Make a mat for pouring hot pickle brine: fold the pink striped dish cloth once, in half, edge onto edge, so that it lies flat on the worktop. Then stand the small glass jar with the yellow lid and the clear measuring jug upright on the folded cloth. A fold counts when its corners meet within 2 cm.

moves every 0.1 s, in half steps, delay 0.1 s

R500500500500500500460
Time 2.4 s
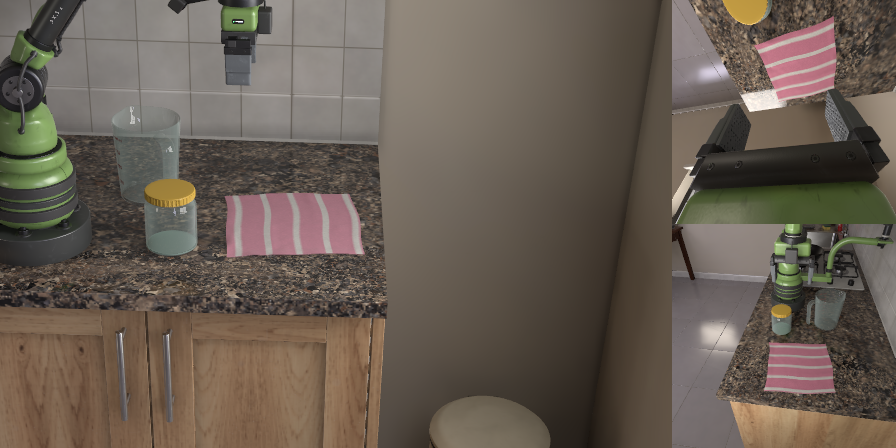C527 R471654666500600500501500600094

R502510497500488500460
R509526492499472502460
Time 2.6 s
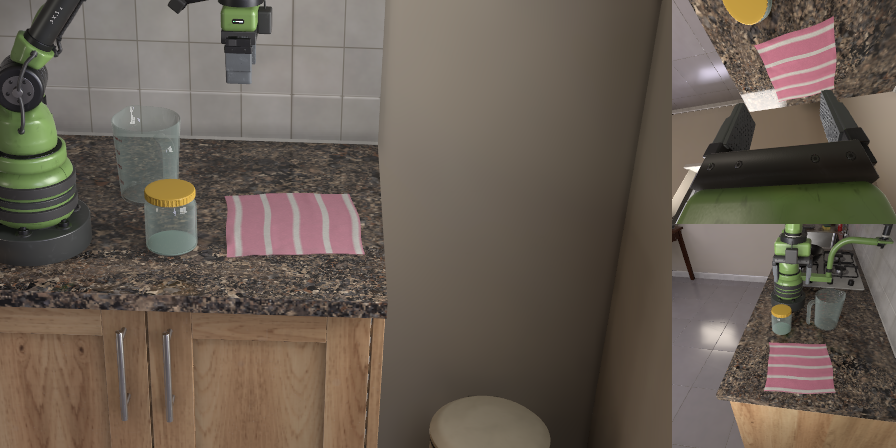C527 R471654666500600500500500600071

R515550484499446502478
R520572477499424502500
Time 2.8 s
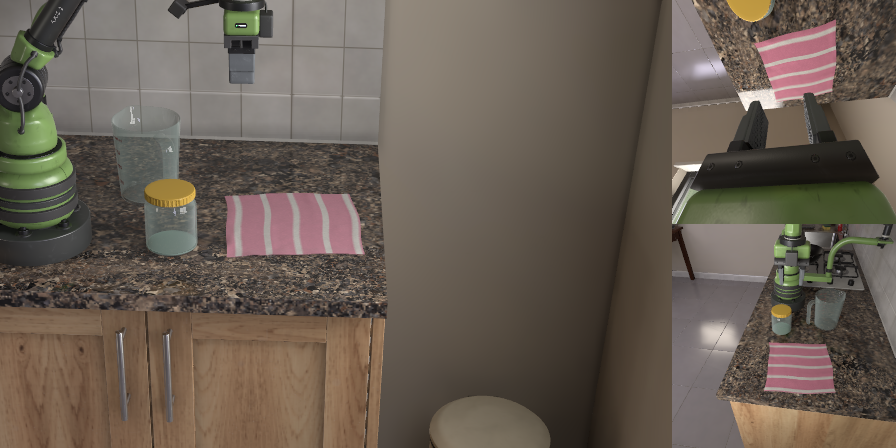C527 R472657665500600500492500600038

R520590470499404502500
R519600467499392502500
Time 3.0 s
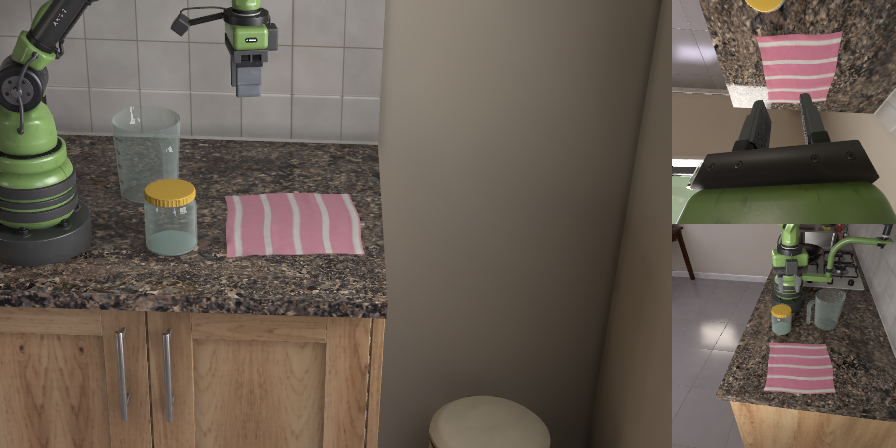C527 R473663663499600500470500595038

R515606464499386502500
R509608464499384502500
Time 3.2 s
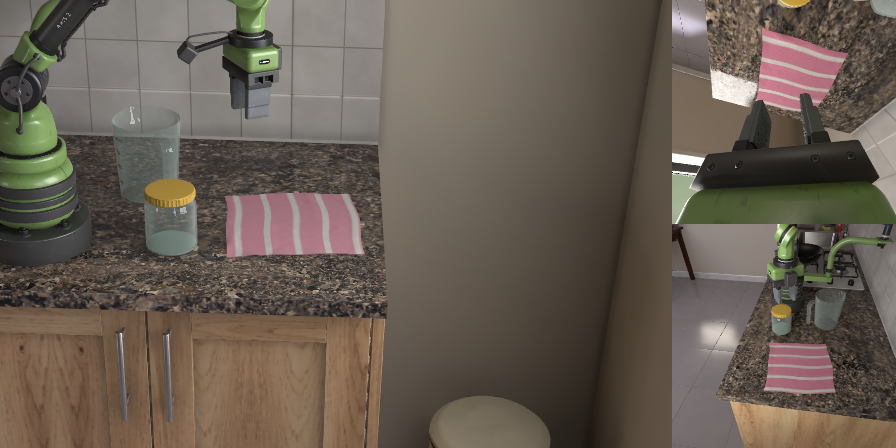C527 R475671661499600499443500582038

R503610465500384503500
R498610466502384501500
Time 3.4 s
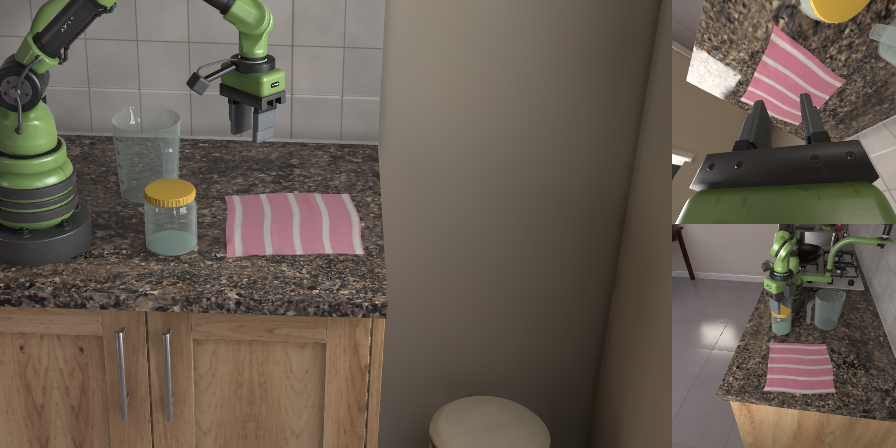C527 R476680658499600498419500559038

R491610466502382501500
R485608466503382500500
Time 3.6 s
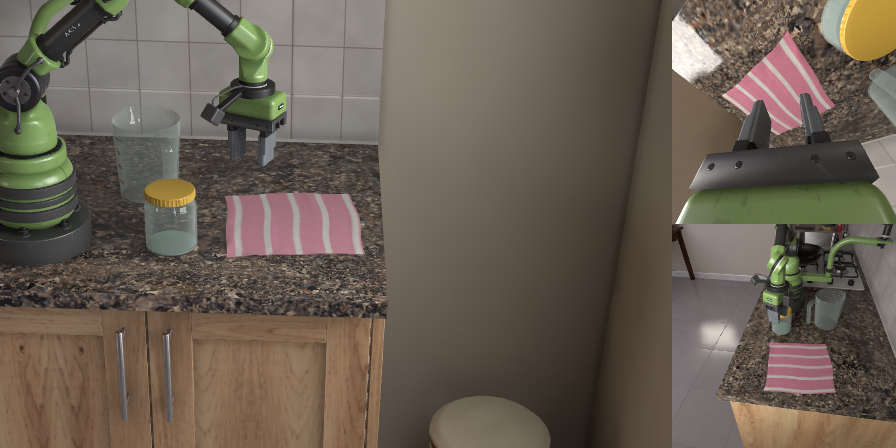C527 R476689655498600499405499530038

R479606467503382500500
R474604468503384500500
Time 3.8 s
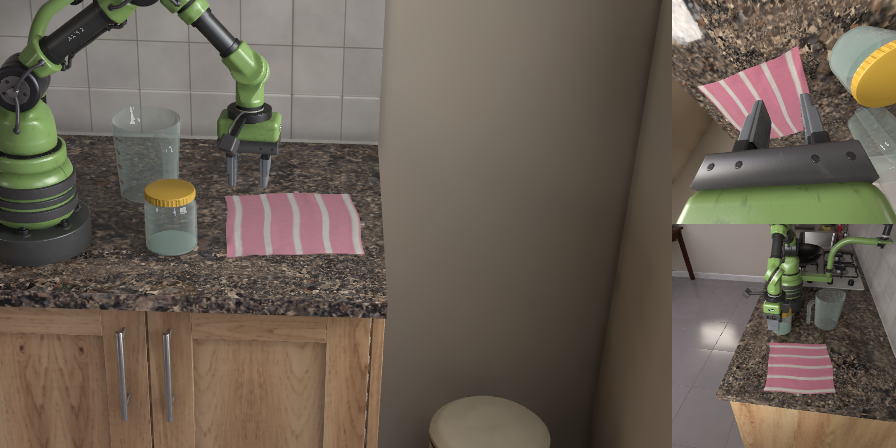C527 R474698652499600499400499498038

R470598470503390500500
R469586475501398498500
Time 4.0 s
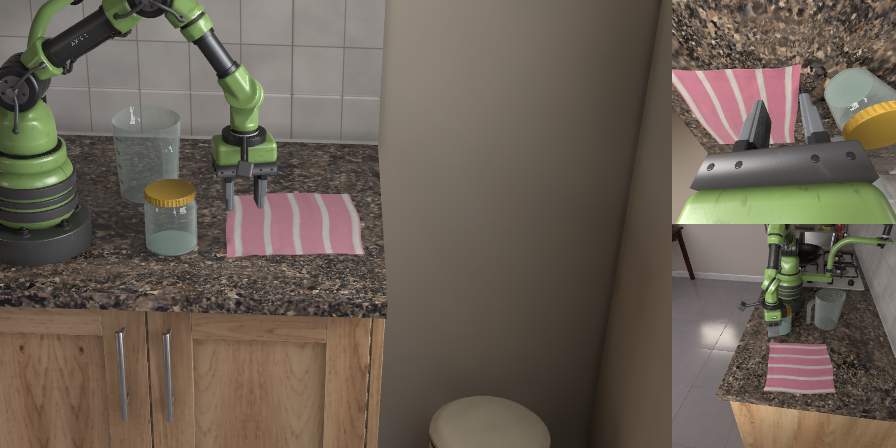C527 R472707649499600500406499466038

R471568479501416498500
R476550485501438498500
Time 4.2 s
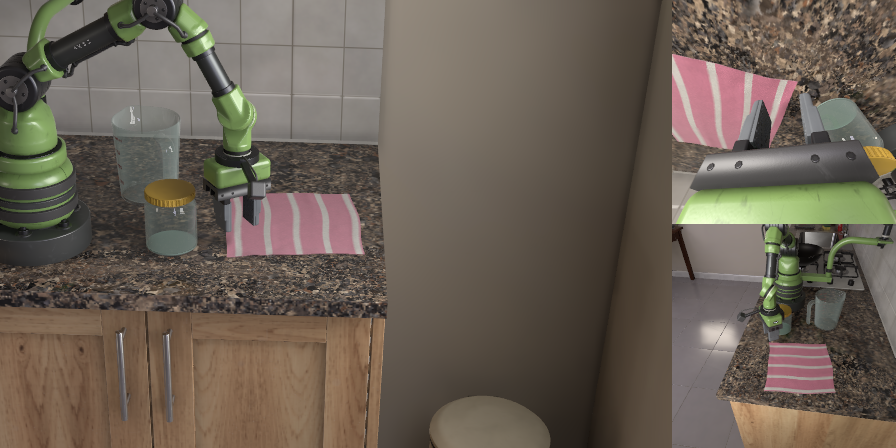C527 R470714647499600500419500441038

R483534490500458500500
R489520494500474500500
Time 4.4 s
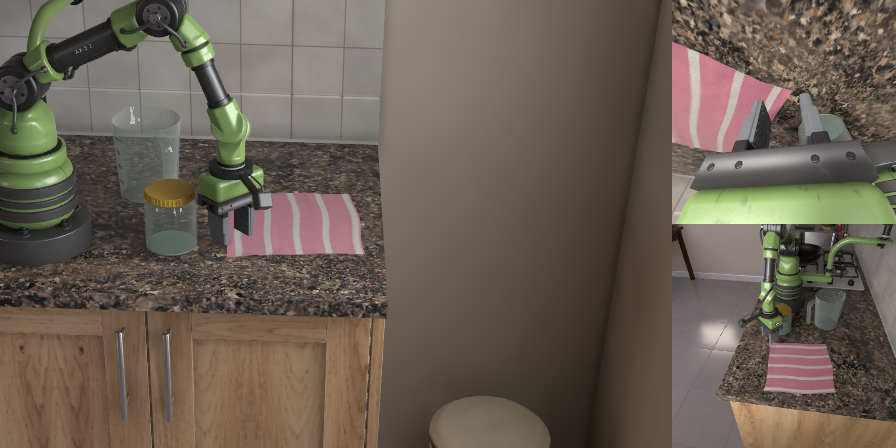C527 R468717646500600500428500430038

hold
R498504499
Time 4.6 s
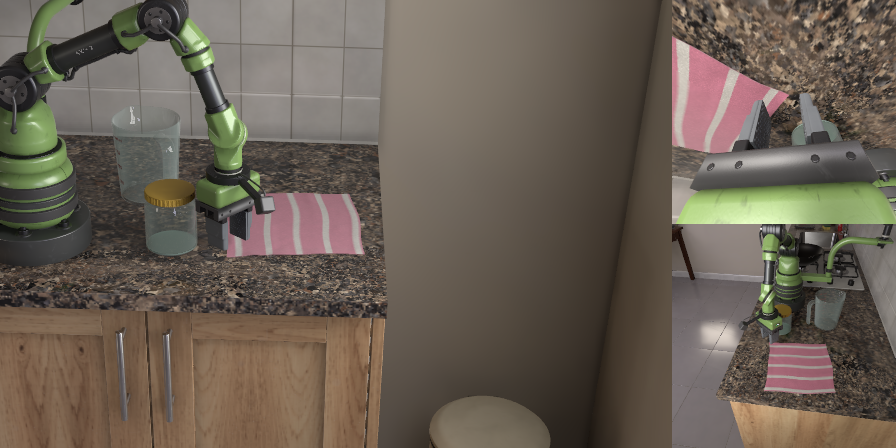C527 R467719646500600500436500423038

hold
hold
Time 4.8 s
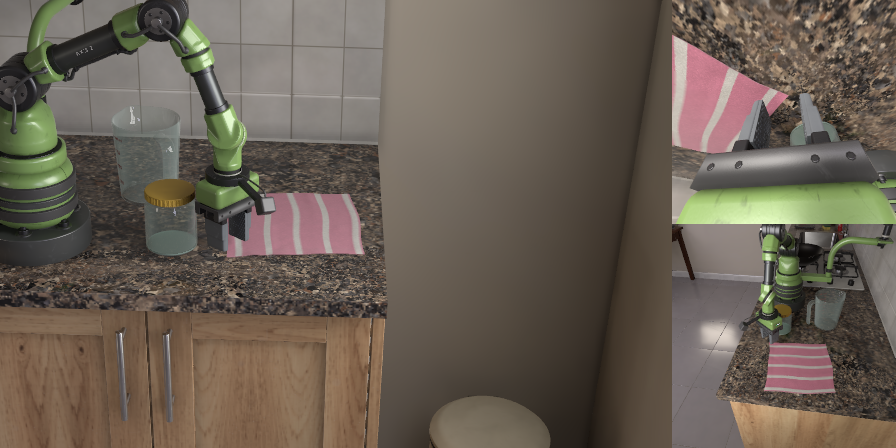C527 R467720646500600500437500423038

R500502500
R500514500
R501528498
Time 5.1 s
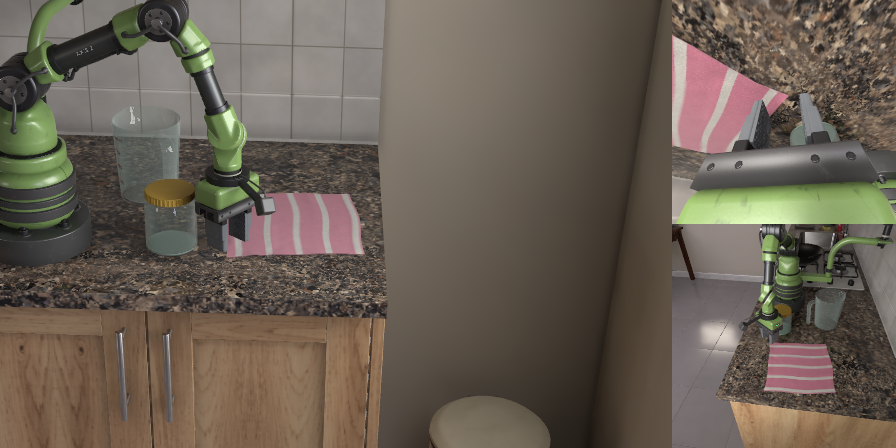C527 R467720646500600500437500423038

R500532497
R500530497
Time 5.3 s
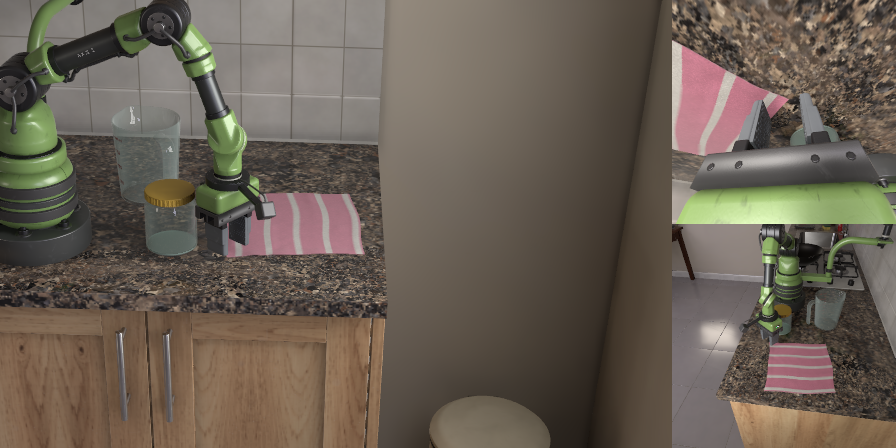C527 R467722646500600500437500423038

R501520498
R500514500
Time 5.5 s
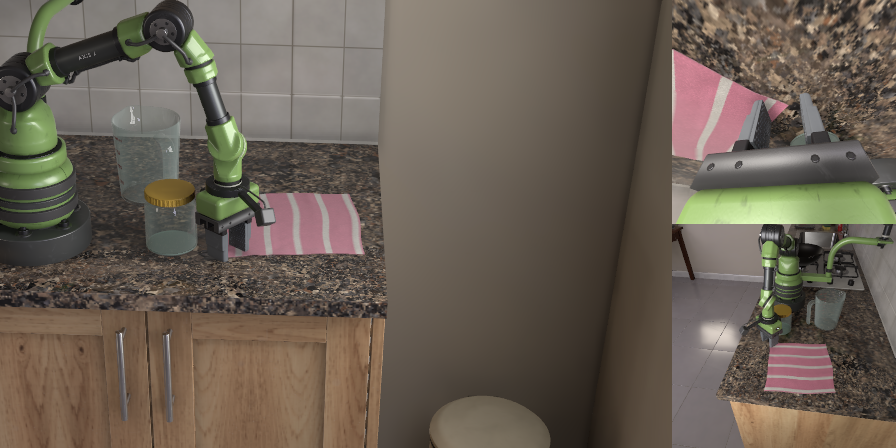C527 R467725645500600500437500423038

hold
hold
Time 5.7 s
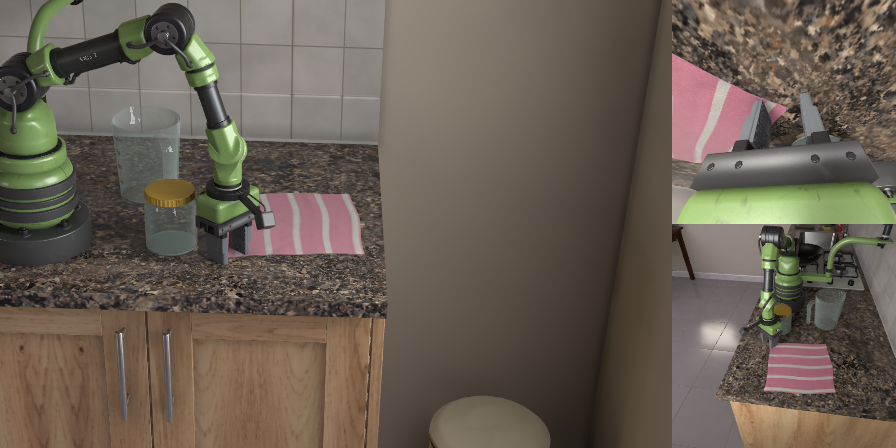C527 R467726645500600500437500423038

R500502500
R500502500500498500462
hold
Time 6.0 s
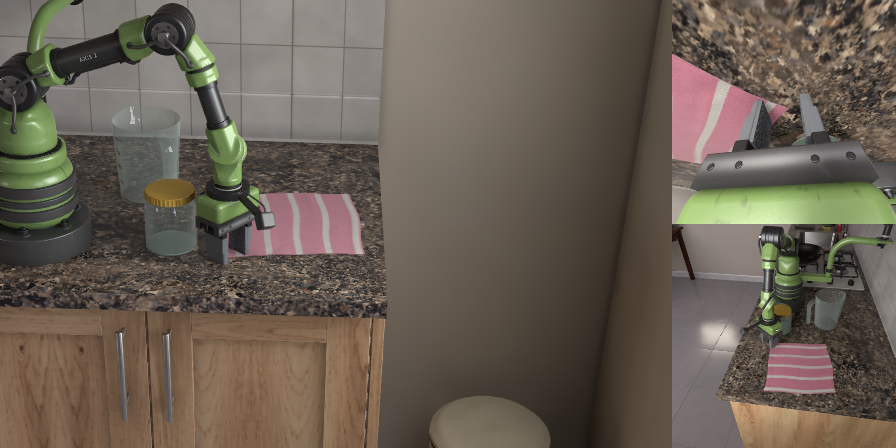C527 R467726645500600500437500423038

hold
hold
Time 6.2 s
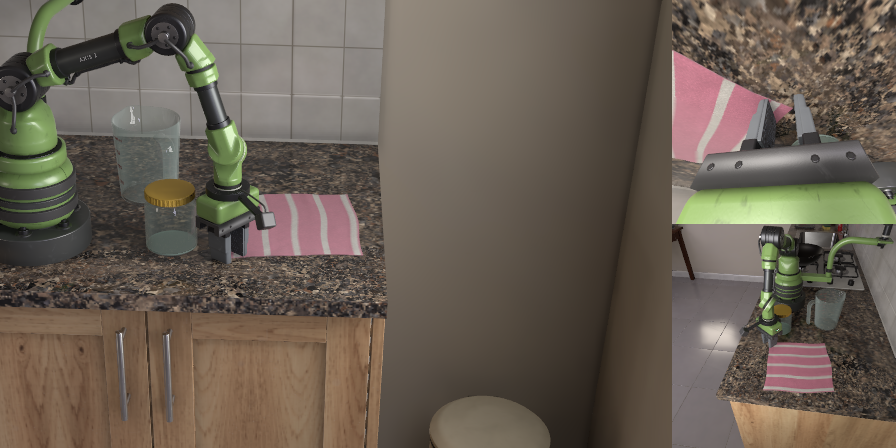C527 R467726645500600500437500422015

hold
hold
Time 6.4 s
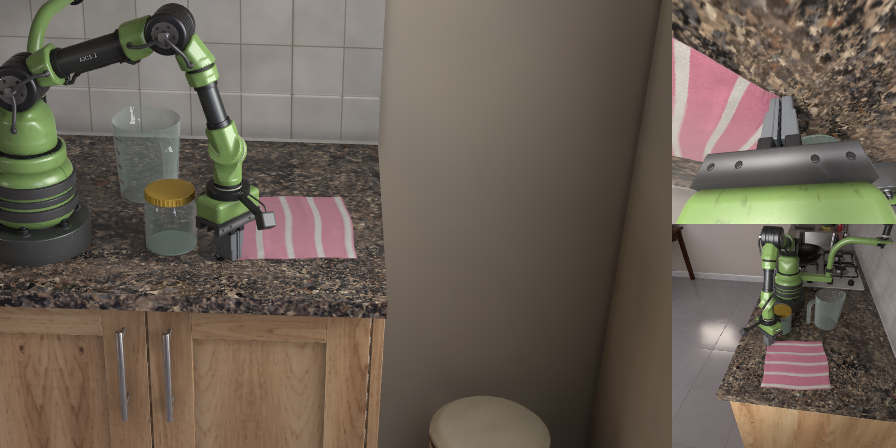C527 R467726645500600500437500422001

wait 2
R507484510
R518468523500502500500
R531454538498506499500
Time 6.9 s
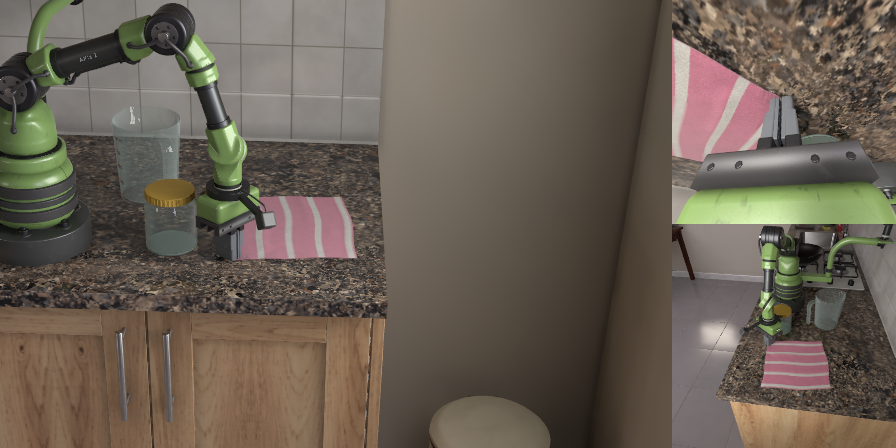C527 R467725646500600500437500422001

R546454549500512500500
R560466560500522500500
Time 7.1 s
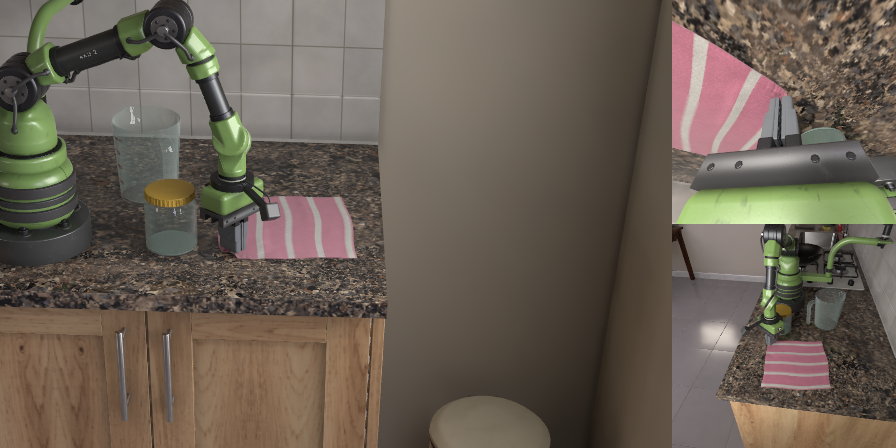C527 R469722648500600500436500423001

R575480566500530500500
R587492567501540498500
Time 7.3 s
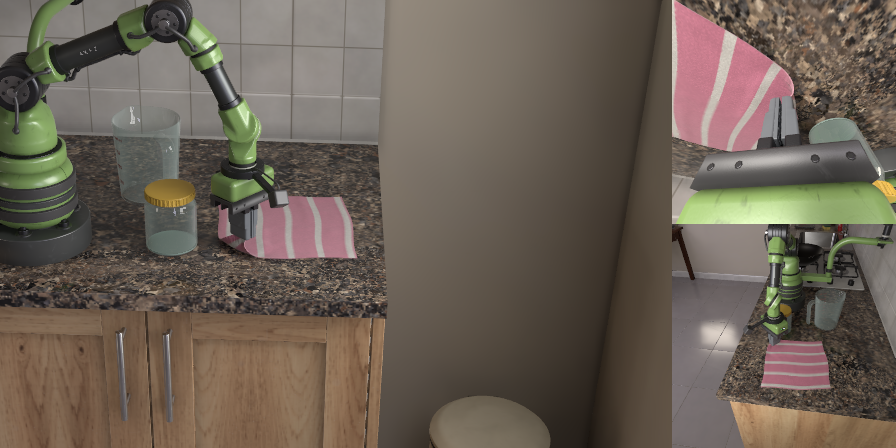C527 R474718653500600500433500426001

R596496562504548495500
R604498548508562489500
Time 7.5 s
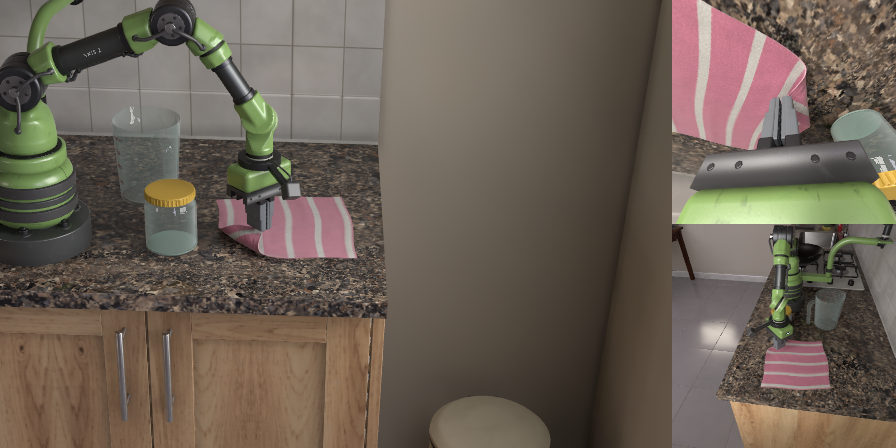C527 R481717658500600500426500433001

R609500531510572483500
R610500512511582476500
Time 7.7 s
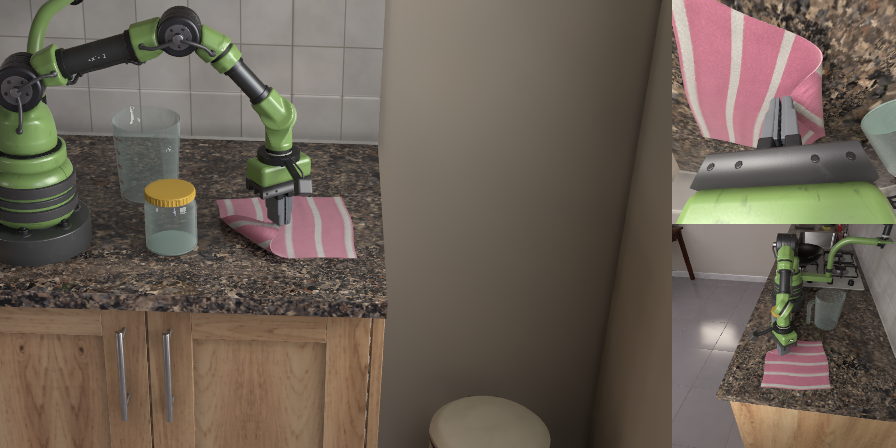C527 R489717663502600501416502445001

R605502496511586471500
R590504477508588469500
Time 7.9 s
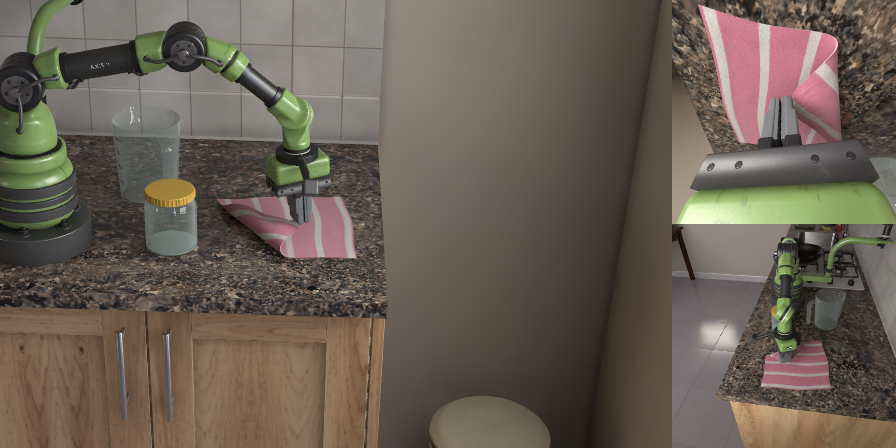C527 R498717664508600503407508465001

R571508461509586467500
R557510447506586465500
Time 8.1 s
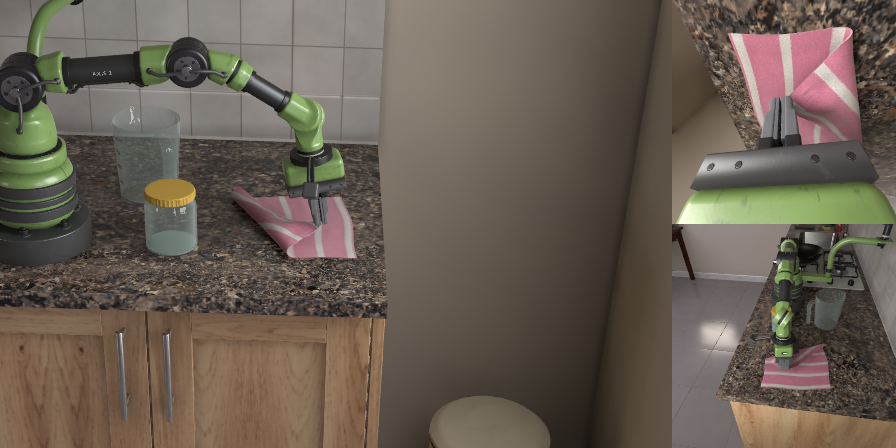C527 R505717663517599502402517488001

R547512440503584465500
R539512441499578467500
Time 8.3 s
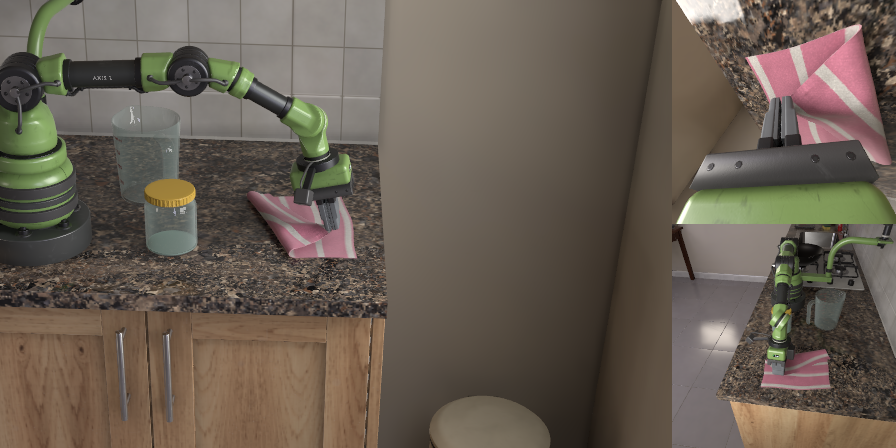C527 R510718659526597499404526512001

R533510445497570470500
R528508456498556476500
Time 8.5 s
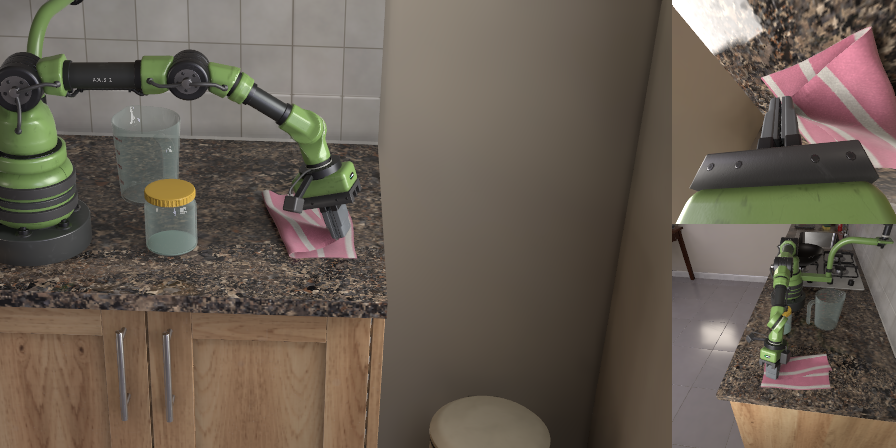C527 R514719655533594492412534533001

R519506467498542483500
R513504480498528489500
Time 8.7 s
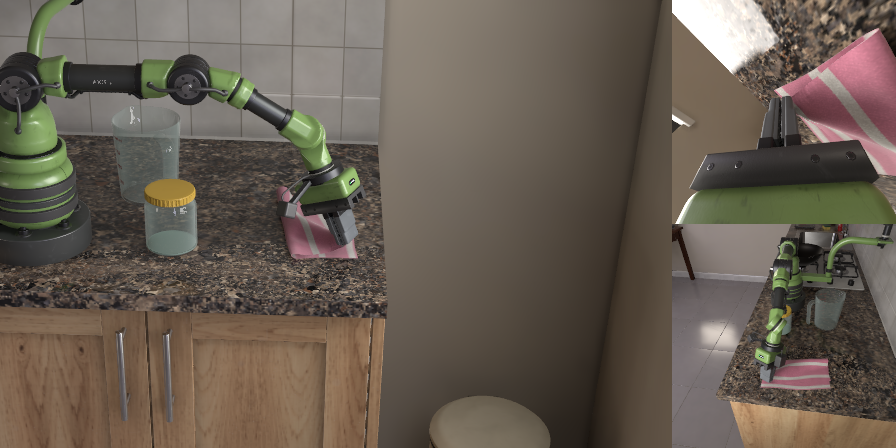C527 R516720650538591485422541548001

R507502488498516493500
R502502494498508496500
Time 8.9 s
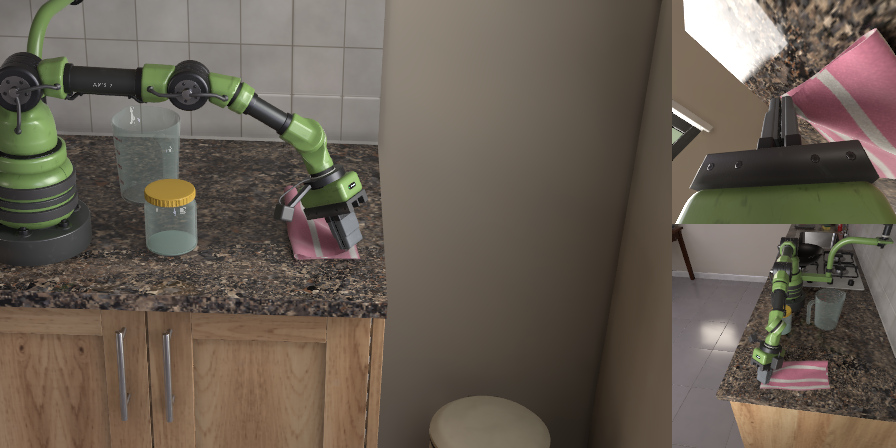C527 R517720649540590482427543553001

hold
hold
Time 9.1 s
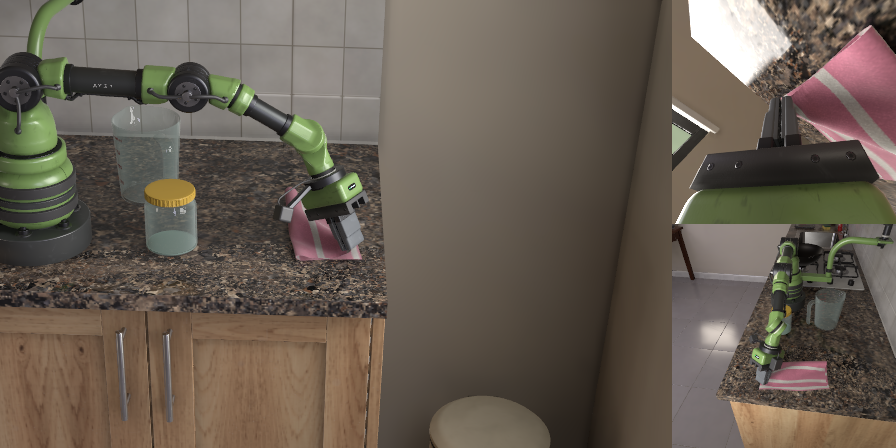C527 R518721648541589479431545556001

hold
hold
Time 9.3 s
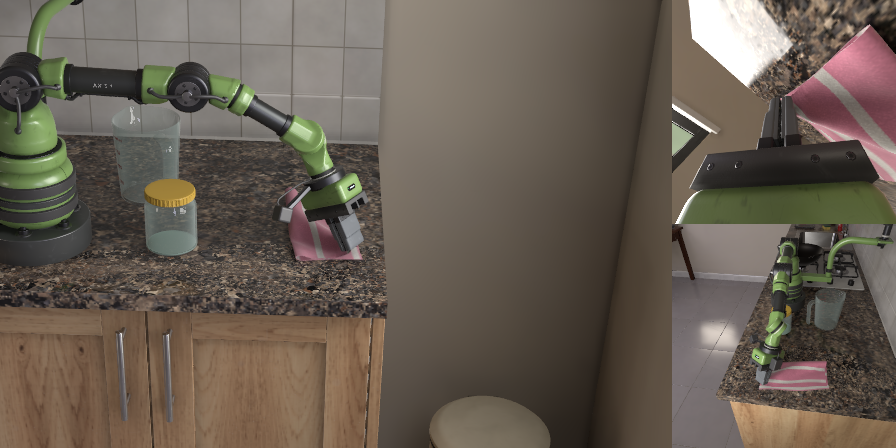C527 R518721648541589479431545556001

R506504499496500495500
R508510499494500491500
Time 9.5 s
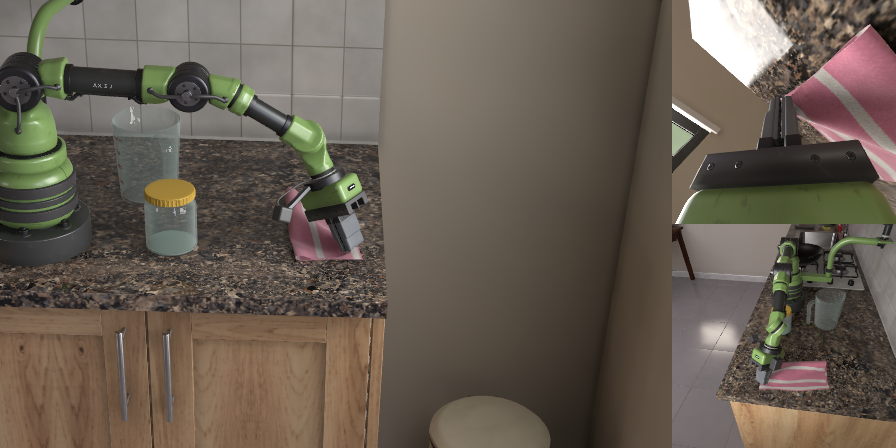C527 R518721648541589478431546556001

R507510500
R504506501496500495515
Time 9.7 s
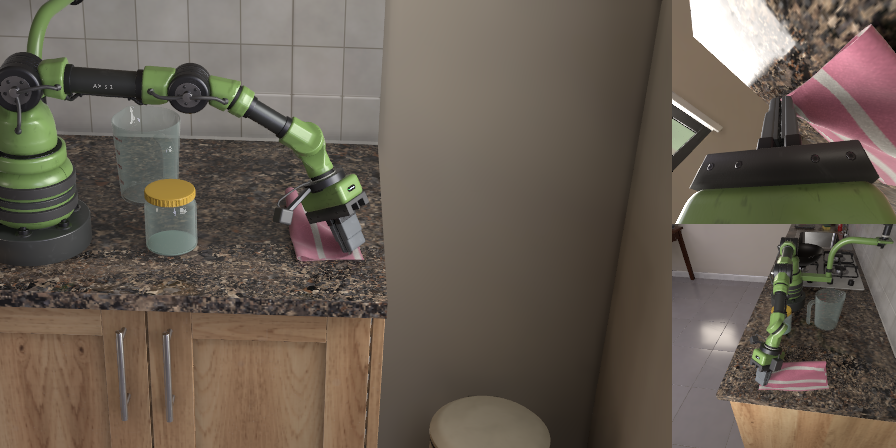C527 R518722647543587477432548556001

hold
hold
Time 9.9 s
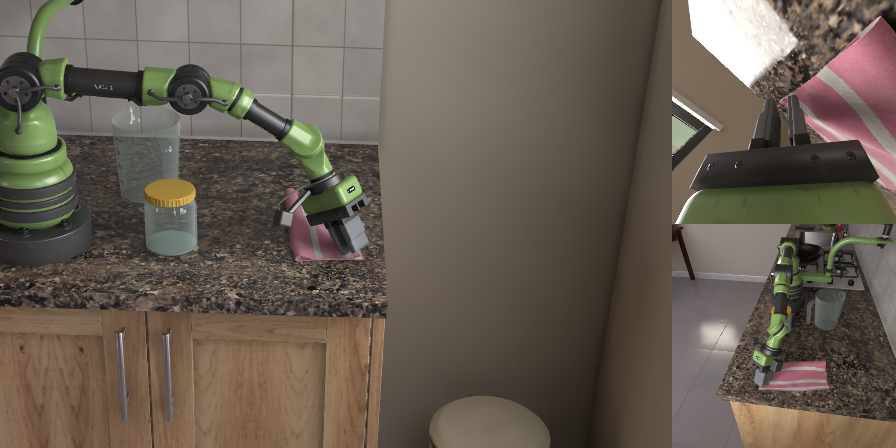C527 R519722648544586476433550555016

hold
R501500498
R512496491498500493500
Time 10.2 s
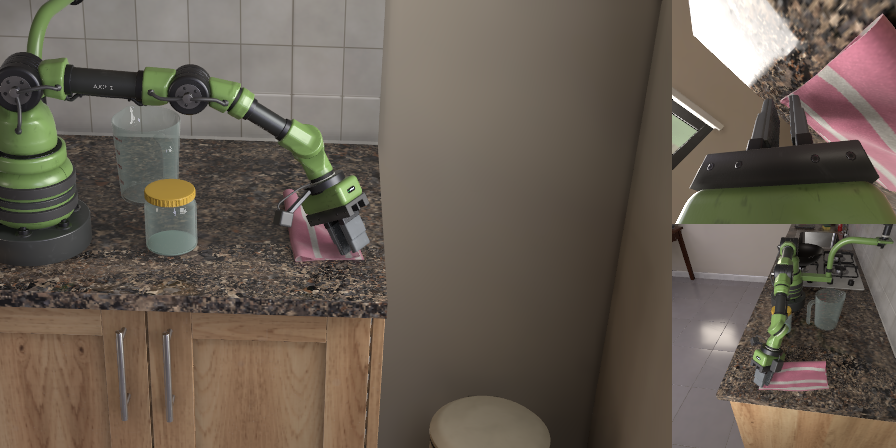C527 R519722648545586476433550555016

R520492483495500486500
R528494479503498480500
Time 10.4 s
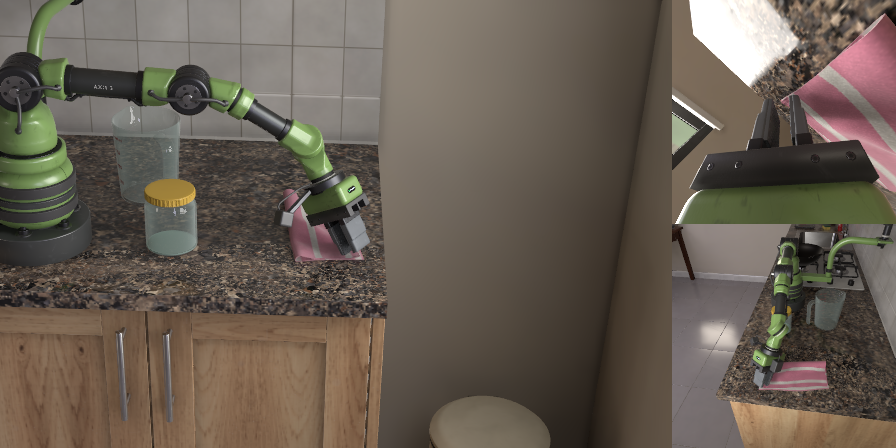C527 R519722647545586476433551555016

R528498479513494480500
R526504482520492480500
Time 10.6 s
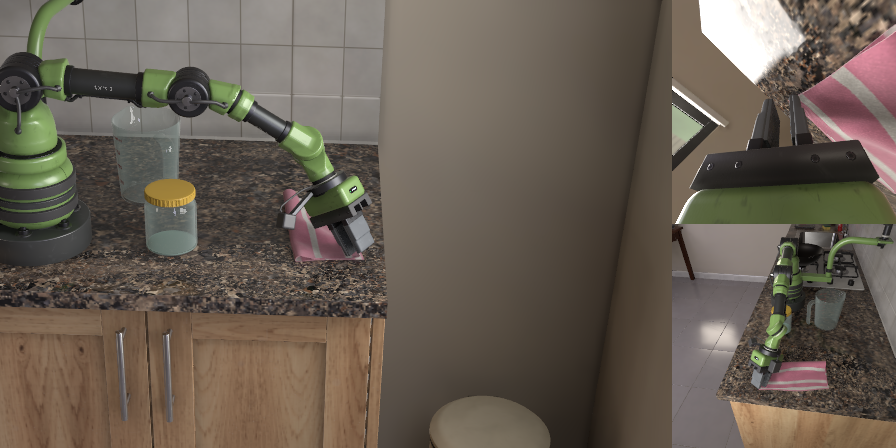C527 R521721646550583475436554554016

R520506483518492483500
R514504488512496487500
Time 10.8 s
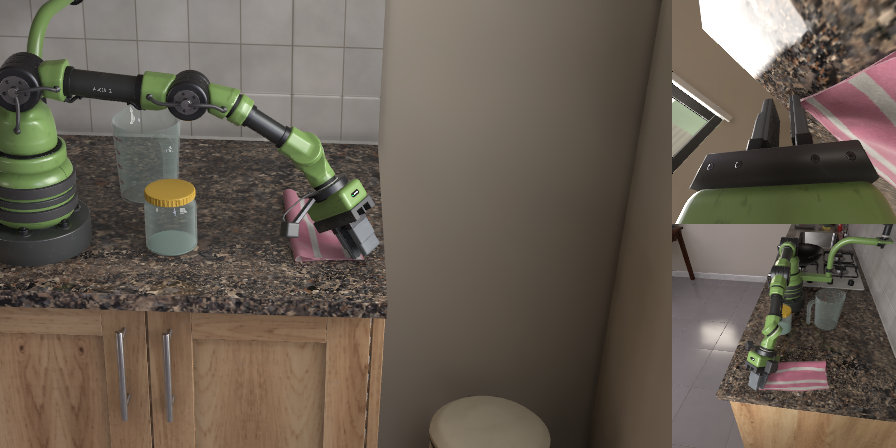C527 R523721644555581481438555556016

R509498492506498495500
R500476500500502503500
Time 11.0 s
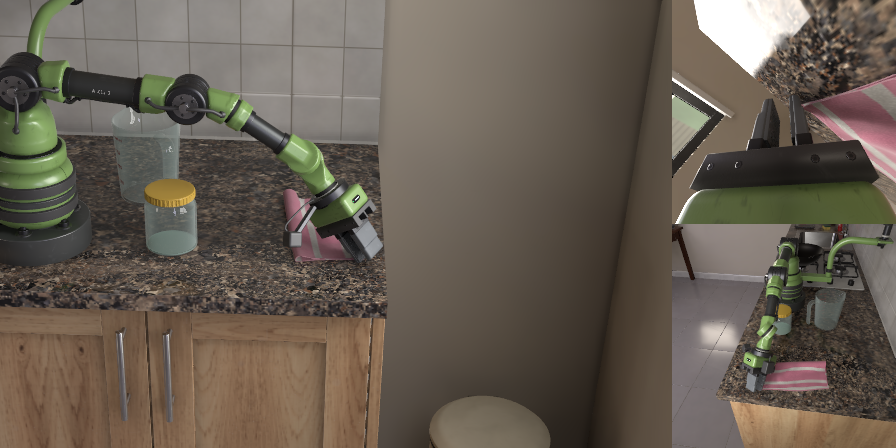C527 R525722643558580485439555557016

R488458506496506515540
R449464525499516534540
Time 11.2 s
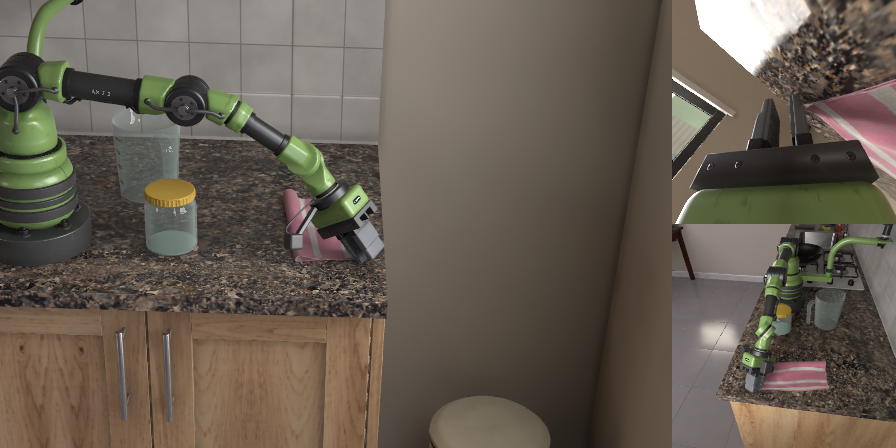C527 R525721642559580486439555558016

R407484541506526552540
R370504551509534564540
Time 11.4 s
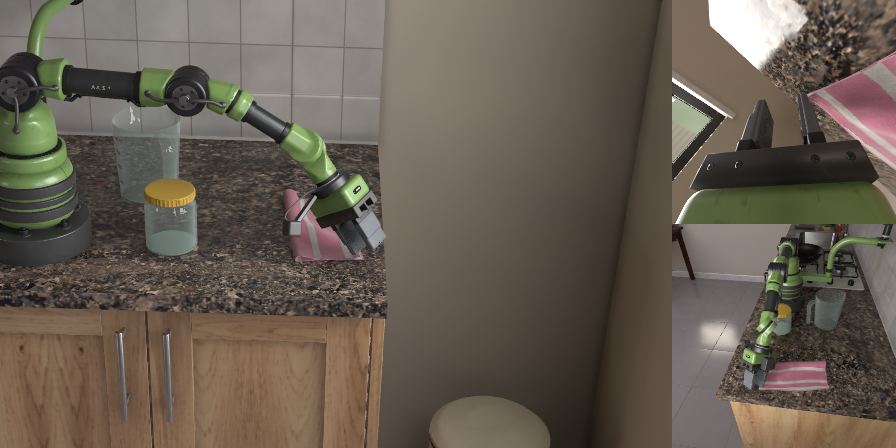C527 R523717644553583483438551559043

R348512554509536569532
R335508551505538571500
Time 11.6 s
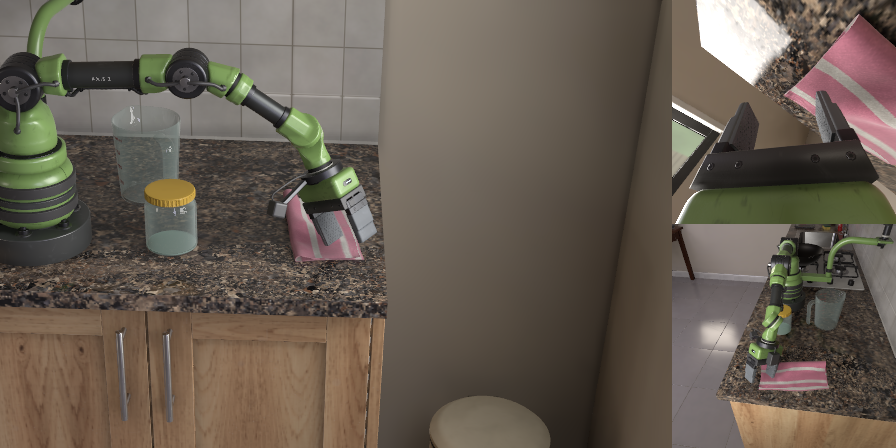C527 R514717648537591482435539566082

R330502548500538570500
R327490541497538568500
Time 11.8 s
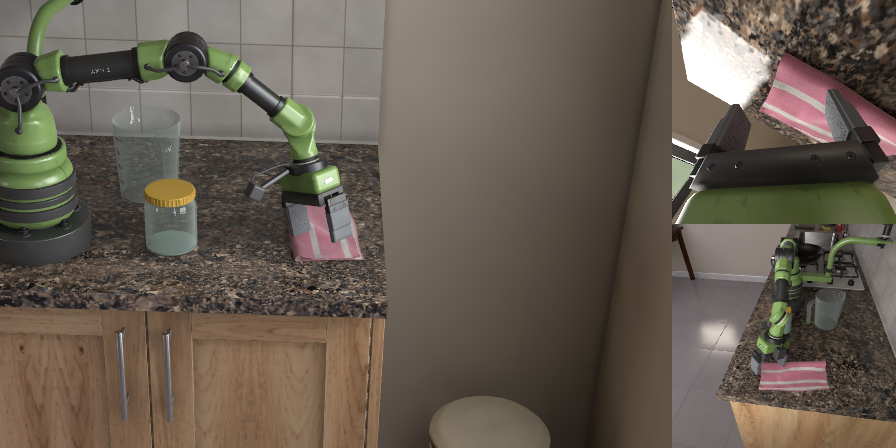C527 R501718652517597481436525573093

R331480536494536565500
R343472530492532561500
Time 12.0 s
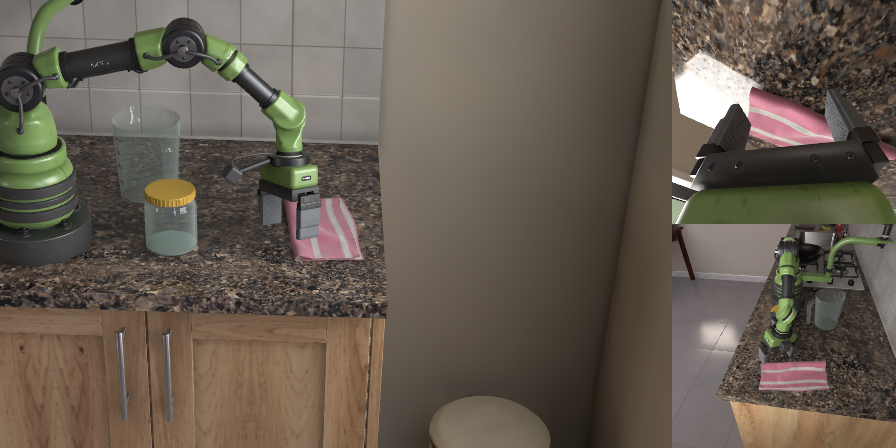C527 R488718656497598480441514579093

R359468525489528554500
R390470518491522543500
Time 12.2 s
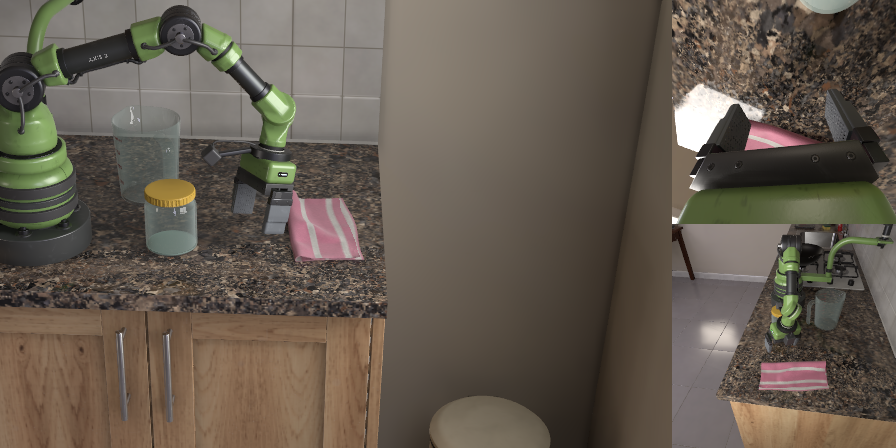C527 R474716658478595480447506584093

R419476512492516531500
R448484506494512521500
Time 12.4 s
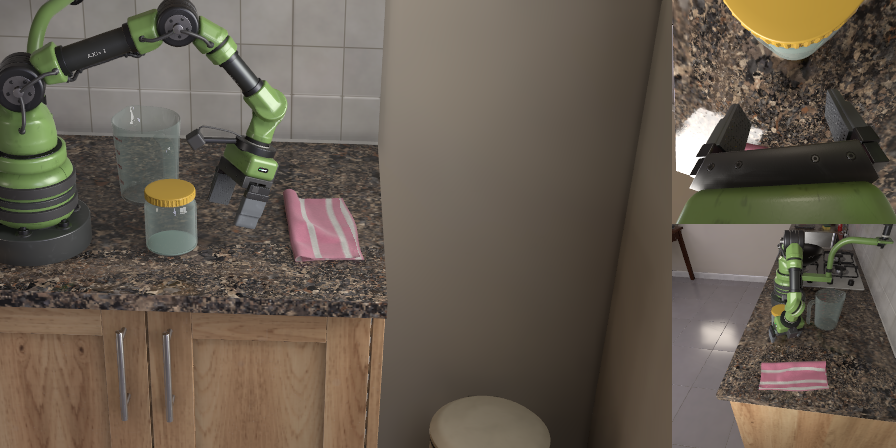C527 R465713660465591479452502588093

R469490505495508514500
R483496502
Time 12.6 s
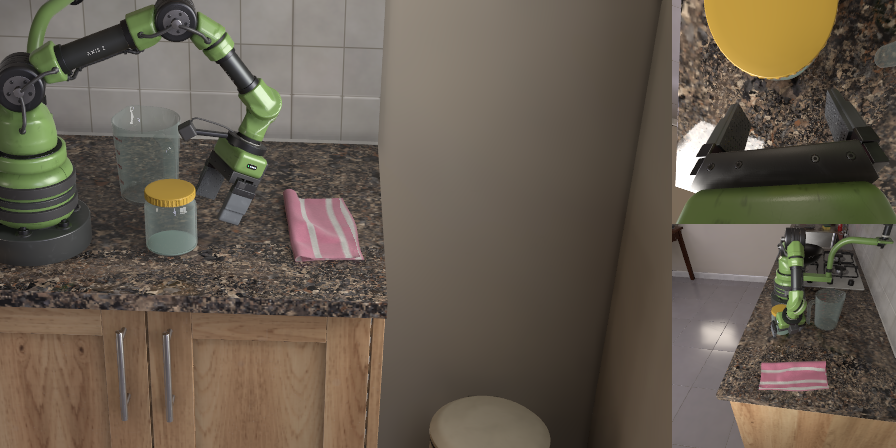C527 R460712661458588479455500589093

hold
hold
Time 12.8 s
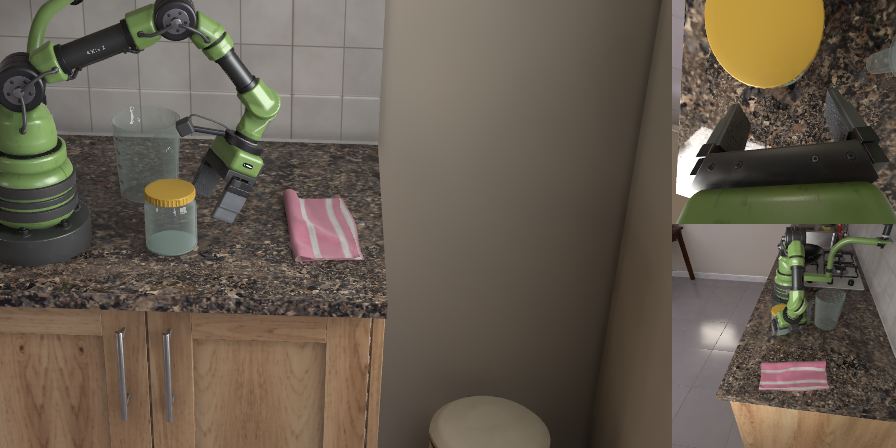C527 R458711661455587479457500590093

hold
hold
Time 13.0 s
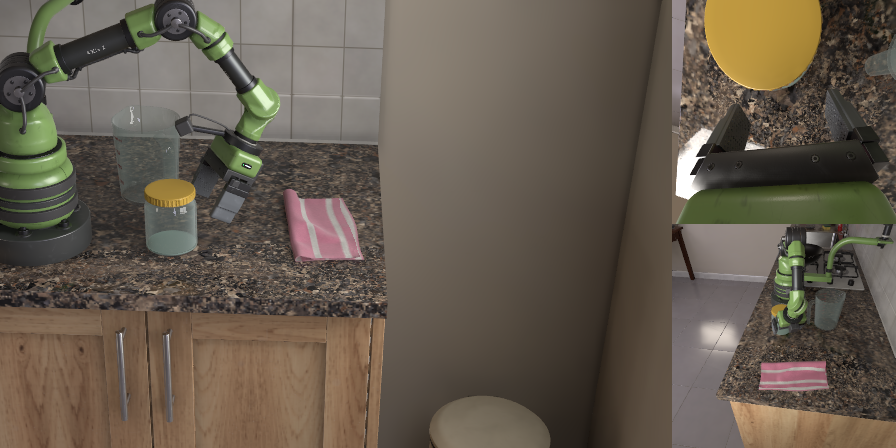C527 R457711661455586478457500590093

R482500491
R462500481
R445498474
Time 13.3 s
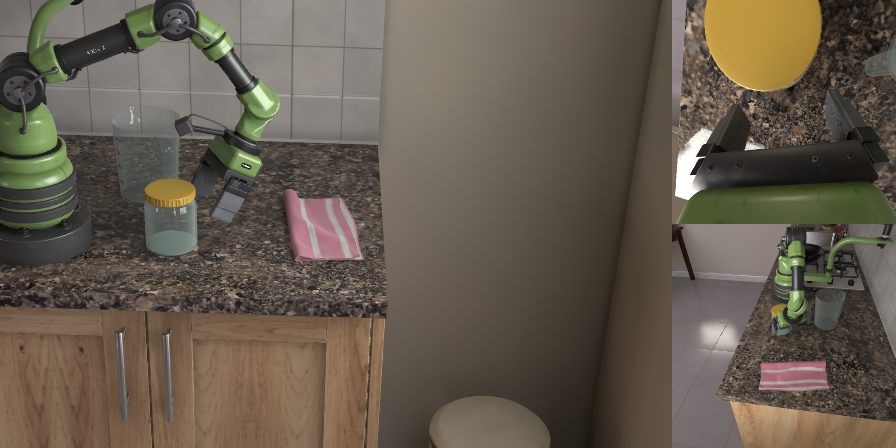C527 R457711661455586478457500590093

R440498470
R443498473
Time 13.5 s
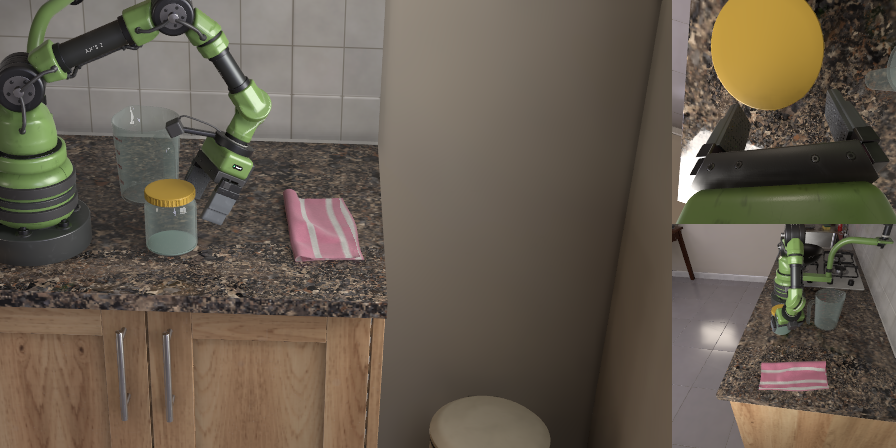C527 R453711659455587478457500590093

R449500475
R463500483
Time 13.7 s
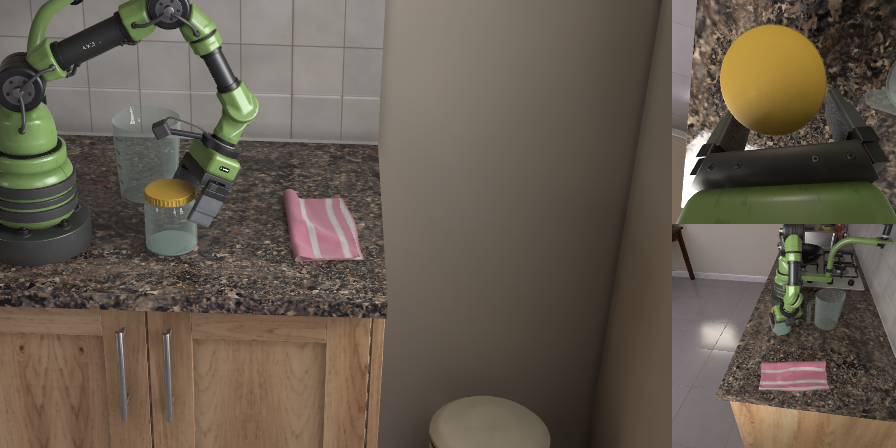C527 R448711656455587478457500590093

R476500489
R486500495
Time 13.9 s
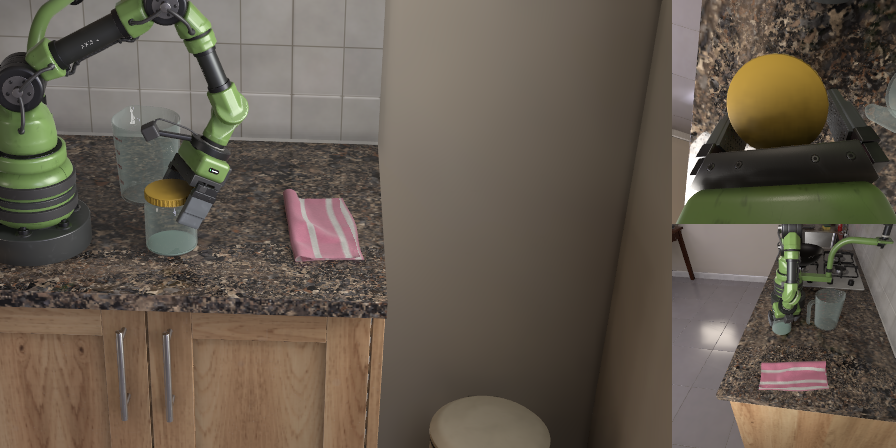C527 R444711655455587478457500590093

hold
hold
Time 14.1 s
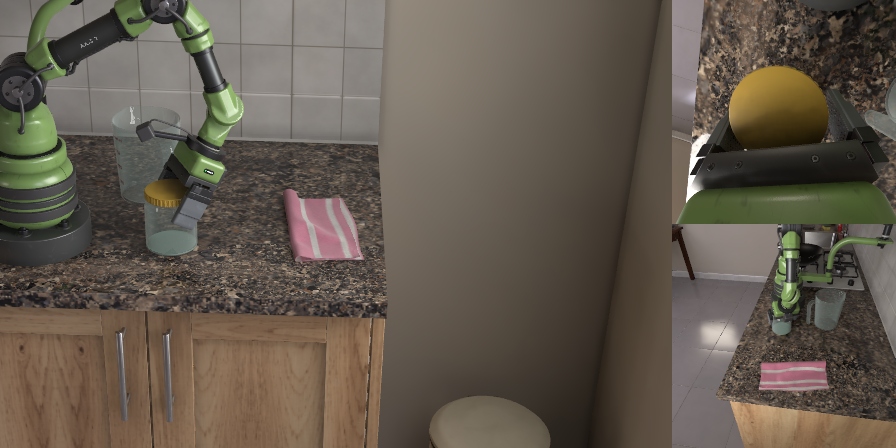C527 R443711654455587478457500590093

R500500500500500500472
hold
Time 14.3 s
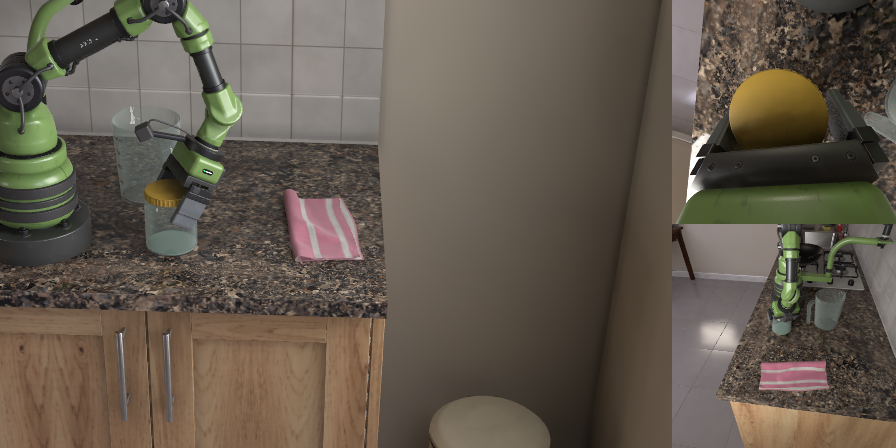C527 R443711654455587478457500590093

R500500500
hold
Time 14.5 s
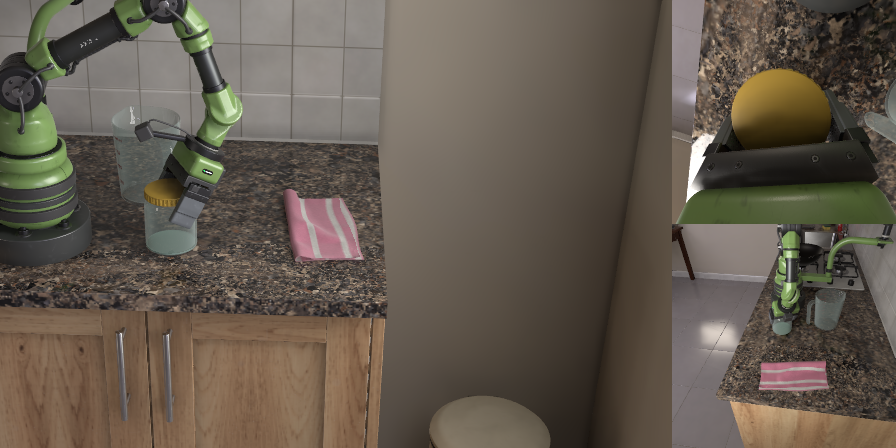C527 R443711654455587478457500590083

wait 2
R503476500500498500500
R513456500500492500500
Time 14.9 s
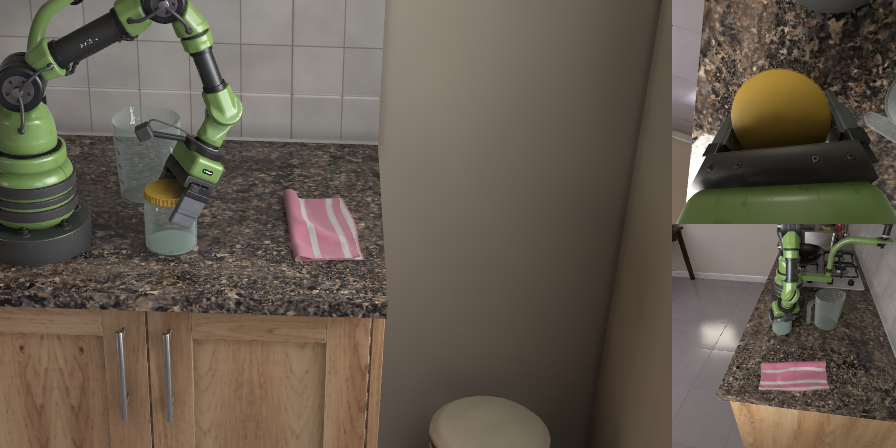C527 R443711654455587478457500590083

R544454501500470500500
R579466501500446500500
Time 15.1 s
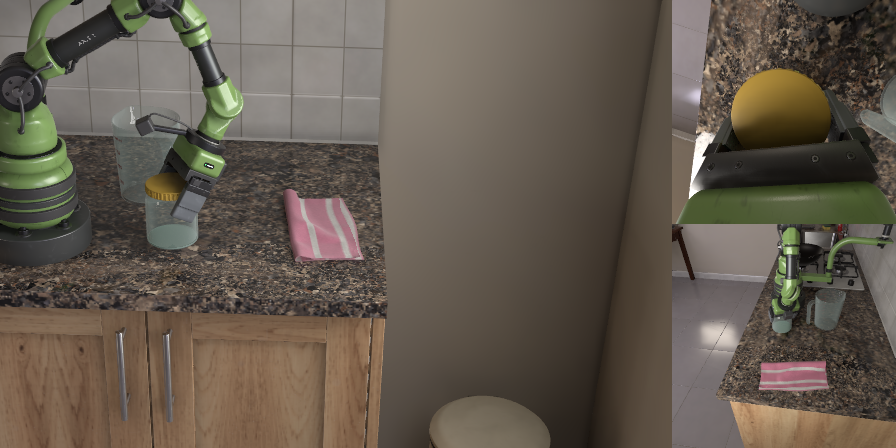C527 R444707654455587477455500589083

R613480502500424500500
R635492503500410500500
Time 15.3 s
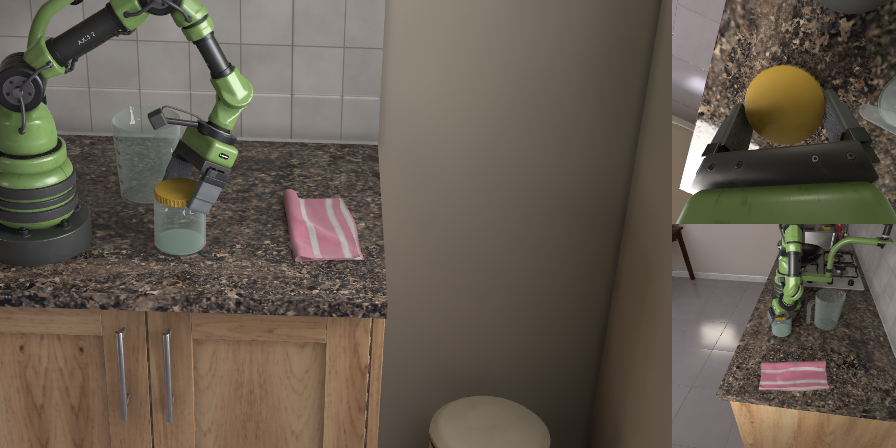C527 R450705654459587471441500581085

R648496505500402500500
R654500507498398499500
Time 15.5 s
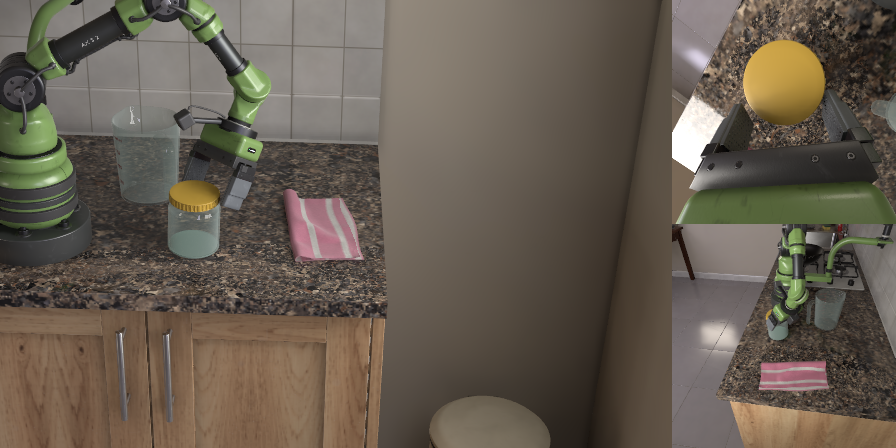C527 R462704654468587462423499563087

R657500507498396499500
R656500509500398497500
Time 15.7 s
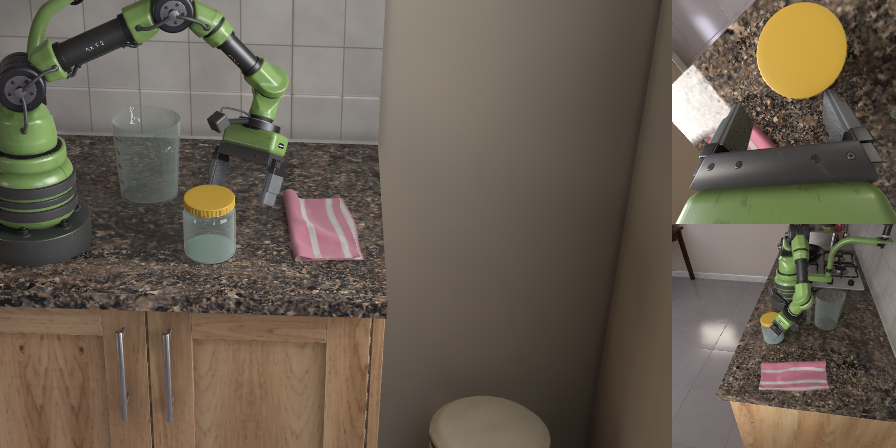C527 R474704655480587454408499539088

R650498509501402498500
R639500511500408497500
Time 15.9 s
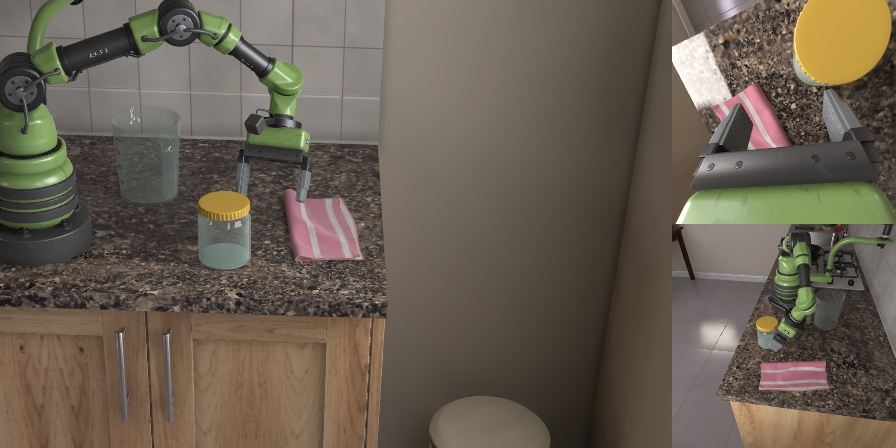C527 R486704655494587451401499512082

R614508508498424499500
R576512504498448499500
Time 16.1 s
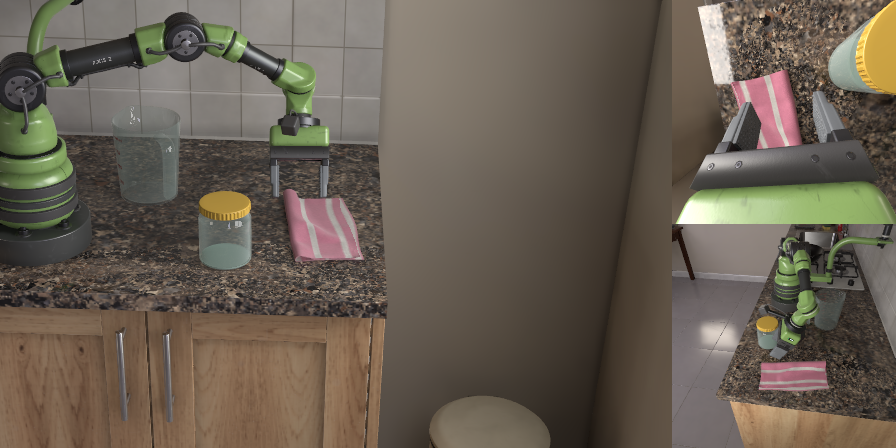C527 R497704656506587451401499487065

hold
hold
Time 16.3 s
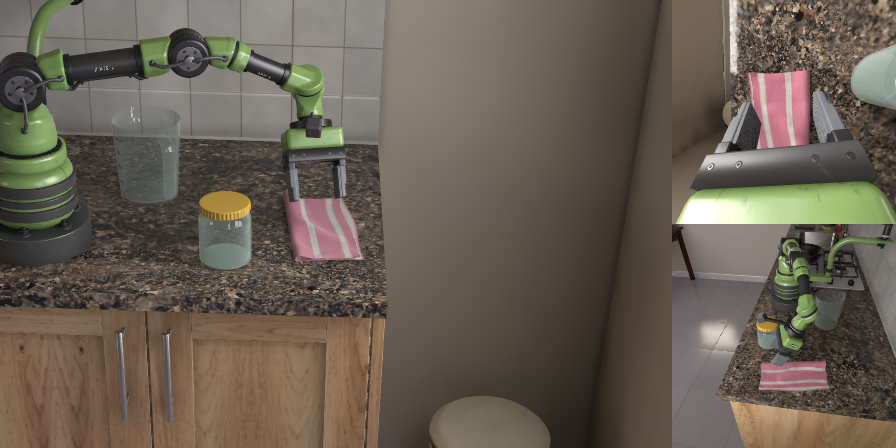C527 R503705657513586451404499473065

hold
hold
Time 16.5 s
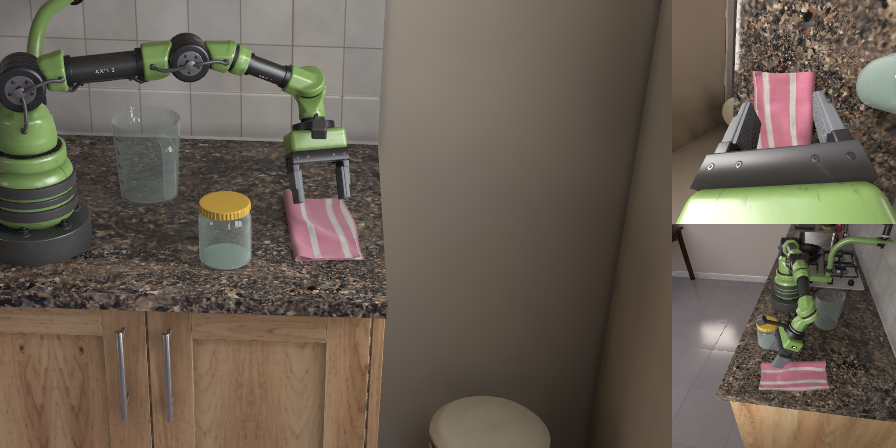C527 R504705657514586452405499470065

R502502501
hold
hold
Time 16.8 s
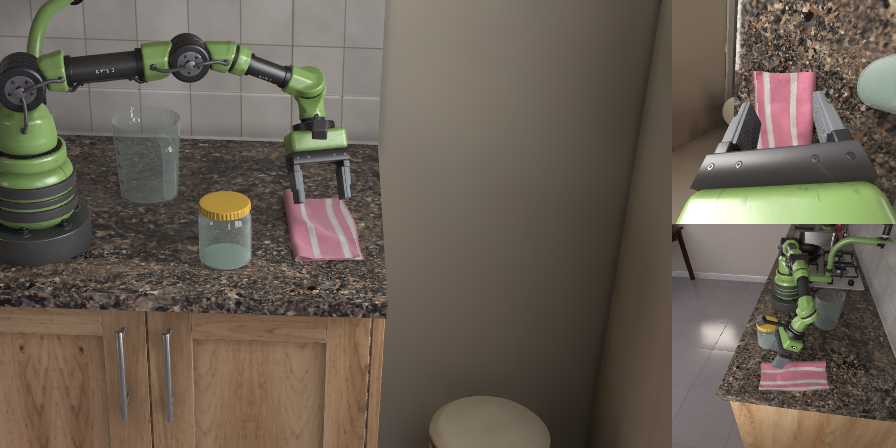C527 R505705657515586452405500470065

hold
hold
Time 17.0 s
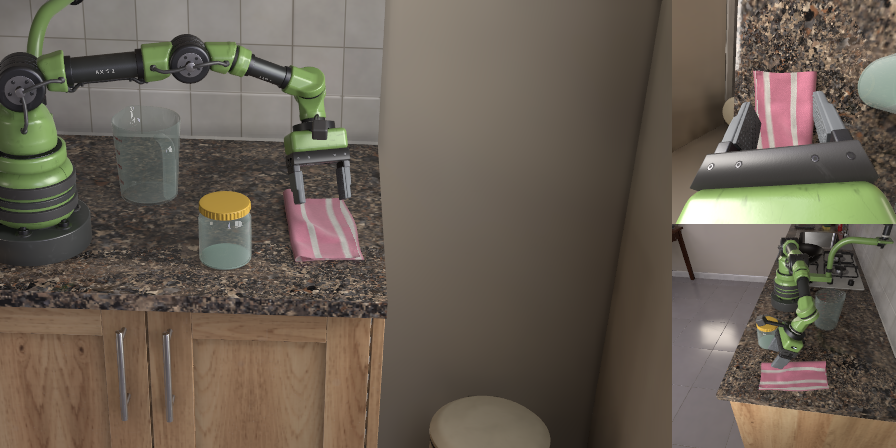C527 R505705657515586452405500470065

R478508509504518501528
R454516515512536501500
R417524521513562502500
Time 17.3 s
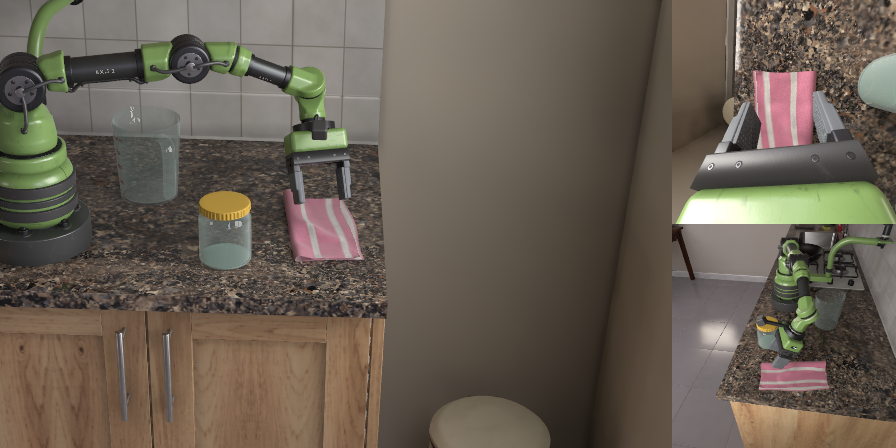C527 R504706657514587452404500472073

R390526520510580503500
R373524513503584502500
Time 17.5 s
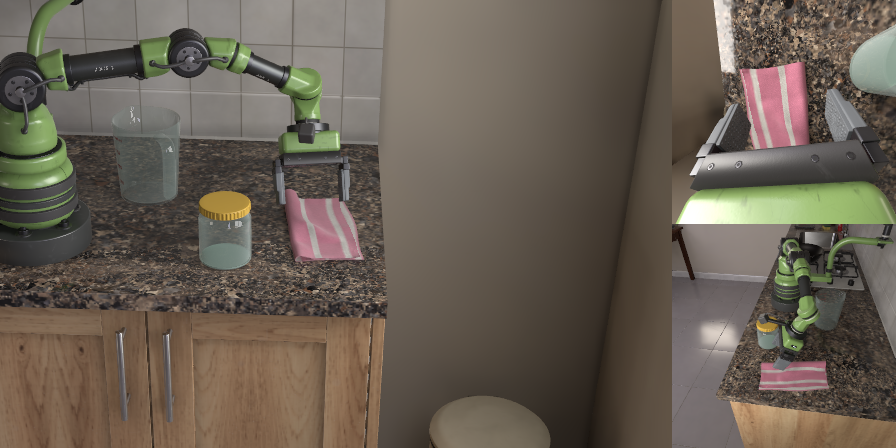C527 R499707659507589454401500486093

R373518503495578504500
R393510493490562503500
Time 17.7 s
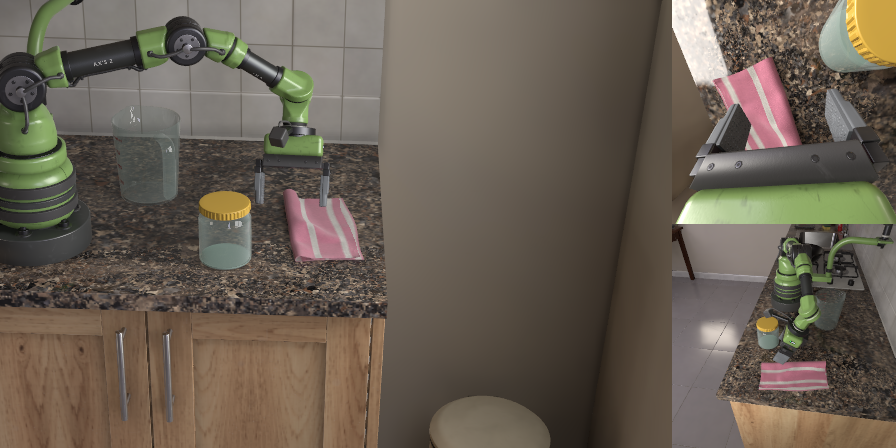C527 R489710660495590456400500510093

R420506490490544503500
R449502492492528501500
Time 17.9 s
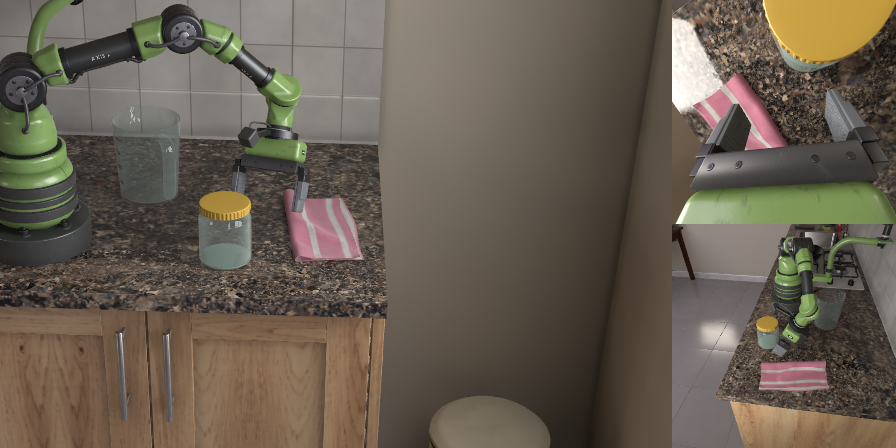C527 R480711660486589456404500529093

R469502495494516501500
hold
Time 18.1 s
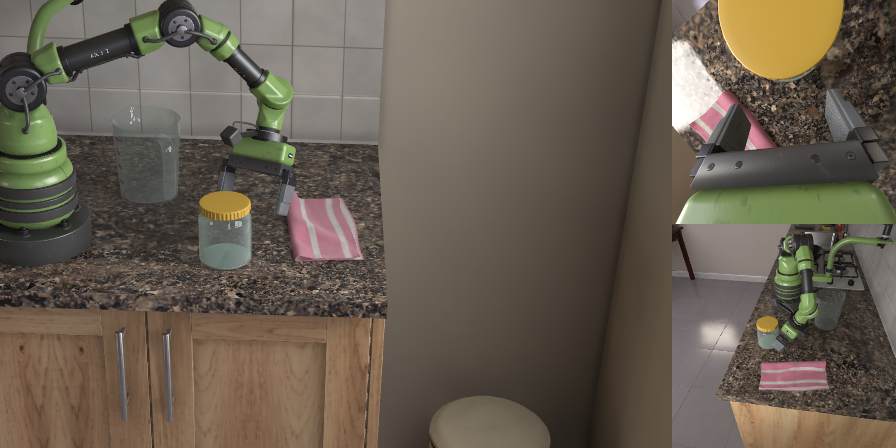C527 R474711659482587455407500538093

R492500497499504502500
hold
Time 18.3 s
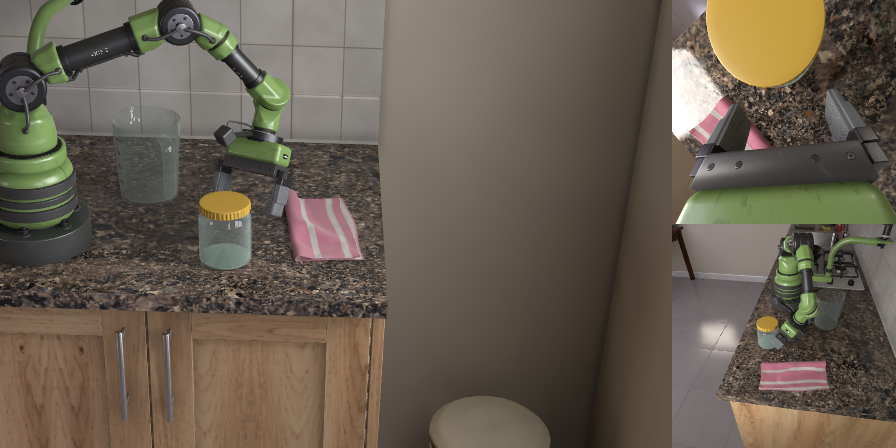C527 R473711659480587455409501541093

hold
R500500500
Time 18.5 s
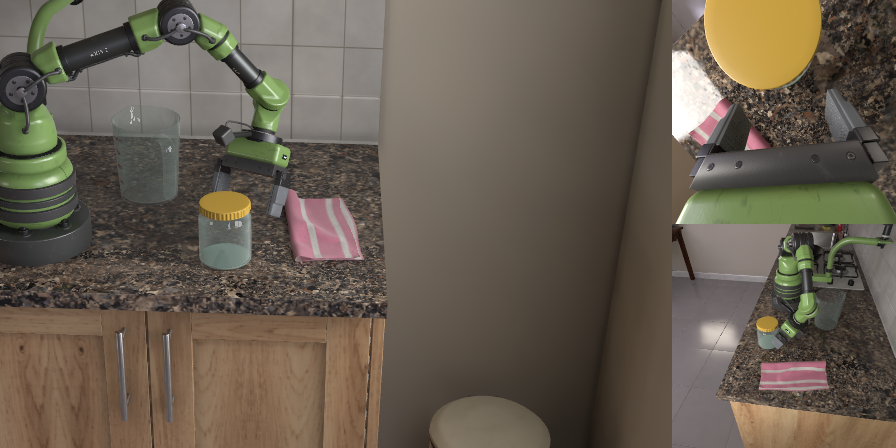C527 R472711659480587455409500541093

hold
R496500489
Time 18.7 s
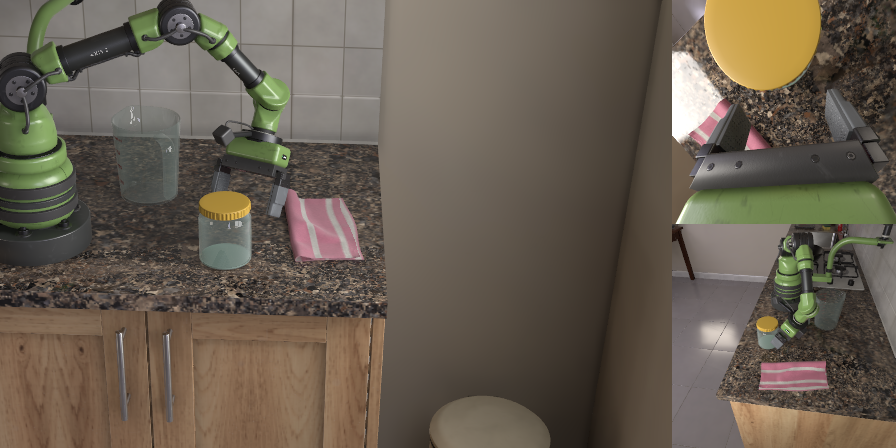C527 R472711659479587455409500542093

R486500472
R479500454
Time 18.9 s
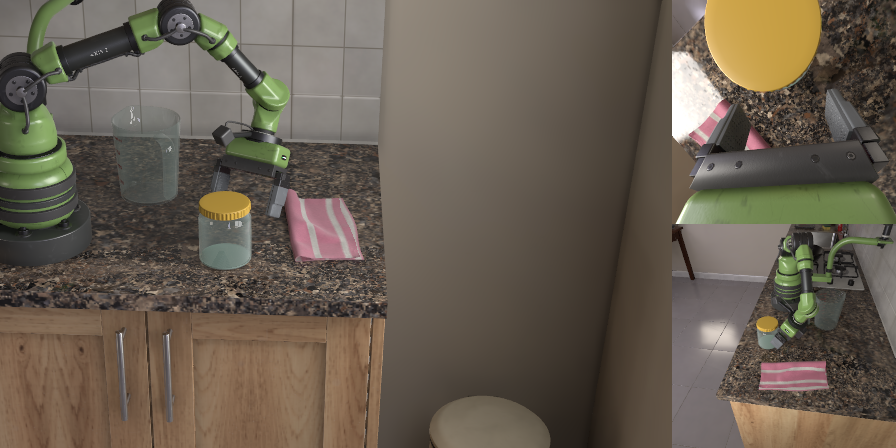C527 R472711658479587455409500541093

R473500443
R473500440
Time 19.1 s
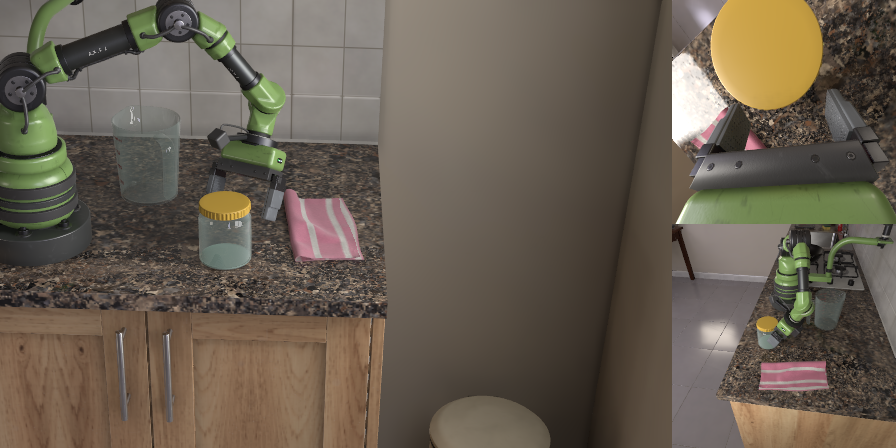C527 R471711655479587455409500542093

R475500444
R479500454
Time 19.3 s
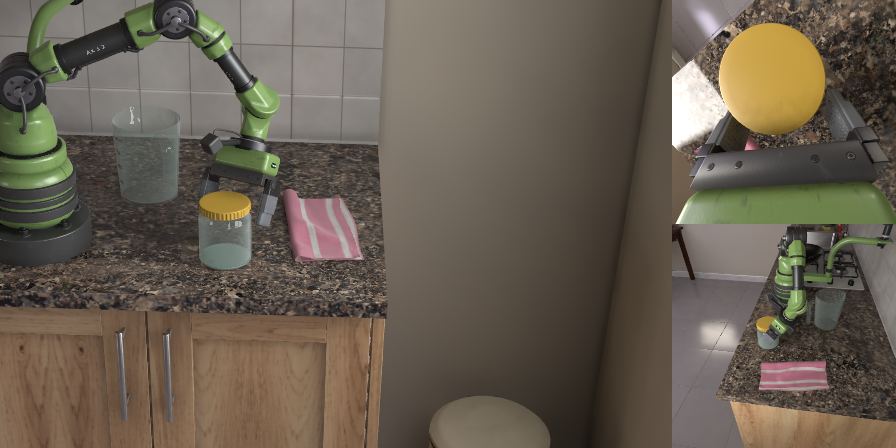C527 R468711649479587455409500541093

R487500468
R492500481
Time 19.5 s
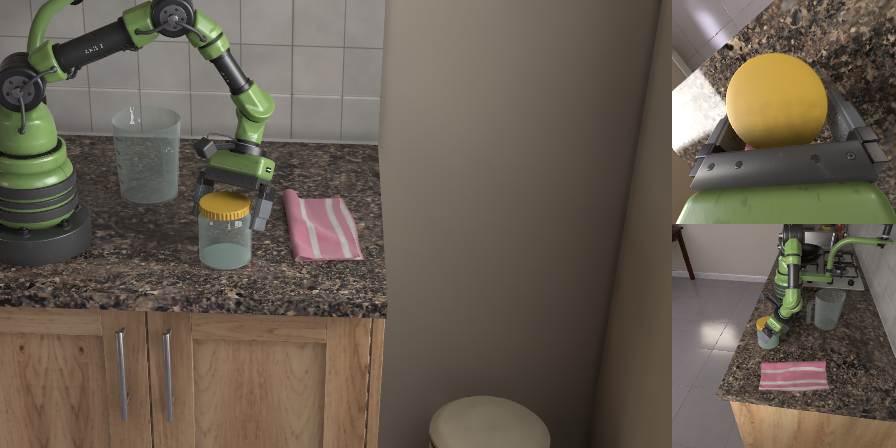C527 R466711645479587455409500541093

hold
hold
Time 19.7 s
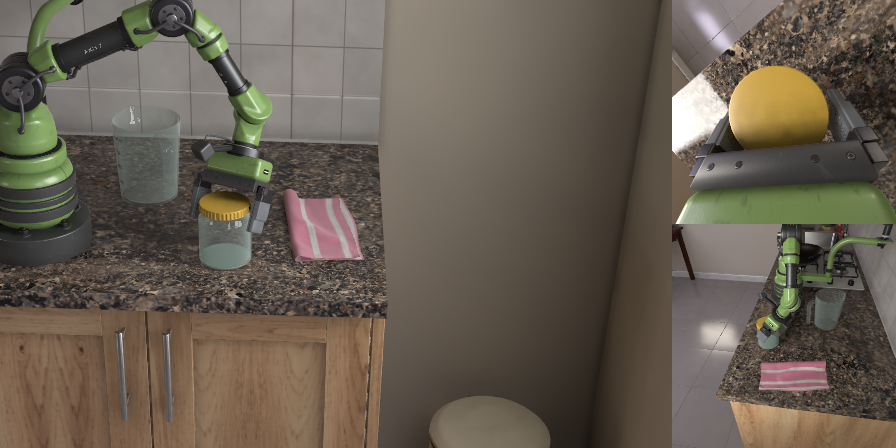C527 R466711644479587455409500541093

hold
R500500500500500500472
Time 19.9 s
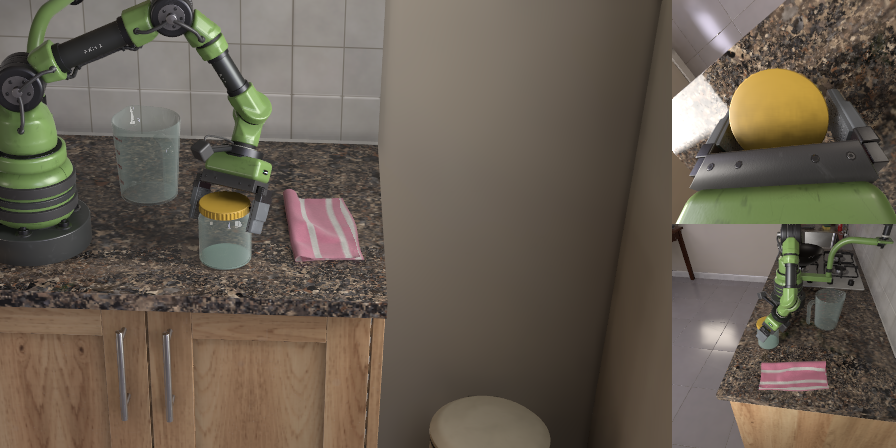C527 R466711644479587455409500542093

hold
hold
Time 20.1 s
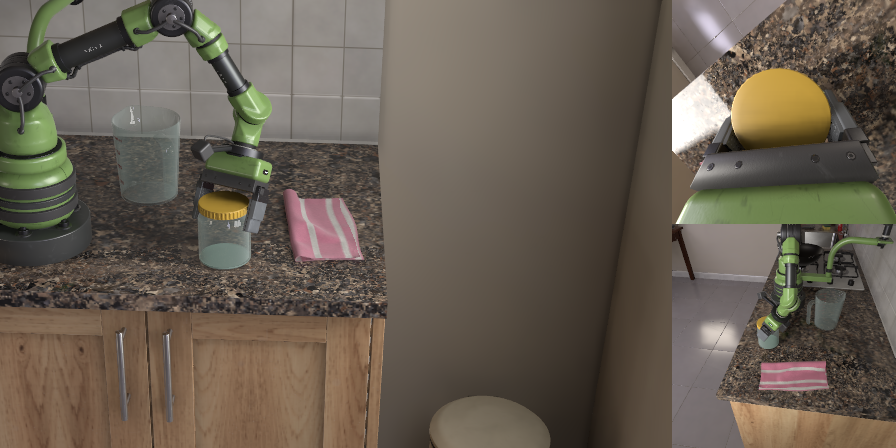C527 R466711644479587455409500541082

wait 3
R504476501500496500500
R516456505500490500500
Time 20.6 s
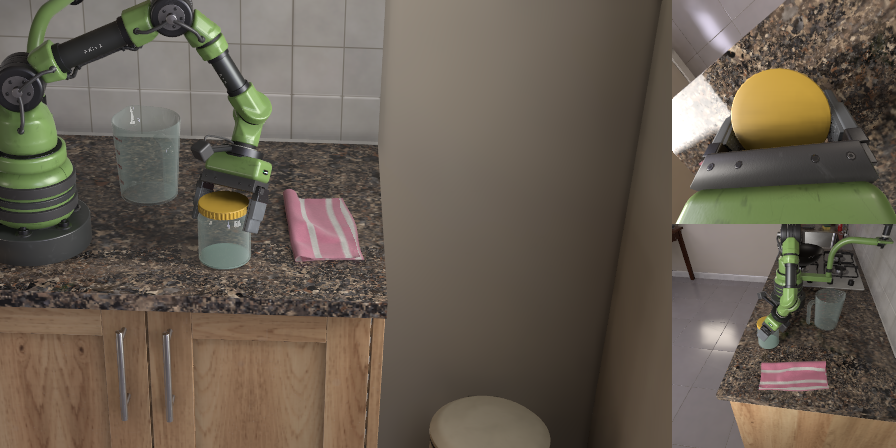C527 R466711644479587455409500542082

R551454515500470500500
R589466528500448500500
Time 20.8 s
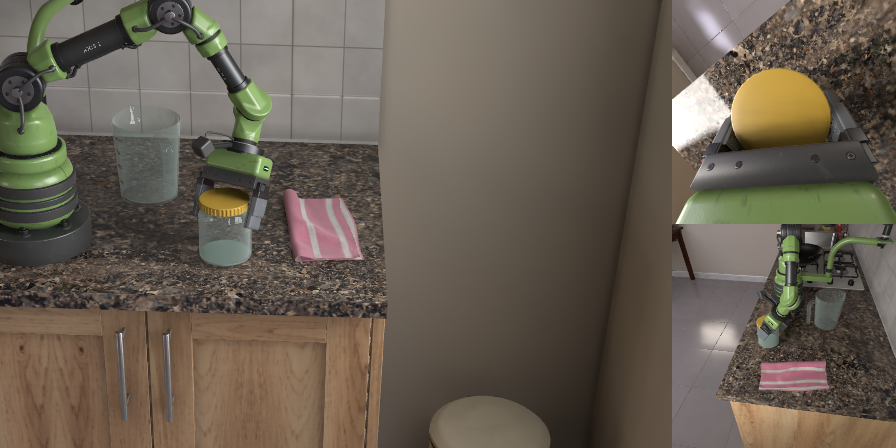C527 R466709644480587455408500540082

R621480538498428499500
R638488545498416499500
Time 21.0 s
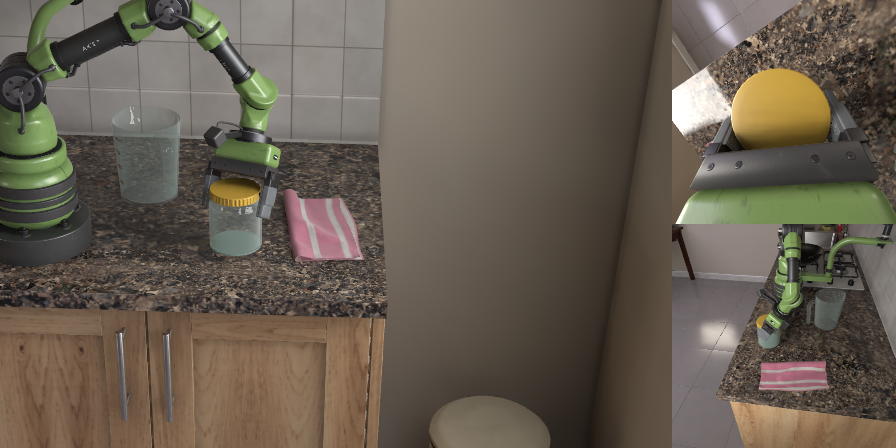C527 R472705646485587453404500529082

R644492547498412499500
R639496548500414500500
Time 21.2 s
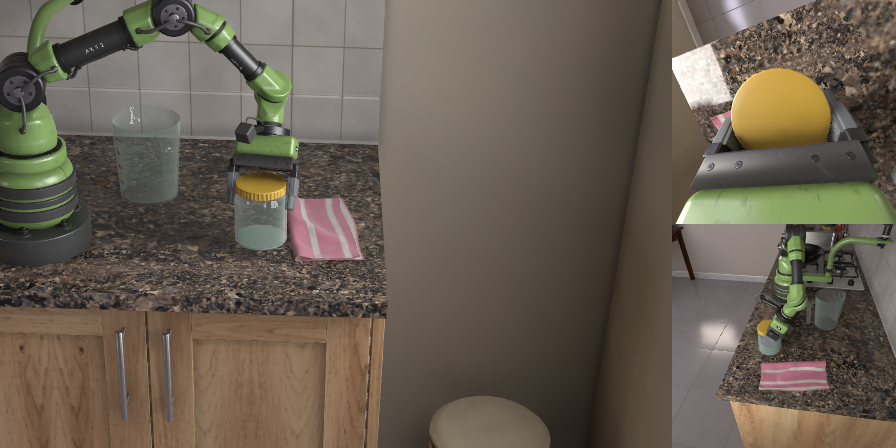C527 R483704649496587450400500507082

R617504540501428498500
R589514531500446497500
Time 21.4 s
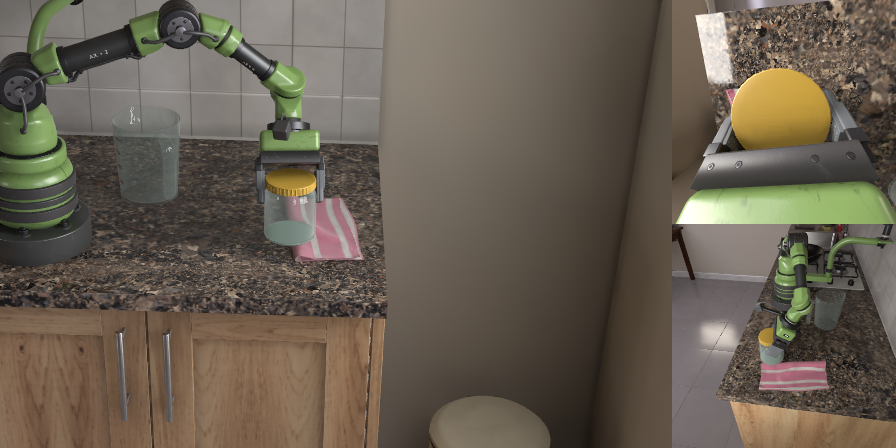C527 R494704653508587451401499483082

R556526519500466497500
R532532511
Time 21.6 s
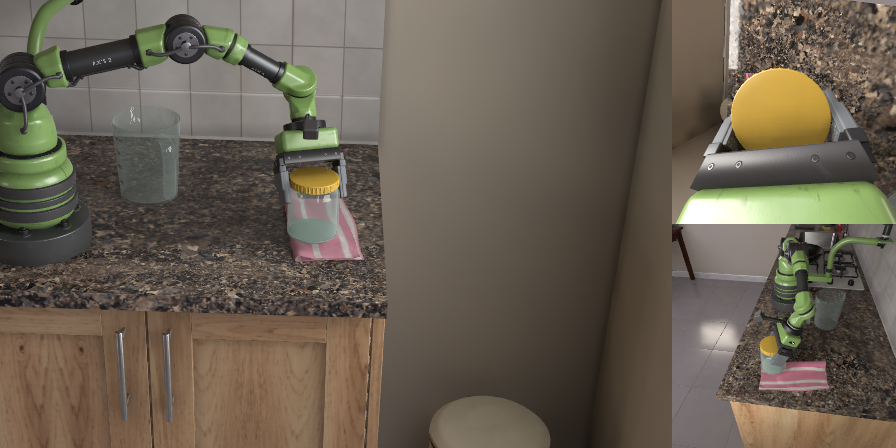C527 R503705656517587453406500466082

R514530505500492500500
R506522502500496500500
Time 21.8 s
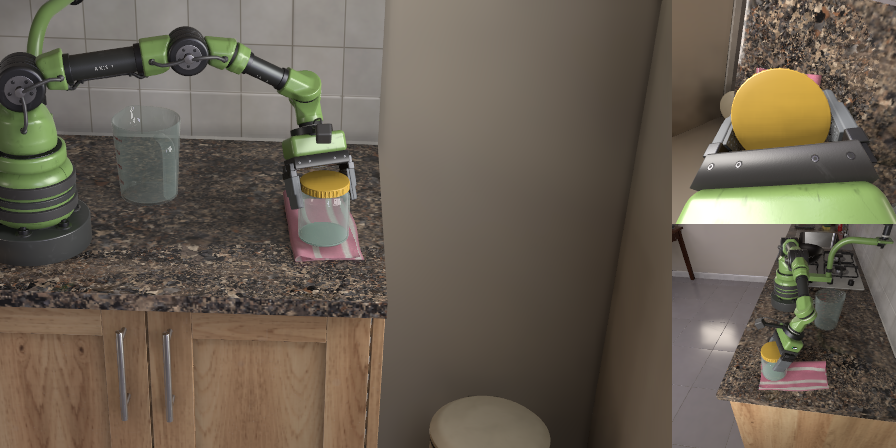C527 R505707657520587454408500461082

R502512501
hold
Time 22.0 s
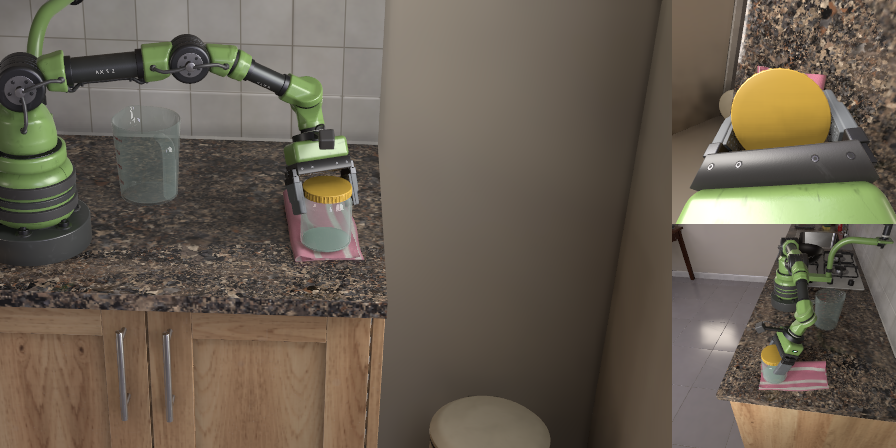C527 R506710657521587454409500459082

hold
hold
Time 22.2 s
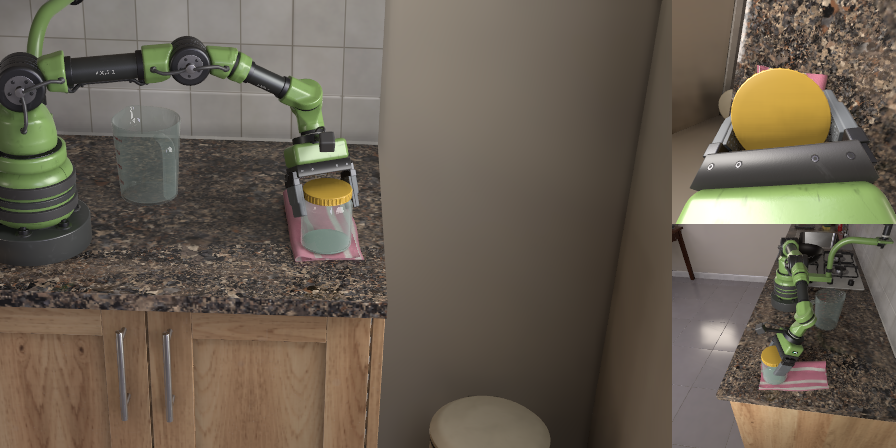C527 R506710657521587455409500458082

R500500500500500500512
hold
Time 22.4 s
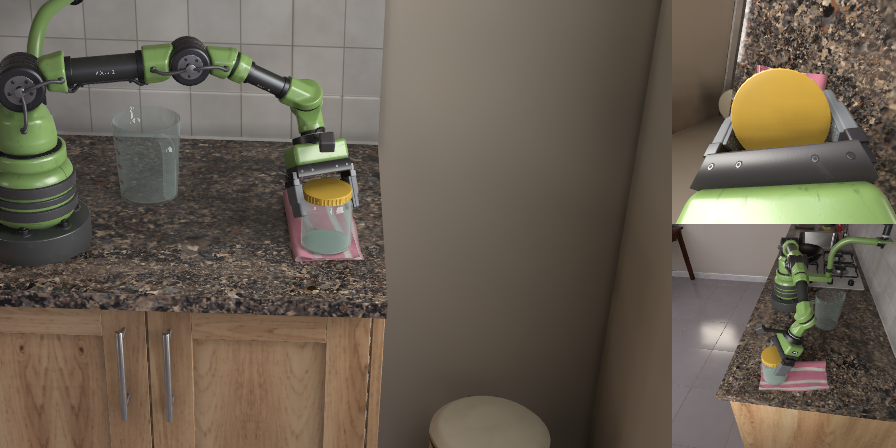C527 R506710657521587455409500458082

hold
hold
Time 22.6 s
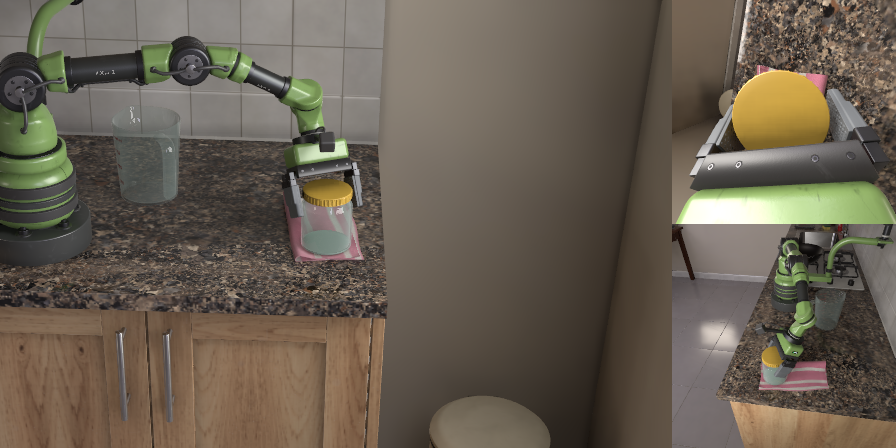C527 R507710657521587455409500458094

R498500503
R488494523
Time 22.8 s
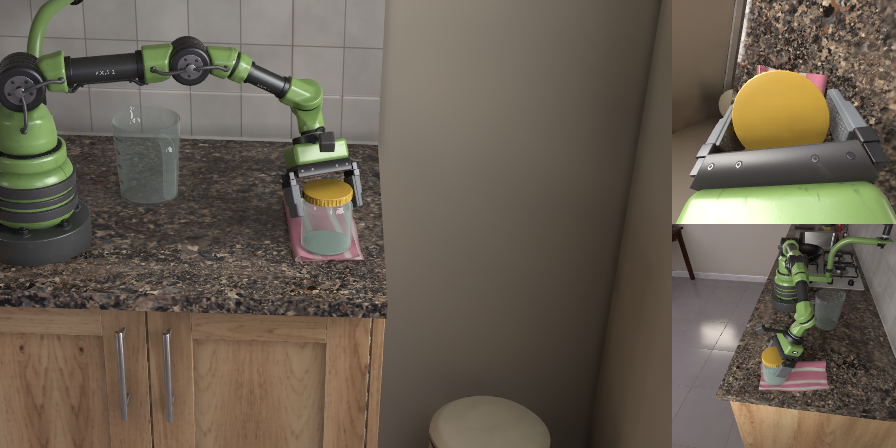C527 R506710657521587455409500458094

R477486548
R460478570503500502500
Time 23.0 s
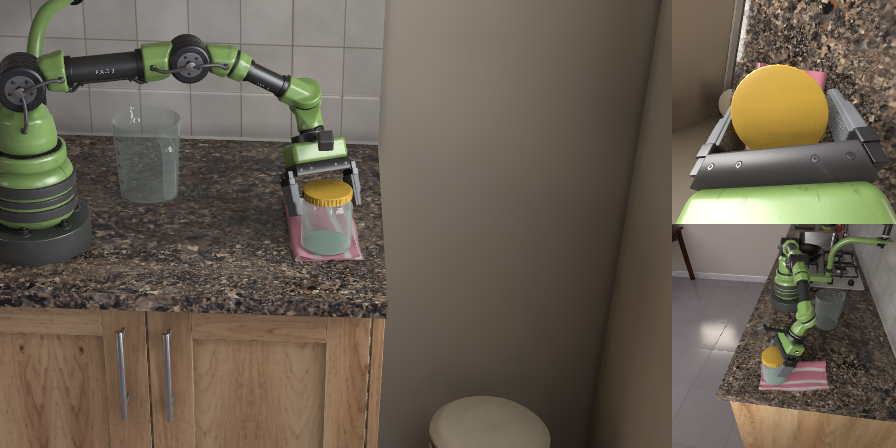C527 R506710659521587455409500458094

R446472579509498504462
R429472552523496512500
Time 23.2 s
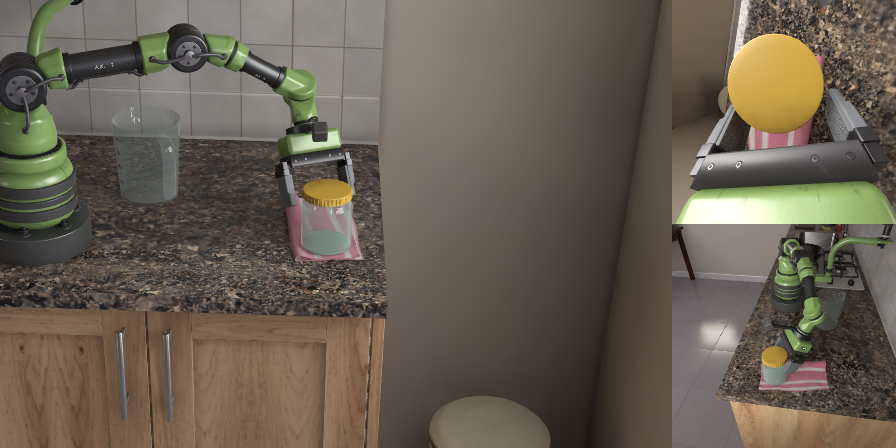C527 R502708665521587455409500458092

R417470518538494519500
R405472487551494525500
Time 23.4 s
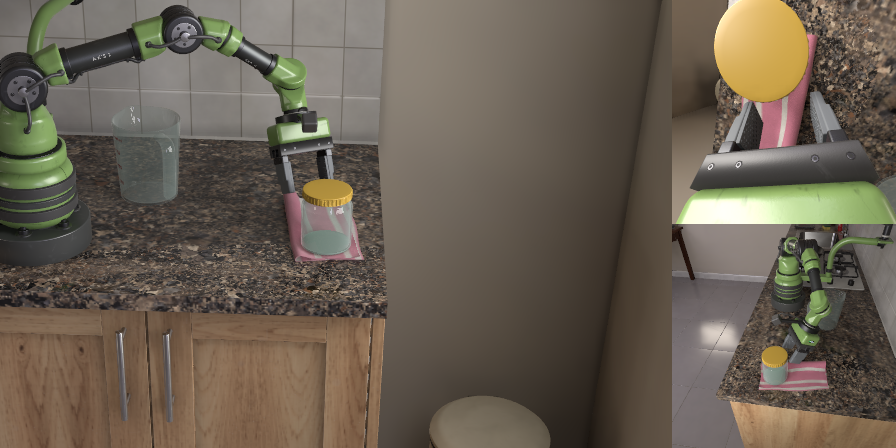C527 R497706669519590461410500457056

R382472477563494532500
R358474479571492538500
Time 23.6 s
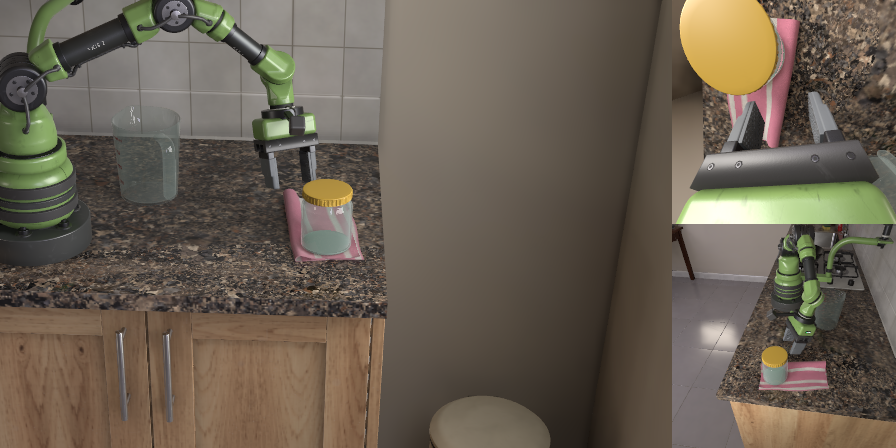C527 R489703668512596475411500455056

R340484498571490538500
R334496519568492536500
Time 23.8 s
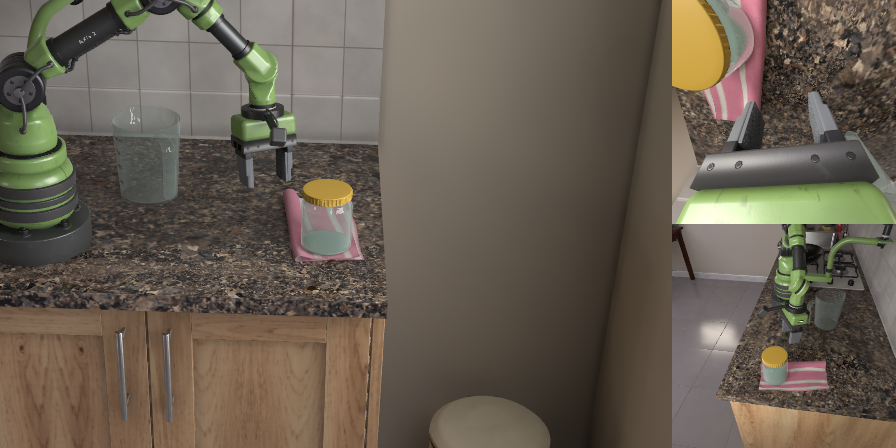C527 R477701667502600495412499453056

R341508536558492533500
R353514543549494529500
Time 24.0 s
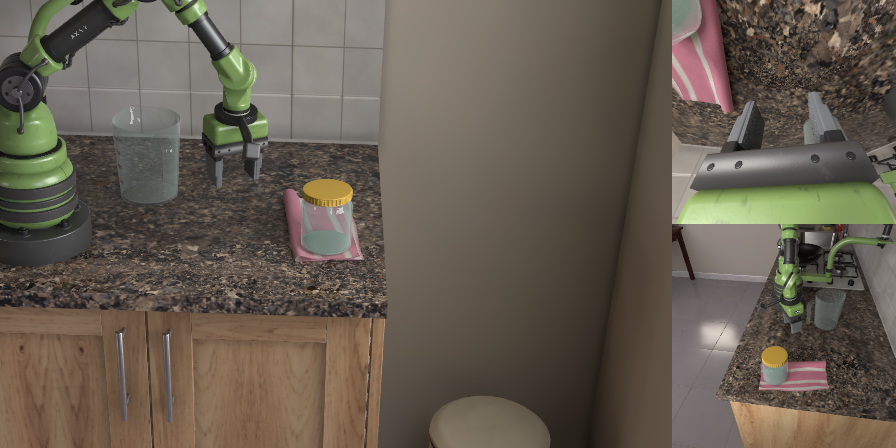C527 R464701669492599514413500450056

R381514539536496522500
R410510530528496516500
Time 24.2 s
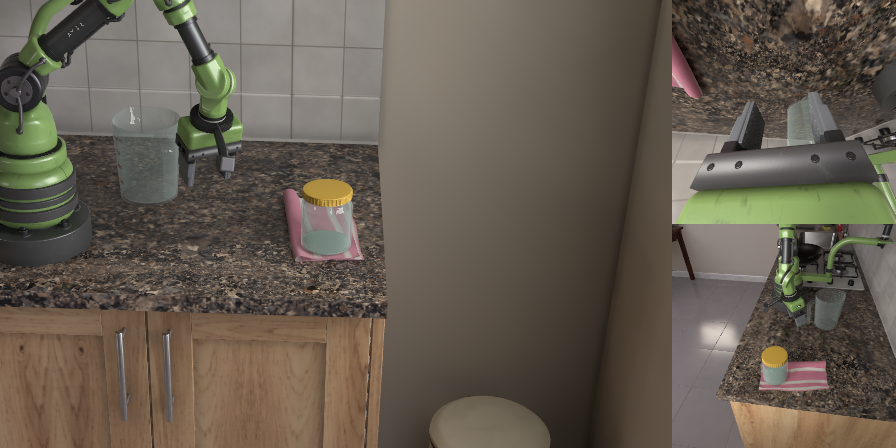C527 R452703672484595526414500449056

R443506520517498510500
R466504512512498507500
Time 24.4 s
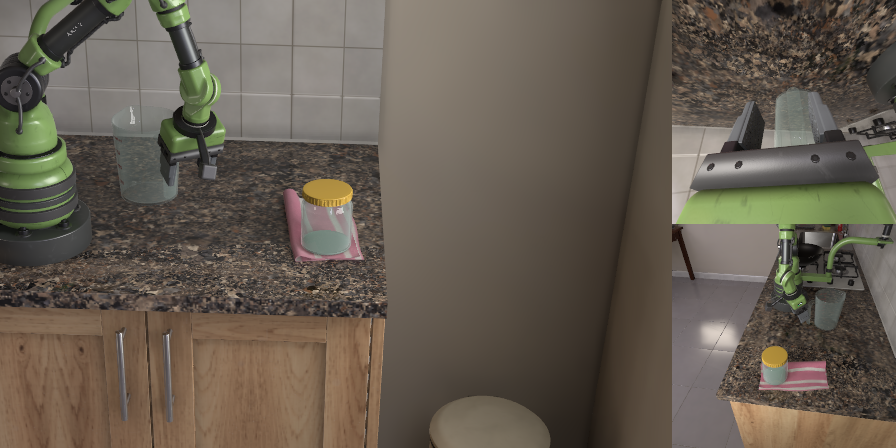C527 R445703675480592533415500448056

hold
R492502501
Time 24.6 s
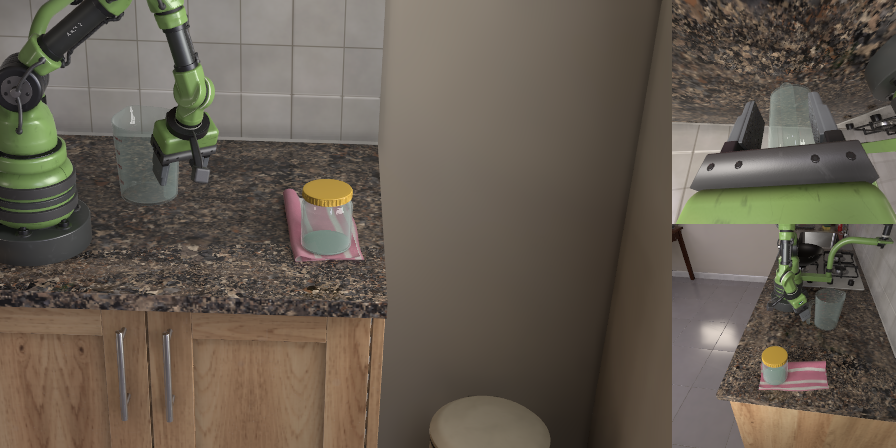C527 R443704676479591535415500448056

hold
hold
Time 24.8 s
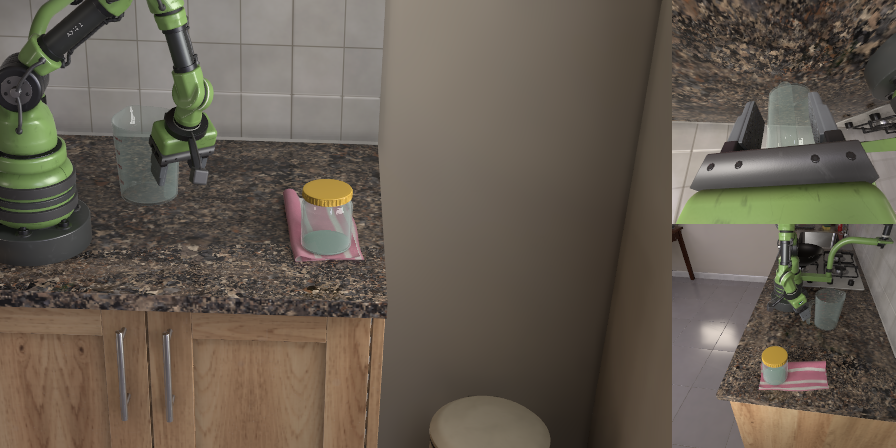C527 R442704676478591536415501448056

hold
R490500517
R479500534
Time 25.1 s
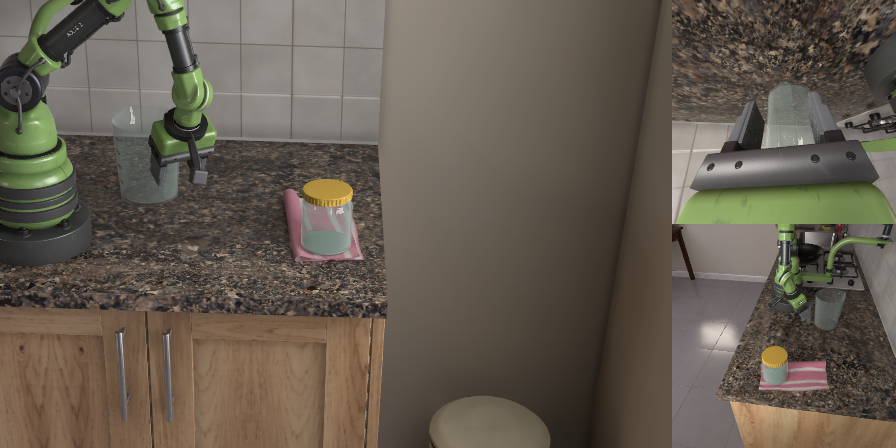C527 R442704676478591536415500448056

R472500544
R473500543500502500500
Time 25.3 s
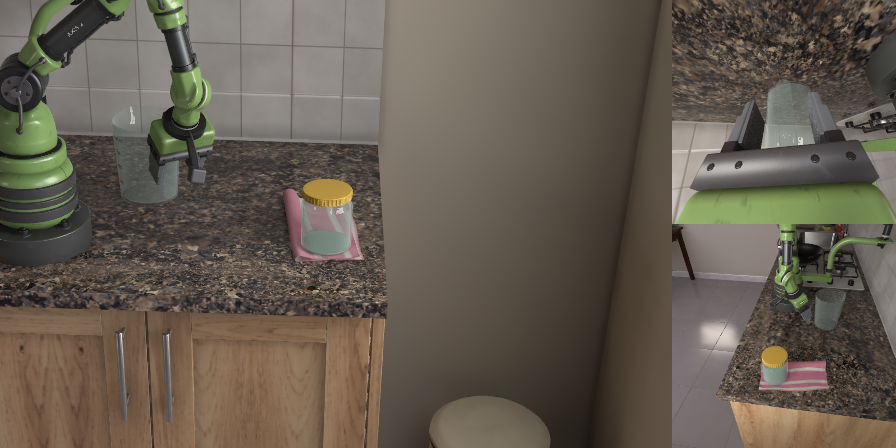C527 R441704678478591536415500448056

R479500532
R487500520
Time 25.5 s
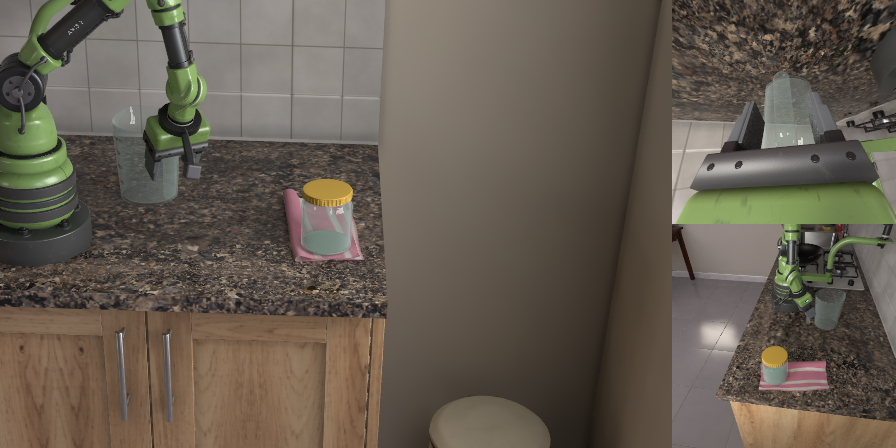C527 R439704682478591536415500448056

R492500511
R496500505
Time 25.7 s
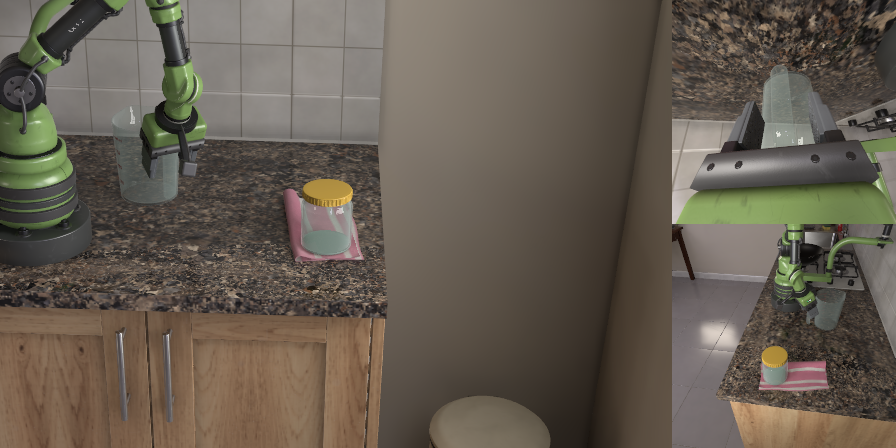C527 R437704684478591536414500448056

hold
R500500500500500500460
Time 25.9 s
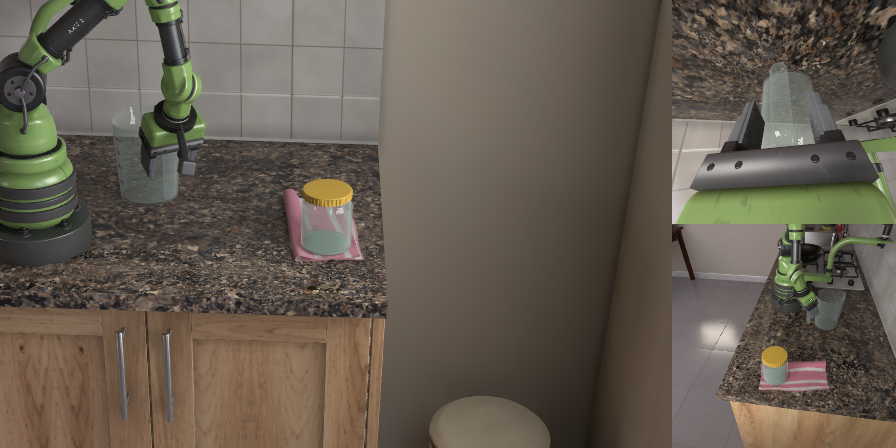C527 R437704684478591536414500448056

R500500500500500500460
R500500500500500500460
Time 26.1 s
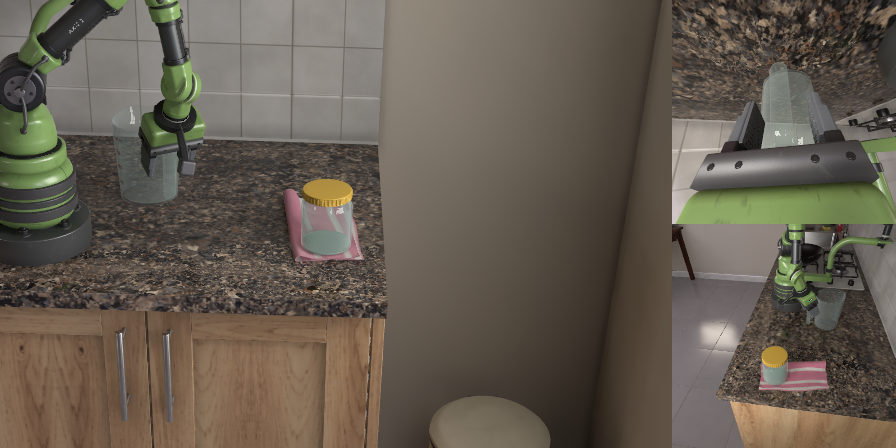C527 R437704684478591536414500448046

R500500500500500500476
hold
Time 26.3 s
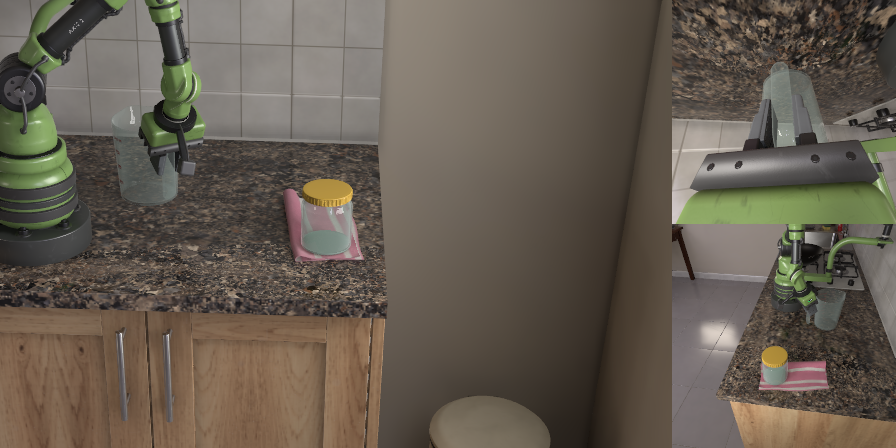C527 R437704684478591536414500448022

hold
R502478501
R503456500500502500500
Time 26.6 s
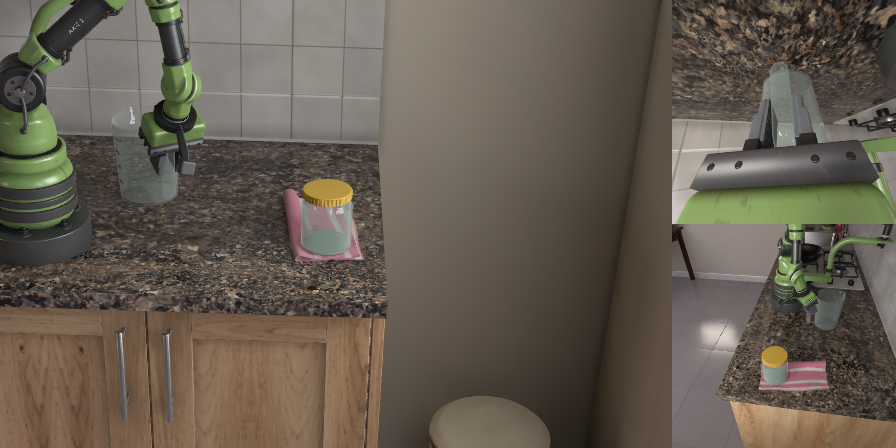C527 R437704684478591536414500448022

R517446498500514500500
R535448493502530501500
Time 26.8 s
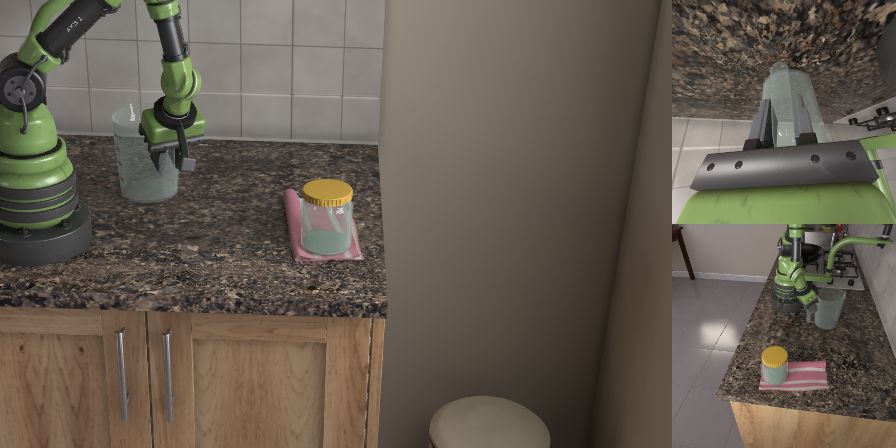C527 R437701684479591536414500449022

R561466488502554501500
R584484485500574500500
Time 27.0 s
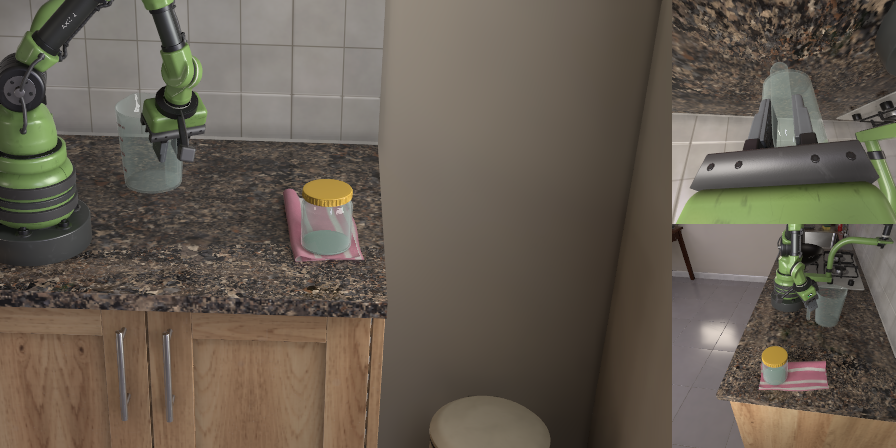C527 R439697684481591537411500454022

R598496483500588500500
R604502480500592500500
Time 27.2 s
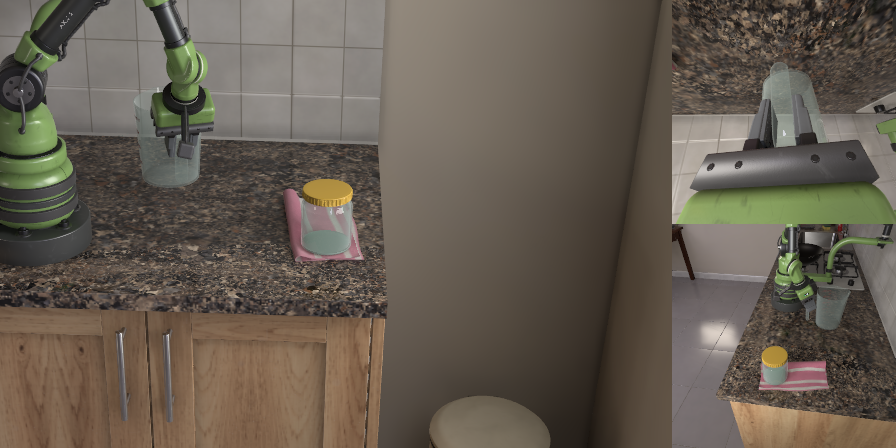C527 R445695683488591540404500471022

R607502477500596500500
R608504476500596500500
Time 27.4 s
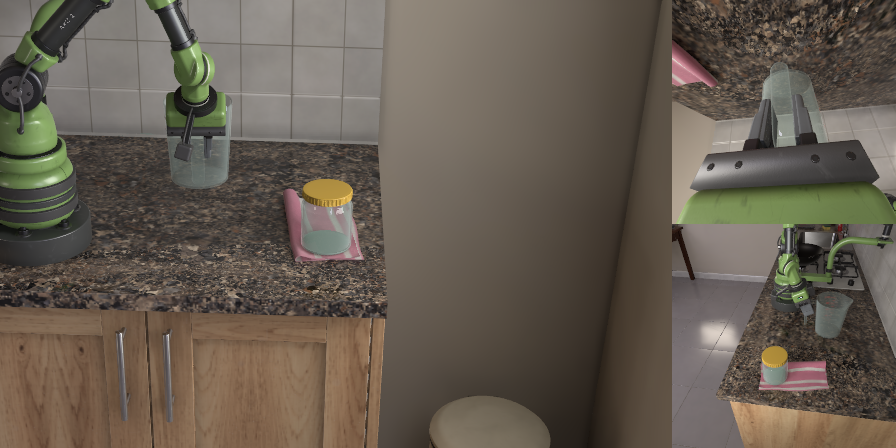C527 R453695681499591542400500497022

R609504474501596498500
R609504474501596498500
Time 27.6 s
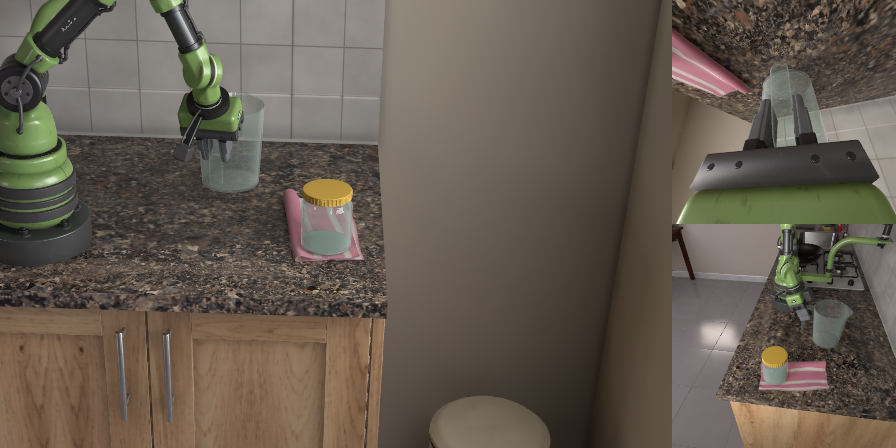C527 R462695679510591540403500523022

R602502476501590498500
R591504478501582498500
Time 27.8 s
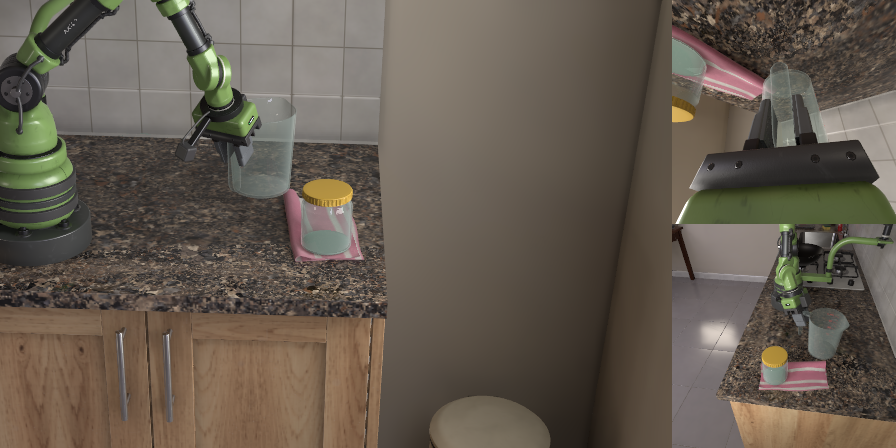C527 R469696678518591538409500542022

R570512483501564498500
R552522487501546498500
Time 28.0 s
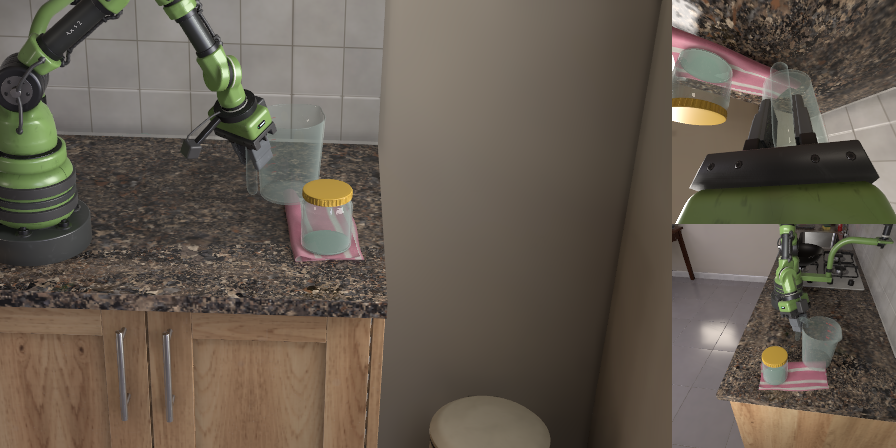C527 R478696675528591530427500568022

R532530494501528498500
R517532498
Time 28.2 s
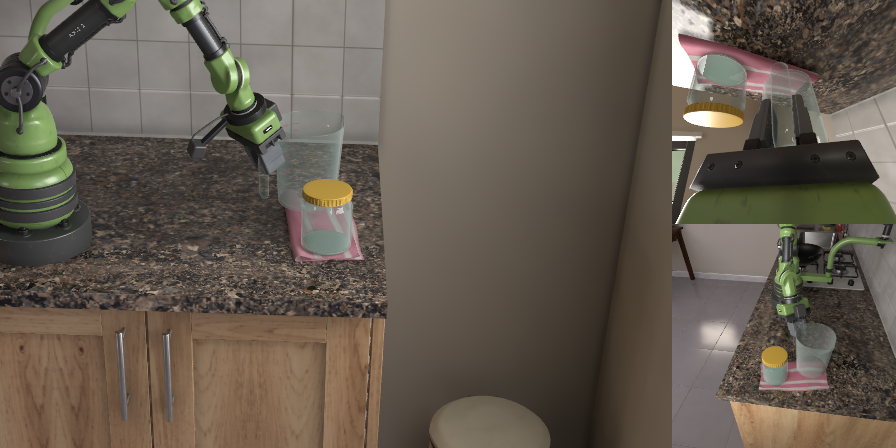C527 R483698674533591526438500578022

R508526499
R503518500
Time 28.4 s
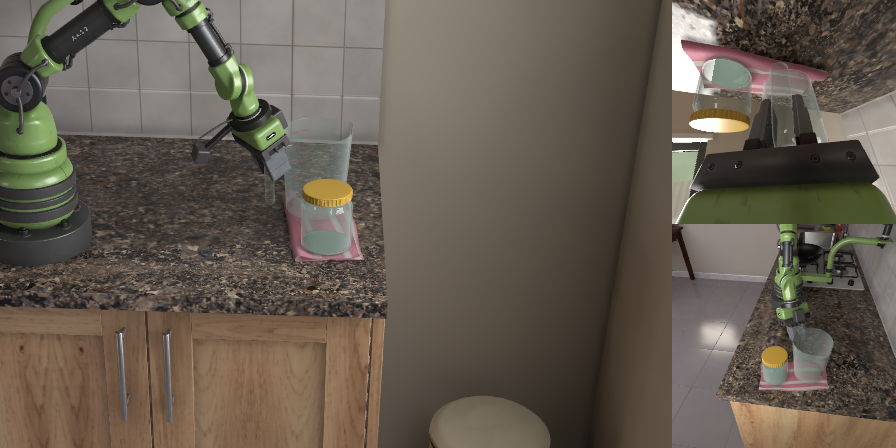C527 R485700674534591524442500581022

hold
R500504500
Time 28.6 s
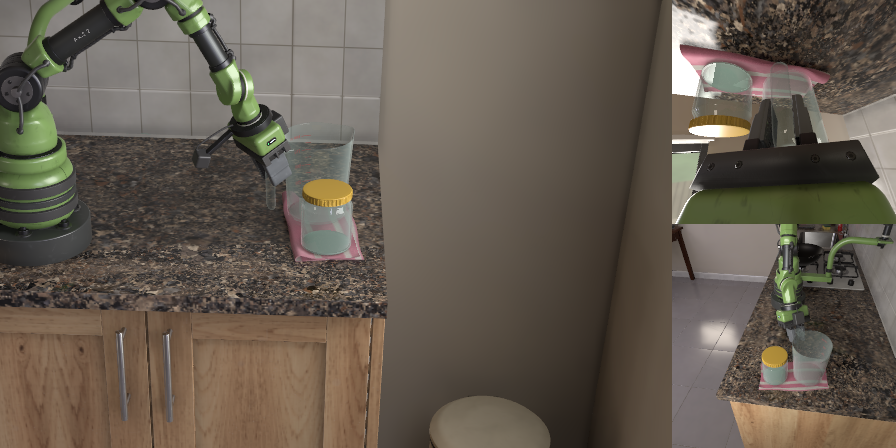C527 R485702674535591524443500582022

hold
hold
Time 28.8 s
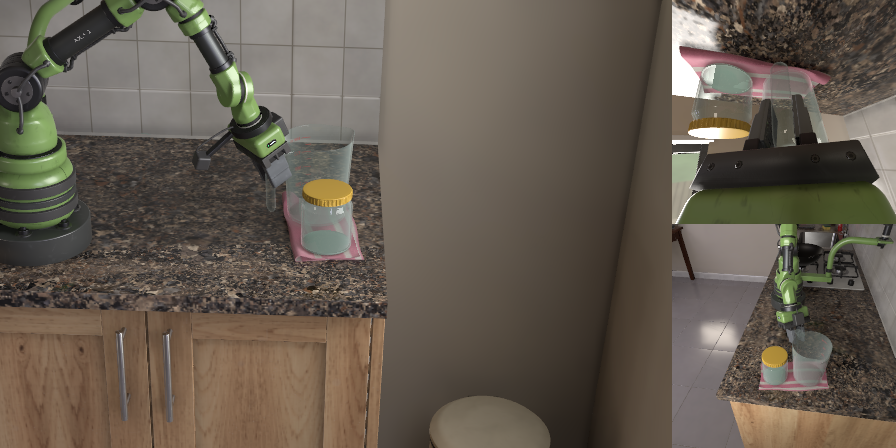C527 R485703673535591524443500582022

hold
hold
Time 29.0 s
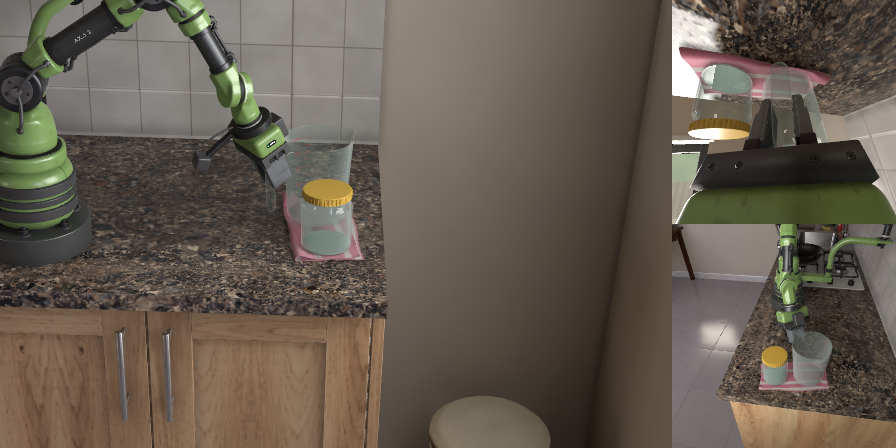C527 R485703673535591524443500582022

R502500501500500500534
hold
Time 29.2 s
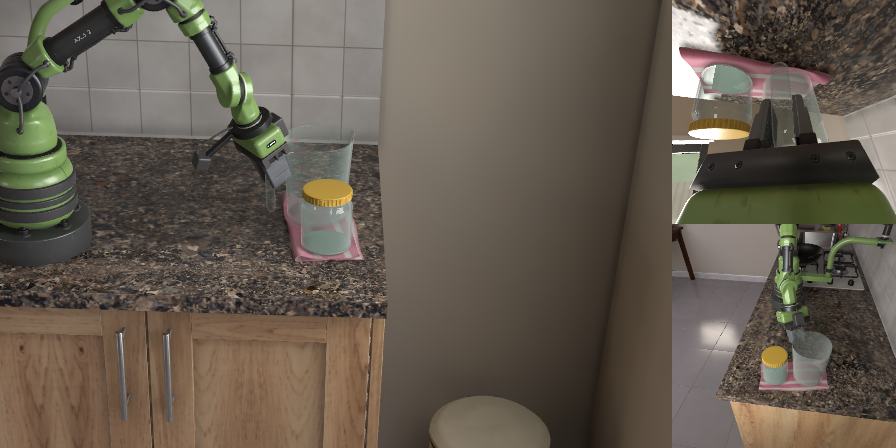C527 R485703673535591524443500582022

hold
hold
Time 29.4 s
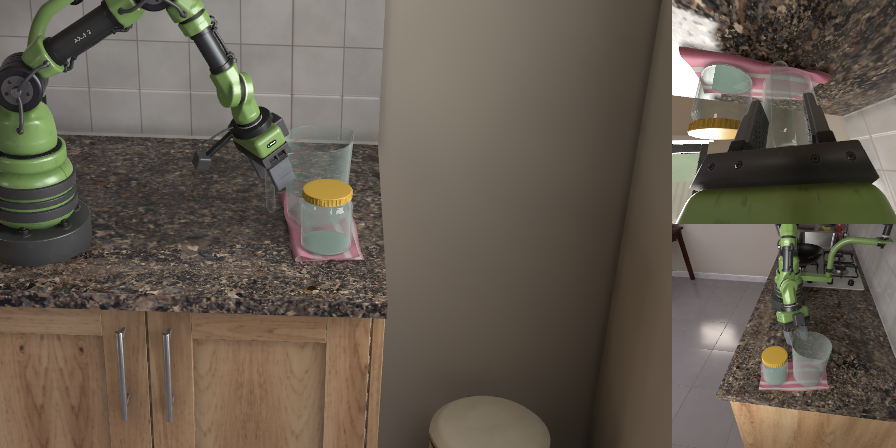C527 R485703674535591524443500582054

hold
hold
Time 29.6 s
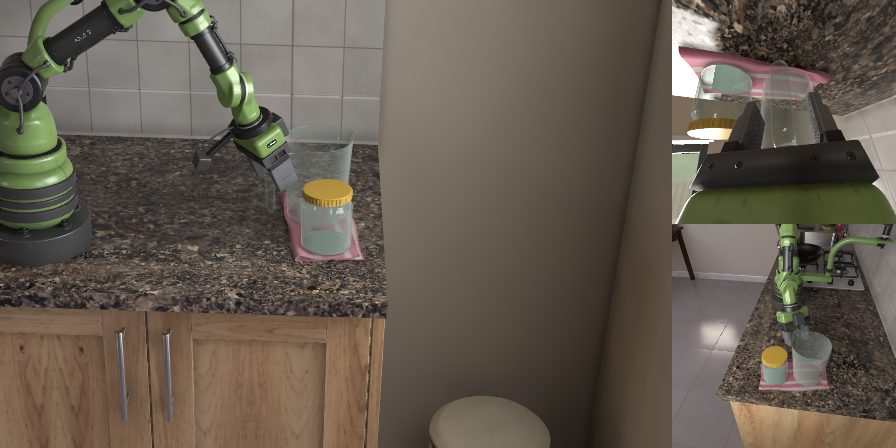C527 R485703674535591524443500582056

R490494493
R473484480
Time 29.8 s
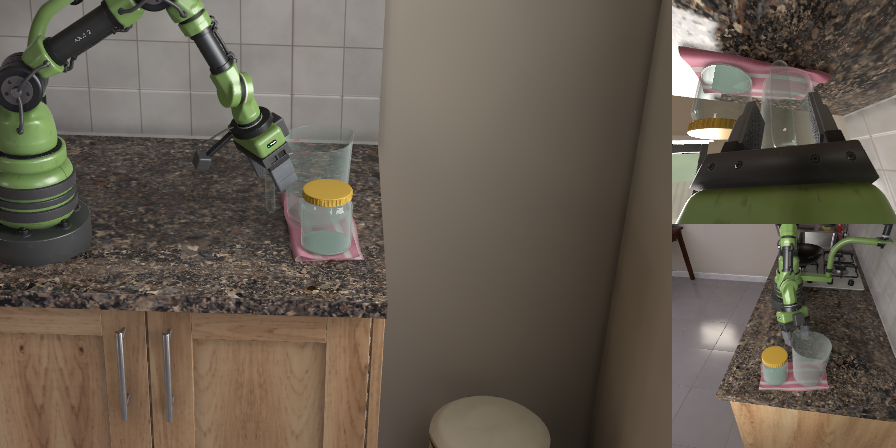C527 R485703674535591524443500582056

R452470464
R433454453
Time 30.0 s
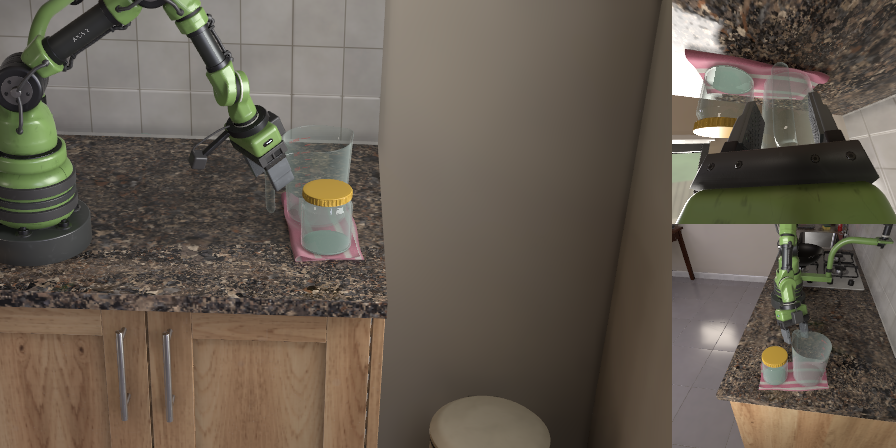C527 R483702672535591524443500582056

R425440447
R422430447
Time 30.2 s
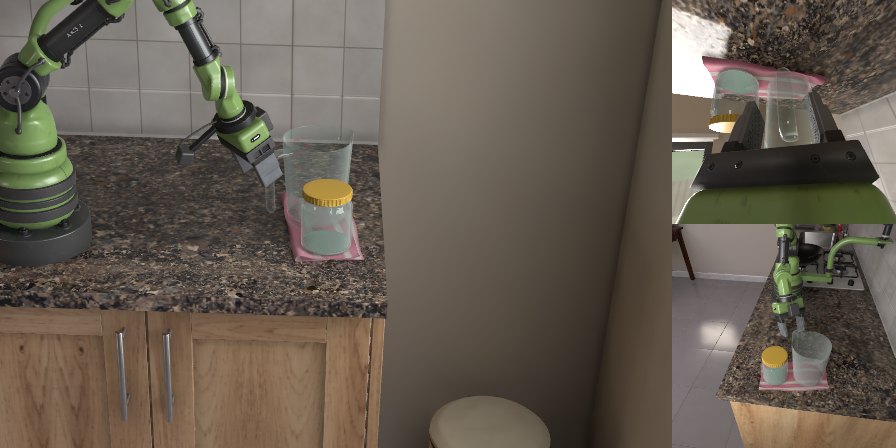C527 R478698668535591524443500582056

R430434453
R445446464
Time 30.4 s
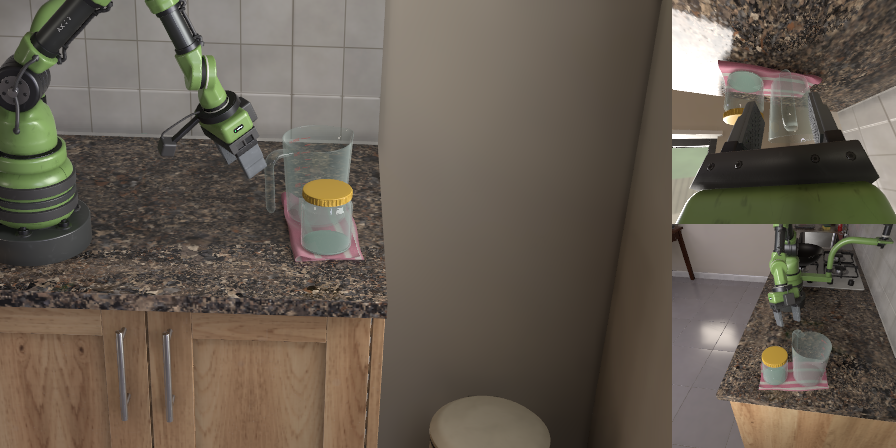C527 R472692664535590524443500582056

R462462474
R476476485
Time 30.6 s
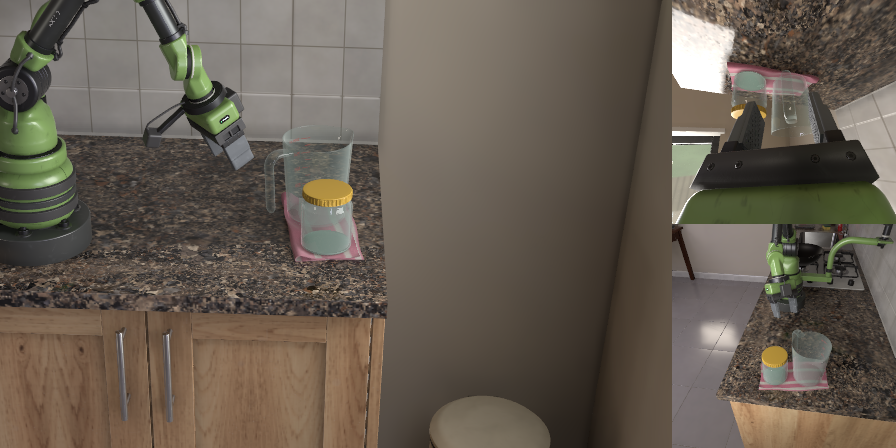C527 R467687661535590524443500582056

R487486490
hold
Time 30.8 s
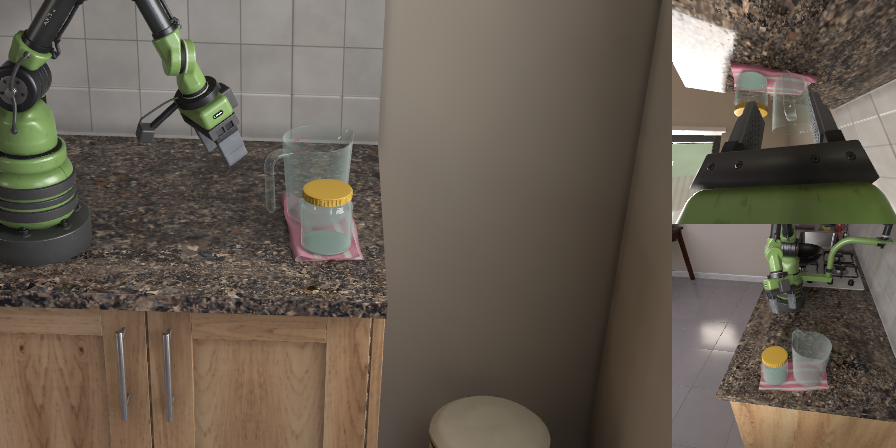C527 R465686660535591524443500582056

hold
hold
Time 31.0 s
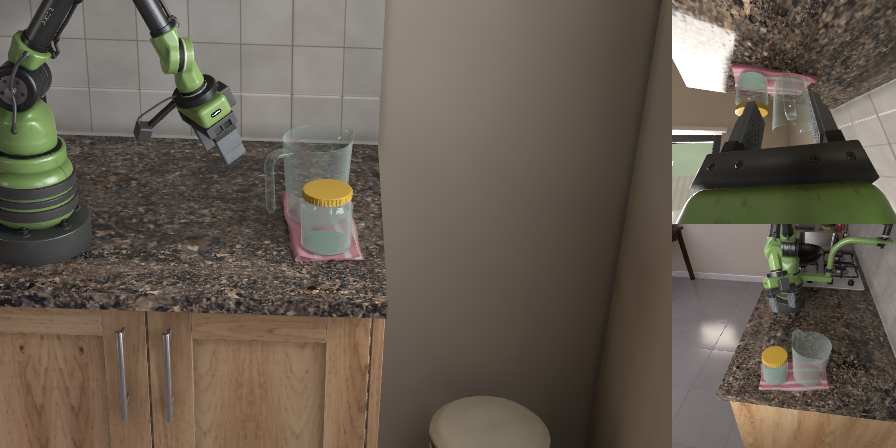C527 R465685659535591524443500582056

hold
hold
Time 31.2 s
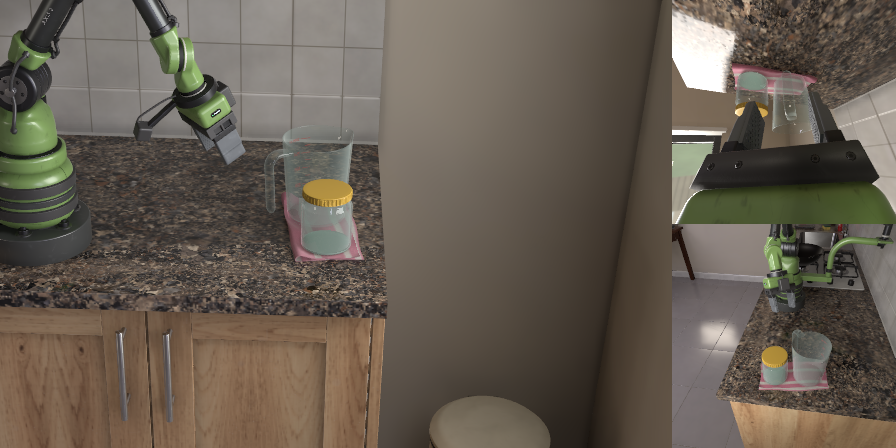C527 R465685659535591524443500582056

hold
hold
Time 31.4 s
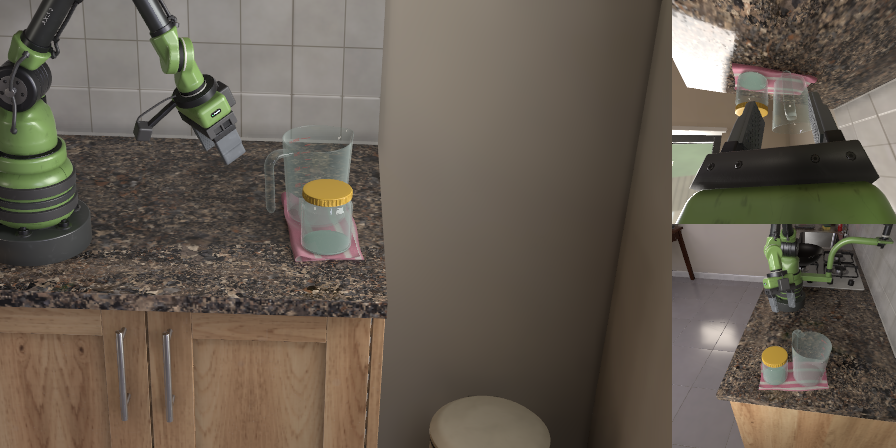C527 R465685659535591524443500582056

hold
hold
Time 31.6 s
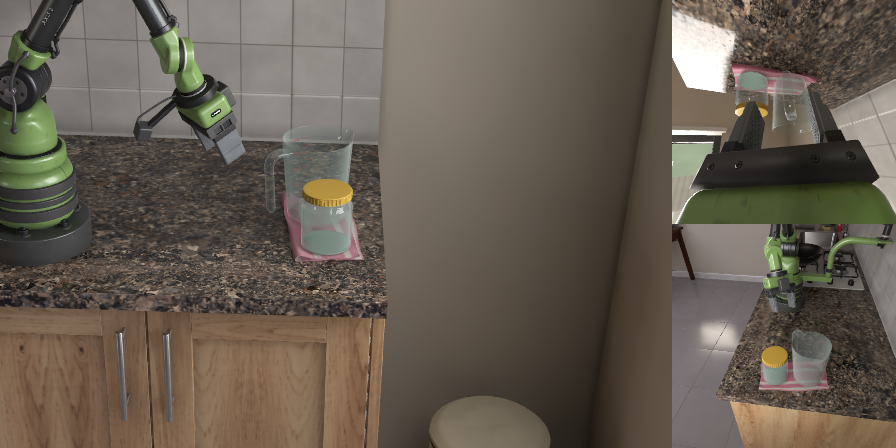C527 R465685659535591524443500582056

hold
hold
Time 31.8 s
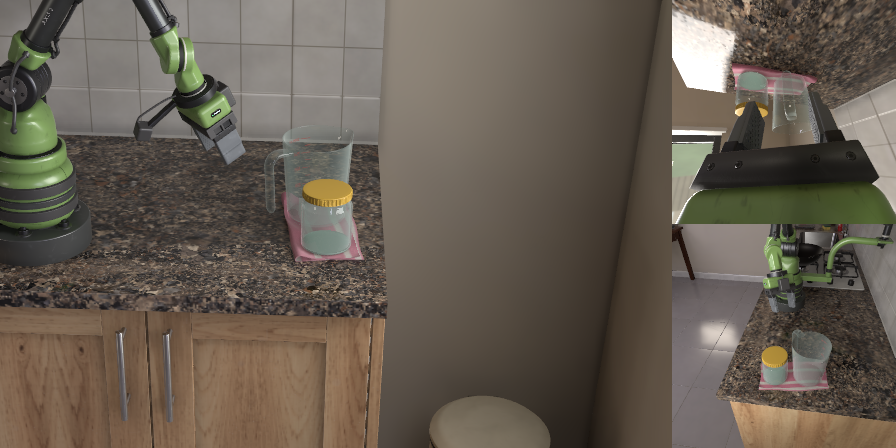C527 R465685659535591524443500582056

done
